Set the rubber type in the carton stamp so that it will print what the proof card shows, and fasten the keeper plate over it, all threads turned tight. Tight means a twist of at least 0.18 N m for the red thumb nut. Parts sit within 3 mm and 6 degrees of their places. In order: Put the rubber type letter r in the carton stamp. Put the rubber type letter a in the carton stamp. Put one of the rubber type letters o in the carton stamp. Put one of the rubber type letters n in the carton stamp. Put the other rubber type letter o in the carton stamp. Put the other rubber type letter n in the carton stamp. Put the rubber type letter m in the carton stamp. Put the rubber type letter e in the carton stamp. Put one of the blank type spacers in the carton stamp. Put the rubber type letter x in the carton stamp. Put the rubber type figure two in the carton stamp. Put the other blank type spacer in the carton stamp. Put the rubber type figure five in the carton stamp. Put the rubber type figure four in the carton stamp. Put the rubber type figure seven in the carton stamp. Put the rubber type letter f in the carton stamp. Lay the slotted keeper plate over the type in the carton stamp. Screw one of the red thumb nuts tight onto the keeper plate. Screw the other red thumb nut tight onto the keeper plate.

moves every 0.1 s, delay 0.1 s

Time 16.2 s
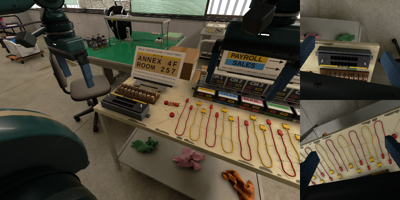C539 R549542313500600501417499555110e593501253 L443556343501600499416501555110e390509290

hold
B505501498
B517505491
B532509484
B544512478
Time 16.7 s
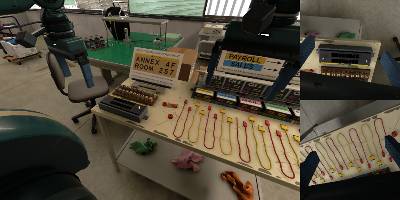C538 R549542313500600501417499555110e593502253 L443555343501600500416501555110e390509288

B550512475
B548512475
B540510480
B525507487
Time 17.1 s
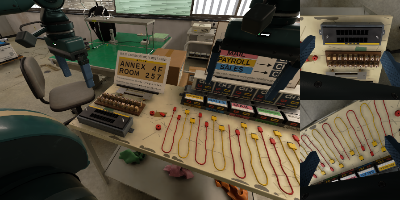C539 R549542313500600501417499555110e593501253 L443556343501600499416501555110e390509290

B510503495
hold
hold
hold
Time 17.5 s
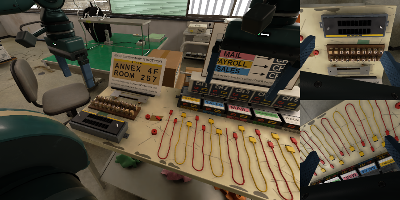C539 R549542313500600501417499555110e593501254 L443556343501600499416501555110e391509291

hold
hold
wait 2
L498501501
L495502502500501499500
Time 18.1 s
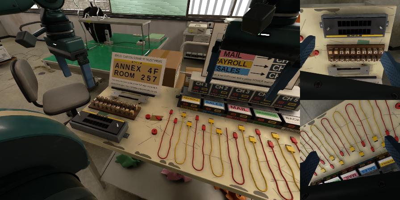C539 R549542313500600501417499555110e593501253 L443556343501600499416501555110e390509290

L493503504500501498500e494511499
L491504505500501498500e493516501
L489506506500502498500e492518500
L488508507500504498500e492520500
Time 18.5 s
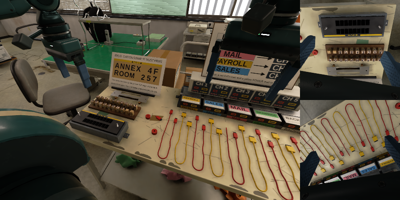C539 R549542313500600501417499555110e593501253 L440557345503600499417503556110e388513290

L488510508500505497500e493523503
L489512509500505497500e494525505
L491513510500506498500e496524507
L494514511500508498500e498525509
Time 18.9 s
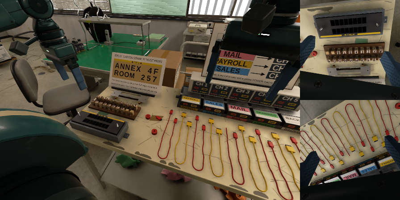C539 R549542313500600501417499555110e593501253 L435562348508600499422507562110e385523291

L496514511500509499500e499525510
L499513512501510500500e502522513
L501511513501510501500e504519515
L503510513500510501500e506517517
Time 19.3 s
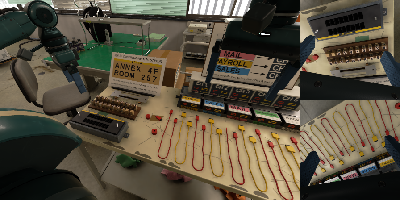C539 R549542313500600501417499555110e593501253 L434568354509600498432507573110e385533296

L505507512501510502500e506514516
L505505512501510503500e507511517
L505503512501510503500e507507515
L505501511501509503500e507504513
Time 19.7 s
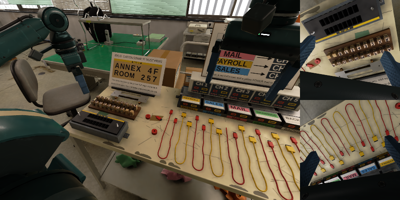C539 R549542313500600501417499555110e593501253 L435571358506600498442505581110e388540303

L504500509502507503500e506502511
L503499507502506503500e505501509
L502499505501504502500e503500507
L502499503500503502500e503500505
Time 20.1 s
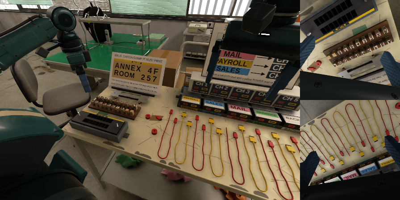C539 R549542313500600501417499555110e593501253 L437571362502600500452501588110e391541307

Le501500503
L500500501
hold
hold
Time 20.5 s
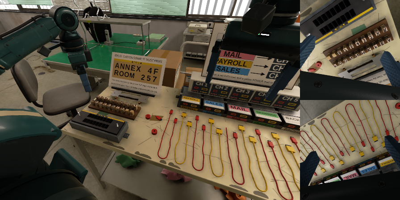C539 R549542313500600501417499555110e593501253 L437571363500600500454500589110e392541309

hold
L498505505501503499460
L495511510501508499460
L490518516500513500460
L488524521500517500460
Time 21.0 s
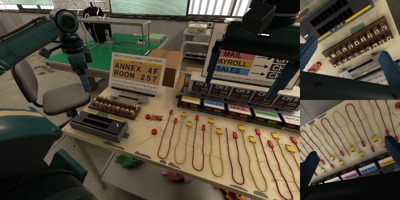C539 R549542313500600501417499555110e593501253 L436573365501600500459500591098e392541309

L487527524500518500460
L487528524500519500460
L486527525501519500460
L486528525501520500460
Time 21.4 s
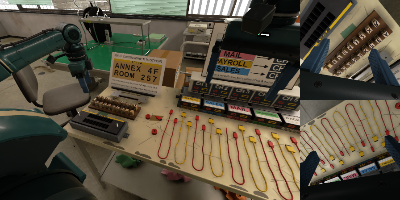C539 R549542313500600501417499555110e593501253 L431584375501600500485501599062e393541311

L487528524501520500500
L488529522501519500500
L489529519501519500500
L492528516500518500500e508502510
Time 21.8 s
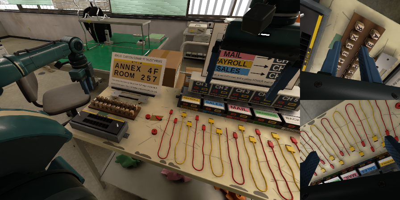C539 R549542313500600501417499555110e593501253 L425597385501600500514500599026e397543315

L495524510500512500500e505501507
L499519504501507500500e502502503
L500511501e500502500
Le500500501
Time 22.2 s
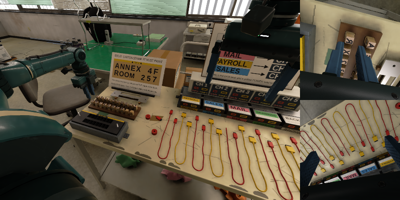C539 R550543313500600501417499555110e593502253 L422608390501600500533500594022e399544318

hold
hold
L498509499
L497518499
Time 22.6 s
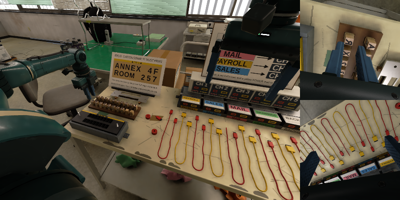C539 R549542313500600501417499555110e593501253 L422608390501600500534499594022e400544318

L497521500
L499519500
L500511500
hold
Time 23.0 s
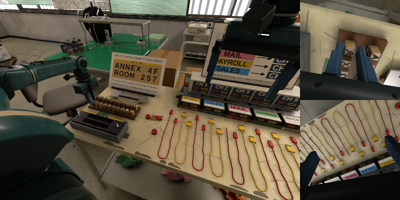C539 R549542313500600501417499555110e593501253 L421616389501600500533500594022e400546319

hold
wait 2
L500500500500500500478
hold
hold
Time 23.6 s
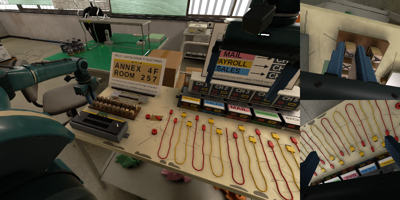C539 R549542313500600501417499555110e593501253 L421617389501600500534499594020e400546319

hold
hold
hold
L500490500
L500479500
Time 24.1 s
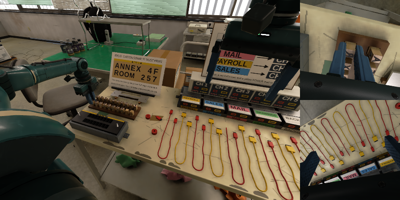C539 R549542313500600501417499555110e593501253 L421617389501600500534500594015e400546319

L501466497
L504459493
L510458484
L517463473500500501500
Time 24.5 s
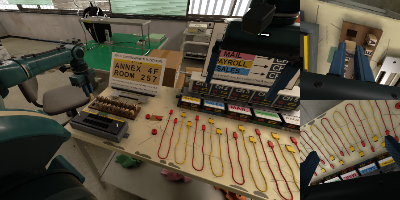C539 R549542313500600501417499555110e593501253 L422604388501600501533499594015e398544316

L523473464
L526483460
L529492457
L530497456
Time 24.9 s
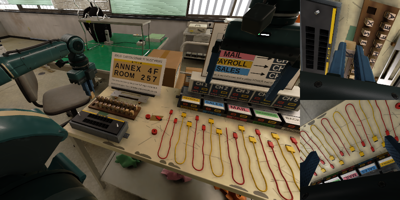C539 R549542313500600501417499555110e593501253 L433591372500600501533499594015e392542309

L530500456
L530501456499499500500
L529502457e496502495
L526503461e498502498
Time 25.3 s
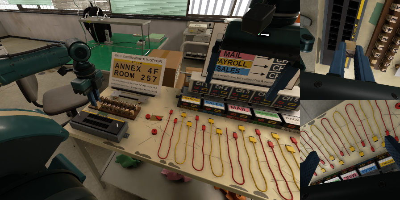C539 R549542313500600501417499555110e593501253 L446590354500600501533499594015e389541304

L519505471e499501500
L512507483499500499500e500500501
L506506492e500500500
Le500500500
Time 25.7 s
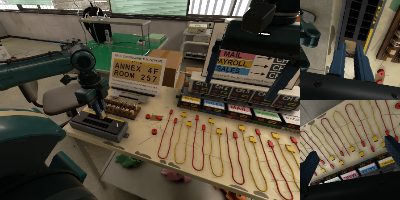C539 R549542313500600501417499555110e593501253 L453592343500600500533499595015e389541304

hold
hold
L500506501
L500511501
L501512501
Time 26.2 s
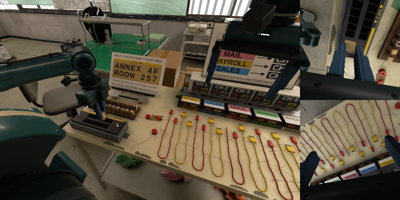C539 R549542313500600501417499555110e593501253 L453594343501600500533500595015e389542303

L501510500
L500506500
hold
hold
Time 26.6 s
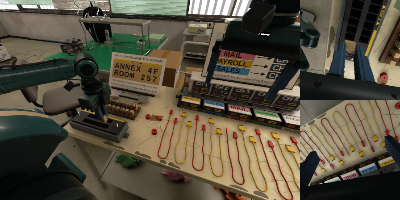C539 R549542313500600501417499555110e593501253 L453598343501600500533500595015e389542304

hold
L500508500
L500515500
L500517501
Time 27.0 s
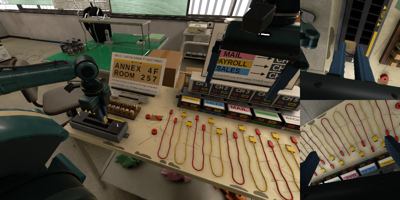C539 R549542313500600501417499555110e593501253 L453599343501600500533500595015e389542304

L500515501
L500512500
L500509500
L500508500
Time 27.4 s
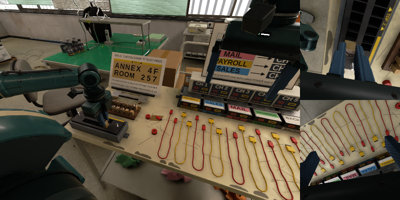C539 R549542313500600501417499555110e593501253 L453606343500600500533500595015e389542304

L500508500
L500505500
hold
hold
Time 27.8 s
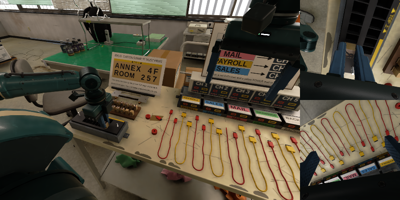C539 R549542313500600501417499555110e593501253 L453609343500600500533500595015e389542304

L500500500500500500510
L500500500500500500507
hold
hold
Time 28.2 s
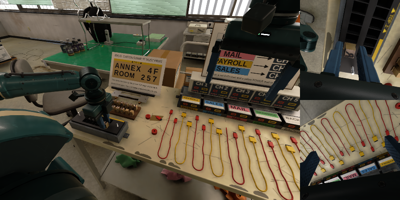C539 R549542313500600501417499555110e593501253 L453609343500600500533500595022e389542304

L500495500
L500485500
L496475507
L490470520
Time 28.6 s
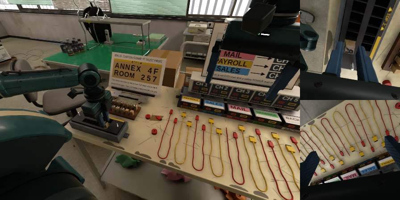C539 R549542313500600501417499555110e593501253 L453605343501600500533500595022e389542304

L484473533
L479482543
L476491548
L476498549
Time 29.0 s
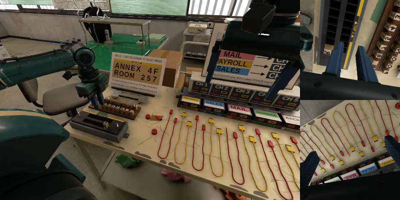C539 R549542313500600501417499555110e593501253 L446595359501600500533500595022e390541306

L476500550
L476501550
L476503550501501500500
Re500500500 L477506549e522500524
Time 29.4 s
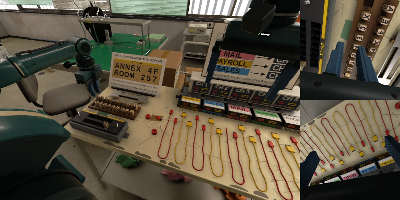C539 R549542313500600501417499555110e593501253 L435595380501600500533500594022e396543314

L478514546
L481524540501500501500
L487531527
L494528514
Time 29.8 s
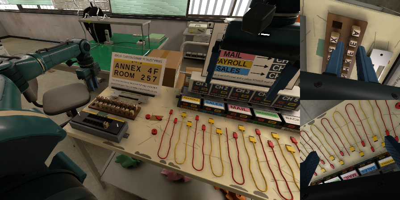C539 R549542313500600501417499555110e593501253 L426602398501600499533500594022e406544324

L498519505
hold
L500502500
L500501500500500500500
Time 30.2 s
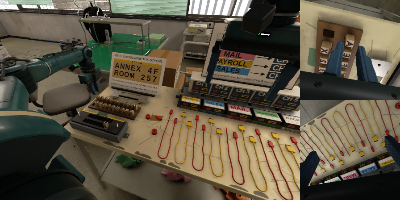C539 R549542313500600501417499555110e593501253 L425608400500600500533500594022e409546327

hold
hold
L500509500
L499517500
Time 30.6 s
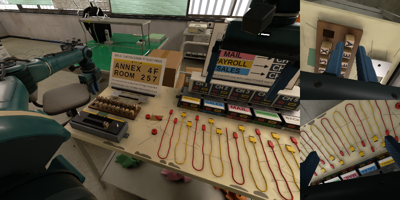C539 R549542313500600501417499555110e593501253 L425609400501600500533500594022e409546327

L499520500
L500517500
L500511500
hold
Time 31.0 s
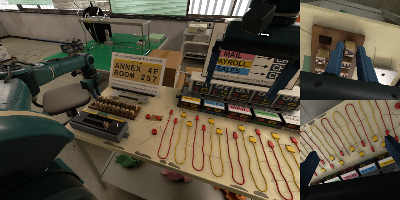C539 R549542313500600501417499555110e593501253 L425617400500600500534500594022e410548327

hold
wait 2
L500500500500500500478
hold
hold
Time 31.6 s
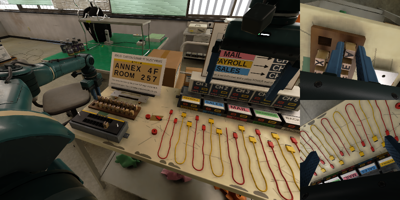C539 R549542313500600501417499555110e593501253 L425617400500600500534500594017e410548327

hold
hold
hold
L500490500
L500478499
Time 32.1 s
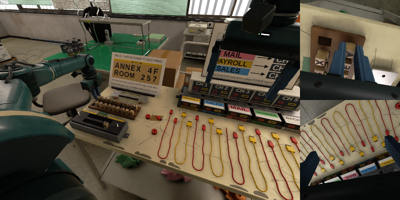C539 R549542313500600501417499555110e593501253 L425617400500600500533500594015e410548327

L502466496
L506458490
L513460479
L519469467
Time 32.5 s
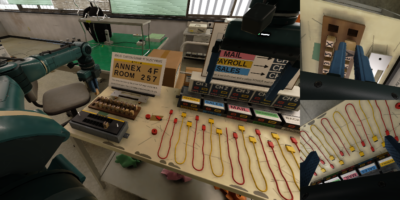C539 R549542313500600501417499555110e593501253 L427601397501600500533499594015e407545325

L524480459
L527488455
L528495454499499500500
L528499454
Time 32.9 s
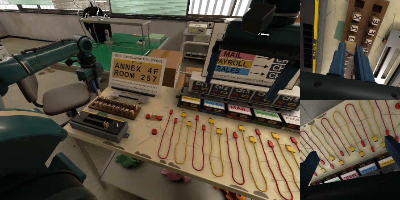C539 R549542313500600501417499555110e593501253 L437593380500600501533499594015e398543316

L529500454
L529501454
L528504456
L525506460
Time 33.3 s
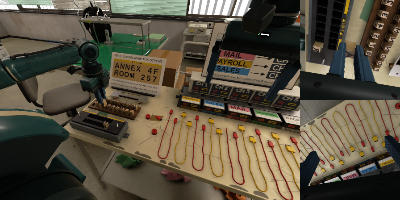C539 R549542313500600501417499555110e593501253 L450593360500600501533499595015e393542311

L516511473
L508515487
L503512496
hold
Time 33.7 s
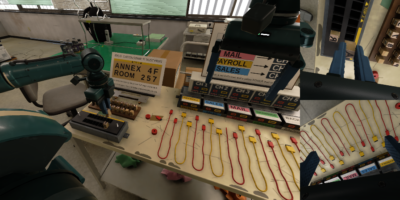C539 R549542313500600501417499555110e593501253 L455597351500600500532500595015e392542309

hold
hold
L500508501
L500515501
L500517501
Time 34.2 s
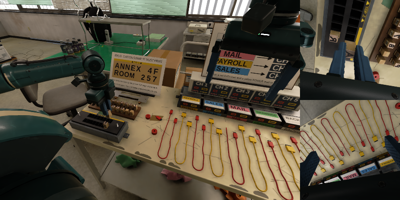C539 R549542313500600501417499555110e593501253 L456599351501600500533500595015e392542309

L500515500
L500512500
L500509500
L500508500
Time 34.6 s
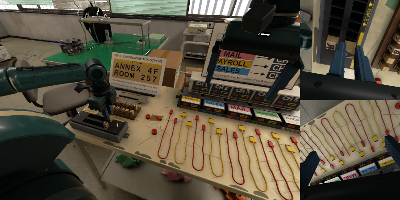C539 R549542313500600501417499555110e593501253 L456606351501600500533500595015e393543310

L500509500
hold
hold
hold
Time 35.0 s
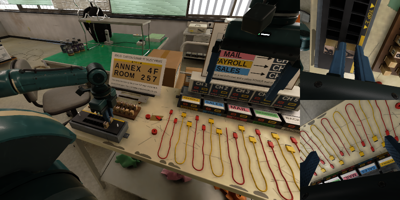C539 R549542313500600501417499555110e593501253 L456609351500600500533500595015e393543310

L500501500500500500510
L500501500500500500507
hold
hold
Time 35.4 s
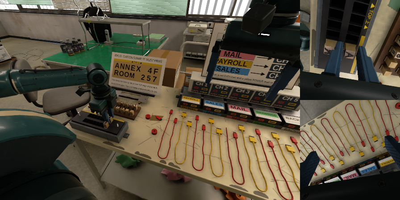C539 R549542313500600501417499555110e593501253 L456609351500600500533500595022e393543310

L500494500
L500484500
L502473506
L505465515
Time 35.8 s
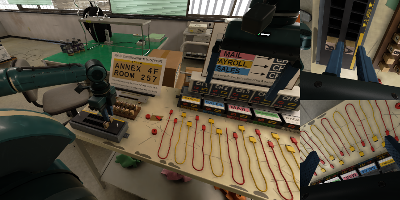C539 R549542313500600501417499555110e593501253 L456605351501600500533500595022e393543310

L510469529
L515484542
L518496551500501500500
L519501554
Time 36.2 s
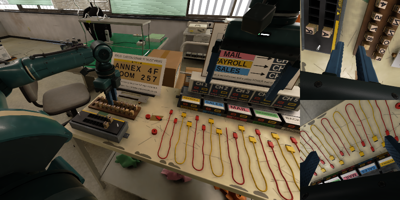C539 R549542313500600501417499555110e593501253 L461594365501600499533500594022e399544318

L517510547
L513526536e525505518
L507534522e516507510
L503530510e507507504
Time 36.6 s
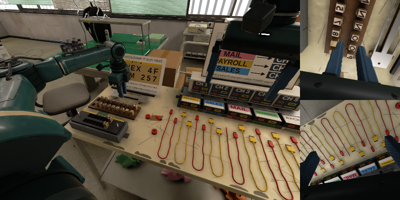C539 R549542313500600501417499555110e593501253 L467601383500600499533501594022e413546329

L501521502
L500509500
hold
hold
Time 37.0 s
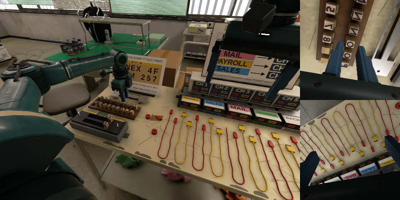C539 R549542313500600501417499555110e593501253 L468608385500600500533500594022e415549330

hold
hold
L501509500
L501518501
L501521501
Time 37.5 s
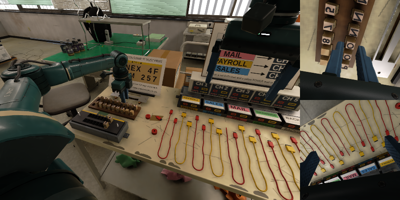C539 R549542313500600501417499555110e593501253 L468611385500600500533500594022e415549330

L501518501
L500511500
hold
hold
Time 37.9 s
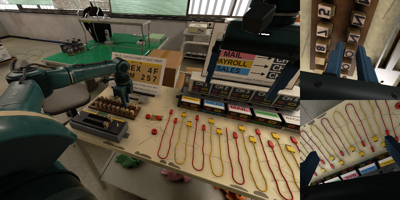C539 R549542313500600501417499555110e593501253 L468617385500600500533500594022e416551331

hold
hold
L500500500500500500478
hold
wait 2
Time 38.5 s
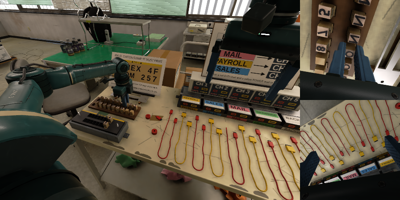C539 R549542313500600501417499555110e593501253 L468617385500600500533500594015e416551331

hold
hold
L500490500
L500478500
L499463499
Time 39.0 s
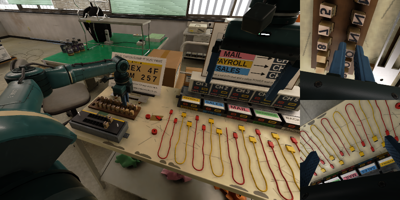C539 R549542313500600501417499555110e593501253 L468614385500600500534500594015e416551331

L497454495
L493456484
L488464473
L482479461
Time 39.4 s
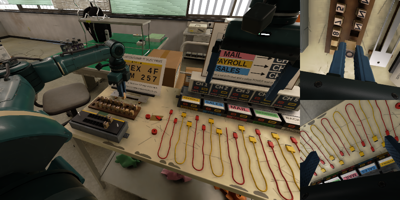C539 R549542313500600501417499555110e593501253 L467598382501600500533499594015e412546329

L478493453
L477501450
L477502449499499500500
L478503451
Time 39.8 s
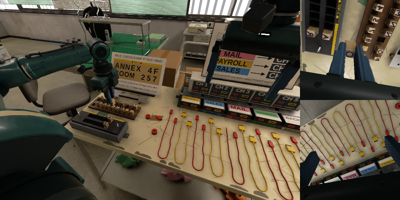C539 R549542313500600501417499555110e593501253 L457593360501600501533499594015e398543317

L480505456
L487511470
L494516486
L498512496
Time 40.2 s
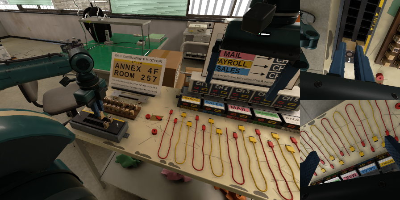C539 R549542313500600501417499555110e593501253 L450596345501600500533499595015e388540302

hold
hold
hold
L500508501
L500515501
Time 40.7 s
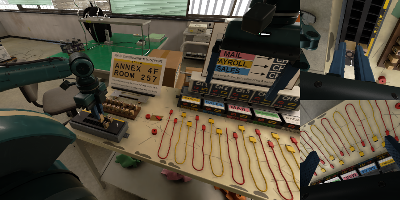C539 R549542313500600501417499555110e593501253 L449598344501600500533500595015e387539301

L500517501
L501516500
L501512500
L500509500
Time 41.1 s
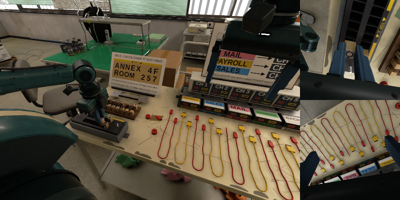C539 R549542313500600501417499555110e593501253 L450604344501600500533500595015e388539302

L499508500
L500509500
hold
hold
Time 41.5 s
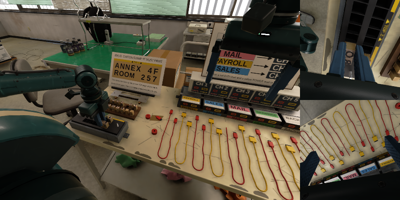C539 R549542313500600501417499555110e593501253 L449608344501600500533500595015e388540302

hold
L500501500500500500510
L500501500500500500507
hold
hold
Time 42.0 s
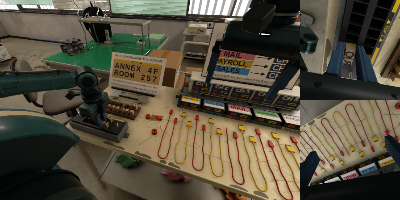C539 R549542313500600501417499555110e593501253 L449609344501600500533500595024e388540302

L500494500
L500485500e497503498
L501474505
L502465514
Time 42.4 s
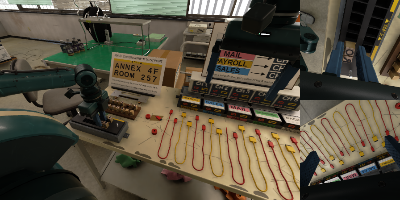C539 R549542313500600501417499555110e593501253 L449606344501600500533500595022e388540302

L503470528
L506484542
L508495552
L508500554
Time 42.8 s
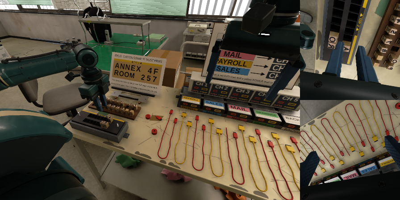C539 R549542313500600501417499555110e593501253 L451594356501600500533500595022e392542309

L508501554
L508502554501501500500
L507511547
L505527534e521504517
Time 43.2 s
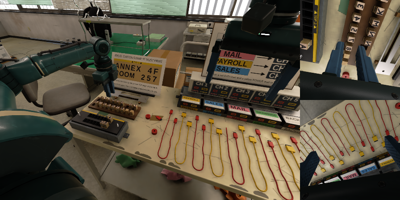C539 R549542313500600501417499555110e593501253 L454594379501600499533500594022e405545323

L502534520e513506509
L501529509e506506504
L500519502
L500508501
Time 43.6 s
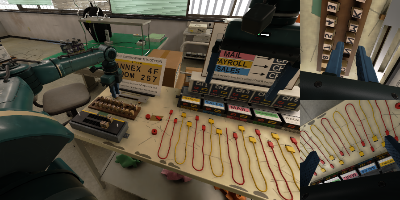C539 R549542313500600501417499555110e593501253 L456606389501600500534500594022e411548328

hold
L500501500
hold
L500505500
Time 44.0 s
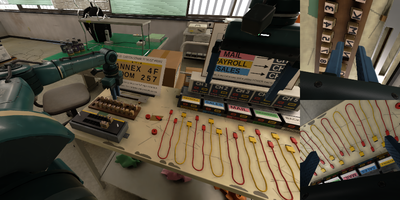C539 R549542313500600501417499555110e593501253 L456608389500600500534500594022e411548328

L500513500
L499519500
L499520500
L500515500
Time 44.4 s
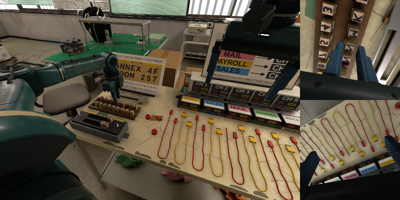C539 R549542313500600501417499555110e593501253 L455613389500600500533500594022e412549328

L501507500
hold
L500500500
hold
L500500500500500500478
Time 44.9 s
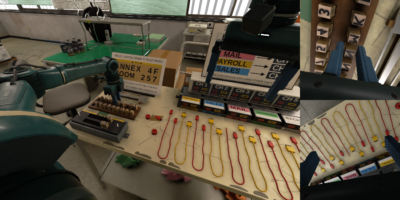C539 R549542313500600501417499555110e593501253 L456617389500600500534500594022e412550328

hold
hold
hold
hold
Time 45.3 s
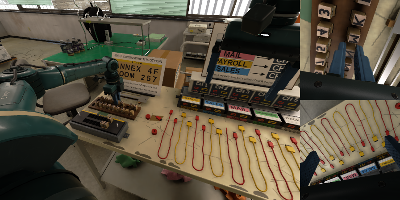C539 R549542313500600501417499555110e593501253 L456617389500600500534499594015e412550328

hold
L500491500
L500481499
L499468498
L499459497
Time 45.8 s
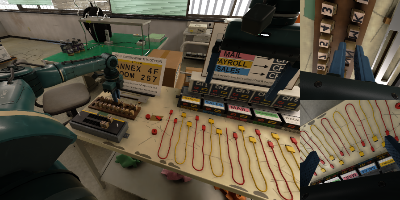C539 R549542313500600501417499555110e593501253 L456612389500600500534499594015e411549328

L498456490
L498460480
L496475466
L496491455499499500500
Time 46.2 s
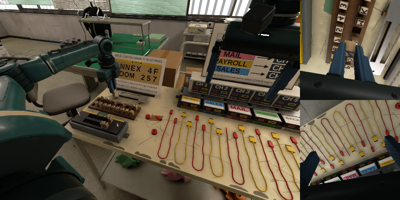C539 R549542313500600501417499555110e593501253 L455594383501600501533499594015e408545325

L495499450
L495501449
L495504452
L497506458
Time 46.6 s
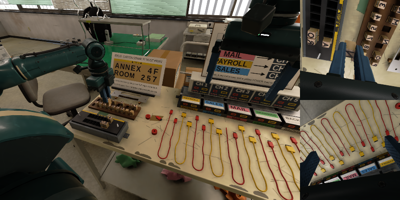C539 R549542313500600501417499555110e593501253 L453593361501600501533499595015e396543314

L498512473
L499515488
L500511497
L500504500
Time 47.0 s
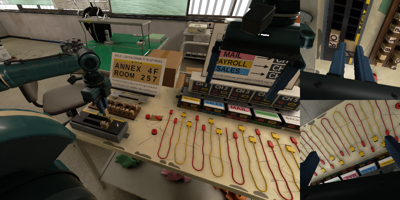C539 R549542313500600501417499555110e593501253 L452598352501600500533500595015e391541307

hold
hold
L500508501
L500515501
L500517500
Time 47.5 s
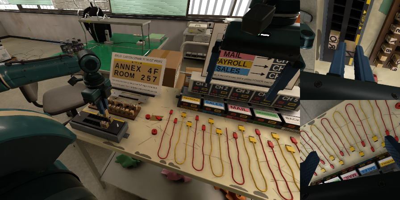C539 R549542313500600501417499555110e593501253 L452598352501600500533500595015e391541307

L500515500
L500512500
L500509500
L500508500
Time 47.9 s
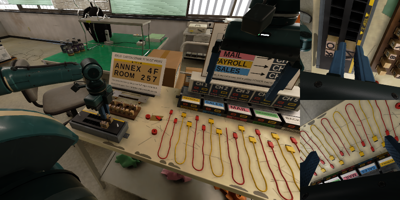C539 R549542313500600501417499555110e593501253 L452606352501600500533500595015e391542308

L500508500
L500505500
hold
hold
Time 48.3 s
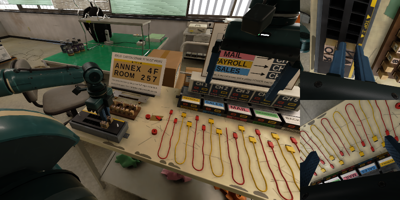C539 R549542313500600501417499555110e593501253 L452609352501600500533500595015e391542308

L500500500500500500510
L500500500500500500507
hold
hold
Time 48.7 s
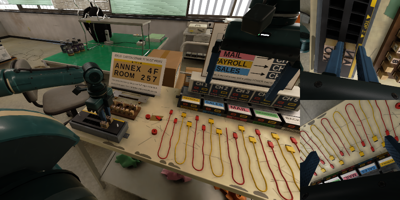C539 R549542313500600501417499555110e593501253 L452609352501600500533500595022e391542308

L500499500
L500492500
L500482501
L503472505
L508467511
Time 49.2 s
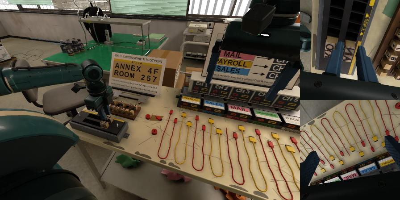C539 R549542313500600501417499555110e593501253 L452607352501600500533500595022e391542308

L517475522
L524487533
L528496539e531506535
L529500540e535503534
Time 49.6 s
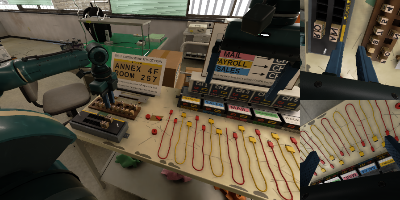C539 R549542313500600501417499555110e593501253 L459595361501600500533500595022e398544316

L529503539501501500500
L527508537
L519520527
L511532516
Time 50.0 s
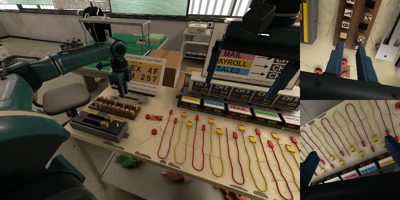C539 R549542313500600501417499555110e593501253 L471596378501600499533500594022e413546330

L505531507
L502522502
L499511501
hold
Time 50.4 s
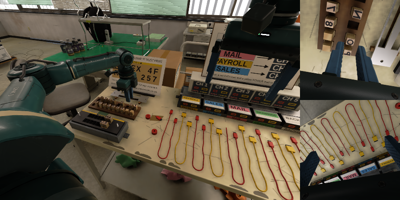C539 R549542313500600501417499555110e593501253 L474608382501600500534500594022e418549332

L500500500
hold
hold
hold
L500509500
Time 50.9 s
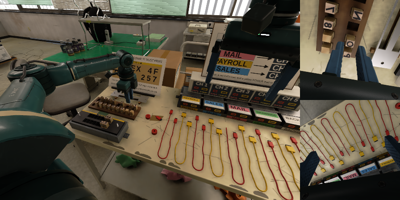C539 R549542313500600501417499555110e593501253 L474609382501600500534500594022e418550332

L500518500
L500521500
L500518501
L500511501
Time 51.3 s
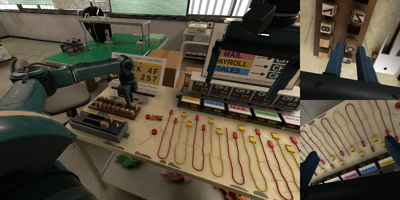C539 R549542313500600501417499555110e593501253 L474615382501600500534500594022e418552332

hold
hold
hold
L500500500500500500478
hold
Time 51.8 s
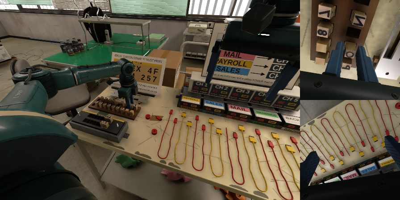C539 R549542313500600501417499555110e593501253 L474617383501600500534500594022e418552332

hold
hold
hold
hold
L500491500
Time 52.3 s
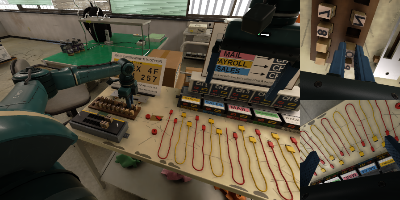C539 R549542313500600501417499555110e593501253 L474617383500600500534500594015e418552332

L500481500
L499469499
L498462497e497486500
L494456492
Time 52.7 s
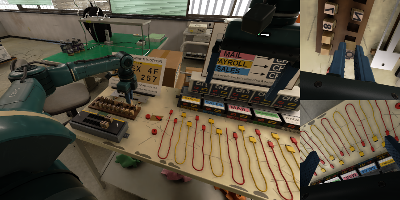C539 R549542313500600501417499555110e593501253 L474608382501600500534499594015e418550332

L488459485
L480473475
L474489466
L470499462
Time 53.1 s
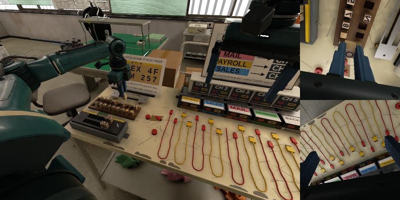C539 R549543313500600501417499555110e593502253 L468593374501600501534499594015e411545328

L469501460499499500500
L470501460
L470501461
L472503463e474494463
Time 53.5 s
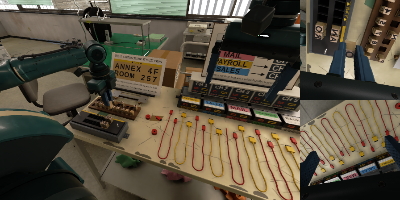C539 R549543313500600501417499555110e593502253 L455593357501600501533499595015e395543313

L475506468e478496465
L485511480
L494514492
L499511498
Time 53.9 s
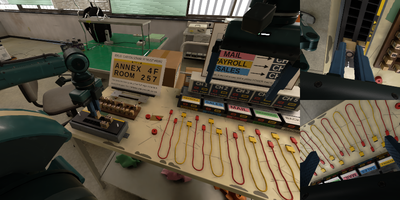C539 R549542313500600501417499555110e593501253 L446596346501600500533499595015e386540299

L500504500
hold
hold
L500508501
L500515501
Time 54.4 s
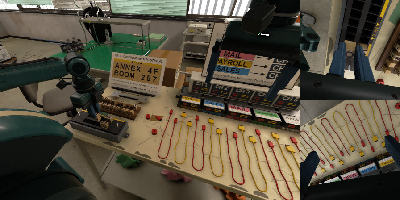C539 R549542313500600501417499555110e593501253 L446598346501600500533500595015e386540299

L500517500
L500515500
L500512500
L500509500
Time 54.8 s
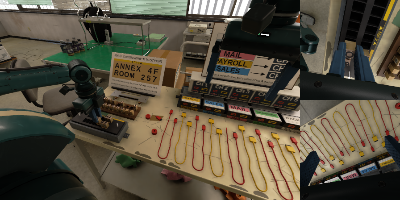C539 R549542313500600501417499555110e593501253 L446605346501600500533500595015e386540299

L500508500
L500508500
L500505500
hold
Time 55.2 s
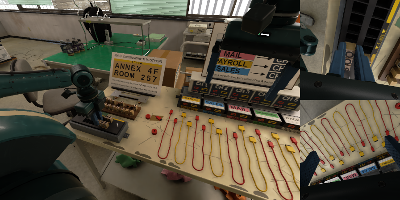C539 R549542313500600501417499555110e593501253 L446609346501600500533500595015e387540300

hold
L500501500500499500510
L500501500500499500507
hold
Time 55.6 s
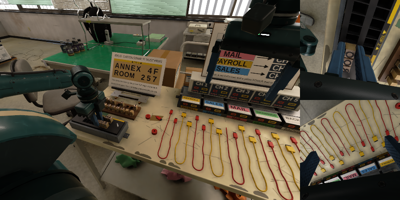C539 R549542313500600501417499555110e593501253 L446609346501600500532500595022e387540300

hold
L500494500
L500485500
L502475505
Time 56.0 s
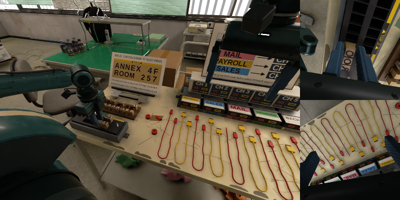C539 R549542313500600501417499555110e593501253 L446608346501600500532500595022e387540300

L505466513500501500500
L510469525
L515483538
L519495547
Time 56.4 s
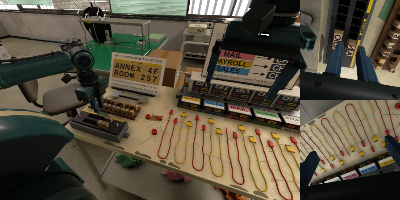C539 R549542313500600501417499555110e593501253 L449595354501600500533500595022e389540304

L520500550
L520501550
L520502550e535505534
L517511543501501500500e531503526
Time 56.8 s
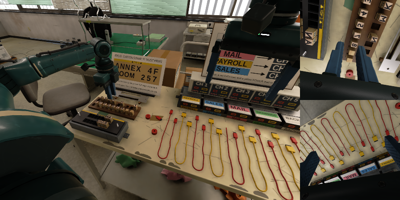C539 R549542313500600501417499555110e593501253 L457595375501600499533501594022e402545320

L512526532
L507534519
L503530508
L500519502
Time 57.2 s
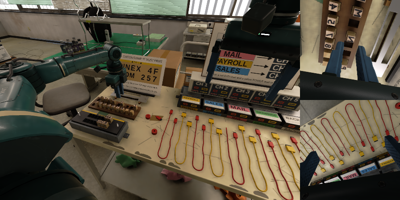C539 R549542313500600501417499555110e593501253 L462605387501600499534500594022e413547329

hold
L499502500
hold
hold
L500509500
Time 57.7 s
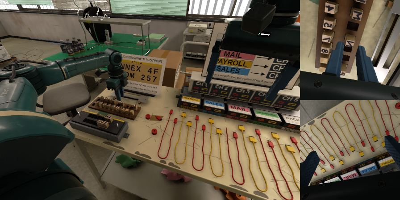C539 R549542313500600501417499555110e593501253 L462608387501600500534500594022e413548329

L500518500
L500522500
L500519500
L500511500
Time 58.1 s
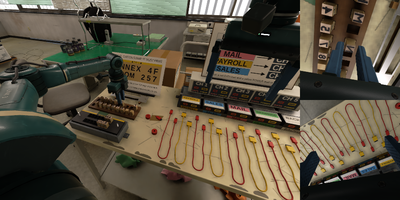C539 R549542313500600501417499555110e593501253 L462615387501600500534500594022e413550329

hold
hold
hold
L500500500500500500478
hold
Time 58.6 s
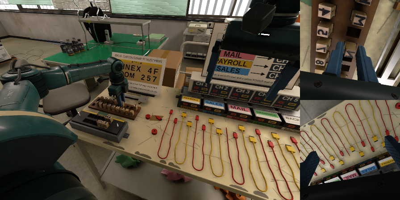C539 R549542313500600501417499555110e593501253 L462617387501600500534500594022e414551329

hold
hold
hold
hold
L500491500
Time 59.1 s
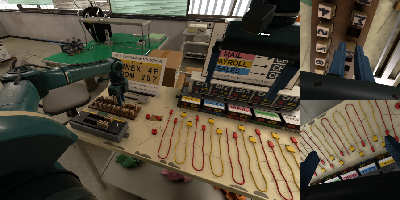C539 R549542313500600501417499555110e593501253 L462617387501600500534500594015e414551329

L500481500
L499468499
L498460497
L496457491
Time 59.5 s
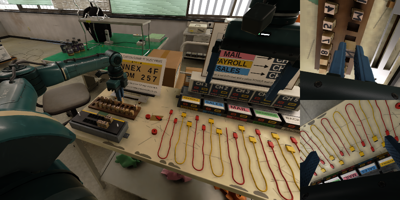C539 R549542313500600501417499555110e593501253 L461607387501600500534499594015e413549329

L493460482
L488474470
L483490459500499501500
L481499454
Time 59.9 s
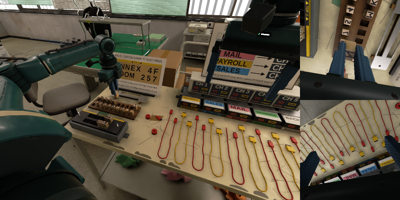C539 R549542313500600501417499555110e593501253 L459594379501600501534499594015e406545324

L482501454
L483503457
L485506462
L491512475
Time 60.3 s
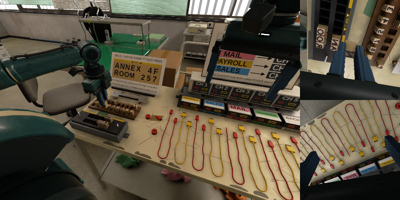C539 R549542313500600501417499555110e593501253 L450593358500600501533499594015e393542311

L497515489
L499511498
hold
hold
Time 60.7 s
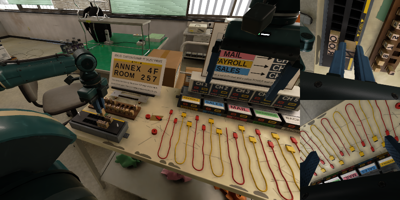C539 R549542313500600501417499555110e593501253 L448598353500600500533500595015e390541305

hold
L500508500
L500515500
L500517500
L501515500
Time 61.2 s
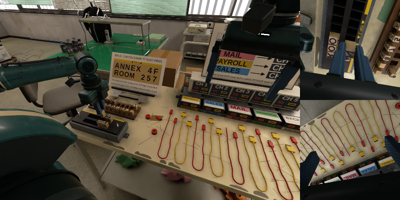C539 R549542313500600501417499555110e593501253 L448601353500600500533500595015e390541305

L501512500
L500509500
L500508500
L500508500
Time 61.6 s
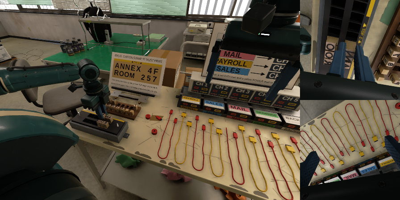C539 R549542313500600501417499555110e593501253 L448607353500600500533500595015e390541306

L500505500
hold
hold
L500501500500500499510
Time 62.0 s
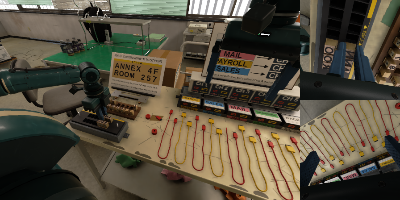C539 R549542313500600501417499555110e593501253 L448609353500600501533499595015e390541306

L500501500500500499507
hold
hold
L500495500
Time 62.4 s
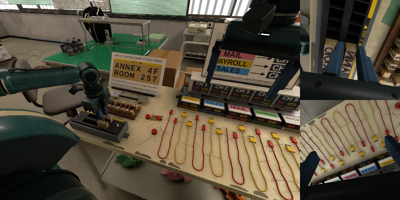C539 R549542313500600501417499555110e593501253 L448609353501600500533499595022e390541306

L500487500
L500476503
L500466509
L501469521
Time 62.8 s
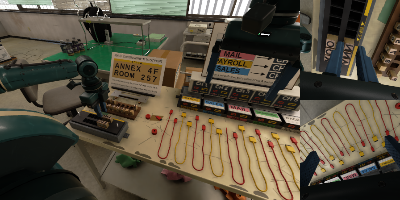C539 R549542313500600501417499555110e593501253 L448602354501600501533499595022e390541305

L502482536
L502493546
L502498549e524506530
L502501549e526504529
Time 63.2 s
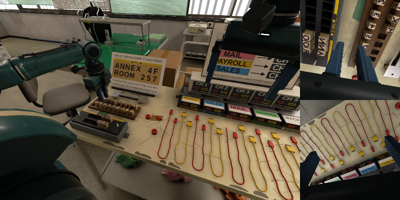C539 R549542313500600501417499555110e593501253 L449594368501600500533500594022e396543314

L501504549500501501500e528504528
L501514542e526504523
L502527528e518506514
L501532515
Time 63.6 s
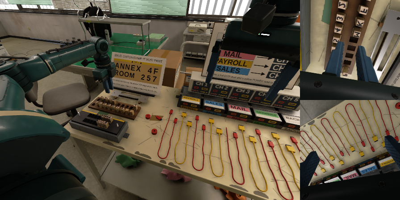C539 R549542313500600501417499555110e593501253 L449598389501600499534501594022e407545325

L500528506501500500500
L499517502
L499508500
hold
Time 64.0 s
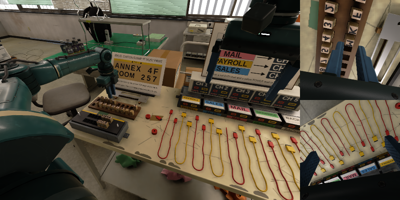C539 R549542313500600501417499555110e593501253 L449608391501600500534500594022e410547327

hold
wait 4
L500500499
hold
hold
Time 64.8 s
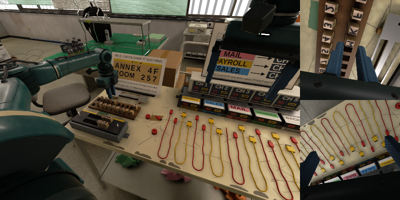C539 R549542313500600501417499555110e593501253 L449608391500600500534500594022e410547327

hold
L500509500
L500518500
L500521501
L500518501
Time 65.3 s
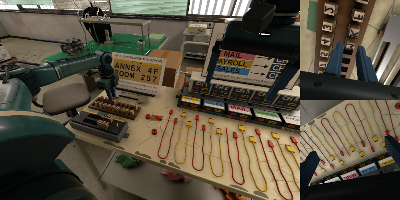C539 R549542313500600501417499555110e593501253 L449612391500600500534500594022e410548327

L500511500
hold
hold
hold
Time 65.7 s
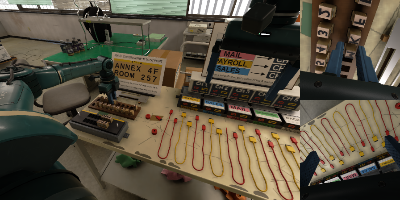C539 R549542313500600501417499555110e593501253 L449617391500600500534500594022e411550327

L501499500500500500478
hold
hold
hold
hold
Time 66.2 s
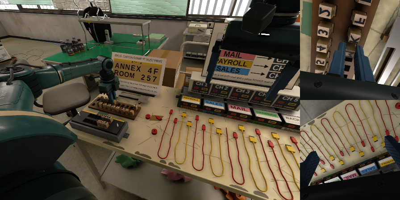C539 R549542313500600501417499555110e593501253 L449617391500600500534500594015e411550327

hold
L499490500
L499478500
L499463498
L499455495
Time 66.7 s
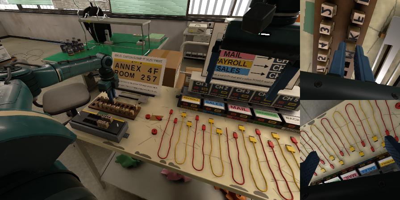C539 R549542313500600501417499555110e593501253 L449613391500600500534500594015e410549327

L496456483
L494465469
L492481457500499500500
L491494449
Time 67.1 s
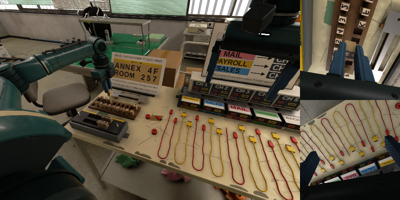C539 R549542313500600501417499555110e593501253 L448595384500600500534499594015e404544322

L490501445
L490502445
L491503446
L492505452e480495466
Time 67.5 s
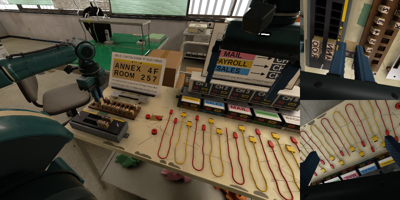C539 R549542313500600501417499555110e593501253 L444593361501600501533499594015e391541307

L495511467
L498516484
L499513494
hold
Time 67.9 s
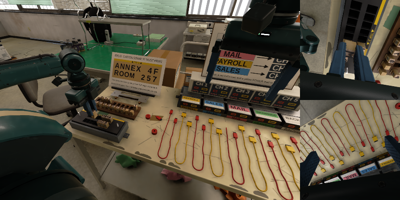C539 R549542313500600501417499555110e593501253 L442597347501600500533499594015e385539297

hold
hold
L501508501
L501515501
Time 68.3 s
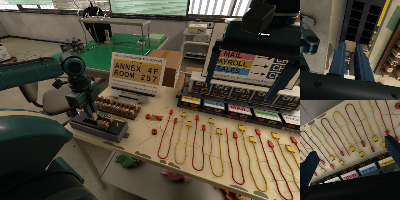C539 R549542313500600501417499555110e593501253 L442598347501600500533499595015e385539296

L501517500
L501515500500499500500
L500512500
L500509500
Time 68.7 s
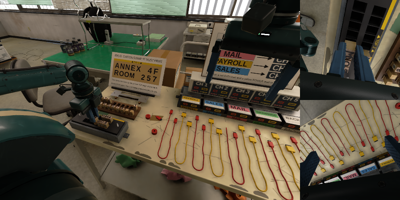C539 R549542313500600501417499555110e593501253 L442606347501600500532500595015e386539297

L500508500
L501508500
L501505500
hold
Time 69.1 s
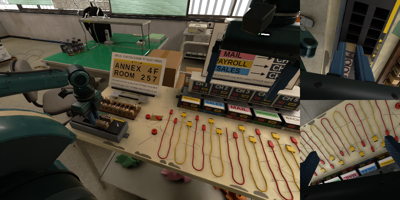C539 R549542313500600501417499555110e593501253 L442609347500600500532500595015e386539298

hold
L501502500500500500510
L501502500500500500507
hold
hold
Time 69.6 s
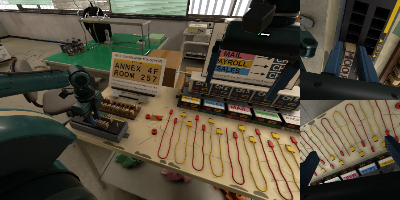C539 R549542313500600501417499555110e593501253 L442609347500600500532500595024e386539298

L499494500
L499484500
L498475508
L495469522500501500500
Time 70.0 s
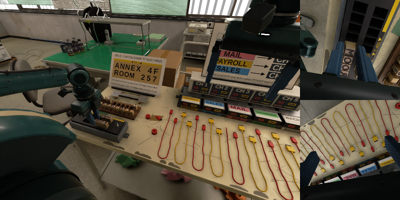C539 R549542313500600501417499555110e593501253 L442606347500600500532500595022e386539298

L492473536
L491482546
L490491553
L489497555
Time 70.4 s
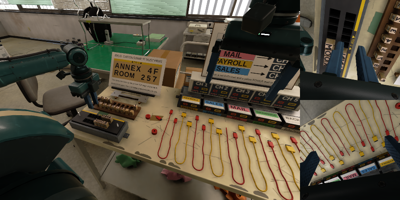C539 R549542313500600501417499555110e593501253 L439595361501600500533500594022e389541304

L488502554
L488507554
L490514550501501500500
L491525544e527507526
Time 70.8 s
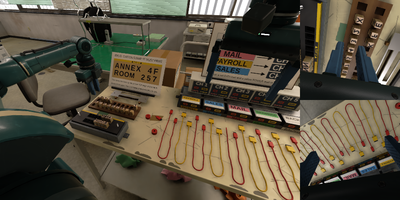C539 R549542313500600501417499555110e593501253 L434595384501600499533500594022e399544318

L494529530e521504519
L497527515
L499519504
hold
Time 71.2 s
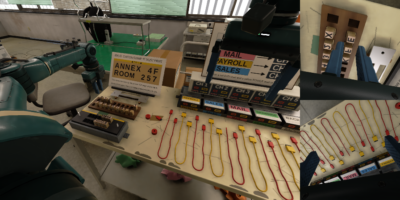C539 R549542313500600501417499555110e593501253 L431606397501600500534500594022e408546326

hold
L499500500500500500500
hold
hold
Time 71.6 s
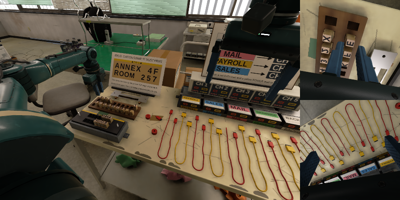C539 R549542313500600501417499555110e593501253 L431608397501600500534500594022e408547326

L500509500
L500518501
L500522501
L500519500
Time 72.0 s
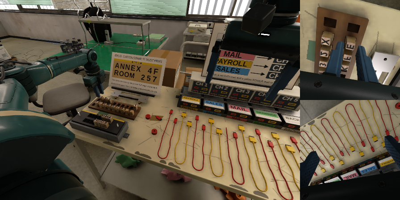C539 R549542313500600501417499555110e593501253 L431612398501600500534500594022e409548326

L500511500
L500503500
hold
hold
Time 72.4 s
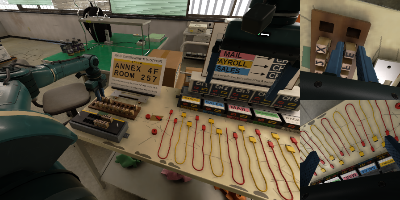C539 R549542313500600501417499555110e593501253 L431617398501600500534500594022e409549326

L500499500500500500478
hold
L500500500
hold
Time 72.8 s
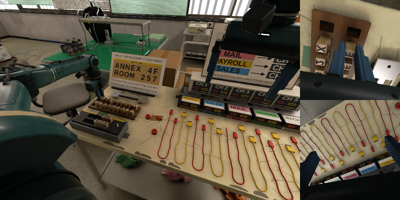C539 R549542313500600501417499555110e593501253 L431617398501600500534500594016e409549326

hold
hold
L500489500
L500477500
L500463498
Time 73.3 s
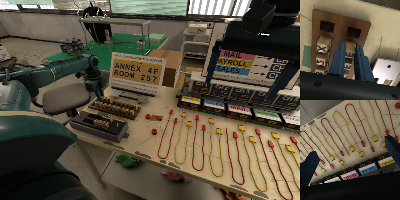C539 R549542313500600501417499555110e593501253 L431616397501600500534500594015e409549326

L501455494
L505457483
L509465470500499500500
L512481457
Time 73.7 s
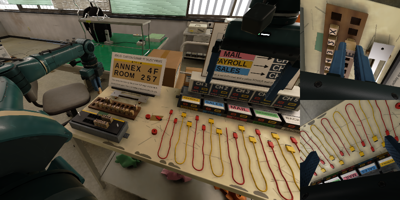C539 R549542313500600501417499555110e593501253 L432598394501600500534499594015e405545323

L515494449
L516501447499500500500
L517502447
L516503448
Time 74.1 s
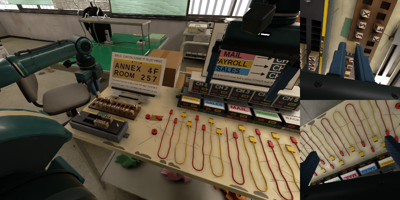C539 R549542313500600501417499555110e593501253 L438593374500600501533499594015e394542312

L515505452
L510511468499499500500
L505516485
L502513495
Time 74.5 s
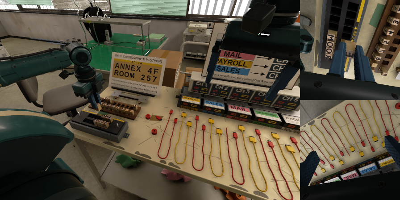C539 R549542313500600501417499555110e593501253 L444594356500600501533499594015e389540304

hold
hold
hold
L500508500
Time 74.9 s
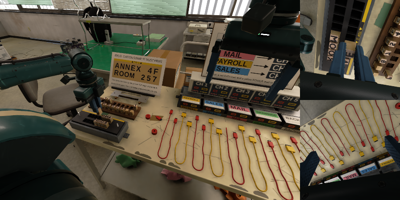C539 R549542313500600501417499555110e593501253 L445598354500600500532500595015e388540303

L500515501
L500517501
L500515500
L500512500
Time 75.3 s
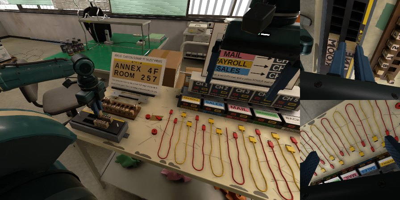C539 R549542313500600501417499555110e593501253 L444602354500600500532500595015e389540304

L501509500
L501508500
L501508500
L500506499
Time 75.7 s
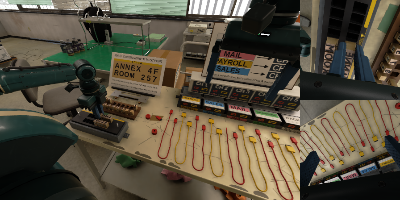C539 R549542313500600501417499555110e593501253 L444607354500600500532500595015e389541304

hold
hold
L501501499499500499510
L501501499499500499507
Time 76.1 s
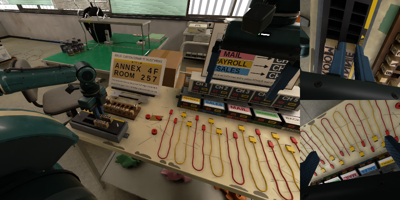C539 R549542313500600501417499555110e593501253 L444609354500600501532499595015e389540304

L500501500500500500500
hold
L500495500
L500485500
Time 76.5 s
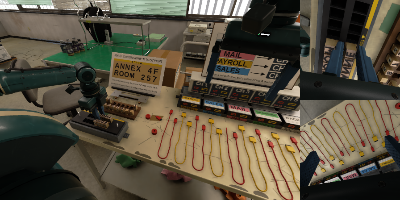C539 R549542313500600501417499555110e593501253 L445609354501600500532500595022e389541304

L503474503
L509465507
L520469514500501500500
L533483523
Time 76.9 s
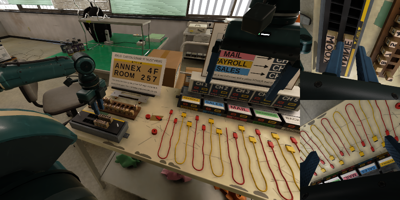C539 R549542313500600501417499555110e593501253 L446599356501600500532499595022e390541305

L541496528e532509541
L543502529e536507540
L537512525e533506531
L526528518e524509520
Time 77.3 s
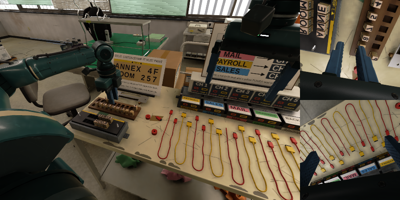C539 R549543313500600501417499555110e593501253 L462595367501600500533500594022e402544321

L514535509500501500500e513508510
L505529503
L501517501
L499508500
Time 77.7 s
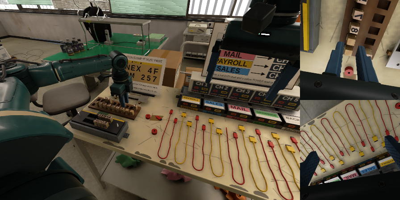C539 R549542313500600501417499555110e593501253 L470607372500600500534500594022e410547327

hold
hold
hold
L501509501
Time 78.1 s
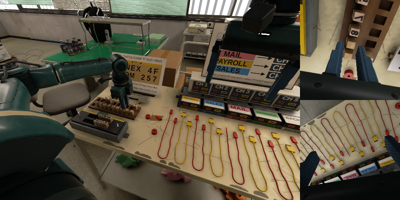C539 R549542313500600501417499555110e593501253 L470609372500600500534500594022e409548327

L502518501
L502520501
L500518500
L500511500
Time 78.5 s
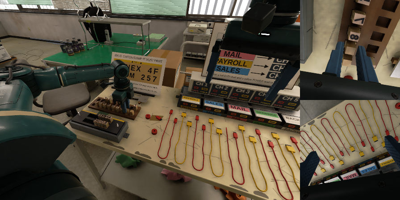C539 R549542313500600501417499555110e593501253 L470616372500600500534500594022e410549327

hold
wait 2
L500499500500500500478
hold
hold
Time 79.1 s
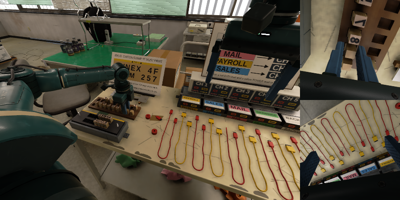C539 R549542313500600501417499555110e593501253 L470618372500600500534500594022e411550327

hold
hold
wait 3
L500491500
L500480500
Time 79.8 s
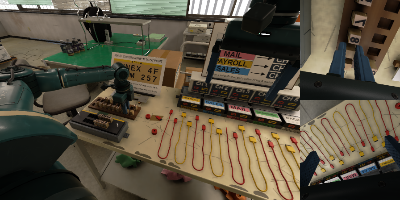C539 R549542313500600501417499555110e593501253 L470618372500600500534500594015e411550327

L499467499
L496458497
L489456492
L480461485500499500500
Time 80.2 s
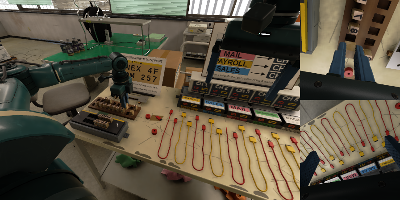C539 R549542313500600501417499555110e593501253 L470605372500600500534500594015e409547326

L470477478
L462493472
L459500469
L458501468
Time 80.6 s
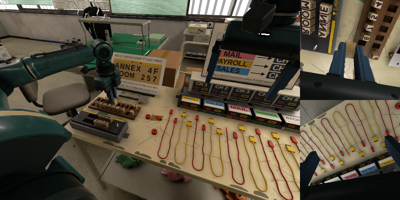C539 R549542313500600501417499555110e593501253 L458594363501600501533499594015e398543316

L460503470
L465505474e479495462
L478511483
L491515493
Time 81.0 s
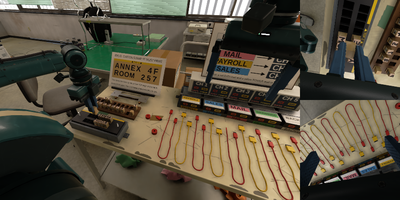C539 R549542313500600501417499555110e593501253 L441595350501600500533499594015e385540297

L497511498
hold
hold
L500508501500499500500
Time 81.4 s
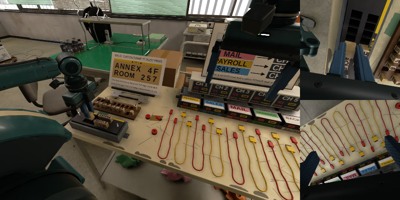C539 R549542313500600501417499555110e593501253 L438599348501600500533500594015e384539294

L501515502
L501517501
L500515500
L500512500
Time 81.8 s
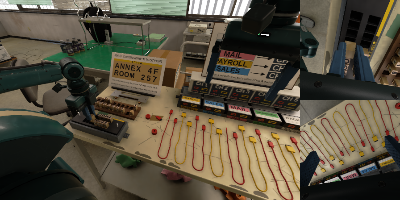C539 R549542313500600501417499555110e593501253 L438604348501600500532500595015e385539295

L500509500
L501509500
L501508500
L501505500
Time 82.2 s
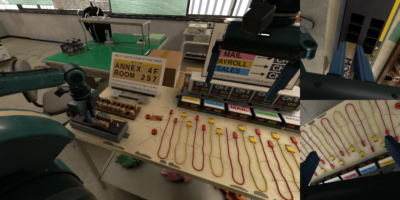C539 R549542313500600501417499555110e593501253 L438609348500600500532500595015e385539296

hold
hold
L501502500500500500510
L501502500500500500507
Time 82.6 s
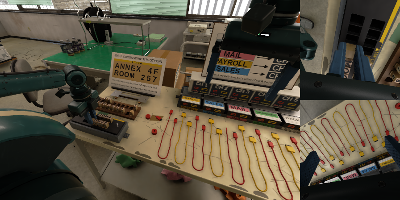C539 R549542313500600501417499555110e593501253 L438609348500600500532500595015e385539296

hold
hold
L500498499
L499491500
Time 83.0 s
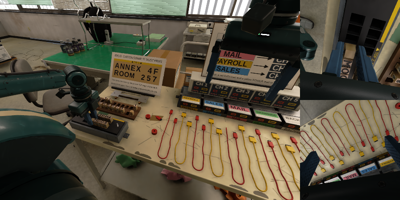C539 R549542313500600501417499555110e593501253 L438610348500600500532500595022e385539297

L499481501
L498470506
L496464514500501500500
L492474529
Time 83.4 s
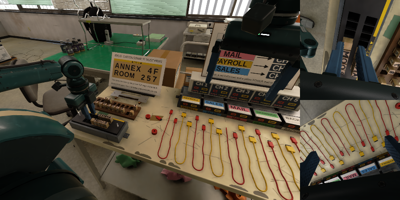C539 R549542313500600501417499555110e593501253 L438600350501600500532499595022e385539296

L489487542
L488496548
L487499550
L487502550
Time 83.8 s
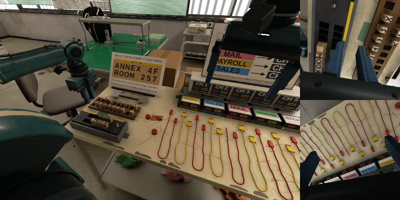C539 R549542313500600501417499555110e593501253 L433594368501600500533500594022e389541304

L488506548501501500500
L491519536
L494532524
L496532512
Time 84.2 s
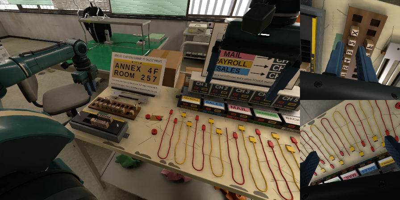C539 R549542313500600501417499555110e593501253 L428600385501600500534500594022e397543315

L498523504
L499512500
L500504500500500500500
hold
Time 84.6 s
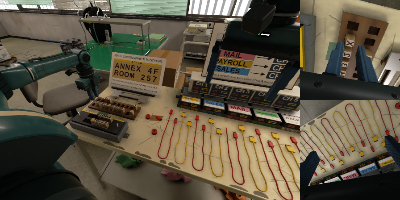C539 R549542313500600501417499555110e593501253 L427608387501600500534500594022e399545318

hold
L500509500
L500518499
L500522499
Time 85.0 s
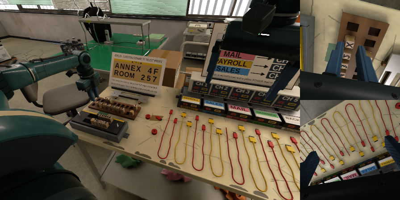C539 R549542313500600501417499555110e593501253 L427610387501600500534500594022e399546318

L500519500
L500511500
hold
hold
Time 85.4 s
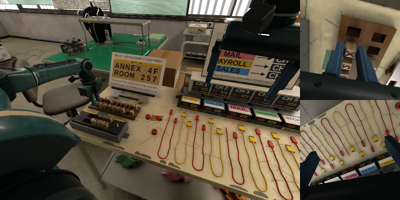C539 R549542313500600501417499555110e593501253 L427617387501600500534500594022e400547318

L500500500500500500478
hold
hold
hold
hold
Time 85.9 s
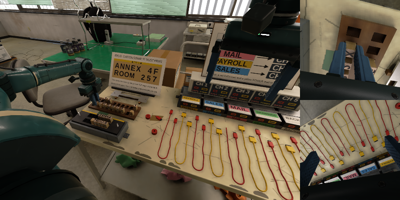C539 R549542313500600501417499555110e593501253 L427617387501600500534500594015e400547318

hold
L500492500
L499482500
L499470499
L501461497
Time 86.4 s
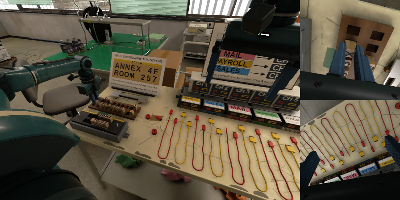C539 R549542313500600501417499555110e593501253 L427614387501600500534500594015e399546318

L503457492
L506459484500499500500
L512474472
L516489461
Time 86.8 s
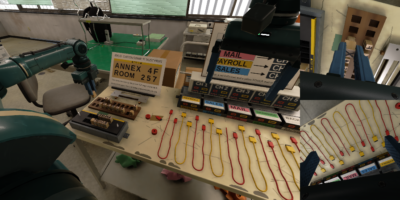C539 R549542313500600501417499555110e593501253 L429596384501600501533499594015e397543315

L518498455
L519501455499499500500e486497480
Re500502500 L518504458e489500483
L516506463
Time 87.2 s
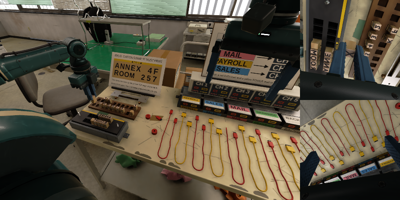C539 R549542313500600501417499555110e593501253 L436593366501600501532499595015e390540306

L510511477
L504515491
L501511498
hold
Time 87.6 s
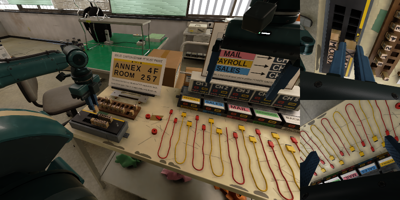C539 R549542313500600501417499555110e593501253 L441597355501600500532500595015e388540302

hold
hold
L500508501
L500515501
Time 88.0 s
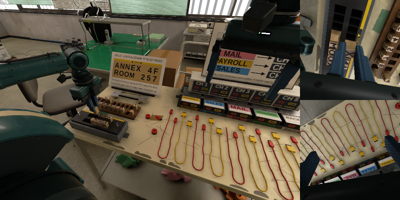C539 R549542313500600501417499555110e593501253 L441598355501600500532500595015e388540301

L500517501
L500515501
L500511500
L500509500
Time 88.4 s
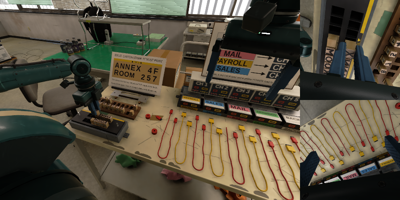C539 R549542313500600501417499555110e593501253 L441604356501600500532500595015e388540302

L500508500
L500508500
L500505500
hold
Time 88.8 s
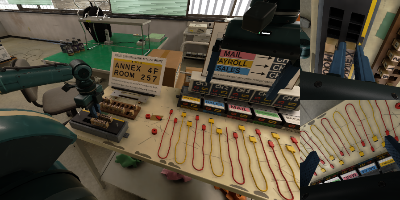C539 R549542313500600501417499555110e593501253 L441608356501600500532500595015e388540303

L500501500
hold
L500501500500500500510
L500501500500500500507
hold
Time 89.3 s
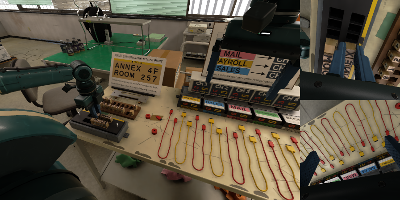C539 R549542313500600501417499555110e593501253 L441608356501600500532500595016e388540303

hold
L500498500
L500491500
L500481501
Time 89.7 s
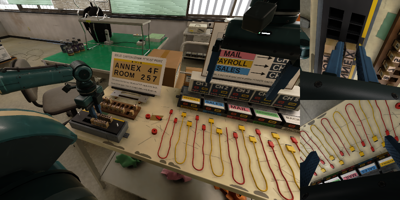C539 R549542313500600501417499555110e593501253 L441608356501600500532500595022e388540303

L498470507
L495465516
L492475531500501500500
L490490544
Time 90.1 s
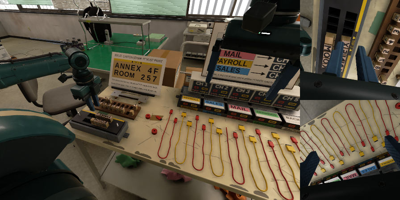C539 R549542313500600501417499555110e593501253 L440597359501600500532499595022e388540303

L489499550
L488505548
L491519537
L494533523e511504513
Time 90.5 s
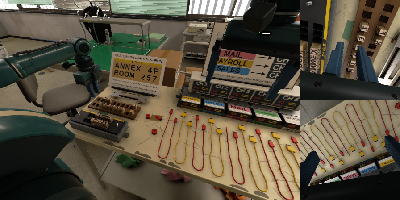C539 R549542313500600501417499555110e593501253 L435595379501600500533500594022e396543314

L497532511e505502507
L499523504501501500500e502501504
L500512501
L500505500500500500500
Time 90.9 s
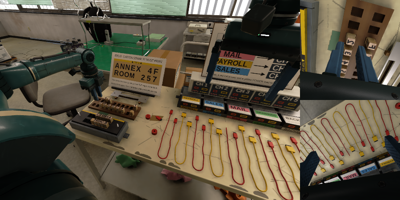C539 R550542313500600501417499555110e593502253 L433607385501600500534500594022e399545318

hold
hold
L500509500
L500518501
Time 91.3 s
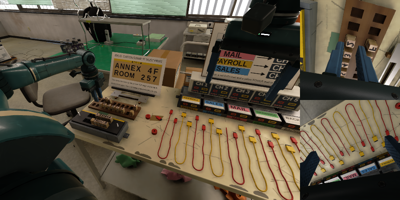C539 R549542313500600501417499555110e593502253 L433608385501600500534500594022e399545318

L500521501
L501518500
L501510500
L500504500
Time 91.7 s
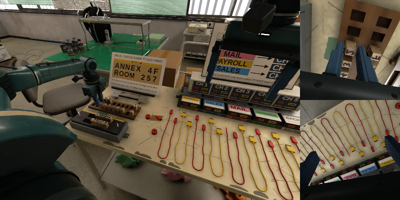C539 R549542313500600501417499555110e593502253 L433616385501600500534500594022e400546319

hold
hold
L500500500500500500478
hold
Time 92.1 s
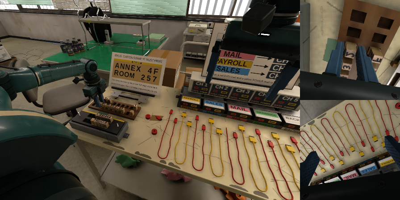C539 R549542313500600501417499555110e593502253 L433617385501600500534500594022e400546319

hold
hold
hold
hold
L500491500
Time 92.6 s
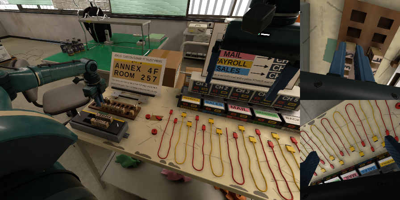C539 R549542313500600501417499555110e593502253 L433617385501600500534500594015e400546319

L500481500
L499469499
L499460497
L500457490
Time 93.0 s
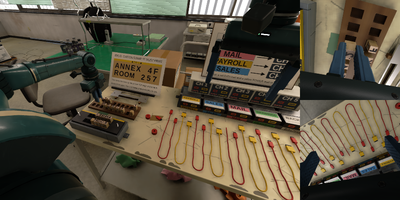C539 R549542313500600501417499555110e593502253 L433607385501600500533500594015e399545318

L500460481
L500475468500499500500
L501490457
L501498451
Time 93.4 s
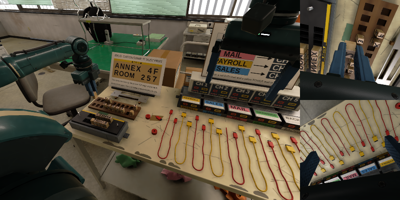C539 R549542313500600501417499555110e593502253 L434593374501600501533499594015e394542312

L501501450499500500500
L502504453e483496469
L502507459e487499473
L501511475
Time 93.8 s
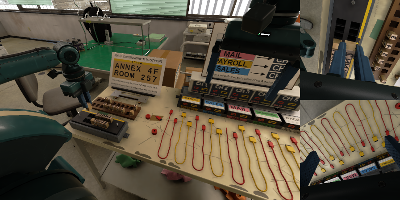C539 R549542313500600501417499555110e593502253 L434594354501600501533499595015e386539298

L501515489
L501511497
hold
hold
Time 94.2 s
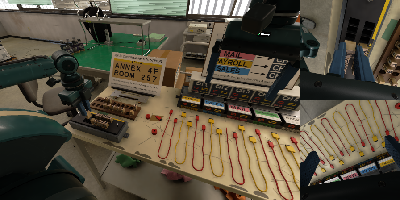C539 R549542313500600501417499555110e593502253 L435598349501600500533500595015e384539293

L499508501
L499516501
L499518501
L500515500
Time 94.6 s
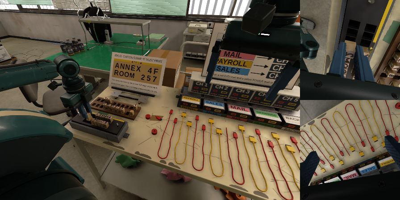C539 R549542313500600501417499555110e593502253 L434603349501600500533500595015e384539293

L500512500
L500509500
L500508500
L500508500
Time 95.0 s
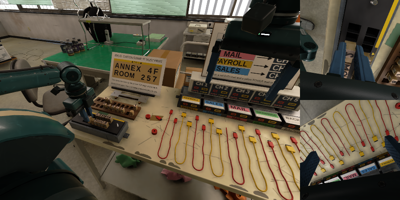C539 R549542313500600501417499555110e593502253 L434607349501600500533500595015e384539294

L500505500
hold
hold
L500501500500500500510
L500501500500500500507
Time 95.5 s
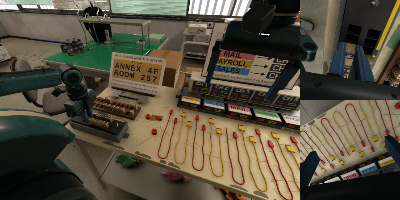C539 R549542313500600501417499555110e593502253 L434609349501600500533500595015e384539295

hold
hold
L500494500
L500484500
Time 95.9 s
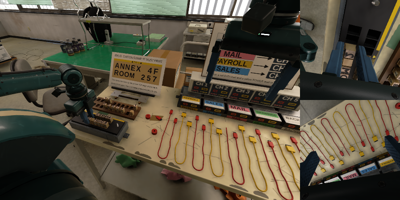C539 R549542313500600501417499555110e593502253 L434609349501600500533500595022e384539295

L505473502
L514465506
L527469512
L540484519
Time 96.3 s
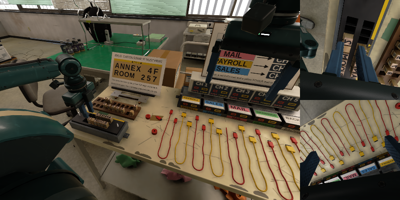C539 R549542313500600501417499555110e593502253 L437599351501600500533500594022e385539296

L548496523
L550500524
L550500524
L550501524e539505540
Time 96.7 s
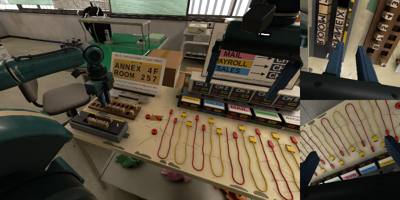C539 R549542313500600501417499555110e593502253 L456594360501600500533500594022e396543314

L544511521501501500500
L531528515
L517536508
L507531504500500499500
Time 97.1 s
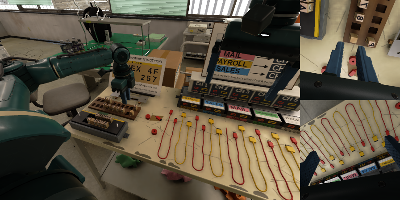C539 R549542313500600501417499555110e593502253 L474600369500600500533500594022e411546328

L501520501
hold
hold
L500500500
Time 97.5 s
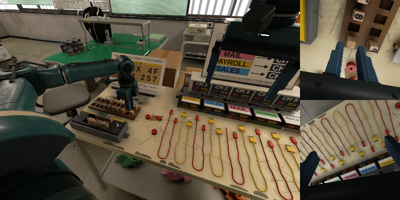C539 R549542313500600501417499555110e593502253 L476610369501600500533500594022e413549329

hold
L500505500
L501513501
L501519501
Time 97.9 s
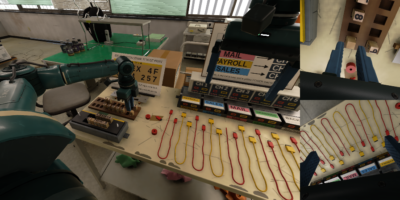C539 R549542313500600501417499555110e593502253 L476611370501600500533500594022e413549329

L501520501
L500514500
hold
L500501500
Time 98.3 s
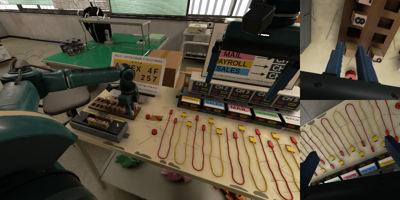C539 R549542313500600501417499555110e593502253 L477618370501600500534500594022e414551329

hold
hold
L500500500500500500478
hold
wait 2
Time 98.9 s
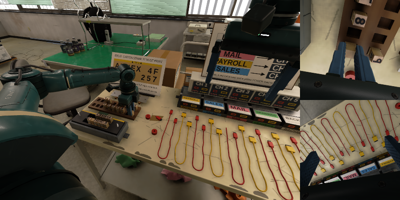C539 R549542313500600501417499555110e593502253 L477618370501600500534500594016e414551329

hold
hold
L500490500
L499479500
L498466500
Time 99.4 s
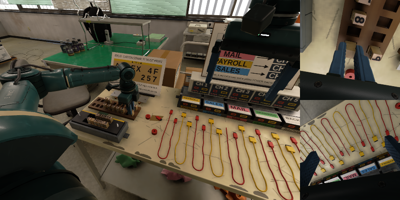C539 R549542313500600501417499555110e593502253 L477615370501600500534500594015e413551329

L495458498
L487456495
L476462492
L463478488
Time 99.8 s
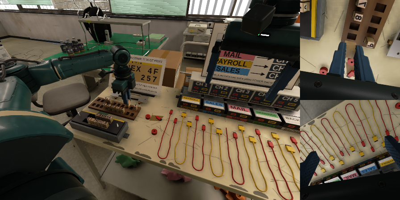C539 R549542313500600501417499555110e593502253 L474600369501600500533499594015e410547327

L454493485
L450500483500499501500
L450501483
L453502484
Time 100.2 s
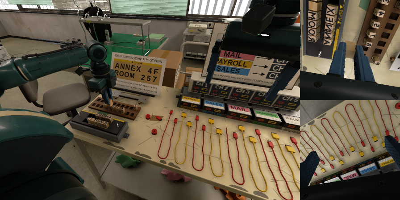C539 R549542313500600501417499555110e593502253 L453594362501600501533499594015e397543315

L457505486e477496466
L472511491
L488514496
L497510499
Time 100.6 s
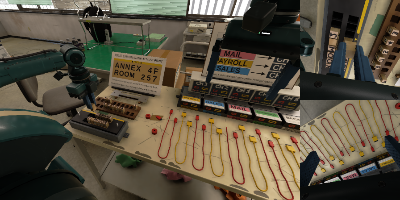C539 R549542313500600501417499555110e593501253 L438596357501600501533499595015e387540301

hold
hold
hold
L500508501
L499515501
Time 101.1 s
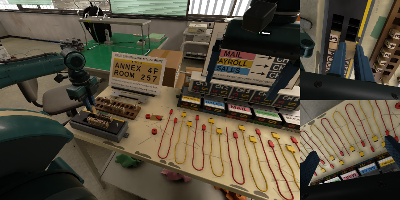C539 R549542313500600501417499555110e593501253 L437598357500600500533500595015e387540300

L500517501
L500515500
L500512500
L500510500
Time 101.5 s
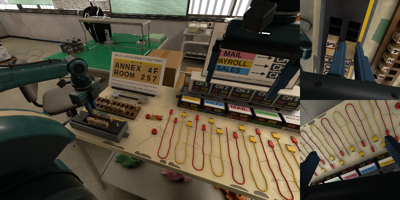C539 R549542313500600501417499555110e593501253 L437605357500600500533500595015e387540301

L500509500
L501508500
L500505500
hold
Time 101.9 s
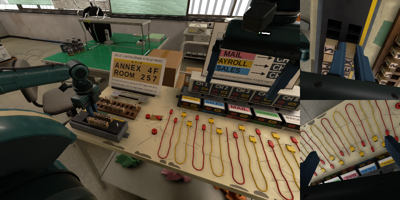C539 R549542313500600501417499555110e593501253 L437609357500600500533500595015e387540301

hold
L500501500500499499510
L500501500500499500507
L500501500500500500500
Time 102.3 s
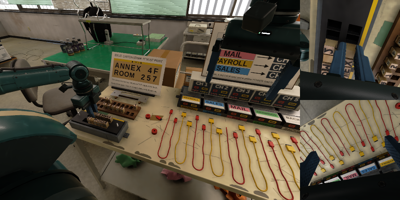C539 R549542313500600501417499555110e593501253 L437609357501600501532499595019e387540301

hold
L500495500
L500487500
L505483506
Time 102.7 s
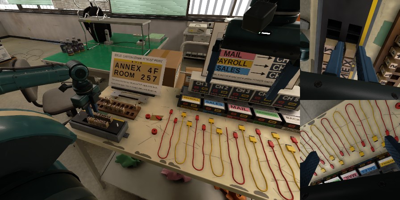C539 R549542313500600501417499555110e593501253 L437609357501600500532499595022e387540301

L513483518
L520488529499501500500
L524495535
L525501536
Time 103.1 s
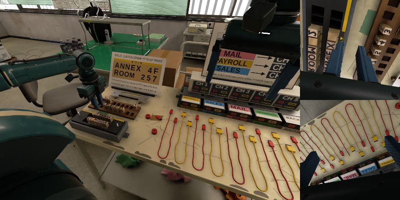C539 R549542313500600501417499555110e593501253 L443602366501600500533500594022e391542308

L524506533e526506531
L518511524501501500500e520502521
L508515513
L502513504
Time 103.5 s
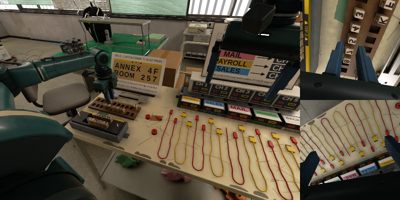C539 R549542313500600501417499555110e593502253 L452606378501600500534500594022e402545321

hold
L500501500
hold
hold
L500510500
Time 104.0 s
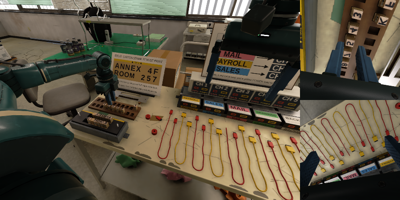C539 R549542313500600501417499555110e593502253 L452608379501600500534500594022e403546321

L500519500
L500521500
L500518500
L500511500
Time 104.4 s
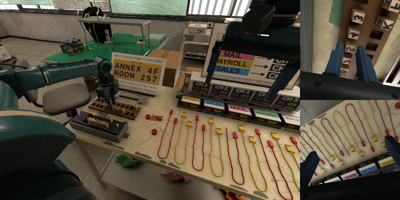C539 R549542313500600501417499555110e593502253 L452614378501600500534500594022e403547322

hold
hold
hold
L500500500500500500478
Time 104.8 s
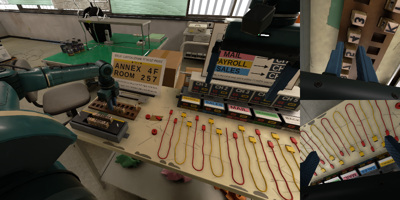C539 R549542313500600501417499555110e593502253 L452618379501600500534499594022e404548322

hold
hold
hold
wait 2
L500492500
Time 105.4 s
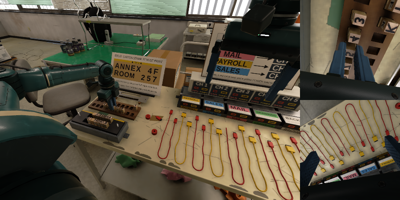C539 R549542313500600501417499555110e593502253 L452618379501600500534499594015e404548322

L499481500
L499469499
L499461498
L494458493
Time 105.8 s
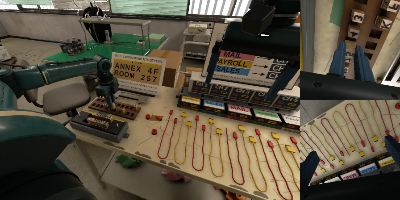C539 R549542313500600501417499555110e593502253 L452610378501600500534499594015e403546321

L488460486500499500500
L481473475
L474489466
L471498461499499501500
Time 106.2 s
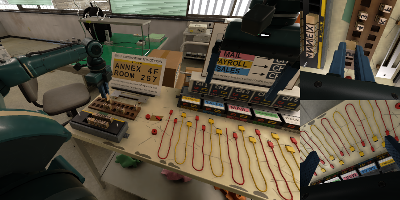C539 R549542313500600501417499555110e593502253 L447594372501600501533499594015e397543315

L471500461e474497462
L473503463
L476506468
L485511480
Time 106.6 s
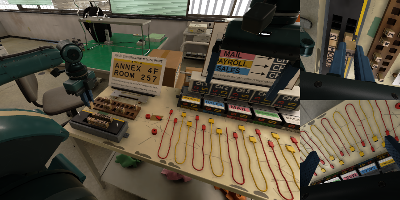C539 R550542313500600501417499555110e593502253 L435593356500600501532499595015e386540298

L494514492
L499511498
hold
hold
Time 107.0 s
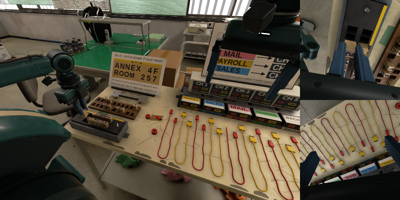C539 R549542313500600501417499555110e593501253 L431598350501600500532500595015e383539291

hold
L499507501
L499515501
L500517501
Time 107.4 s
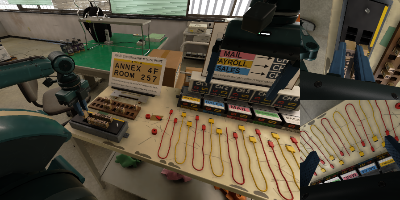C539 R549542313500600501417499555110e593501253 L430600350500600500532500595015e383539292

L500515501
L500512500
L500509500
L500508500
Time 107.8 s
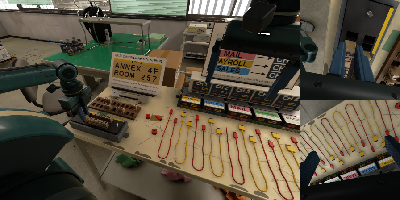C539 R549542313500600501417499555110e593502253 L430606351500600500532500595015e383539292

L500508500
L500505500
hold
L500501500
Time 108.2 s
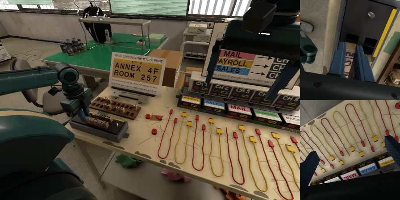C539 R549542313500600501417499555110e593502253 L430609351500600500532500595015e384539293

hold
L500501500500500500510
L500501500500500500507
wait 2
L500498500
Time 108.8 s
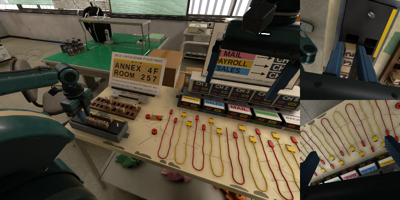C539 R549542313500600501417499555110e593502253 L430609351500600500532500595022e384539293

L500490500
L501479501
L504469508
L509465518
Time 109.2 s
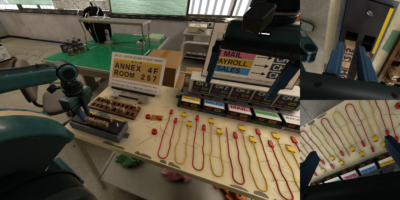C539 R549542313500600501417499555110e593502253 L430606351500600500532500595022e383539292

L516476532
L522491543
L525500548500501500500
L524504546
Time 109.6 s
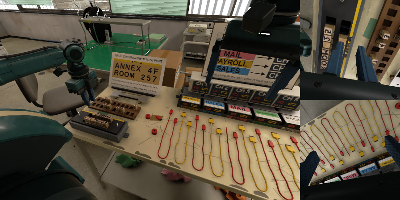C539 R549542313500600501417499555110e593501253 L437594364501600500532500595022e389541305

L519518537
L513532525e517505520
L506533514501501500500e510503511
L502524505e503502503
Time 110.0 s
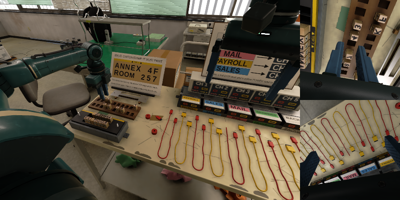C539 R549542313500600501417499555110e593501253 L445599378500600499533500594022e400544319

L500514500
hold
hold
hold
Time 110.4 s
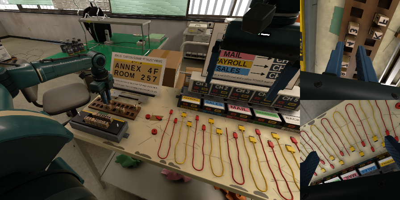C539 R549542313500600501417499555110e593502253 L446608381500600500534500594022e401545320

L500509500
L500518501
L500521501
L500519500
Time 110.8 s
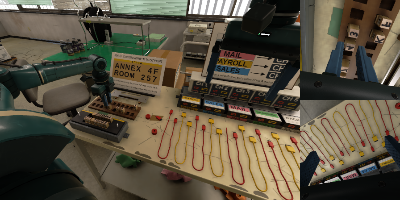C539 R549542313500600501417499555110e593502253 L446613381500600500534500594022e402546320

L500511500
hold
hold
L500500500500500500478
hold
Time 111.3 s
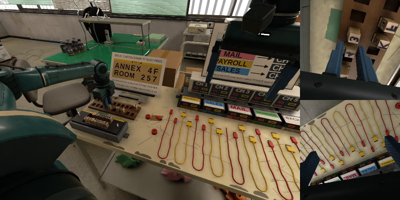C539 R549542313500600501417499555110e593502253 L446617381500600500534499594022e402547321

hold
hold
hold
hold
L500491500
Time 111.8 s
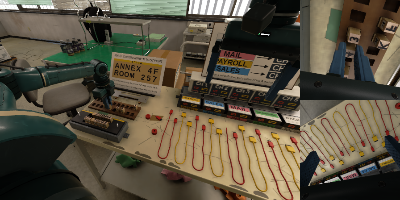C539 R549542313500600501417499555110e593502253 L446617381500600500534499594015e402547321

L500480499
L499468499
L498461497
L495457491500499500500
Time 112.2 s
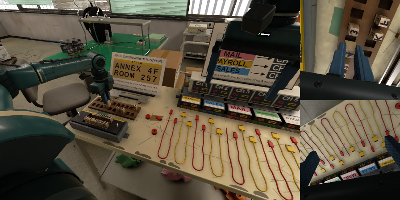C539 R549542313500600501417499555110e593502253 L446607381500600501534499594015e401545320

L490460482
L483474470
L478491462499499500500
L477501460
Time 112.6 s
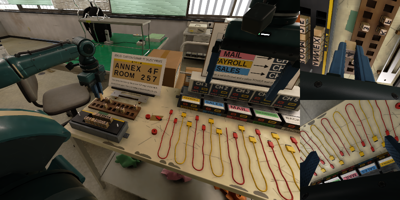C539 R549542313500600501417499555110e593502253 L440593371501600501533499594015e395542313

L480506464
L488512476e486500478
L495515490
L499510498
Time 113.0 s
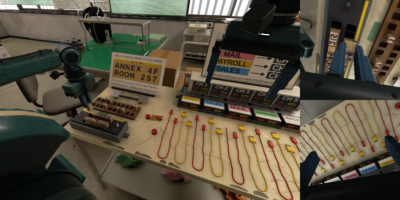C539 R549542313500600501417499555110e593502254 L433597358501600500532499595015e386540299

hold
hold
hold
L499508501
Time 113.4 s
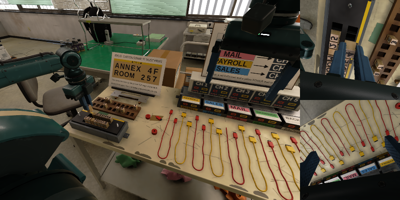C539 R549542313500600501417499555110e593502253 L433598358501600500532500595015e386541299

L499515501
L500517501
L501515501
L500512500
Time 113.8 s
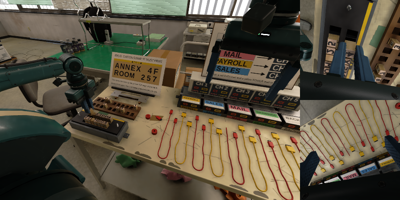C539 R549542313500600501417499555110e593502253 L433604358501600500532500595015e386541299

L500509500
L500508500
L500508500
L500505500
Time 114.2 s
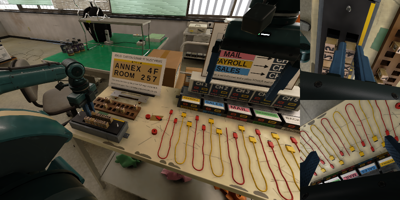C539 R549542313500600501417499555110e593502253 L433608358501600500532500595015e387541300

hold
hold
L500501500500500500510
L500501500500500500507
hold
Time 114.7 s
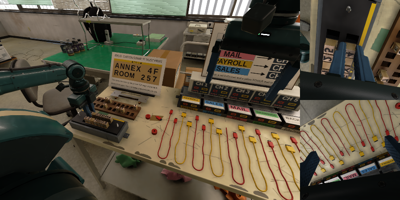C539 R549542313500600501417499555110e593502253 L433609358501600500532500595015e387541300

hold
L500494500
L500485500
L503475502
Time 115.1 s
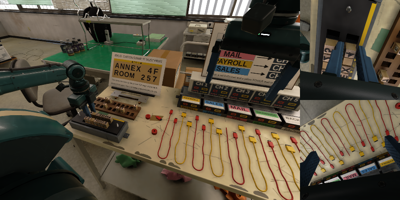C539 R549542313500600501417499555110e593502253 L433609358500600500532500595022e387541300

L509466507
L520469514
L532483523500501500500
L540495529
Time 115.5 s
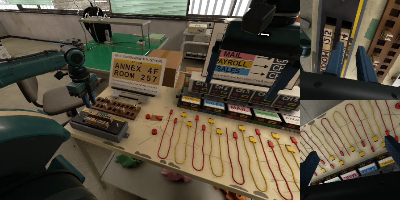C539 R549542313500600501417499555110e593502254 L437596361501600500532499595022e389541304

L542501530
L536512525
L526527518
L514533510
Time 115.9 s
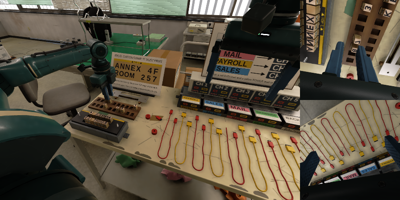C539 R549542313500600501417499555110e593502253 L454597373501600500533500594022e401544320

L505528504
L501518501
L500508500500501500500
hold
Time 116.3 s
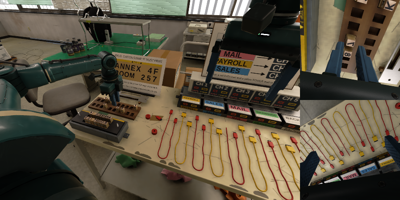C539 R549542313500600501417499555110e593502253 L458608376500600500533500594022e405547323

hold
L500509500
L500518501e501500501
L500521501
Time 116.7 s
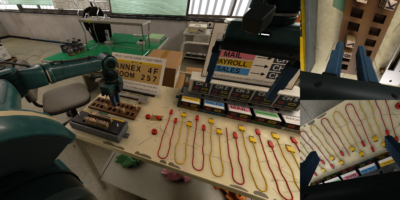C539 R549542313500600501417499555110e593502253 L458610376500600500534500594022e405547323

L501517501
L500511500
hold
hold
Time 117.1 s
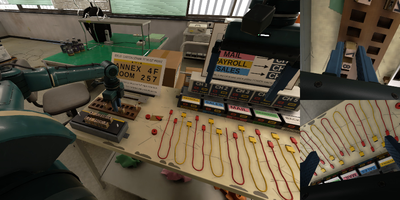C539 R549542313500600501417499555110e593502253 L458618376500600500534500594022e406548324

hold
L500499500500500499478
hold
hold
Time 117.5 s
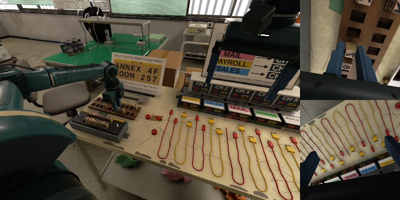C539 R549542313500600501417499555110e593502253 L458618376501600500534500594021e406548324

hold
hold
hold
L500491500
L500480500
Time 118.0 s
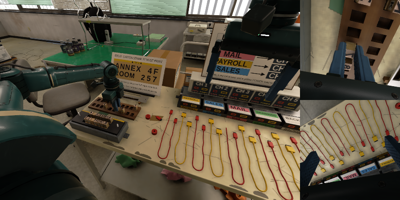C539 R549542313500600501417499555110e593502253 L458617376501600500534500594015e406548324

L499467499
L497459497
L489456492500499501500
L481461485
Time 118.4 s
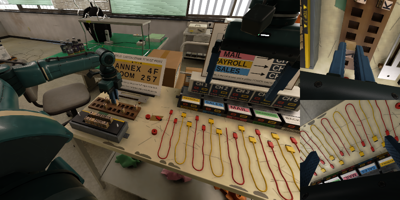C539 R549542313500600501417499555110e593502253 L457604376501600500534499594015e404545322

L470476477
L462492471
L459500468
L460501468e472497458
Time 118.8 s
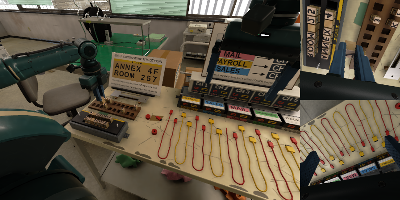C539 R549542313500600501417499555110e593502253 L443593365501600500533499594015e394542311

L463503470500499500500
L466505473
L478510483
L491515493
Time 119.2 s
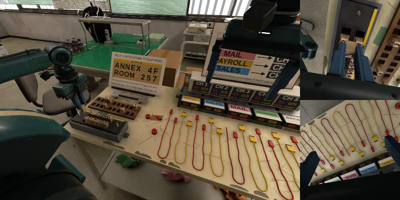C539 R549542313500600501417499555110e593501253 L429594354501600501532499595015e384540293

L497511498
hold
L500500500
hold
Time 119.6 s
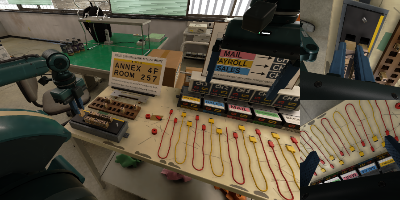C539 R549542313500600501417499555110e593501253 L426598352501600500532499595015e382539290

hold
hold
L500508500
L501515501
L501517501
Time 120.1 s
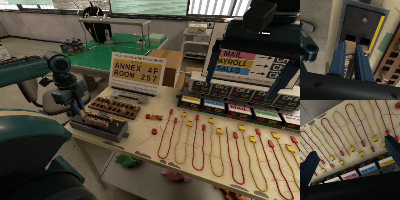C539 R549542313500600501417499555110e593501253 L427600352501600500532500595015e383539290

L500515500
L500512500
L500509500
L501509500
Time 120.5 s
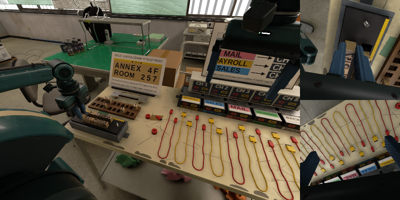C539 R549542313500600501417499555110e593501253 L427606352500600500532499595015e383539291

L501508500
L501505500
hold
hold
L501502499499500500510
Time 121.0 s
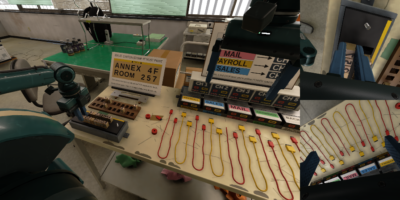C539 R549542313500600501417499555110e593501254 L426608352500600501532499595015e383538292

L501502499500500500507
hold
hold
L500498500
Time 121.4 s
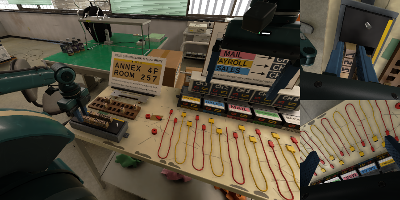C539 R549542313500600501417499555110e593501253 L427609352500600501532499595022e383538292

L500490500e498504497
L500480502
L501469509
L504464519
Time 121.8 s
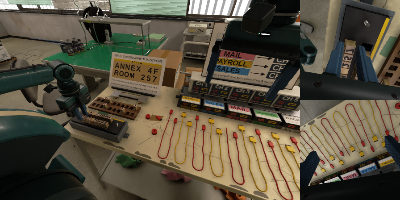C539 R549542313500600501417499555110e593502253 L427605352500600501532499595022e383540291

L509475534
L512490546499501500500
L513499553
L513500553
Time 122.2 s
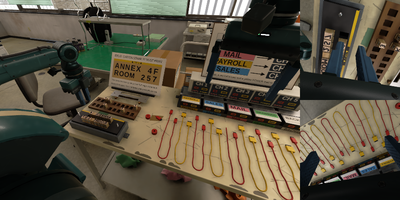C539 R549542313500600501417499555110e593502254 L429595363501600500532499595022e388541303

L513501553501500500500
L513505550
L510519540
L507533527501501500500
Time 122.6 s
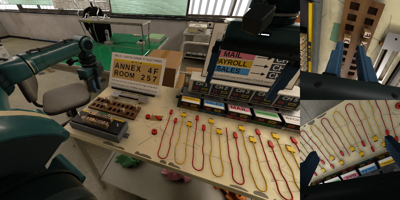C539 R549542313500600501417499555110e593502253 L436595388501600499533500594022e402544321

L502533514
L500525505
L500514501
L500505500
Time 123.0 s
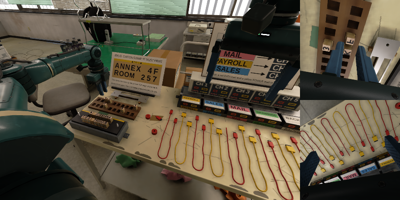C539 R549542313500600501417499555110e593502253 L437607395501600500534500594022e408547326

hold
hold
L499509500e501499502
L499518500e501499501
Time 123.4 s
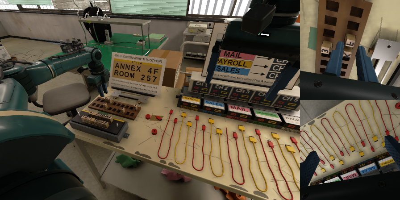C539 R549542313500600501417499555110e593502253 L437609395501600500534499594022e408547326

L499521501e502503501
L500518500
L500510500
L500503500
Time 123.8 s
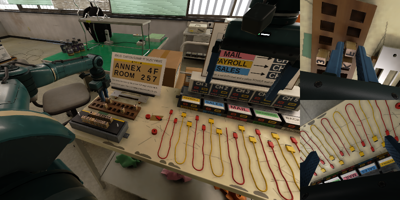C539 R549542313500600501417499555110e593502253 L437617395501600500534500594022e409548326

hold
hold
L500500500500500500478
hold
hold
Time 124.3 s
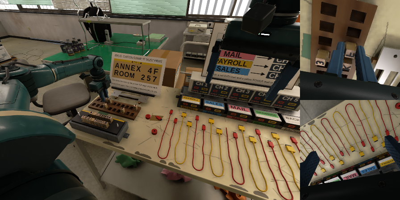C539 R549542313500600501417499555110e593502253 L437617395501600500534499594016e409548326

hold
hold
hold
L500491500
L500481500
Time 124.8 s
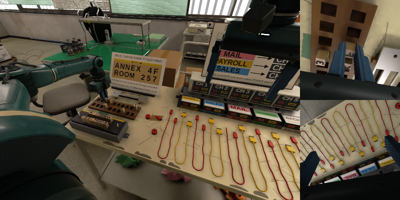C539 R549542313500600501417499555110e593502253 L437617395501600500534499594015e409548326

L499468499
L499460497
L497457489
L495460480500499500500
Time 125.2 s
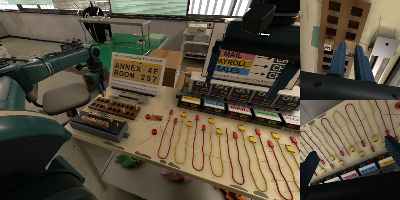C539 R549542313500600501417499555110e593502253 L437602394501600501534499594015e407546325

L492474467
L490491456
L490499451499499500500
L490501451
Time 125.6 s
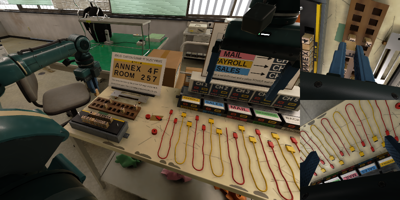C539 R549542313500600501417499555110e593502253 L433593379501600501533498594015e397543315

L491503454
L492507460499500500500e481498469
L494512474
L498515489
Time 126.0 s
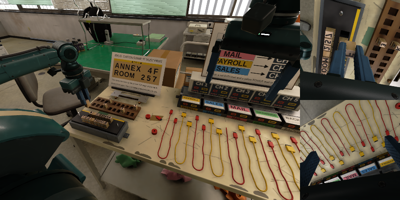C539 R549542313500600501417499555110e593502253 L430594362501600501532499595015e387541300

L500511497
hold
hold
hold
L499508501
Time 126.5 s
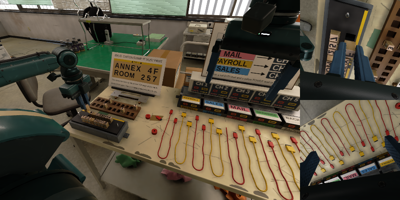C539 R549542313500600501417499555110e593502253 L429598359501600500532499595015e385541297

L499515501
L499517501
L500515500
L500512500
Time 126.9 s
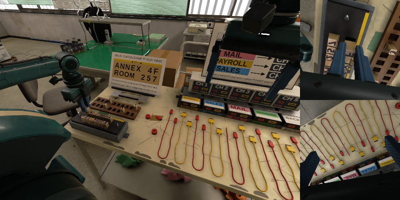C539 R549542313500600501417499555110e593502253 L429603359501600500532500595015e386540298

L500509500
L500508500
L500508500
L500505500
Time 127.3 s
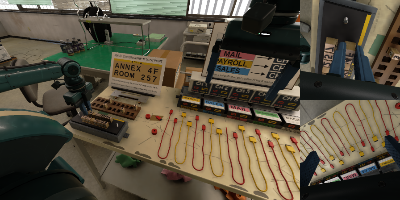C539 R549542313500600501417499555110e593502253 L429608359501600500532499595015e386540298

L500502500
hold
hold
L500501500500500500510
L500501500500500500507
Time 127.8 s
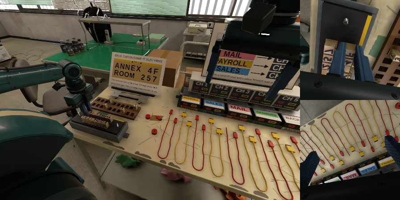C539 R549542313500600501417499555110e593502253 L429609359501600500532499595015e386540299

hold
hold
L501494500
L500485500
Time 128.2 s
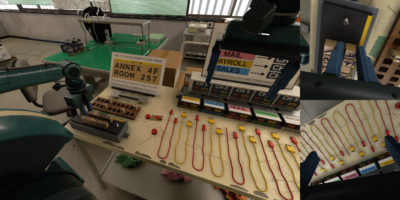C539 R549542313500600501417499555110e593502253 L429609359501600500532499595022e386540298

L504476506
L513469517
L522472528
L529482536
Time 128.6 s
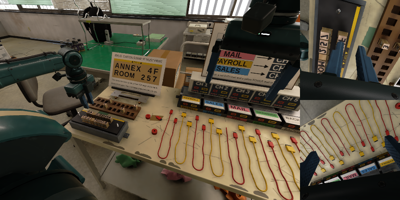C539 R549542313500600501417499555110e593502253 L433598365501600501532499595022e387541301

L532492540
L534496542
L534499542500499500500e538502539
L534501542e541499536
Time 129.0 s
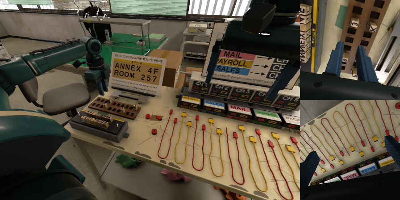C539 R549542313500600501417499555110e593502253 L447594382501600500532500595022e400544319

L534504543
L533508542
L531516538
L527525533
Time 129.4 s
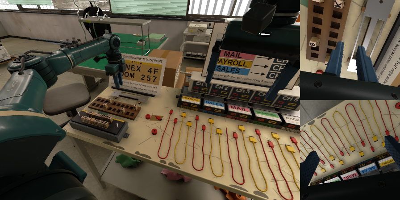C539 R549542313500600501417499555110e593502253 L461597400501600499531500595022e420544334

L518529524
L508526513
L502518506
hold
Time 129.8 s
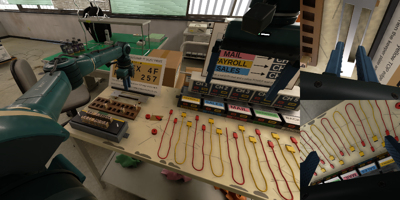C539 R549542313500600501417499555110e593502253 L468608408500600500531500595022e437548340

L500502500
hold
hold
L498506501500500500540
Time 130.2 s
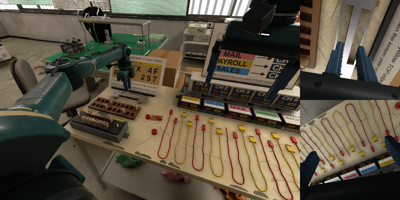C539 R549542313500600501417499555110e593502253 L468609408500600500531499595022e437549340

L497512501500500499540
L498516500499500499540
L498517500500500500537
L500515500
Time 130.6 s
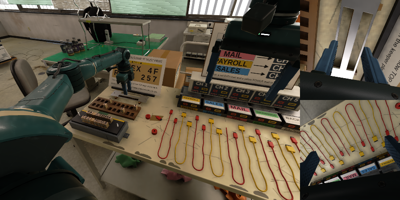C539 R549542313500600501417499555110e593502253 L467613409501600500531500595041e437551340

L499512500
L500507500
hold
hold
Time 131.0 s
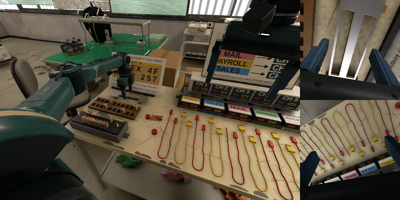C539 R549542313500600501417499555110e593502253 L467619408501600500531499595069e438553339

hold
L500505500
L500510500
L500508500
hold
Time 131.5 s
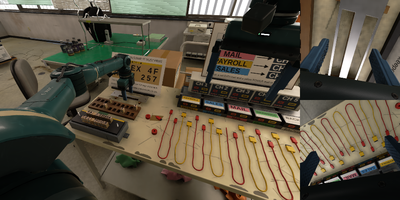C539 R549542313500600501417499555110e593502253 L467621408501600501531499595069e438554339

hold
L500500500500500500460
L500501500499500500460
L500500500500500500460
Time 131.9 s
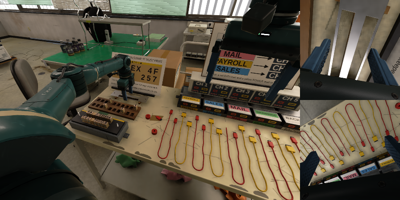C539 R549542313500600501417499555110e593502253 L467621409501600500531499595059e438555339

L501500500500500500490
L500500500500500500490
L500500500500500500490
hold
hold
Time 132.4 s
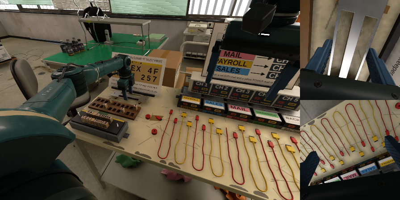C539 R549542313500600501417499555110e593502253 L467621408501600500531500595057e439555339

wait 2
L500491500
L500480499
L498467497e489483500
L496461492
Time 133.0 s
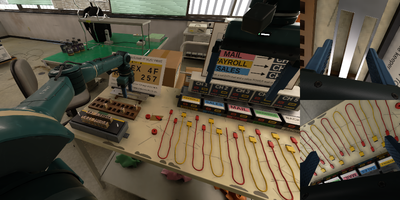C539 R549542313500600501417499555110e593502253 L467616408501600500531500595057e438553339

L491465480500501500500
L485474469
L480484462
L480491458
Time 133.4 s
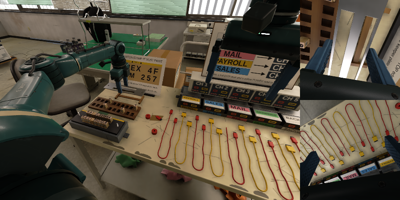C539 R549542313500600501417499555110e593502253 L462602399501600501532499595057e424546335

L480497456
L480499457
L479500458
L479501458
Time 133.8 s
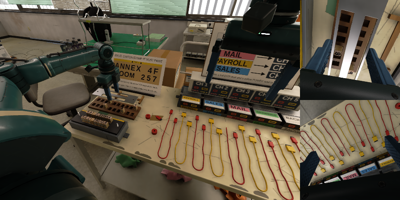C539 R549542313500600501417499555110e593502253 L454600380501600501532499595057e406545324

L480501457
L480500457
L480501458
L482503462500500501500
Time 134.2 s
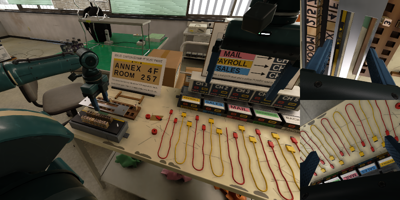C539 R549542313500600501417499555110e593502253 L445601361501600500532499595057e393542310

L488508473
L493510485
L497508494
Le498504499
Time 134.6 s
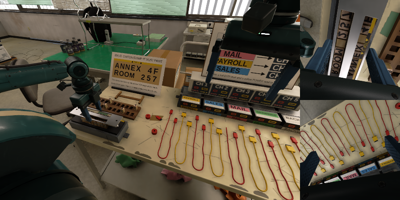C539 R549542313500600501417499555110e593502253 L440604351500600500532500595057e386539299

hold
hold
hold
L500501500
L499502501
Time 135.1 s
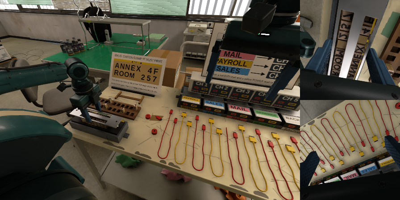C539 R549542313500600501417499555110e593502253 L440604351500600500532500595057e386540299

hold
hold
hold
L501500499500499499500
hold
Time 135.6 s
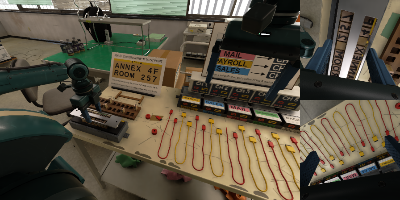C539 R549542313500600501417499555110e593502253 L440605352500600500532500595057e386540299

hold
L500500500
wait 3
L499500500
hold
hold
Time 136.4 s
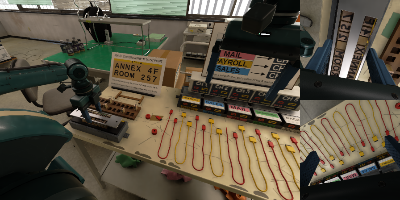C539 R549542313500600501417499555110e593502253 L440605351501600500531499595057e386540299

L500499500
hold
L500499500500501500500
hold
L500501500
L501504500
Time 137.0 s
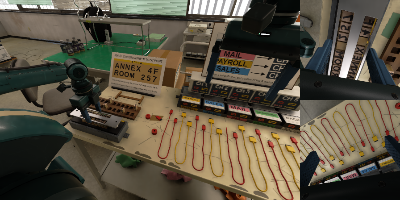C539 R549542313500600501417499555110e593502253 L440605351501600500532499595057e386540299

L501506500
L500506500
L499507500
hold
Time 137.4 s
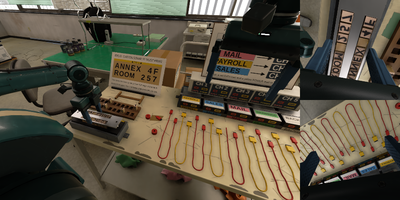C539 R549542313500600501417499555110e593502254 L440607352502600501532499595058e386540299

hold
hold
L500498500
L500495500
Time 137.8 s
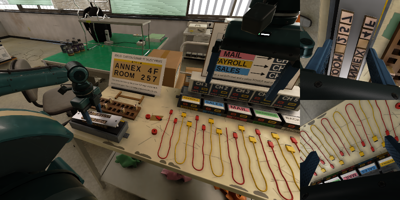C539 R549542313500600501417499555110e593502254 L440607352502600501532499595057e386540299

L500492500
L500492500
L500495500
hold
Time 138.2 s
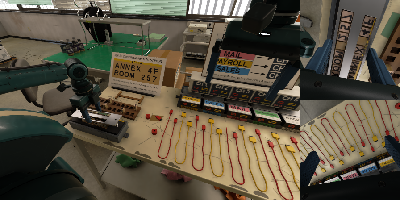C539 R549542313500600501417499555110e593502253 L440605352501600500532499595057e386540299

hold
L500501500
L501503499
hold
hold
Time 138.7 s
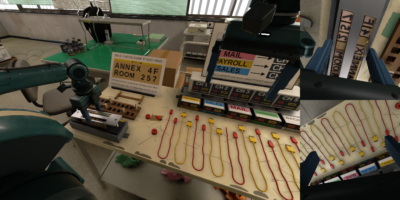C539 R549542313500600501417499555110e593502253 L440605351501600501532499595057e386540299

hold
hold
L501500500500499500500
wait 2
L500503500
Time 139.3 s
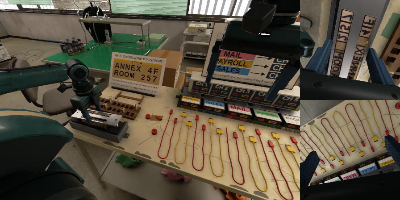C539 R549542313500600501417499555110e593502253 L440606351500600501531499595057e386540299

L500505500
L500506500
L501506500
hold
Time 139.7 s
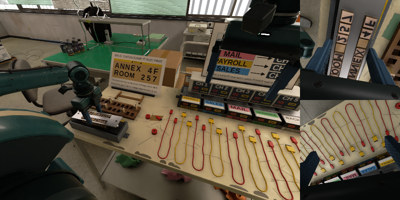C539 R549542313500600501417499555110e593502253 L440608352501600501531499595057e386540299

hold
L500500499
hold
L500499499
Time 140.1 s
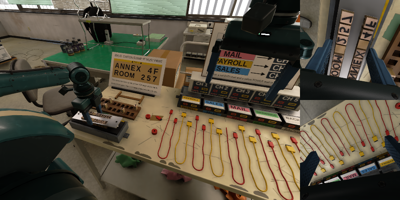C539 R549542313500600501417499555110e593502253 L440608352500600501531499595057e386540299

L500496500
L501493500
L500492500
L500492499
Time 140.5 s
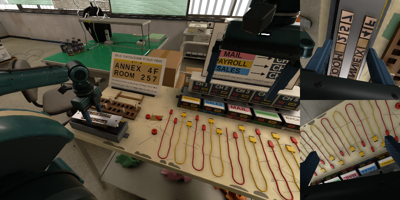C539 R549542313500600501417499555110e593502253 L440607352501600501531499595057e386540299

hold
hold
hold
hold
L500501500
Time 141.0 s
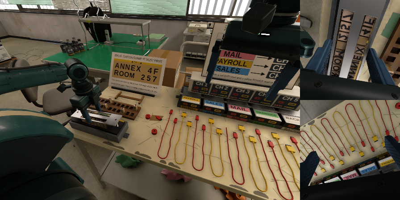C539 R549542313500600501417499555110e593502253 L440605351500600501531499595057e386540299

hold
hold
L500501500499500499500
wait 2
L500500500500500500500
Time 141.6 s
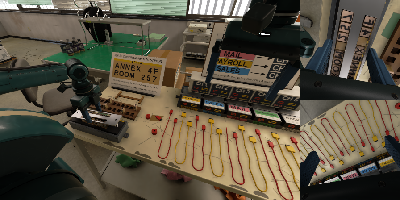C539 R549542313500600501417499555110e593502253 L440606351501600500531500595057e386540299

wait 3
L500500500500501500500
hold
hold
L500502500
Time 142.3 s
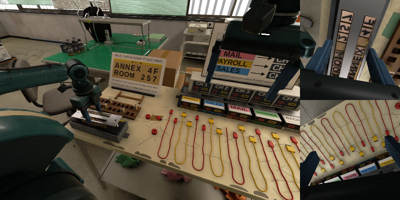C539 R549542313500600501417499555110e593502253 L440606351501600500532500595057e386540299

L500505500
L500506500
L501505500
L500503499
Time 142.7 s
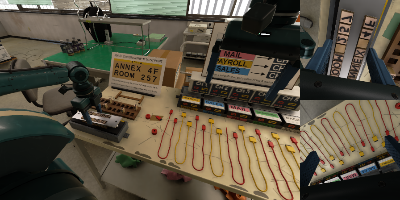C539 R549542313500600501417499555110e593502253 L440608351501600500532500595057e386540299

L500501499
hold
hold
L500497500
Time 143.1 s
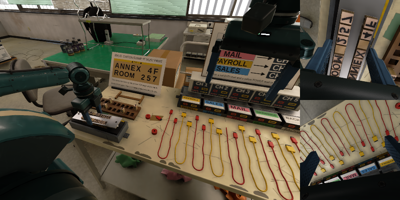C539 R549542313500600501417499555110e593502253 L440608351501600500532500595057e386540299

L500493500
L500491500
L500492500
hold
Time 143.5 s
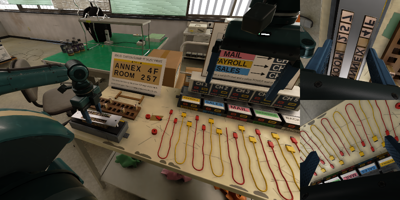C539 R549542313500600501417499555110e593502253 L440606351501600500532500595057e386540299

hold
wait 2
L501501500
L501501500500499500500
hold
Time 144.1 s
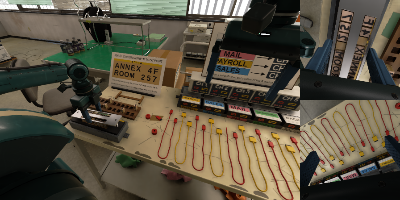C539 R549542313500600501417499555110e593502253 L440606352501600500532500595057e386540299

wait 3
L500503499
L500505499
L501506500
L501506500
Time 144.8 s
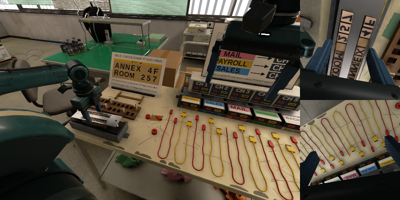C539 R549542313500600501417499555110e593502253 L440607351501600500532500595057e386540299

L501504500
hold
hold
L501496499
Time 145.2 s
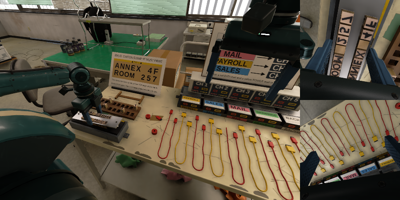C539 R549542313500600501417499555110e593502253 L440609351500600500532500595057e387540300

L501493499
L501491499
L501491500
L501494500
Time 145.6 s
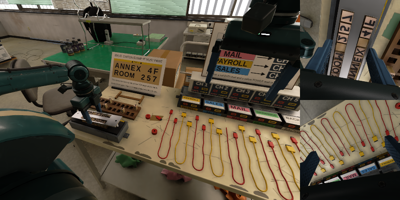C539 R549542313500600501417499555110e593502253 L440606351501600500532500595057e386540299

hold
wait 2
L501500499500501500500
hold
hold
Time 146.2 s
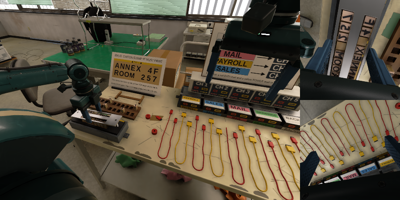C539 R549542313500600501417499555110e593502253 L440606351500600500532500595057e386540299

L501500500
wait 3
L501500500
hold
hold
L501500500500499499500
hold
hold
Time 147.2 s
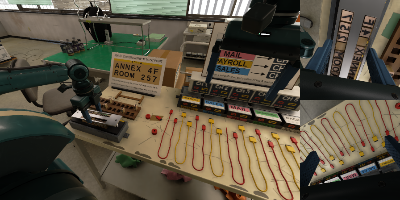C539 R549542313500600501417499555110e593502253 L440606352500600500532499595057e386540299

L501502499
L501505499
L501506500
L501506500
hold
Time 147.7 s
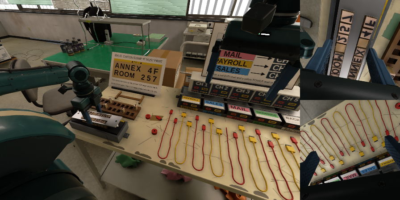C539 R549542313500600501417499555110e593502253 L440607351500600501532499595057e386540299

hold
hold
L501497499
L501493499
L501491499
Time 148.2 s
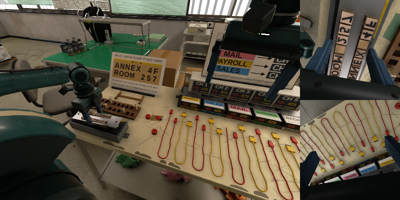C539 R549542313500600501417499555110e593502253 L440608351501600500532500595057e387540299

L501491500
hold
hold
hold
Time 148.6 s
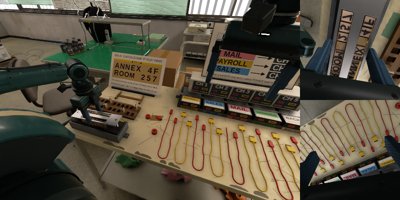C539 R549542313500600501417499555110e593502253 L440605351501600500531500595057e386540299

L501501499
L501503499
L501505499
L501505500
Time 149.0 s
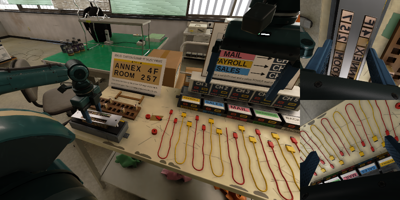C539 R549542313500600501417499555110e593502253 L440606351500600501532499595057e386540299

L501505500
L501505499
hold
hold
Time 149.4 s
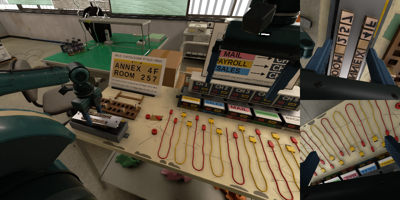C539 R549542313500600501417499555110e593502253 L440608351500600500531499595057e387540299

hold
L501502500
L501504500
L501505500
L501505500
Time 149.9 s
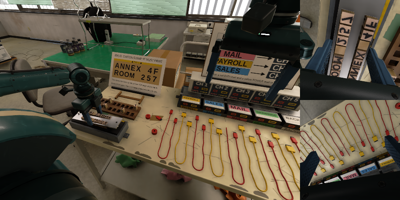C539 R549542313500600501417499555110e593502253 L440609351500600500532500595057e387540300

L501506500
L501505499
L500503499
hold
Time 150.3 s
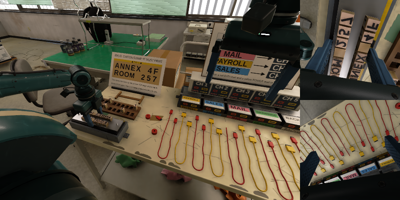C539 R549542313500600501417499555110e593502253 L440611351500600500531500595058e387540300

hold
hold
R502501498 L500501500500500500510
R504501496 L500499500500500500509
R507502492 L500491499
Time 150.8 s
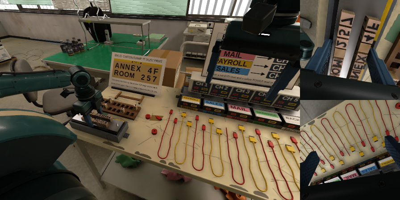C539 R550542313500600501417499555110e593502253 L440612352500600501532499595062e387540300

R510503489 L501480500500497499500
R515504485 L506472502500483499500
R518505482 L512469504500469500500
R521506478 L522474506500461500500
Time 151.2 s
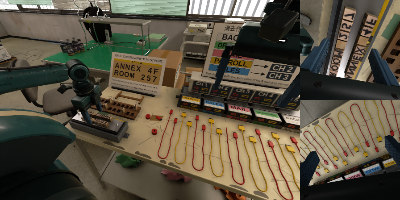C539 R554544308500600501417499555110e599502249 L441604352501600501521499598066e387540300

R523507475e523503475 L531481508500458500500
R525508474e523503471 L539489511499457500500
R528508471 L544493512499457499500
R530509469 L546497513500457499500
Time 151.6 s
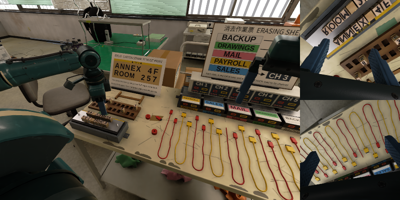C539 R564547298500600501417499555110e609504238 L454596355500600500461500592066e393542311

R531509468e512507481 L548500513500457500500e535504535
R532510466e521513460 L548503513500457500500e537502533
R533510465e520516456 L545504513501457499500e536502528
R534510464e517518455 L542507511500457499500
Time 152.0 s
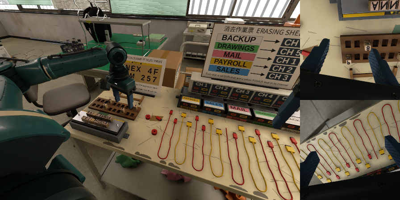C539 R577551284500600501417500555110e619509222 L475596361499600500414499551066e408544326

R535510464e514519455 L539511511500457499500
R535510463e510520454 L534518510500457499500
R534510464 L529522508500457499500
R534510465 L521529505500459499500
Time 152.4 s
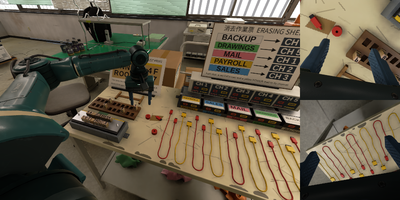C539 R592556268499600501417499555110e625518202 L491600366499600500401499489066e423547335

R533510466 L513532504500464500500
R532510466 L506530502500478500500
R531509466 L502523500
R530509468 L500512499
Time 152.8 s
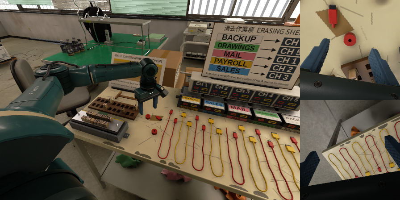C539 R607560253499600501417499555110e626528183 L498613368499600500418499442066e430552337

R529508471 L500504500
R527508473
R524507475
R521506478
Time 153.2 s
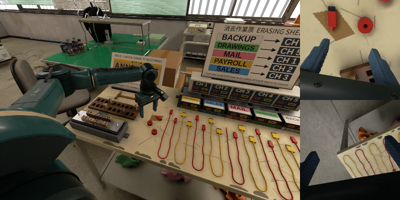C539 R620564239499600501417499555110e622537169 L498616367499600500419499442066e430554337

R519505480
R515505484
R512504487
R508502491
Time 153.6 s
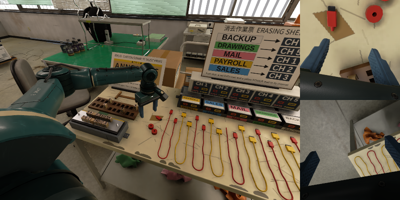C539 R628566231499600501417499555110e618541162 L498616367499600500418499442066e430553337

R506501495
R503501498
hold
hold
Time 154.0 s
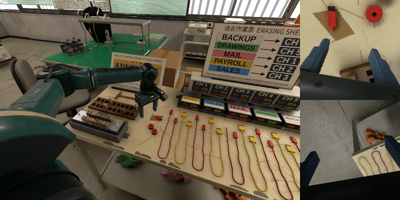C539 R631567228499600501417499555110e617542160 L498616367499600500418499442066e430553337

L501500492500499500467
L503500483
L505500474
L505500469e496497499
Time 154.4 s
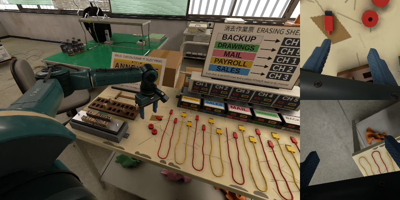C539 R631567228500600501417499555110e617542160 L499616364499600500419499441058e429554337

L504500473
L504500481
L502501489
hold
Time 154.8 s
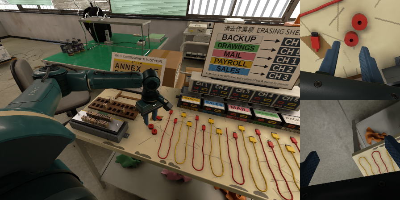C539 R631567228500600501417499555110e617542160 L501616353499600500419500441033e428553336

hold
hold
L501508501500503500500
L502516501500505500500
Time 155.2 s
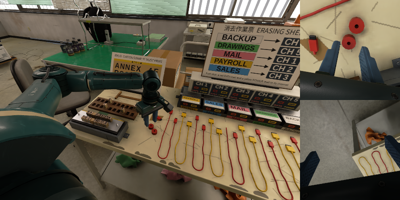C539 R631567228500600501417499555110e617542160 L501617352499600500419499442033e428553336

L501518500
L500514500
L500508500
hold
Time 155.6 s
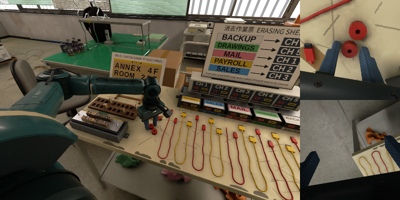C539 R631567228500600501417499555110e617542160 L501624352499600500417499445033e429556336

hold
hold
L500500500500501500467
hold
hold
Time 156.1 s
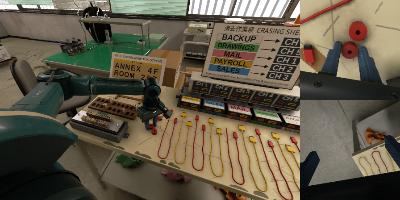C539 R631567228500600501417499555110e617542160 L501624352499600500416499446025e429556336

hold
hold
hold
L500490500
L500478500500499500500
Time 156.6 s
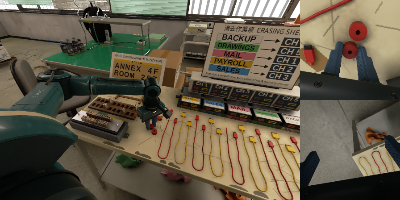C539 R631567228500600501417499555110e617542160 L501623352499600500416499446024e429556336

L499467500500493500500
L498460499500488500500
L496458499500484500500
L493461498500482500500
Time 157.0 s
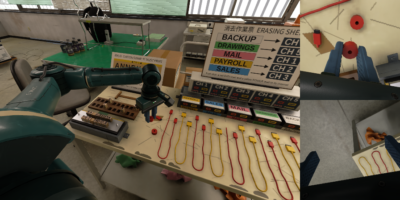C539 R631567228500600501417499555110e617542160 L501611352499600500422500438024e427552336

L487467496500481500500e487486496
L479474495500481500500e483486493
L468486492499480500500
L459496490499480500500
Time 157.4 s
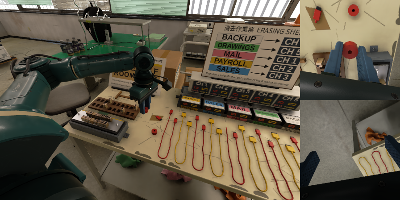C539 R631567228500600501417499555110e617542160 L494595350500600501445500416024e422546334

L455500489500481500500
L455501489500481500500
L458502489499482501500
L463503490499483501500
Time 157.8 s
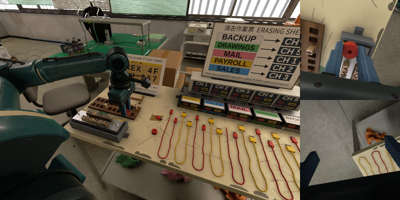C539 R631567228500600501417499555110e617542160 L474595345500600500472500404024e405544323

L474506493500487500500
L487509497500492500500
L495507499500496500500
hold
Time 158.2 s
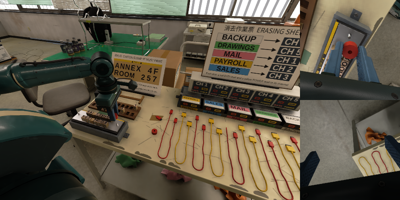C539 R631567228500600501417499555110e617542160 L465597343500600500488500401024e396543314

hold
hold
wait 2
L501506501
L502514501
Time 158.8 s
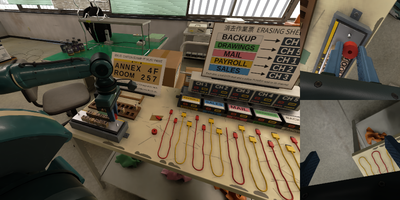C539 R631567228500600501417499555110e617542160 L465598342500600500489500401024e395543313

L503518501
L502517501
L501513500
L500508500
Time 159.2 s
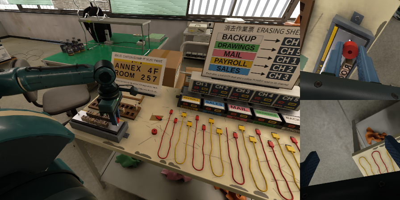C539 R631567228500600501417499555110e617542160 L466604343499600500489500401024e396544314

L500506500
L500505500
hold
hold
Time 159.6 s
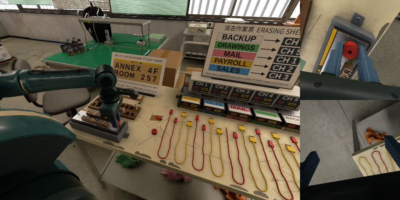C539 R631567228500600501417499555110e617542160 L466607343500600500489500401024e396544315

L500500500
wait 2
L500501500
L500503500
L500504500
L500503500500503500500
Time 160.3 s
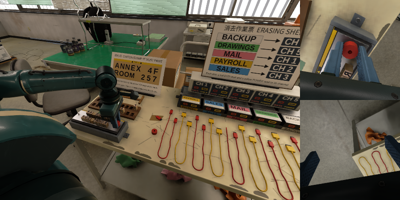C539 R631567228500600501417499555110e617542160 L466608343500600500489500401024e396544315

L500502500500521500500
L500502500500541501500
L500502500500551501500
L500502500500553500500
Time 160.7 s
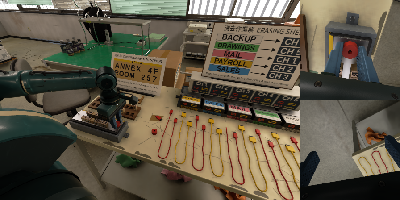C539 R631567228500600501417499555110e617542160 L466609343499600500451499413024e397544315

L500501500500552500500
L500501500501553500500
L500501501501552500500
L500501501501552501500
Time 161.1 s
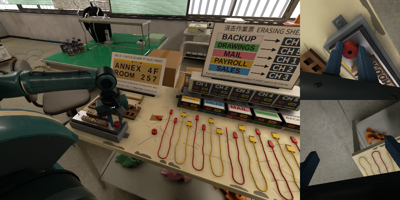C539 R631567228500600501417499555110e617542160 L466609343500600500404500473023e396544315

L500501501501552501500
R500500500 L501501501500552500500
L501501501500553501500
L501501500501553501500
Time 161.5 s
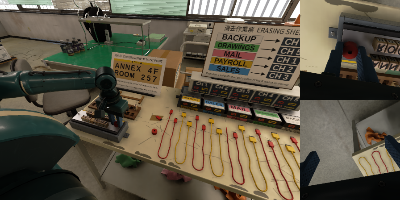C539 R631567228500600501417499555110e617542160 L466609343500600500412500548023e396545315

L501501500501553500500
L501501500501552500500
L501501500501552501500
L501501500501552501500
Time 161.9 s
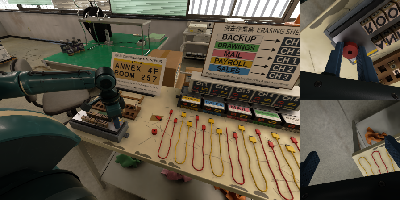C539 R631567228500600501417499555110e617542160 L466609343501600500471500596023e396545314

L501501500501553501500
L501501500501553500500
L501501500501552500500
L501501500501552500500
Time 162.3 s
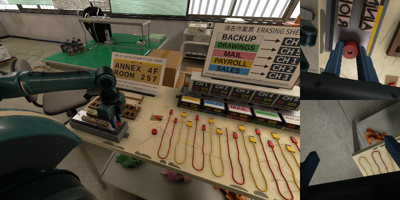C539 R631567228500600501417499555110e617542160 L466609343501600499547500588023e396545314

L501501500501553500500e500498501
L501501500501553500500
L501501500501553500500
L501501500501552500500
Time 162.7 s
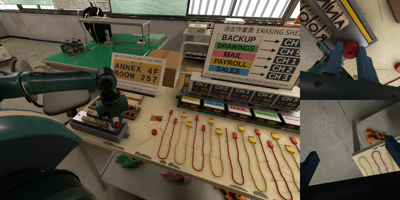C539 R631568228500600501417499555110e617542160 L466610343501600499592500539023e396545315

L501501500501552500500
L500501500501552500500
L500501500501552500500
L500501500501548500500
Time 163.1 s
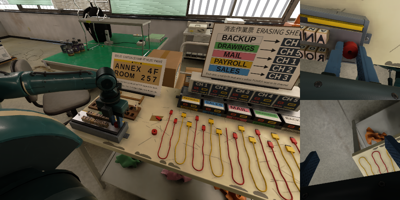C539 R631568228500600501417499555110e617542160 L466610343500600499589499454023e397545315

L500501500500531500500
L500501500500512500500
hold
hold
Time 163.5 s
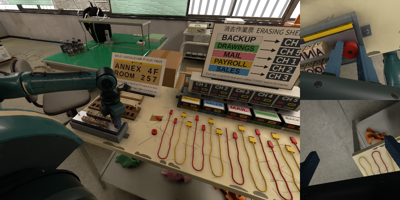C539 R631568228500600501417499555110e617542160 L466610343500600499566499425023e397545315

L500501500500499500510
hold
hold
hold
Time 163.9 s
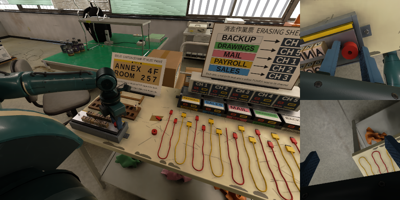C539 R631568228500600501417499555110e617542160 L466610343500600499566499425033e397545315

L500500500501496500500
L500500500500478500500
L500500500500458500500
L500500500500448500500
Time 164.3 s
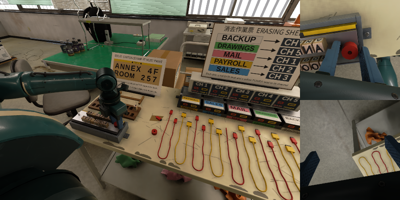C539 R631568228500600501417499555110e617542160 L466610343500600499576499435033e397545315

L500500499500447500500
L500500500500446499500
L500500500500446499500
L500500500500446499500
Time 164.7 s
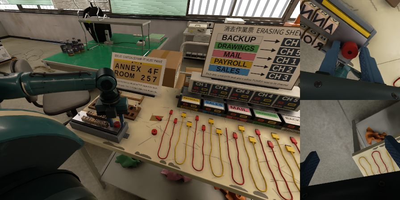C539 R631568228500600501417499555110e617542160 L466610343501600500598499518033e396545314

L500500500499447500500
L500500500499446500500
L500500500500446499500
L500500500500447499500
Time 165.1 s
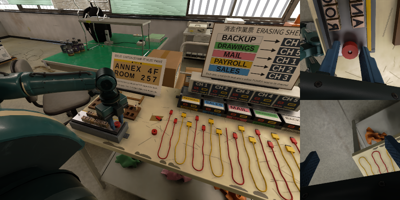C539 R631568228500600501417499555110e617542160 L466610343501600500555500583033e396545314

L500500500500446500500
L500500500500446500500
L500500500500446499500
L500499500500447499500
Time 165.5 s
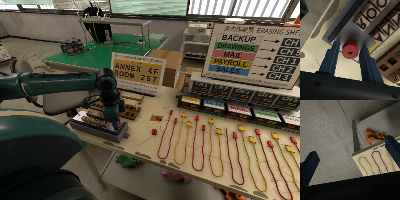C539 R631568228500600501417499555110e617542160 L466610343500600501488499599033e396546314

L500500500499447499500
L500500500499446499500
L500500500500446500500
L500500500500446500500
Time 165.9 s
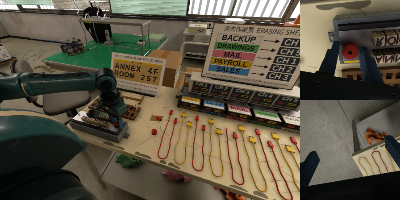C539 R631568228500600501417499555110e617542160 L466610343500600501414500551033e396546314

L500500500500447499500
L500500500500447499500
L500500500500447499500
L500500500499446499500
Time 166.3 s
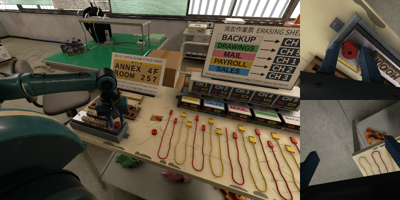C539 R631568228500600501417499555110e617542160 L466610343500600501401500485033e396546314

L499500500499446499500
L500500499500446500500
L500500499500450500500
L500500500500469500500
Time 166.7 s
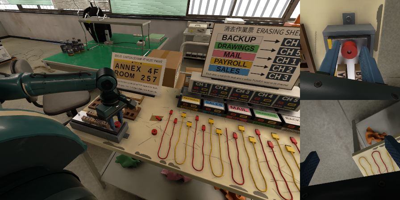C539 R631568228500600501417499555110e617542160 L466610342499600500451500413033e397546315

L500500501500489500500
L500500500500498500500
hold
hold
L500500500500501500467
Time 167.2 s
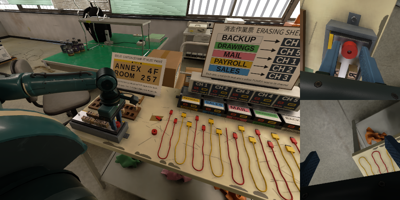C539 R631568228500600501417499555110e617542160 L466610343499600500468499405033e397546315

hold
hold
hold
L500500499500503500500
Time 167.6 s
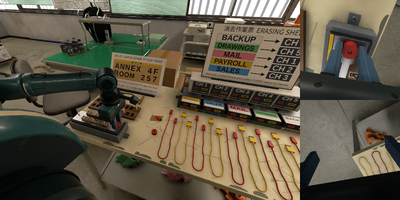C539 R631568228500600501417499555110e617542160 L466610343499600500468500405025e397546315

L500500499500522500500
L500500500500543500500
L500500500500553500500
L500500500500554501500
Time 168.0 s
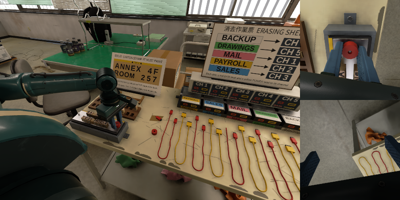C539 R631568228500600501417499555110e617542160 L466610343499600500440500420025e396546315

L500500500500553501500
L500500500500554501500
L500500500500554501500
L500500500500554501500
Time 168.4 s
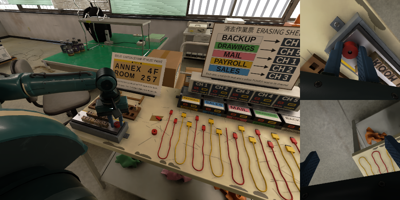C539 R631568228500600501417499555110e617542160 L466610343500600500402500478025e396546314

L500500500501553501500
L500500500501553501500
L500500500501554501500
L500500500501554501500
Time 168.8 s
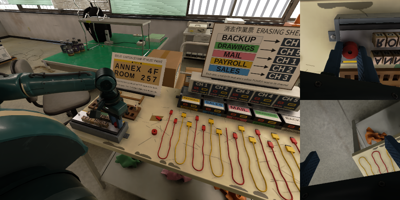C539 R631568228500600501417499555110e617542160 L466610343501600500417500555025e396546314

L500500500501554501500
L500500500501554501500
L500500500501553501500
L500500500501554501500
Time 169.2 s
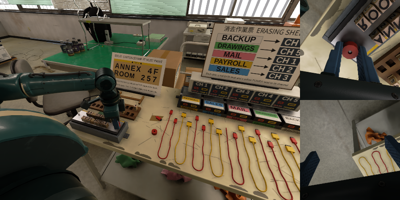C539 R631568228500600501417499555110e617542160 L466610343501600500492500600025e396546314

L500500500501554501500
L500500499501554500500
L500500499501554500500
L500500499500554500500
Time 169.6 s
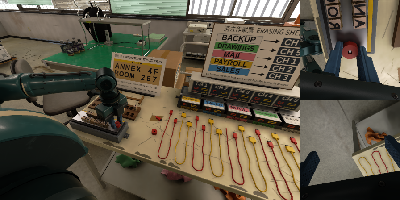C539 R631568228500600501417499555110e617542160 L466610343501600500567500574025e396546314

L500500499500553500500
L500500499500554500500
L500500499500554501500
L500500499500553501500
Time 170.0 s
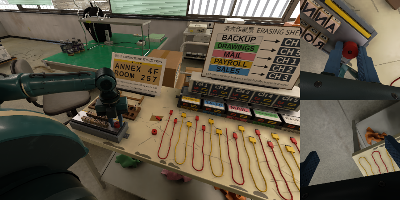C539 R631568228500600501417499555110e617542160 L466610343501600499600499502025e396546314

L500500499500553501500
L500500499500550501500
L500500499500532500500
L500500499500511500500
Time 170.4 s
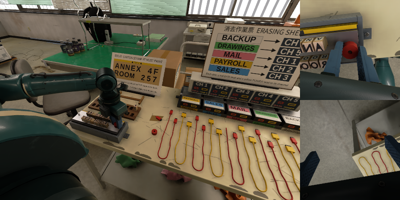C539 R631568228500600501417499555110e617542160 L466610343500600499572499431025e396547314

hold
hold
L500500499500500500510
L500500499500500500509
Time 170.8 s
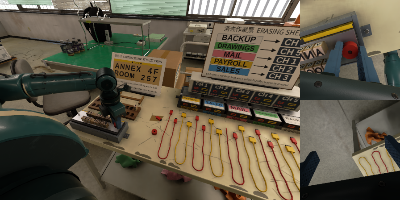C539 R631568228500600501417499555110e617542160 L466610343500600499565499424025e396547314

hold
hold
L500500501500487500500
L500500501500466500500
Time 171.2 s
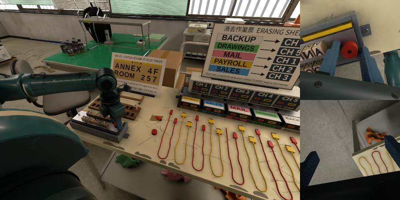C539 R631568228500600501417499555110e617542160 L466610342500600499567499425034e396547314

L500500500500451500500
L500500500500447499500
L500499500500447499500
L500500500500446500500
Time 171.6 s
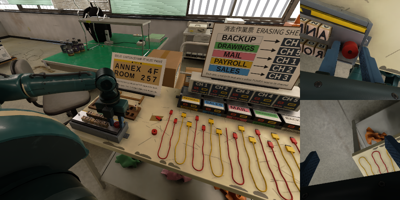C539 R631568228500600501417499555110e617542160 L466610343501600499599499487034e396547314

L500500500500447500500
L500500500500446499500
L500500500500447499500
L500500500500447500500
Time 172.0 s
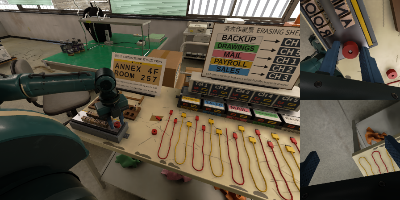C539 R631568228500600501417499555110e617542160 L466610343501600500578499563034e396547314

L500500500499447500500
L500500500500446499500
L500500500500446499500
L500500500500446499500
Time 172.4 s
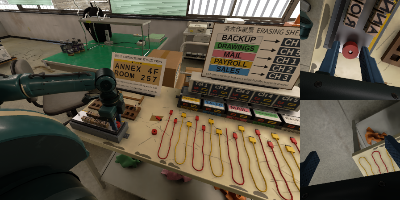C539 R631568228500600501417499555110e617542160 L466610343501600501519499598034e396547314

L500500500500446500500
L500500500500446500500
L500500500500446499500
L500500500500447499500
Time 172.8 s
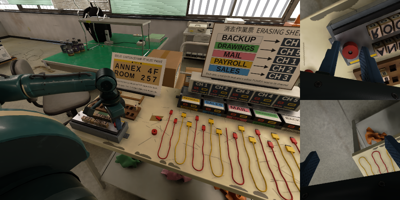C539 R631568228500600501417499555110e617542160 L466610343500600501442499582034e396547314

L500500500499447499500
L500500500499446499500
L499500500500445499500
L499500500500446500500
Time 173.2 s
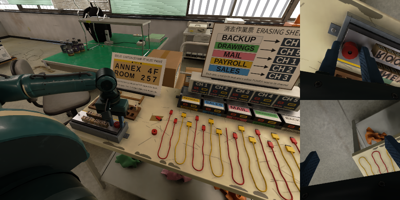C539 R631568228500600501417499555110e617542160 L466610343500600500400500505034e396548314

L500500500500447500500
L500500500500446499500
L500500499500446499500
L500500499500447499500
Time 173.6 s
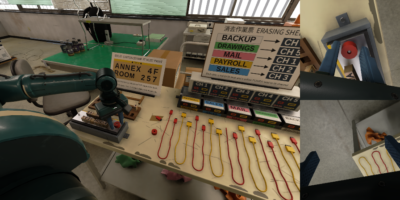C539 R631568228500600501417499555110e617542160 L465610342499600500428500431034e396548314

L500500500500459500500
L500500500500479500500
hold
hold
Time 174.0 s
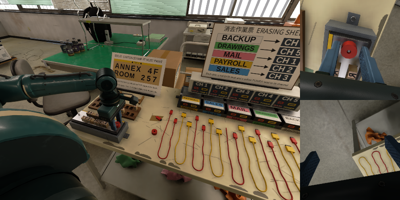C539 R631568228500600501417499555110e617542160 L465610342499600500468500405034e396548314

L500500500500501500467
hold
L500500500500500500500
hold
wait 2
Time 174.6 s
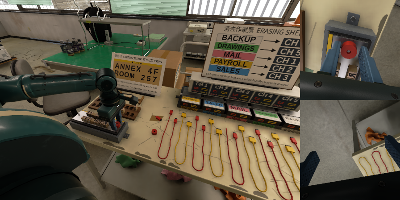C539 R631568228500600501417499555110e617542160 L466610342500600500467500405028e396548314

hold
hold
L500500499500504500500
L499500499500522500500
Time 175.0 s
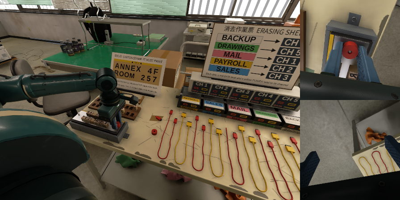C539 R631568228500600501417499555110e617542160 L466610343500600500467500406025e396548314

L499500499500543501500
L499500499500552501500
L499500499500554501500
L499500499500554501500
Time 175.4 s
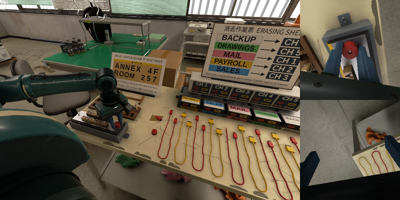C539 R631568228500600501417499555110e617542160 L466610343500600500418500442025e396548314

L499500499500554501500
L500500499500554501500
L500500499500554501500
L500500499500555501500
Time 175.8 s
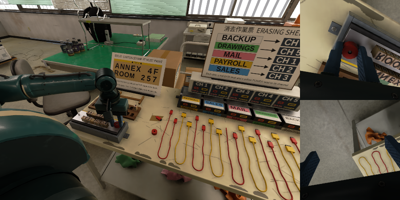C539 R631568228500600501417499555110e617542160 L466610343500600500402500519025e396548314

L500500499501554502500
L500500499501554502500
L500500499500554501500
L500500499500554501500
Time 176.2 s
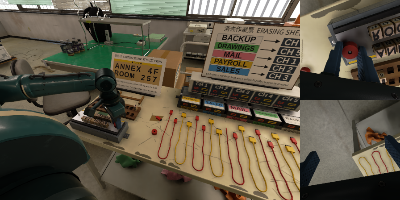C539 R631568228500600501417499555110e617542160 L466610343501600501445500584025e396547314

L500500499500555501500
L500500499501555501500
L500500499501554501500e500497501
L500500499501554501500
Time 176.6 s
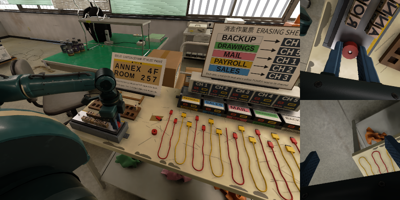C539 R631568228500600501417499555110e617542160 L466610343501600500523500597025e396547314

L500500499500554501500
L500500499500555501500
L500500498500554501500
L500500498501554500500
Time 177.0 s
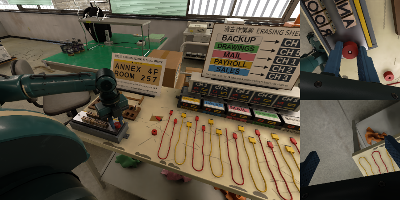C539 R631568228500600501417499555110e617542160 L466610343501600499580500560025e396547314

L500500498500555500500
L500500498500554501500
L500500498500554501500
L500500498500554501500
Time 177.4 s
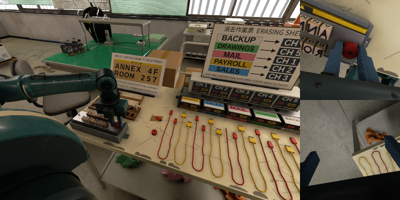C539 R631568228500600501417499555110e617542160 L466611343501600500596499473025e396548314

L500500498500550501500
L500500498500531501500
L500500498500512501500
hold
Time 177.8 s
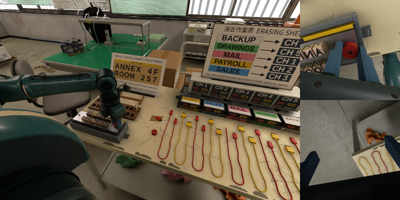C539 R631568228500600501417499555110e617542160 L466611343500600500566500425025e396548314

hold
L500500498499500500510
L500500498499500500508
hold
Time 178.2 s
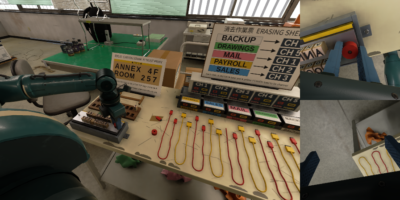C539 R631568228500600501417499555110e617542160 L466611342501600499565499424030e396548314

hold
L500500500500496500500
L500500500500477500500
L500500501500457500500
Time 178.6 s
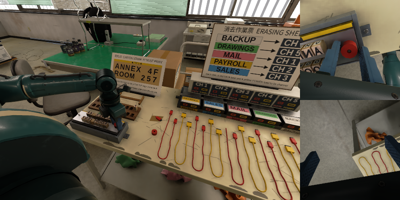C539 R631568228500600501417499555110e617542160 L466611342500600499570499429033e396548314

L500500501500449500500
L500500500500447500500
L500500500500446499500
L500500500500446499500
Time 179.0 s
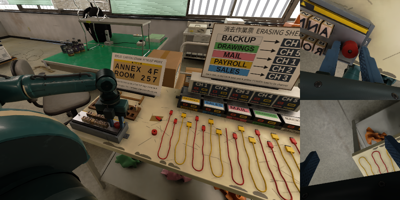C539 R631568228500600501417499555110e617542160 L466611342500600499600500497033e396548314

L500500500500447500500
L500500500500447500500
L500500500500446499500
L500500500500446499500
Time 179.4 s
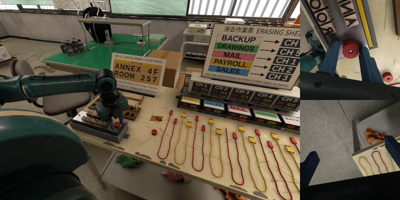C539 R631568228500600501417499555110e617542160 L466611342501600500572499570033e396548314

L500500500499446499500
L500500500499446499500
L499500500500447500500
L500500500500447500500
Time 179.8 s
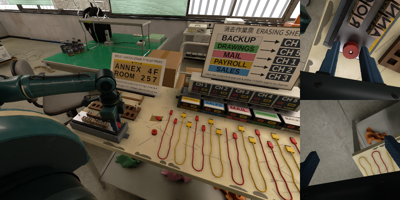C539 R631568228500600501417499555110e617542160 L466611342501600501499499600033e396548314

L500500500500446499500
L500500500500446499500
L500500500500447499500
L500500500499447499500
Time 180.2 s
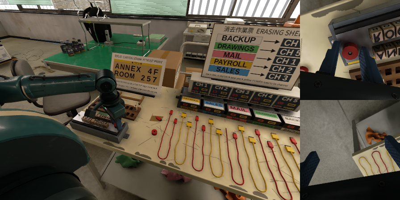C539 R631568228500600501417499555110e617542160 L466611342500600501427499568033e396548314

L500500500499447500500
L500500500500447500500
L500500500500446499500
L500500499500446499500
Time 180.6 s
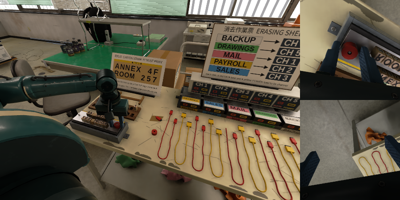C539 R631568228500600501417499555110e617542160 L466611342499600501400499505033e396549314

L500500499500446499500
L500500500500446499500
L500500500500447500500
L500500500499450500500
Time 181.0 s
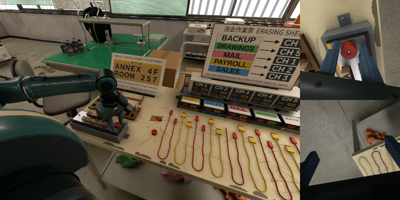C539 R631568228500600501417499555110e617542160 L465611342500600500427500431033e396549314

L500500500500469499500
L500500500500489500500
hold
hold
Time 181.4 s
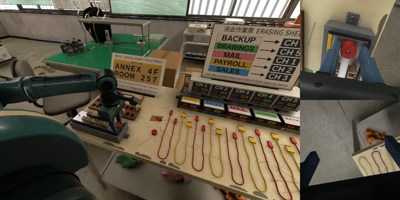C539 R631568228500600501417499555110e617542160 L466611342499600499467499405033e396549314

L500500500500500500467
hold
hold
hold
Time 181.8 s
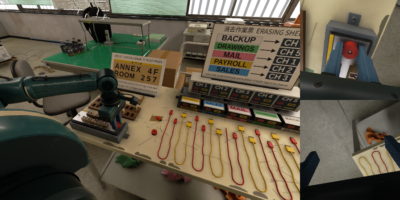C539 R631568228500600501417499555110e617542160 L466611342499600500468499405024e397549314

L500500498500504500500
L500500498500523500500
L499500498500543500500
L499500498500552501500
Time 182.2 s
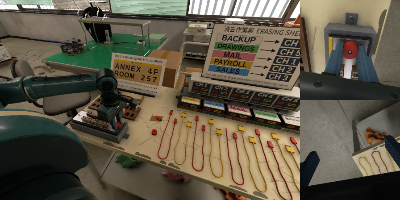C539 R631568228500600501417499555110e617542160 L466611343499600500447500415023e396549314

L500500498500554501500
L500500498500554501500
L500500498500554501500
L499500498500555501500
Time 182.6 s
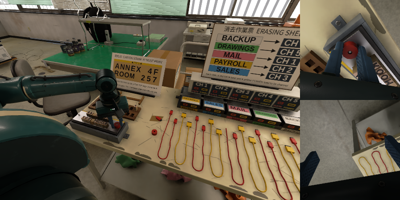C539 R631568228500600501417499555110e617542160 L466611343500600501403500478023e396549314

L499500498500555501500
L500500498500555502500
L500500498500555502500
L500500498500555502500
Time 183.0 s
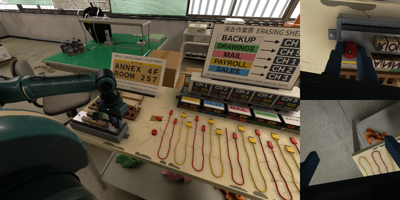C539 R631568228500600501417499555110e617542160 L466611343500600501417500555023e396548314

L500500498500555501500
L500500498500554501500
L500500498501554501500
L500500498501554501500
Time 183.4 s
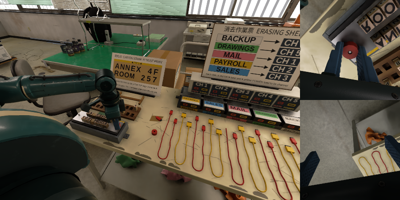C539 R631568228500600501417499555110e617542160 L466611343501600500473500596023e396548313

L500500498501555502500
L500500498500555502500
L500500498500554501500
L500500498500555501500
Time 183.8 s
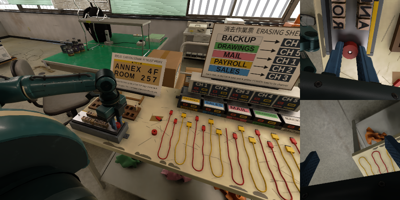C539 R631568228500600501417499555110e617542160 L466611342501600500558500581023e396548314

L500500498500555501500
L500500498500555501500e499496501
L500500498500555501500
L500500498500554501500
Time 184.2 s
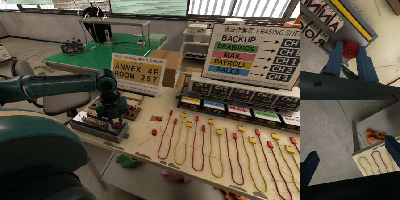C539 R631568228500600501417499555110e617542160 L466611342501600500597499524023e396548314

L500500498500555501500
L500500498500555501500
L500500498500550501500
L500500498500532501500
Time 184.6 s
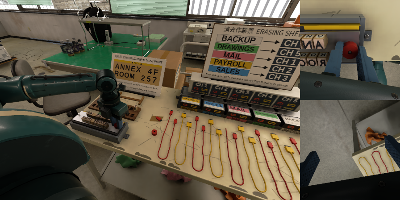C539 R631568228500600501417499555110e617542160 L466611343500600499579499439023e396548314

L500500498500513500500
hold
hold
L500500498500500500510
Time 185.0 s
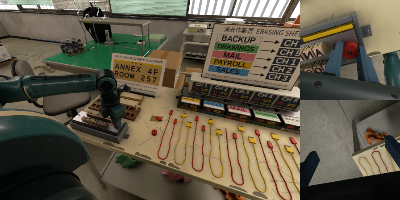C539 R631568228500600501417499555110e617542160 L466611343500600499566499425023e396548314

hold
hold
hold
L500500501500497500500
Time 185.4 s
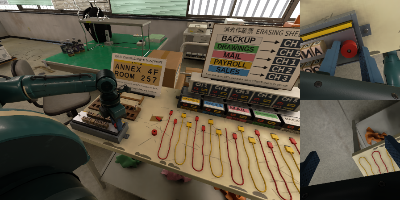C539 R631568228500600501417499555110e617542160 L466611342500600499566499425033e396548314

L500500500500478500500
L500500500500458500500
L500500500500448500500
L500500500500447499500
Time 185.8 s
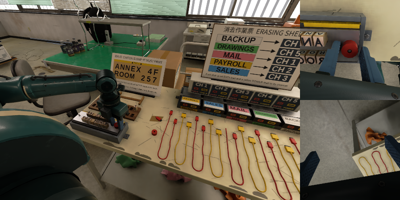C539 R631568228500600501417499555110e617542160 L466611342500600499591500459033e396548314

L500500500500447499500
L500500500500446500500
L500500500500446500500
L500500500500446499500
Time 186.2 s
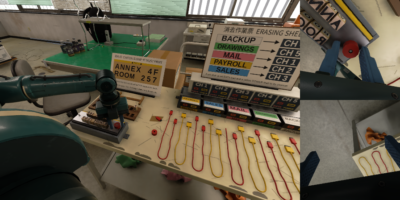C539 R631568228500600501417499555110e617542160 L466611342500600500593500536033e396548314

L500500500500446499500
L500500500500446499500
L500500500499447499500
L500500500499446499500
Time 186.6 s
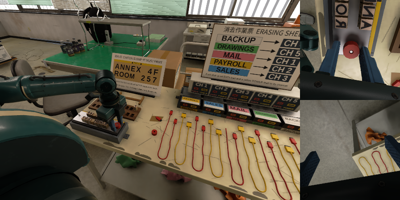C539 R631568228500600501417499555110e617542160 L466611342501600501537499593033e396548314

L500500500500447500500
L500500500500446500500
L500500500500446499500
L500500500500446499500
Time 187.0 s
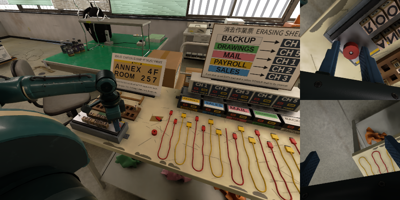C539 R631568228500600501417499555110e617542160 L466611342500600501469499595033e396548314

L500499500500446499500
L500500500499447499500
L499500500499446500500
L499500500500446500500
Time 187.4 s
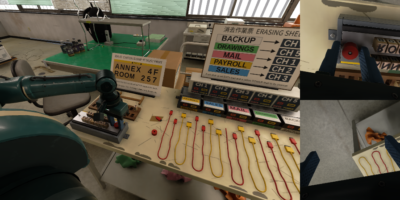C539 R631568228500600501417499555110e617542160 L466611342500600501406500534033e396548314

L500500500500447499500
L500500500500447499500
L500500500500447499500
L500500500500446499500
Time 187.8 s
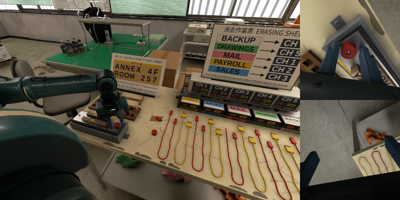C539 R631568228500600501417499555110e617542160 L465611342499600500410499456033e396549314

L500500500500446499500
L500500500500450500500
L500500500499469500500
L500500500500489500500
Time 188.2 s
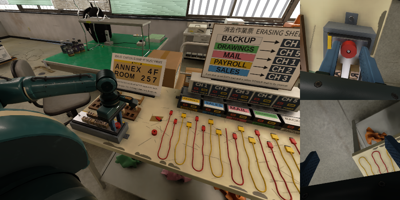C539 R631568228500600501417499555110e617542160 L465611342499600500459500409033e396549314

hold
hold
L500500500500501500467
hold
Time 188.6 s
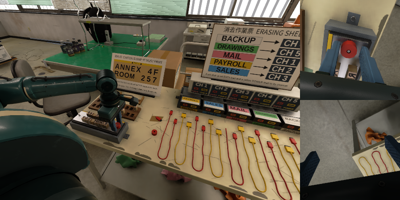C539 R631568228500600501417499555110e617542160 L465611342499600500468500405033e396549314

hold
L500500498499500500500
L500500498499503500500
L500500498500521500500
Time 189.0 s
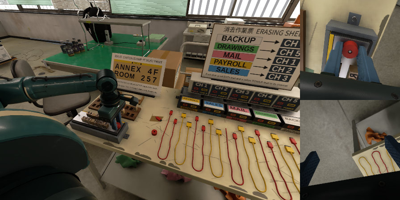C539 R631568228500600501417499555110e617542160 L465611343499600500468500405025e396550314

L500500498500541500500
L500500498499550501500
L500500498499552501500
L500500498500552501500
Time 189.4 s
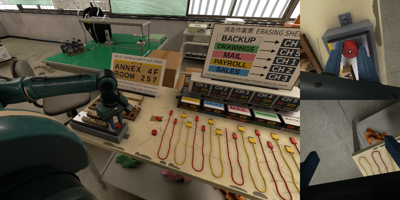C539 R631568228500600501417499555110e617542160 L466611343499600500421500439025e396549314

L499500498500551501500
L499500498500551501500
L499500498500552501500
L499500498500552502500
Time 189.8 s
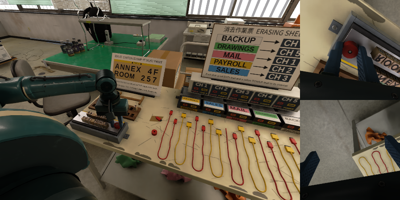C539 R631568228500600501417499555110e617542160 L466611343501600501401500511025e396549314

L499500498500552502500
L499500498500552502500
L499500498500552502500
L499500498500552502500
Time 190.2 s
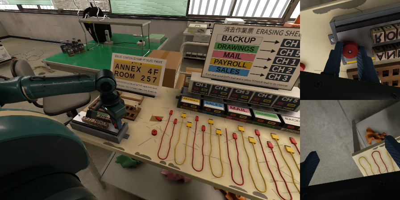C539 R631568228500600501417499555110e617542160 L466611343501600501436500577025e396548313

L499500498500552502500
L499500498500552501500
L499501498500551501500
L499501498500552501500
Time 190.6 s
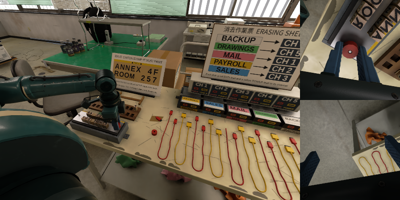C539 R631569228500600501417499555110e617542160 L466611343501600500506500600025e396548313

L499501498500553501500
L499500498500552501500
L499500498500549501500
L499500498500540501500
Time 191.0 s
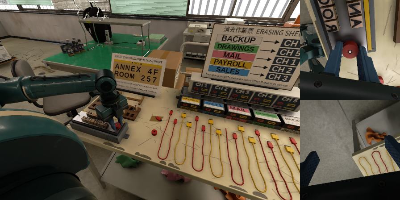C539 R631569228500600501417499555110e617542160 L466611342501600500573499568025e396549313

L499500498500530501500
L499500498500525500500
L499500498500525500500
L499500498500525501500
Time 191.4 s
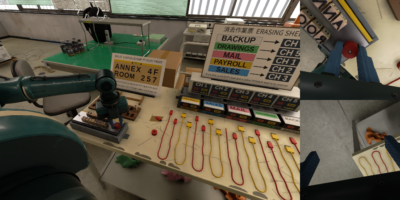C539 R631569228500600501417499555110e617542160 L466611342501600500595499530025e396549314

L500500498500524501500
L499500498500524501500
L499500498500524501500
L499500498499516500500
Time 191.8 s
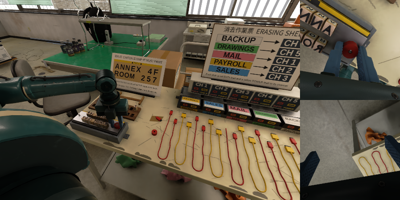C539 R631568228500600501417499555110e617542160 L466611342501600500600499496025e396549314

hold
hold
L500500499500509501500
L500500499500515501500
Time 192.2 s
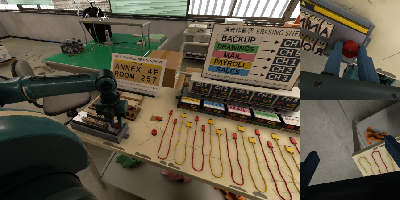C539 R631569228500600501417499555110e617542160 L466611342501600499599499486025e396549314

L500500500500512500500
hold
hold
L500500500500508500500
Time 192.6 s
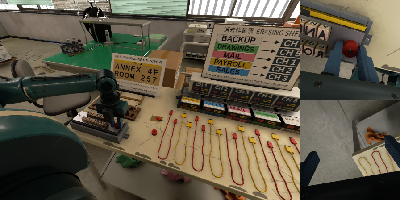C539 R631568228500600501417499555110e617542160 L465611342500600499596500473025e396549314

L500500500500515500500
L500500500500511500500
L500500500500504500500
hold
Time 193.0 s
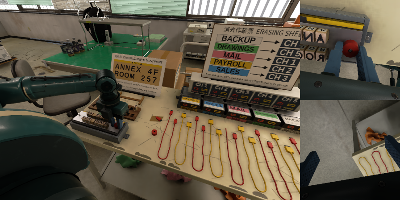C539 R631568228500600501417499555110e617542160 L465611342500600499592500460024e396549314

hold
L500500500500508500500
L500500500500514500500
L501500500500511500500
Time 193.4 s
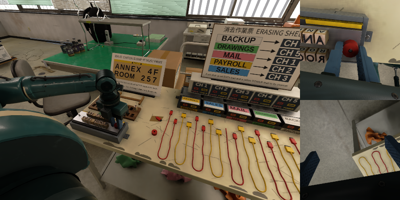C539 R631568228500600501417499555110e617542160 L465611342500600499588500453024e396549314

hold
hold
L501500500500508500500
L501500500500515500500
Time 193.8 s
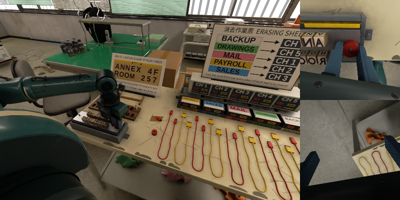C539 R631568228500600501417499555110e617542160 L465611342500600499585500447023e396549314

L501500500500512499500
hold
hold
hold
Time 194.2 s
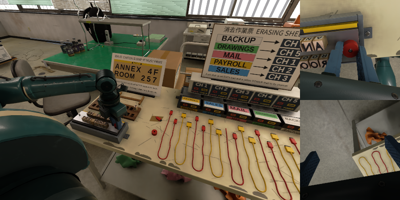C539 R631568228500600501417499555110e617542160 L465611342500600499578499437023e396549314

hold
Le500496501
hold
Le500495502
hold
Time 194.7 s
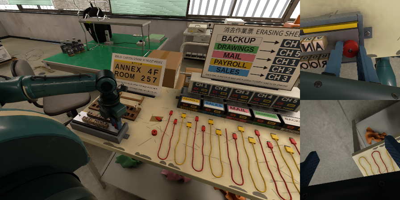C539 R631569228500600501417499555110e617542160 L465611342500600499578500437023e396548314

Le501496502
hold
Re500501500 L501500499e501495501
Le500495501
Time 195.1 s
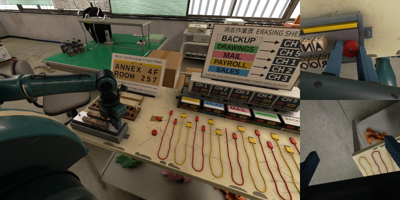C539 R631569228500600501417499555110e617542160 L465611342500600499577500437023e396547314

hold
hold
L501501499e500499501
Le500498501
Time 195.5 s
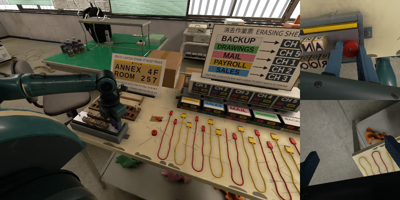C539 R631569228500600501417499555110e617543160 L465612342500600499577500437023e396546314

hold
Le500500501
hold
L502501499
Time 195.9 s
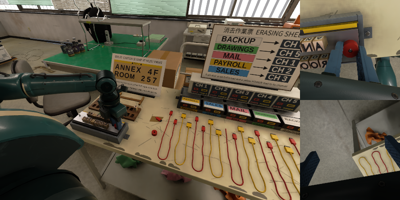C539 R631569228500600501417499555110e617543160 L465612342500600499577500437023e396545314

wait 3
L502501498
hold
hold
Le500499502
Le500499502
Le500499502
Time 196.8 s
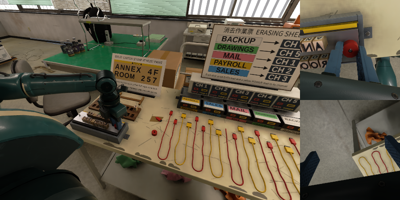C539 R631569228500600501417499555110e617543160 L465612342500600500577500436023e396545314

Le500499501
Le500499501
hold
hold
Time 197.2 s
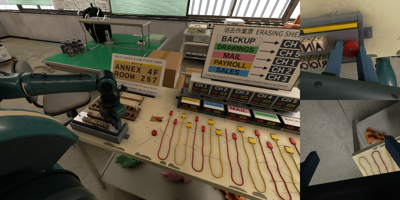C539 R631569228500600501417499555110e617543160 L465612342500600500577500436023e396545314

L502501498499501499510
hold
hold
hold
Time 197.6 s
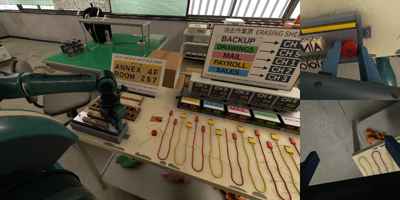C539 R631569228500600501417499555110e617543160 L466612342500600499577499436029e397545315

hold
L500493500
L500483500500499500500
L501475500500488500500
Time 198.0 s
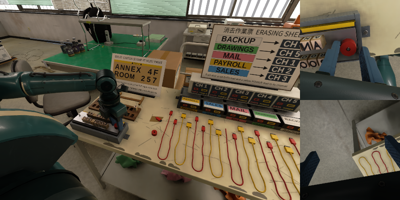C539 R631569228500600501417499555110e617543160 L466610342501600499577499436033e396545314

L504472500500473500500
L511475501500464500500
L519481501500460500500
L527489501499458500500
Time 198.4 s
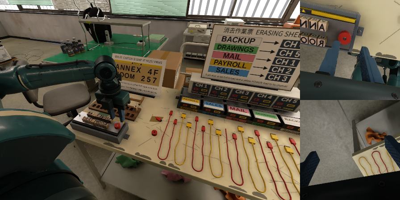C539 R631569228500600501417499555110e617543160 L469599342501600499596499472033e397544316

L535495502500457500500
L539499502500457500500
L540500502500458499500e533504525
L540500502500458499500e535502523
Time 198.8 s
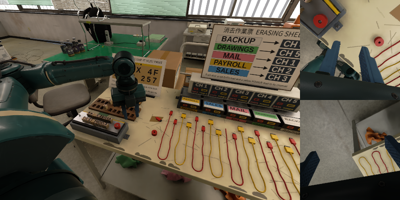C539 R631569228500600501417499555110e617543160 L485597343501600500594499535033e409547326

L539500502500458499500
L534505501500457499500
L528511501500457499500
L521518501499457499500
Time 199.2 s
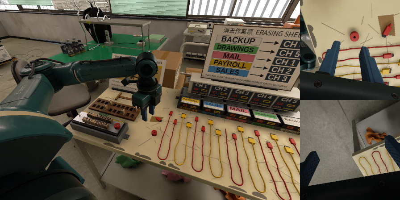C539 R630569228500600501417499555110e617543160 L499598344501600501562499579033e423549335

L514525501499458500500
L508530500500460500500e508509502
L504533500500462499500
L502529501500474499500
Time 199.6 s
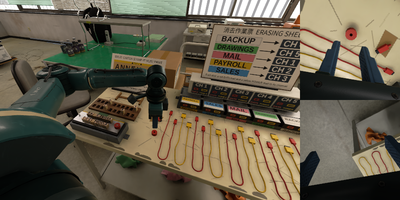C539 R630569228500600501417499555110e617543160 L506608344500600501503499600033e430553337

L500525500500489500500
L500515500
L500506500
hold
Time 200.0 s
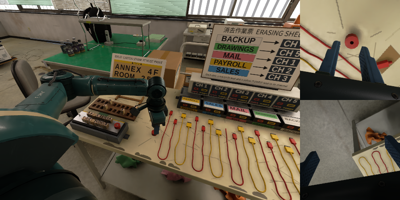C539 R631569228500600501417499555110e617543160 L506618344500600501480499598033e431557337

hold
L499504500500502499500
L498508500500504499500
L498512501500504500500
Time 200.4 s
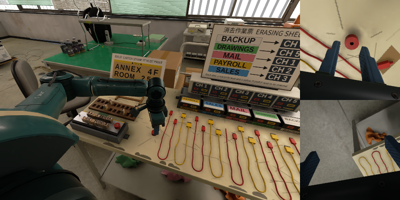C539 R631569228500600501417499555110e617543160 L506620344501600501482499598033e431557337

L499513501500503501500
L499512500500502500500
L500510500
hold
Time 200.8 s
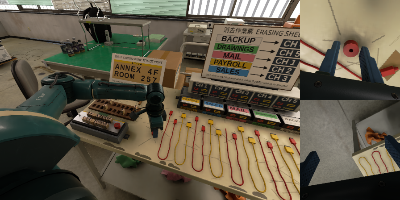C539 R631569228500600501417499555110e617543160 L505625344501600501486499599033e430559336

L500502500
L500500500
hold
L500500500500500500467
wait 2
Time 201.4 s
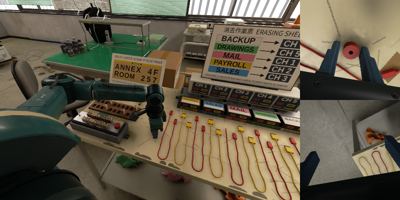C539 R631569228500600501417499555110e617543160 L505626344501600501486499599033e430560336

hold
hold
hold
L500490500
L499478500500498500500
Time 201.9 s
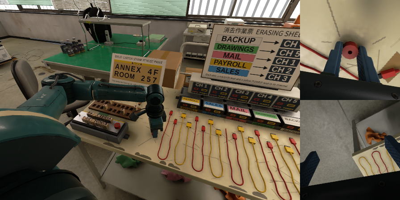C539 R631569228500600501417499555110e617543160 L505626344501600501486499599025e430560336

L497468500500486500500
L495464501500473500500
L489467502499465500500
L483471502499460500500
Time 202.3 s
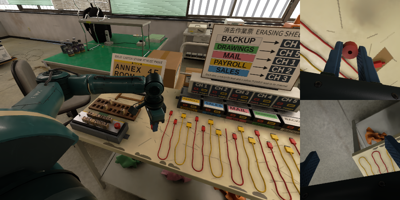C539 R631569228500600501417499555110e617543160 L504613344501600502465499594025e429556336

L477476503500457500500e479487493
L473481504500457500500e478486491
L469485505499457500500
L466488506499457500500
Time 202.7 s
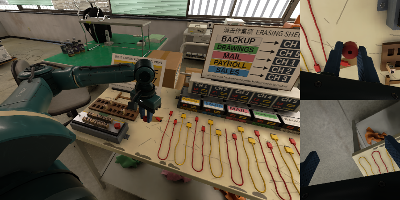C539 R631569228500600501417499555110e617543160 L495603346500600502417499556025e420551333

L464491506500457500500
L461492506500457500500
L459494506499457500500
L458496507499457500500
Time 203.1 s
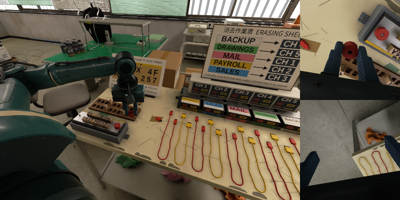C539 R631569228499600501417499555110e617543160 L479598348499600501400499494025e408547325

L456498508500457500500
L456500507500457500500
L455500507500457500500
L455500508500458500500
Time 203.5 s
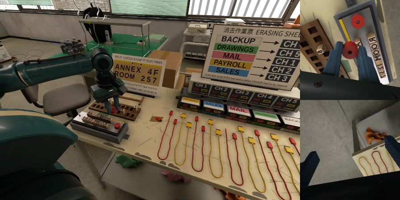C539 R631569228500600501417499555110e617543160 L460597351499600500424499434025e395543313

L454500508500458500500
L454500508500457500500e485493475
L455500507500457500500
L456500507500458500500
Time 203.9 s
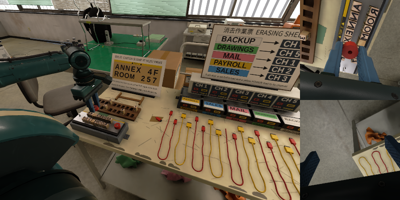C539 R631569228500600501417499555110e617543160 L440597354499600499480499402025e387539301

L457502507500459500500
L463504506500462500500
L475507504500471500500
L487509503500481501500
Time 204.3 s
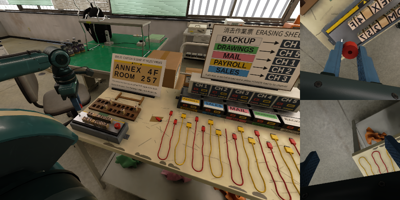C539 R631569228500600501417499555110e617543160 L422598357500600499540499408025e384536293

L495506502500491501500
hold
hold
hold
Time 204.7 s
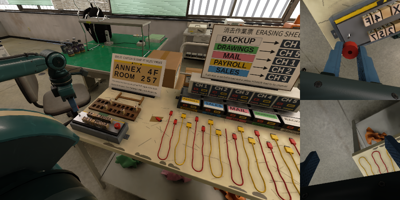C539 R631569228500600501417499555110e617543160 L418600358500600499556499417025e384536292

L501507501
L501514502500500499500
L501518502
L501517502
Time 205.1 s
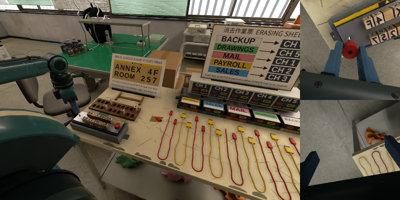C539 R631569228500600501417499555110e617543160 L418604358500600498556499417025e384536293

L501513501
L500508500
L500506500
L500506500
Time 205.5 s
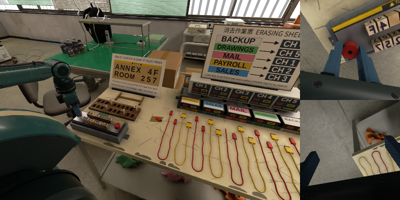C539 R630569228500600501417499555110e617543160 L418609359500600499556499417025e384536294

hold
hold
L499496500e499503498
L499485499e498504496
L499477499e497500493
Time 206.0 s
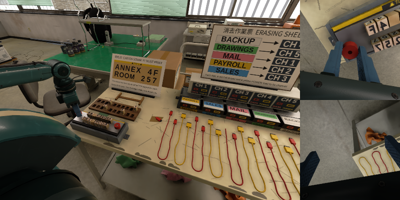C539 R630569228499600501417499555110e617543160 L418608359500600499555499417025e384536294

L498478498
L498487499
hold
hold
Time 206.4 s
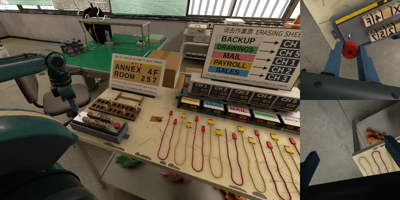C539 R631569228500600501417499555110e617543160 L417600358500600499555499417025e383536292

hold
L501507501
L502514501
L502518501
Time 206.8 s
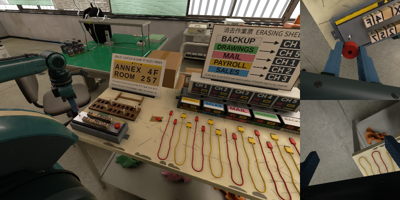C539 R631569228500600501417499555110e617543160 L418602359500600499555499417025e384536293

L501518501
L501513501
L500508501
L500506500
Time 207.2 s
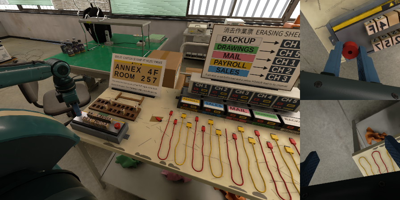C539 R631569228500600501417499555110e617543160 L418608359500600499555499417025e384536294

L500505500
L500505500500500500500
hold
hold
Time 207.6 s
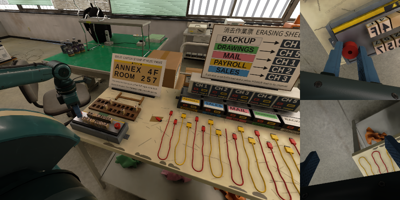C539 R631569228500600501417499555110e617543160 L418610359500600499556499417025e384537294

hold
L500501500
L501502500
L501503500
L501503499500503500500
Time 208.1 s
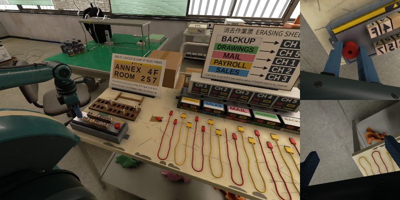C539 R631569228500600501417499555110e617543160 L418611359500600499556499417025e384537295

L501502500500521500500
L501502500500541500500
L501502500500551500500
L501502500500553500500e500504501
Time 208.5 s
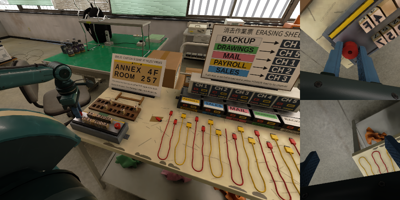C539 R631569228500600501417499555110e617543160 L418611359499600499519499402025e385536295

L501502500500553500500
L501502500500553500500
L501502500500553500500
L501502500500553500500
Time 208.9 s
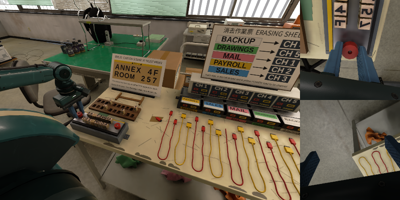C539 R631569228500600501417499555110e617543160 L418611359499600499444499417025e384537295

L501502500501553500500
L501502500501553500500
L501502500500553500500
L501502500500553500500e499504499
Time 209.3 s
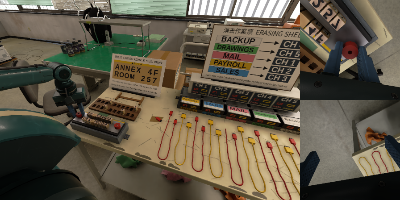C539 R631569228500600501417499555110e617543160 L418611359499600500402499480025e384536295

L501502500500552500500
L501502500500552501500
L501502500501553501500
L501502500501553500500
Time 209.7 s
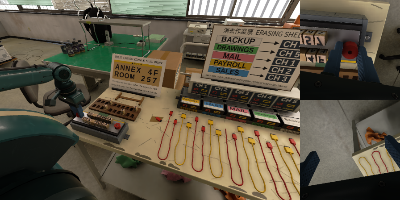C539 R631569228500600501417499555110e617543160 L418611359500600501411499546025e384537294

L501502500500553500500
L501502500500553500500
L501502500501552500500e500502500
L501502500501552500500
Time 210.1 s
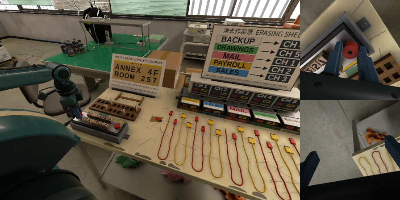C539 R631569228500600501417499555110e617543160 L418611359501600501478500598025e384536294

L501502500501553500500
L501502500501553500500
L501502500501553500500
L501502500501552500500e500504501
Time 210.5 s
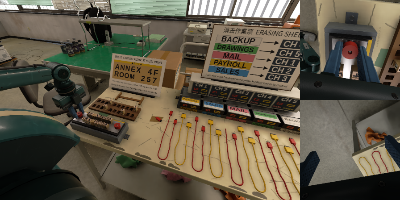C539 R631569228500600501417499555110e617543160 L418611359501600500553500585025e384536294

L501502500501552500500
L501502500501553500500
L501502500501553500500
L501502500500549500500
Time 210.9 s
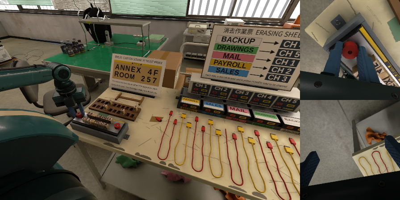C539 R631569228500600501417499555110e617543160 L418611359501600499597499523025e384537294

L501502500500530500500
L501502500500512500500
hold
hold
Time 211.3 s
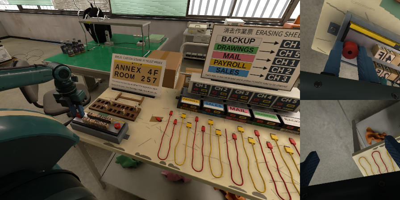C539 R631569228500600501417499555110e617543160 L418611359501600499599499486025e384537295

L501502500500500500510
L501502500500500500508
hold
hold
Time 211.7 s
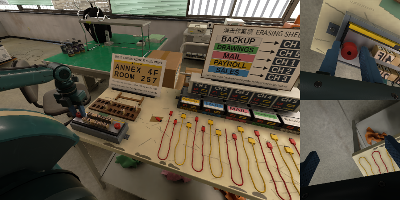C539 R631569228500600501417499555110e617543160 L418612359501600499599499486033e384537295

L500500500500496500500
L500500500500478500500
L500500500500458499500
L500500500500448499500e499502498
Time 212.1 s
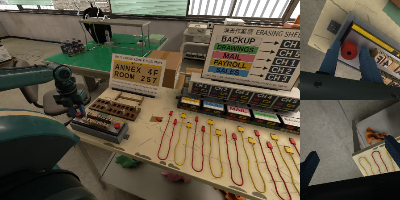C539 R631569228500600501417499555110e617543160 L418612359501600499600499508033e384537295

L500500500500446500500
L500499500500447500500
L500499500500446500500
L500500500499446500500
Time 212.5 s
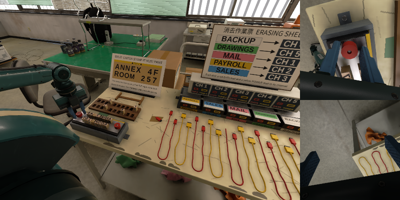C539 R631569228500600501417499555110e617543160 L418611359501600501564499577033e384537294

L500500500500446499500
L500500500500446499500e499501498
L499500500500446500500
L500500500499446500500
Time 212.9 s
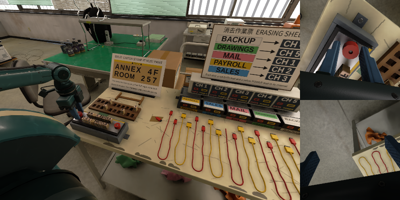C539 R631569228500600501417499555110e617543160 L418611359501600501488499599033e384536294

L500500500499447499500
L500500500500446499500
L500500500500446500500e500503501
L500500500500447500500
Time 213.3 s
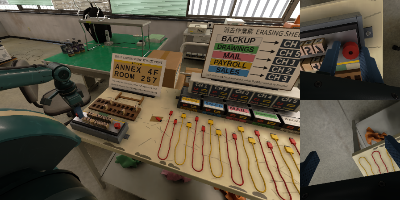C539 R631569228500600501417499555110e617543160 L418611359500600501420499560033e384536294

L500500500500446500500
L499500499499446500500
L500500499500447499500
L500500500500447499500
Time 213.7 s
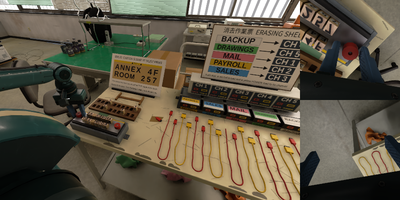C539 R631569228500600501417499555110e617543160 L418612359499600500401499483033e384537295

L500500500500446500500e500504501
L500500500500446500500
L500500500500447499500
L500500500500447499500
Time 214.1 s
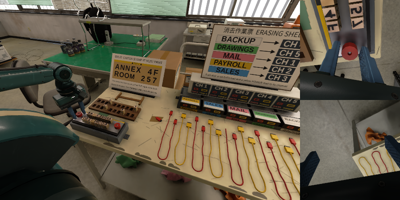C539 R631569228500600501417499555110e617543160 L418611359499600500443499418033e384537295

L500500500500446500500
L501500500500447500500
L501499500500451499500
L500500500500468499500
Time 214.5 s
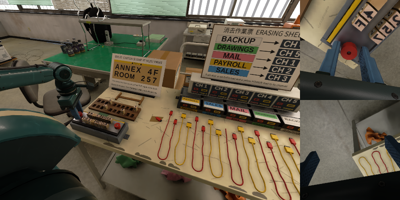C539 R631569228500600501417499555110e617543160 L418611359499600499519499402033e385536295

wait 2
L500500500500500500500
hold
L500500500500500500467
hold
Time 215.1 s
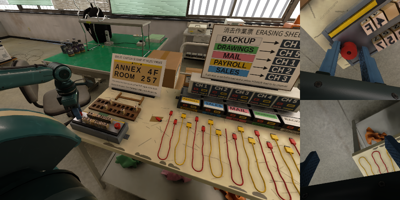C539 R631569228500600501417499555110e617543160 L418611359500600499537499407033e385536295

hold
hold
L501500499500504500500
L501500499500522500500e500502500
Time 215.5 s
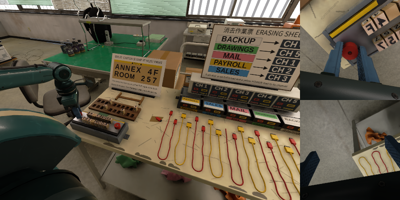C539 R631569228500600501417499555110e617543160 L418611359500600499537499407025e385536295

L500500499500543501500
L500500499500553501500
L500500499500554501500
L500500499500554500500e499504499
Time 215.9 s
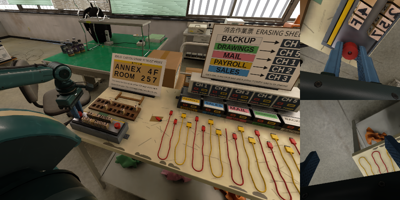C539 R630569228500600501417499555110e617543160 L418611359499600499486499401025e384536295

L500500500500554500500
L501500500500555501500
L501500500500554501500
L501500500500554500500
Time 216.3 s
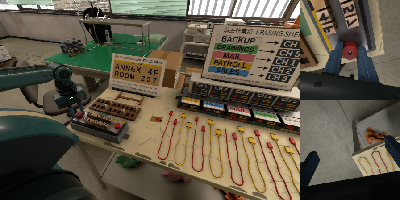C539 R631569228500600501417499555110e617543160 L418611359499600500425499434025e384537294

L501500500500554500500
L501500500500554500500
L501500500500553501500
L501500500500553501500e499503499
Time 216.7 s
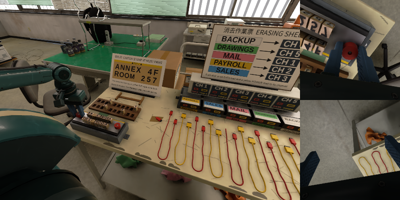C539 R631569228500600501417499555110e617543160 L418611359499600501402499519024e384536294

L501500500500554500500
L502500500500555500500
L502500500501554501500
L502500500501554500500
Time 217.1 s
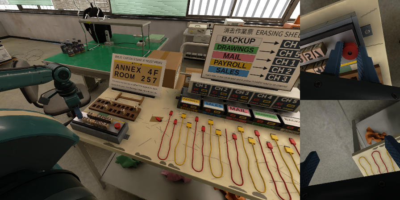C539 R631569228500600501417499555110e617543160 L418612359500600501445499584024e384537294

L502500500500554500500
L502500500500554500500e500504501
L502500499501553500500
L502500499501554500500
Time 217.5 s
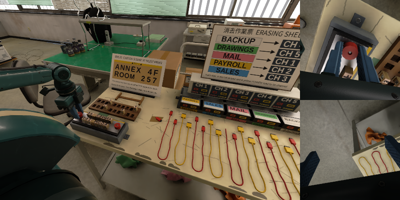C539 R631569228500600501417499555110e617543160 L418612359500600500513500599024e384537294

L502500499500554500500
L501500500500554500500
L501500500501554500500
L501500500501554500500
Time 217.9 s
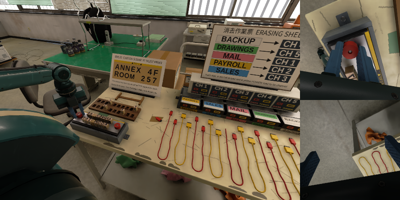C539 R631569228500600501417499555110e617543160 L418612359501600500580500560024e384537294

L501500500500549500500e500504501
L501500500500532500500
hold
hold
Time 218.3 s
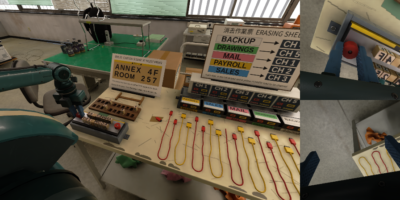C539 R631569228500600501417499555110e617543160 L418612359500600499599499487023e384538294

hold
L502500500500500499510
hold
hold
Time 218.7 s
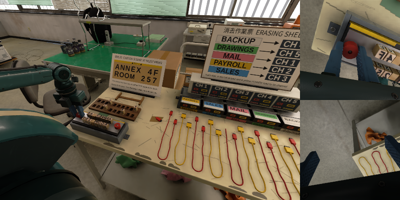C539 R631569228500600501417499555110e617543160 L418612359501600499599499485028e384538294

hold
L499500500500487500500
L499500500500466500500
L500500500500452500500
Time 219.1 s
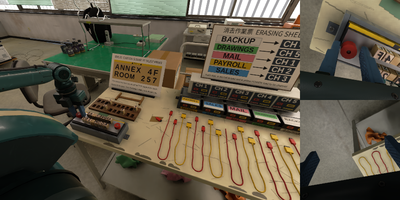C539 R631569228500600501417499555110e617543160 L418612359501600499600499492033e384537294

L500500500500447500500
L500499500500446500500
L500499500499446499500
L500500500500446499500e500502500
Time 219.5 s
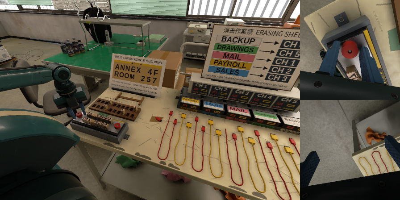C539 R631569228500600501417499555110e617543160 L418612359501600500584499555033e384537294

L500500500500447500500
L500500500500447500500
L499500500500447500500
L500500500500446499500
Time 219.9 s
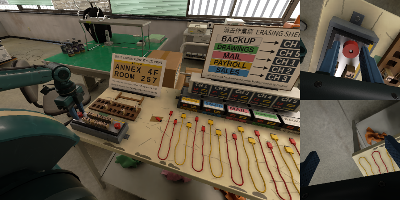C539 R631569228500600501417499555110e617543160 L418611359500600501509499600033e384536294

L500500500500447499500e500501500
L500500500499446499500
L500500500499447499500
L500500500500446500500
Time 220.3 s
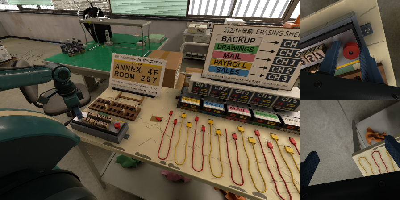C539 R631569228500600501417499555110e617543160 L418611359500600501434499575033e384536294

L500500500500447500500e500503501
L500500500500447500500
L500500500500447499500
L500501499499447499500
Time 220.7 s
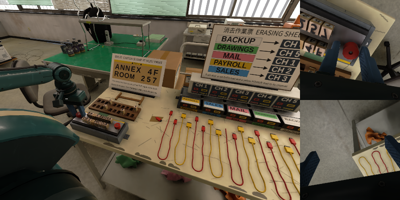C539 R631569228500600501417499555110e617543160 L418611359499600501400499504033e384537294

L499500499499446500500
L500500500500446500500
L500500500500446500500e500503501
L500500500500447499500
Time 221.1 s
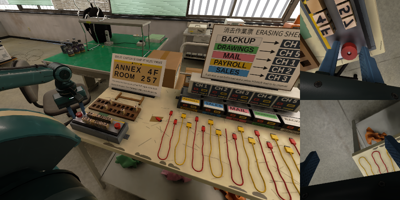C539 R631569228500600501417499555110e617543160 L418612358499600500428499430033e384536295

L500500500500447499500
L500500500500446500500
L500500500500447500500
L500500500500458500500
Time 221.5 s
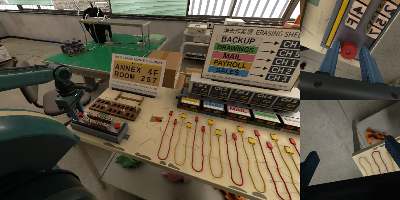C539 R631569228500600501417499555110e617543160 L418612358499600499500499400033e384537295

L500500500500479500500
hold
hold
L500500500500501500467
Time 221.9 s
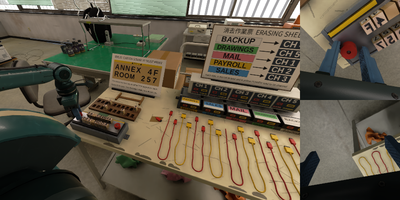C539 R631569228500600501417499555110e617543160 L418612358500600499537499407033e384536295

hold
L500500500500500500500
hold
L501500498500504500500
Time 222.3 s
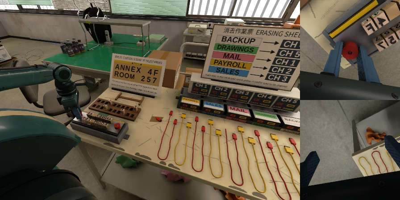C539 R631569228500600501417499555110e617543160 L418612359500600499537499407025e385536295

L501500498500522500500
L501500498499542500500e499504499
L501500498500553500500
L501500498500555500500
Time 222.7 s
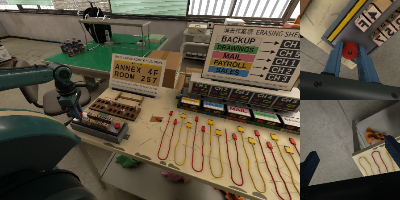C539 R631569228500600501417499555110e617543160 L418612359499600499507499400025e384537294

L501500498500555501500
L501500499500554501500
L501500499500555501500
L501500499499554500500
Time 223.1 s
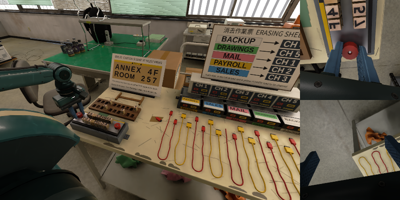C539 R631569228500600501417499555110e617543160 L418612359499600500432499427025e384537294

L501500499499555501500e499503499
L501500499500555501500
L501500499500556501500
L501500499500555501500
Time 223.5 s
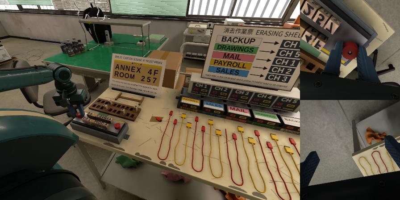C539 R631569228500600501417499555110e617543160 L418612359499600501400499498025e384537294

L501500499500554501500
L501500499500555501500
L501500499500555501500e499501498
L501500499501555501500
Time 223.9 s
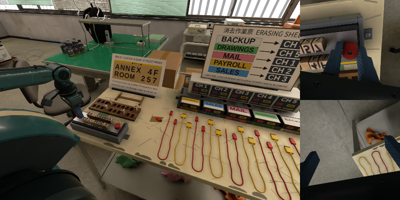C539 R631569228500600501417499555110e617543160 L418612359500600501422499563025e384536294

L501500499501555500500
L501500499500555500500
L501500499500554500500
L502500499501554500500e499504499
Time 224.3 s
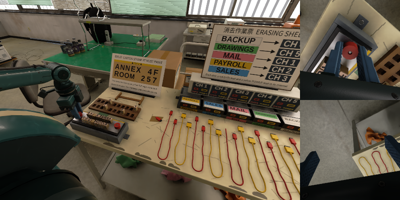C539 R631569228500600501417499555110e617543160 L418612359501600501493499600025e384536294

L502500499501555500500
L502500498501554500500
L501500498500555500500
L501500498500555500500
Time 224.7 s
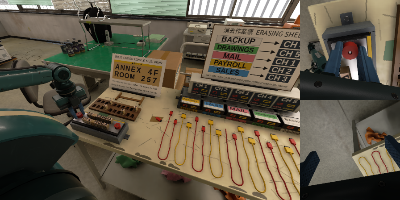C539 R631569228500600501417499555110e617543160 L418612359501600500574499568025e384537294

L501500498500554500500
L501500498500550500500
L501500498499533500500
L501500498499513500500
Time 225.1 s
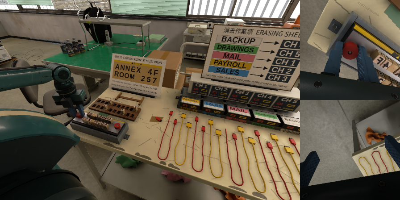C539 R631569228500600501417499555110e617543160 L418612359501600500600499505025e384537294

hold
hold
L501500498500500500510
L501500498500500500509
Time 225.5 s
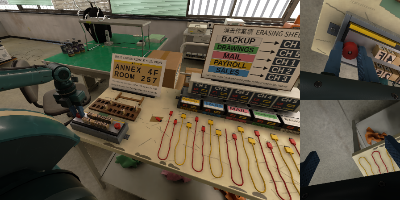C539 R631569228500600501417499555110e617543160 L418612359501600500599499485025e384537294

hold
hold
L500500500499497500500
L500500500499478500500e500504501
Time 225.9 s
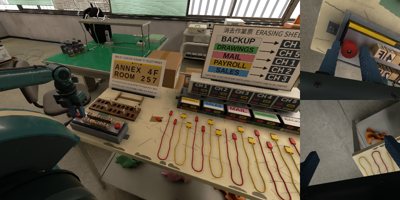C539 R631569228500600501417499555110e617543160 L418612358501600500599499485034e384537294

L500500500500458500500
L500500500500448500500
L500500500500446499500
L500500501500446499500
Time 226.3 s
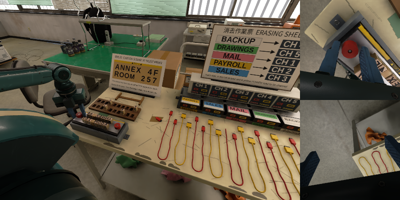C539 R631569228500600501417499555110e617543160 L418612358501600500593499536034e384537294

L500500500500446500500
L500500500500446500500e500502500
L500500500500446500500
L500500500500447499500
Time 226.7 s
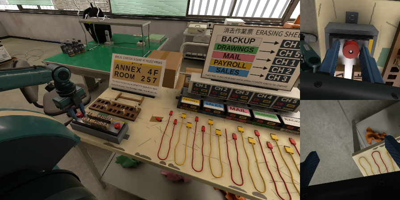C539 R630569228500600501417499555110e617543160 L418612358501600501538499593034e384537294

L500500500500447499500
L500500500499446500500
L500500500499447500500e500502501
L500500500500447499500
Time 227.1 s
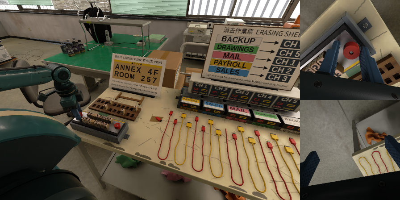C539 R631569228500600501417499555110e617543160 L418612358500600501459499591034e384536294

L500500500500447499500
L499500500500446500500
L500500500500446500500
L500500499500447499500e500502500
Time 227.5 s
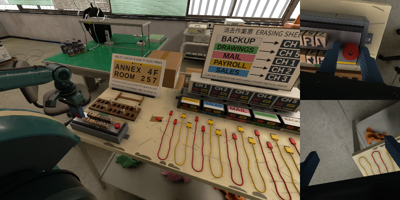C539 R631569228500600501417499555110e617543160 L418612359499600501406499534034e384536294

L500500500500447499500
L500499500499446500500
L500500500499446500500
L500500500500446500500
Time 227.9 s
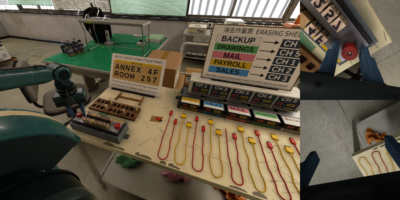C539 R631569228500600501417499555110e617543160 L418612358499600501406499466034e384536294

L500500499500446499500e499503499
L500500499500446499500
L500500500500447500500
L500500500500447500500
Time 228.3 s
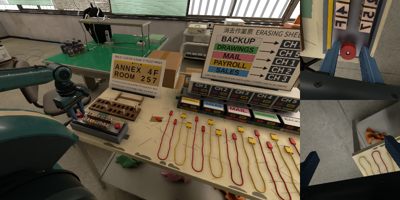C539 R631569228500600501417499555110e617543160 L418612358499600499470499405034e384537294

L500500500500450500500
L500500500500468500500
hold
hold
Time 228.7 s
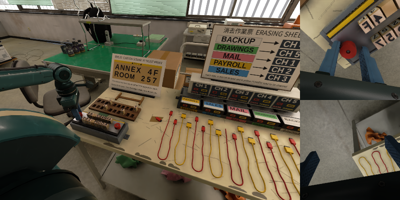C539 R631569228500600501417499555110e617543160 L418612358499600499535499406034e384537295

hold
L500500500500500500467
hold
hold
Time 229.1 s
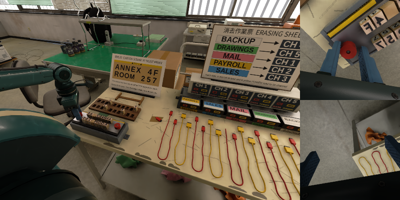C539 R631569228500600501417499555110e617543160 L418612359499600499536500407028e384537294

hold
hold
hold
L501500497499512500500
L501500497499534500500
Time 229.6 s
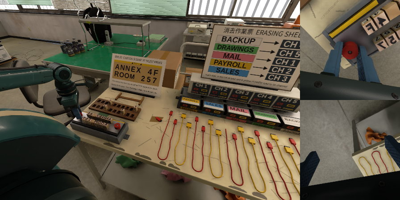C539 R631569228500600501417499555110e617543160 L418612359499600499535500406025e384537294

L501500497500549500500
L501500497500553500500e500503500
L501500498499554501500
L501500498499555501500
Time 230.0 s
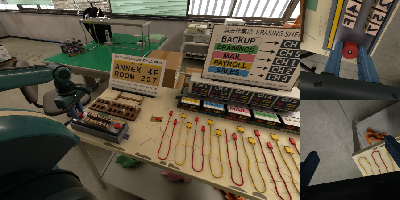C539 R631569228500600501417499555110e617543160 L418612359499600500466500406025e384536294

L500500497500554500500
L500500497500555500500
L501500498500555501500
L501500498499555501500e499503499
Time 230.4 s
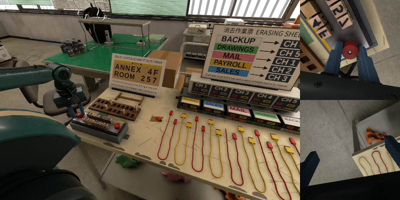C539 R631569228500600501417499555110e617543160 L418612359499600501409500459025e384536294

L501500498499555501500
L500500498500555501500
L500500498500555501500
L500500498500555501500
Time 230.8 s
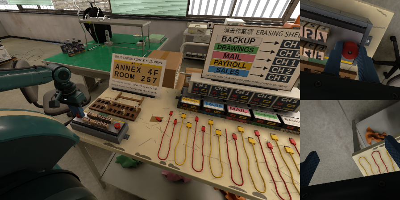C539 R631569228500600501417499555110e617543160 L418612359500600502407499538025e384537294

L501500498500555501500
L501500498500555502500e500501500
L501500498500554502500
L501500498500555501500
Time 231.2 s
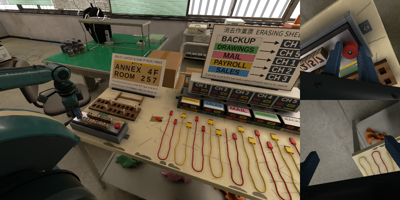C539 R631569228500600501417499555110e617543160 L418612359500600501463499593025e384536294

L501500498500555500500
L501500498501555500500e499501498
L501500498501554501500
L501500498500554501500
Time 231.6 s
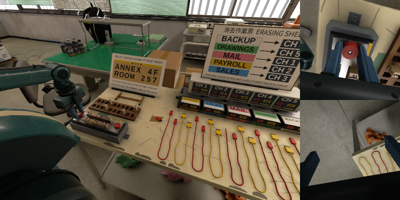C539 R631569228500600501417499555110e617543160 L418612359501600501542499591025e384536294

L501500498500554500500
L501500498500555500500e499503499
L501500498500556500500
L501500498500555500500
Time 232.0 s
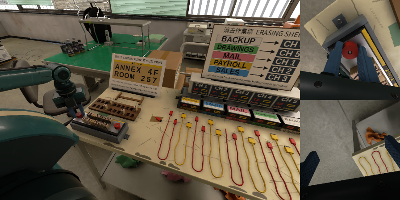C539 R631569228500600501417499555110e617543160 L418612359501600500591499542025e384537294

L501500497500542500500
L501500498500521500500
L501500498499506500500
hold
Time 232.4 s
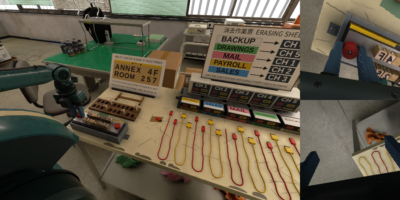C539 R631569228500600501417499555110e617543160 L418612359501600500599499486025e384537294

hold
L501500497499501500510
L501500497499501500508
hold
hold
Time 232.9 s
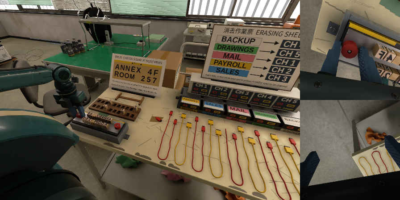C539 R631569228500600501417499555110e617543160 L418612358501600499599499484033e384537294

L500500501500488500500
L500500501500466500500
L500500500500452499500
L500500500500447499500
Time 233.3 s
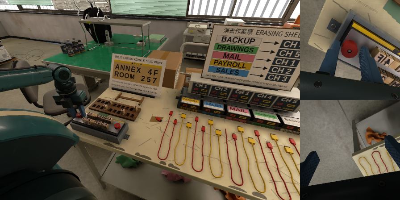C539 R631569228500600501417499555110e617543160 L418612358501600499600499508033e384537294

L500500500500446500500e499502498
L500500500500446500500
L500500500500446500500
L500500500500447499500
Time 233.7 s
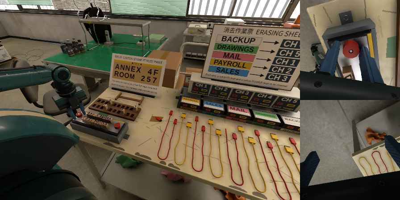C539 R630569228500600501417499555110e617543160 L418612358501600501564499577033e384537293

L500500500500446499500
L500500500499446500500e499502499
L500500500499447500500
L500500501500447499500
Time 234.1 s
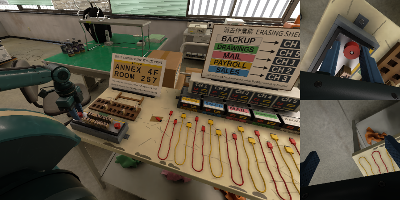C539 R631569228500600501417499555110e617543160 L418612358500600501489499599033e384536293

L499500500500446499500
L500500500500446500500
L500500500500446500500
L500500500500446500500e499503499
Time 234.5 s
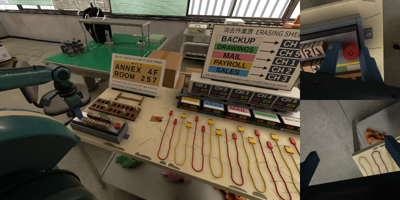C539 R631569228500600501417499555110e617543160 L418612358500600501427499569033e384536294

L500500500500447499500
L500500500500446499500
L500500499499447499500
L500500499499446499500
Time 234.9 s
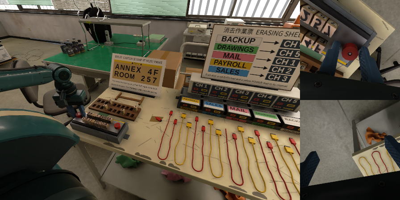C539 R631569228500600501417499555110e617543160 L418612358499600501401499486033e384537294

L500500500500446500500
L500500500500446500500
L500500500500447500500e500504501
L500500500500447499500
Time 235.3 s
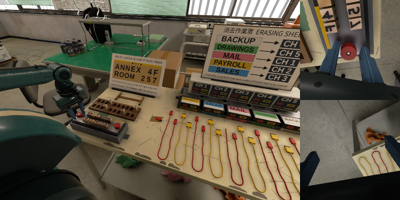C539 R631569228500600501417499555110e617543160 L418612358499600500442499418033e384536294

L500500500500446499500
L500500500500446500500
L500500500500458500500
L500500500500480500500
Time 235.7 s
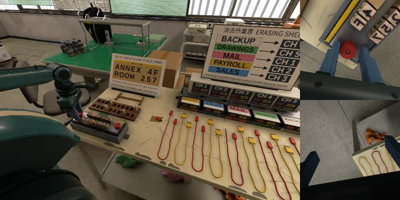C539 R631569228500600501417499555110e617543160 L418612358499600499519499402033e384537294

hold
hold
L500500500500500500467
hold
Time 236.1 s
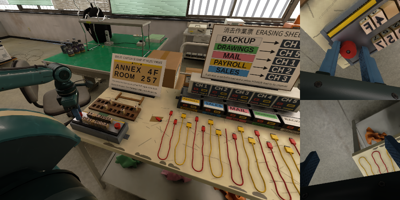C539 R631569228500600501417499555110e617543160 L418612358499600499536499407033e384536294

hold
hold
L502500498499504500500
L502500498499522500500
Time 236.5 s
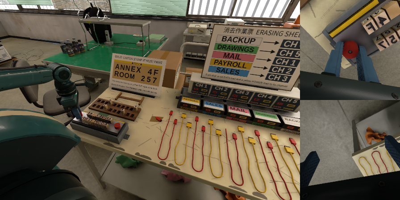C539 R631569228500600501417499555110e617543160 L418612359499600500537500407023e384536294

L501500498499541500500
L501500497499550500500
L501500497500551500500e500502500
L502500497500552501500
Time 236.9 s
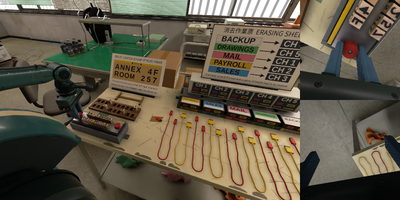C539 R631569228500600501417499555110e617543160 L418612359499600500488500401023e385536294

L502500497500552501500
L501500497499553501500
L501500497499552501500
L501500497499552501500e499503499
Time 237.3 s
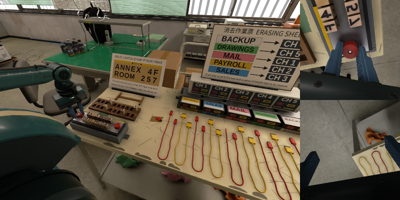C539 R631569228500600501417499555110e617543160 L418612359499600501429500429023e384536294

L501500496499552501500
L501500496499553501500
L501500496499552501500
L500500496500552501500
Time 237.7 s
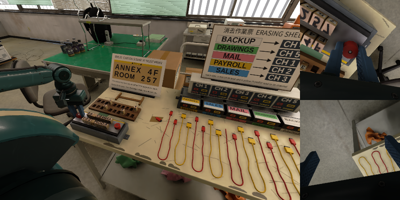C539 R631569228500600501417499555110e617543160 L418612359500600501400500499023e384537294

L500500496500552501500
L500500497500552502500
L500500497499551502500e500502500
L500500497500552502500
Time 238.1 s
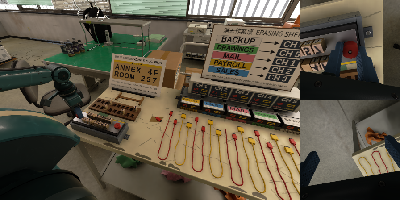C539 R631570228500600501417499555110e617543160 L418612359501600502427499568023e384536293

L500500497500552502500
L500500497500552501500
L500500497500550501500
L500500498500540501500e499503499
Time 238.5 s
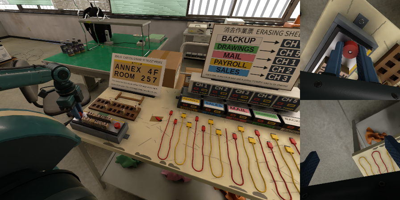C539 R631569228500600501417499555110e617543160 L418612359501600501504499600023e384536294

L500500498500530501500
L500500498500526501500
L500500498500524501500
L500500498500524500500
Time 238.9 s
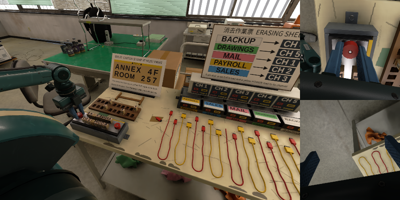C539 R631569228500600501417499555110e617543160 L418612359501600500551499586023e384537294

L500500498500524500500
L500500498500524500500
L500500498500523500500
L500500498500516500500
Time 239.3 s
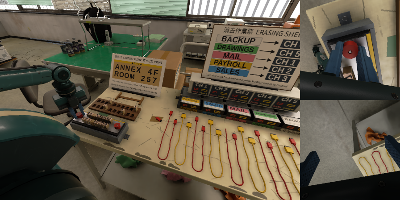C539 R631569228500600501417499555110e617543160 L418612358501600500577499564023e384537294

hold
hold
L500500499500502500511
hold
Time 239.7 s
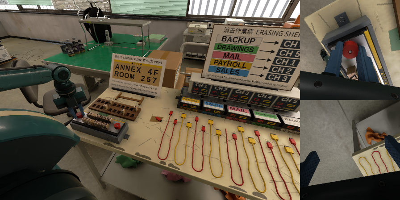C539 R631569228500600501417499555110e617543160 L418612358501600500584499554023e384536294

hold
hold
L500499500
L500491500
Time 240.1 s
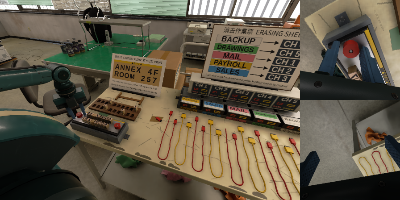C539 R631569228500600501417499555110e617543160 L418612358501600500585499553034e384536294

L500481499
L502470498
L506462496
L514459491e498504496
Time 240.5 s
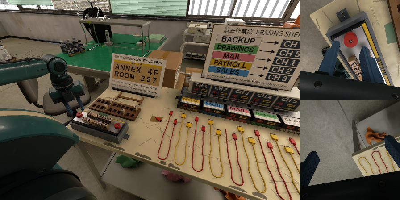C539 R631569228500600501417499555110e617543160 L419602358501600500585499553034e383536292

L521460487e500504500
L524464485e500502501
L524470484
L520477487
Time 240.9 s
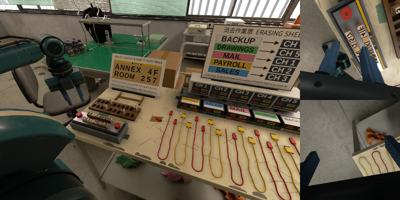C539 R630569228500600501417499555110e617543160 L428585352501600500585499553034e383537291

L514485491
L507493496500500500500
hold
hold
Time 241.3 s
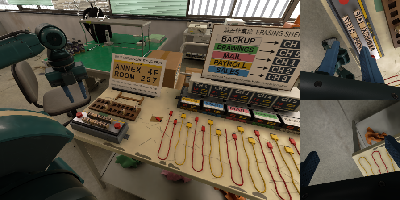C539 R631569228500600501417499555110e617543160 L433580349501600500585499552034e384537293

hold
hold
hold
hold
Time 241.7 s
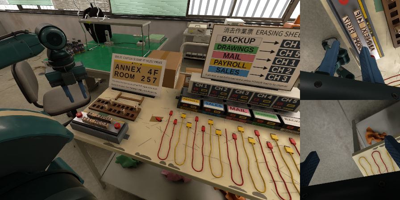C539 R631569228500600501417499555110e617543160 L433580349501600500585499553034e384537293

hold
hold
hold
hold
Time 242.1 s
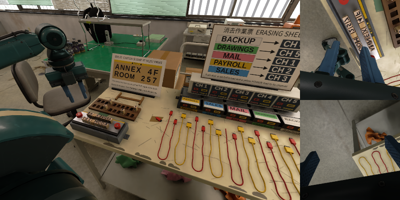C539 R631569228500600501417499555110e617543160 L433580349501600500585499553034e384537293

done
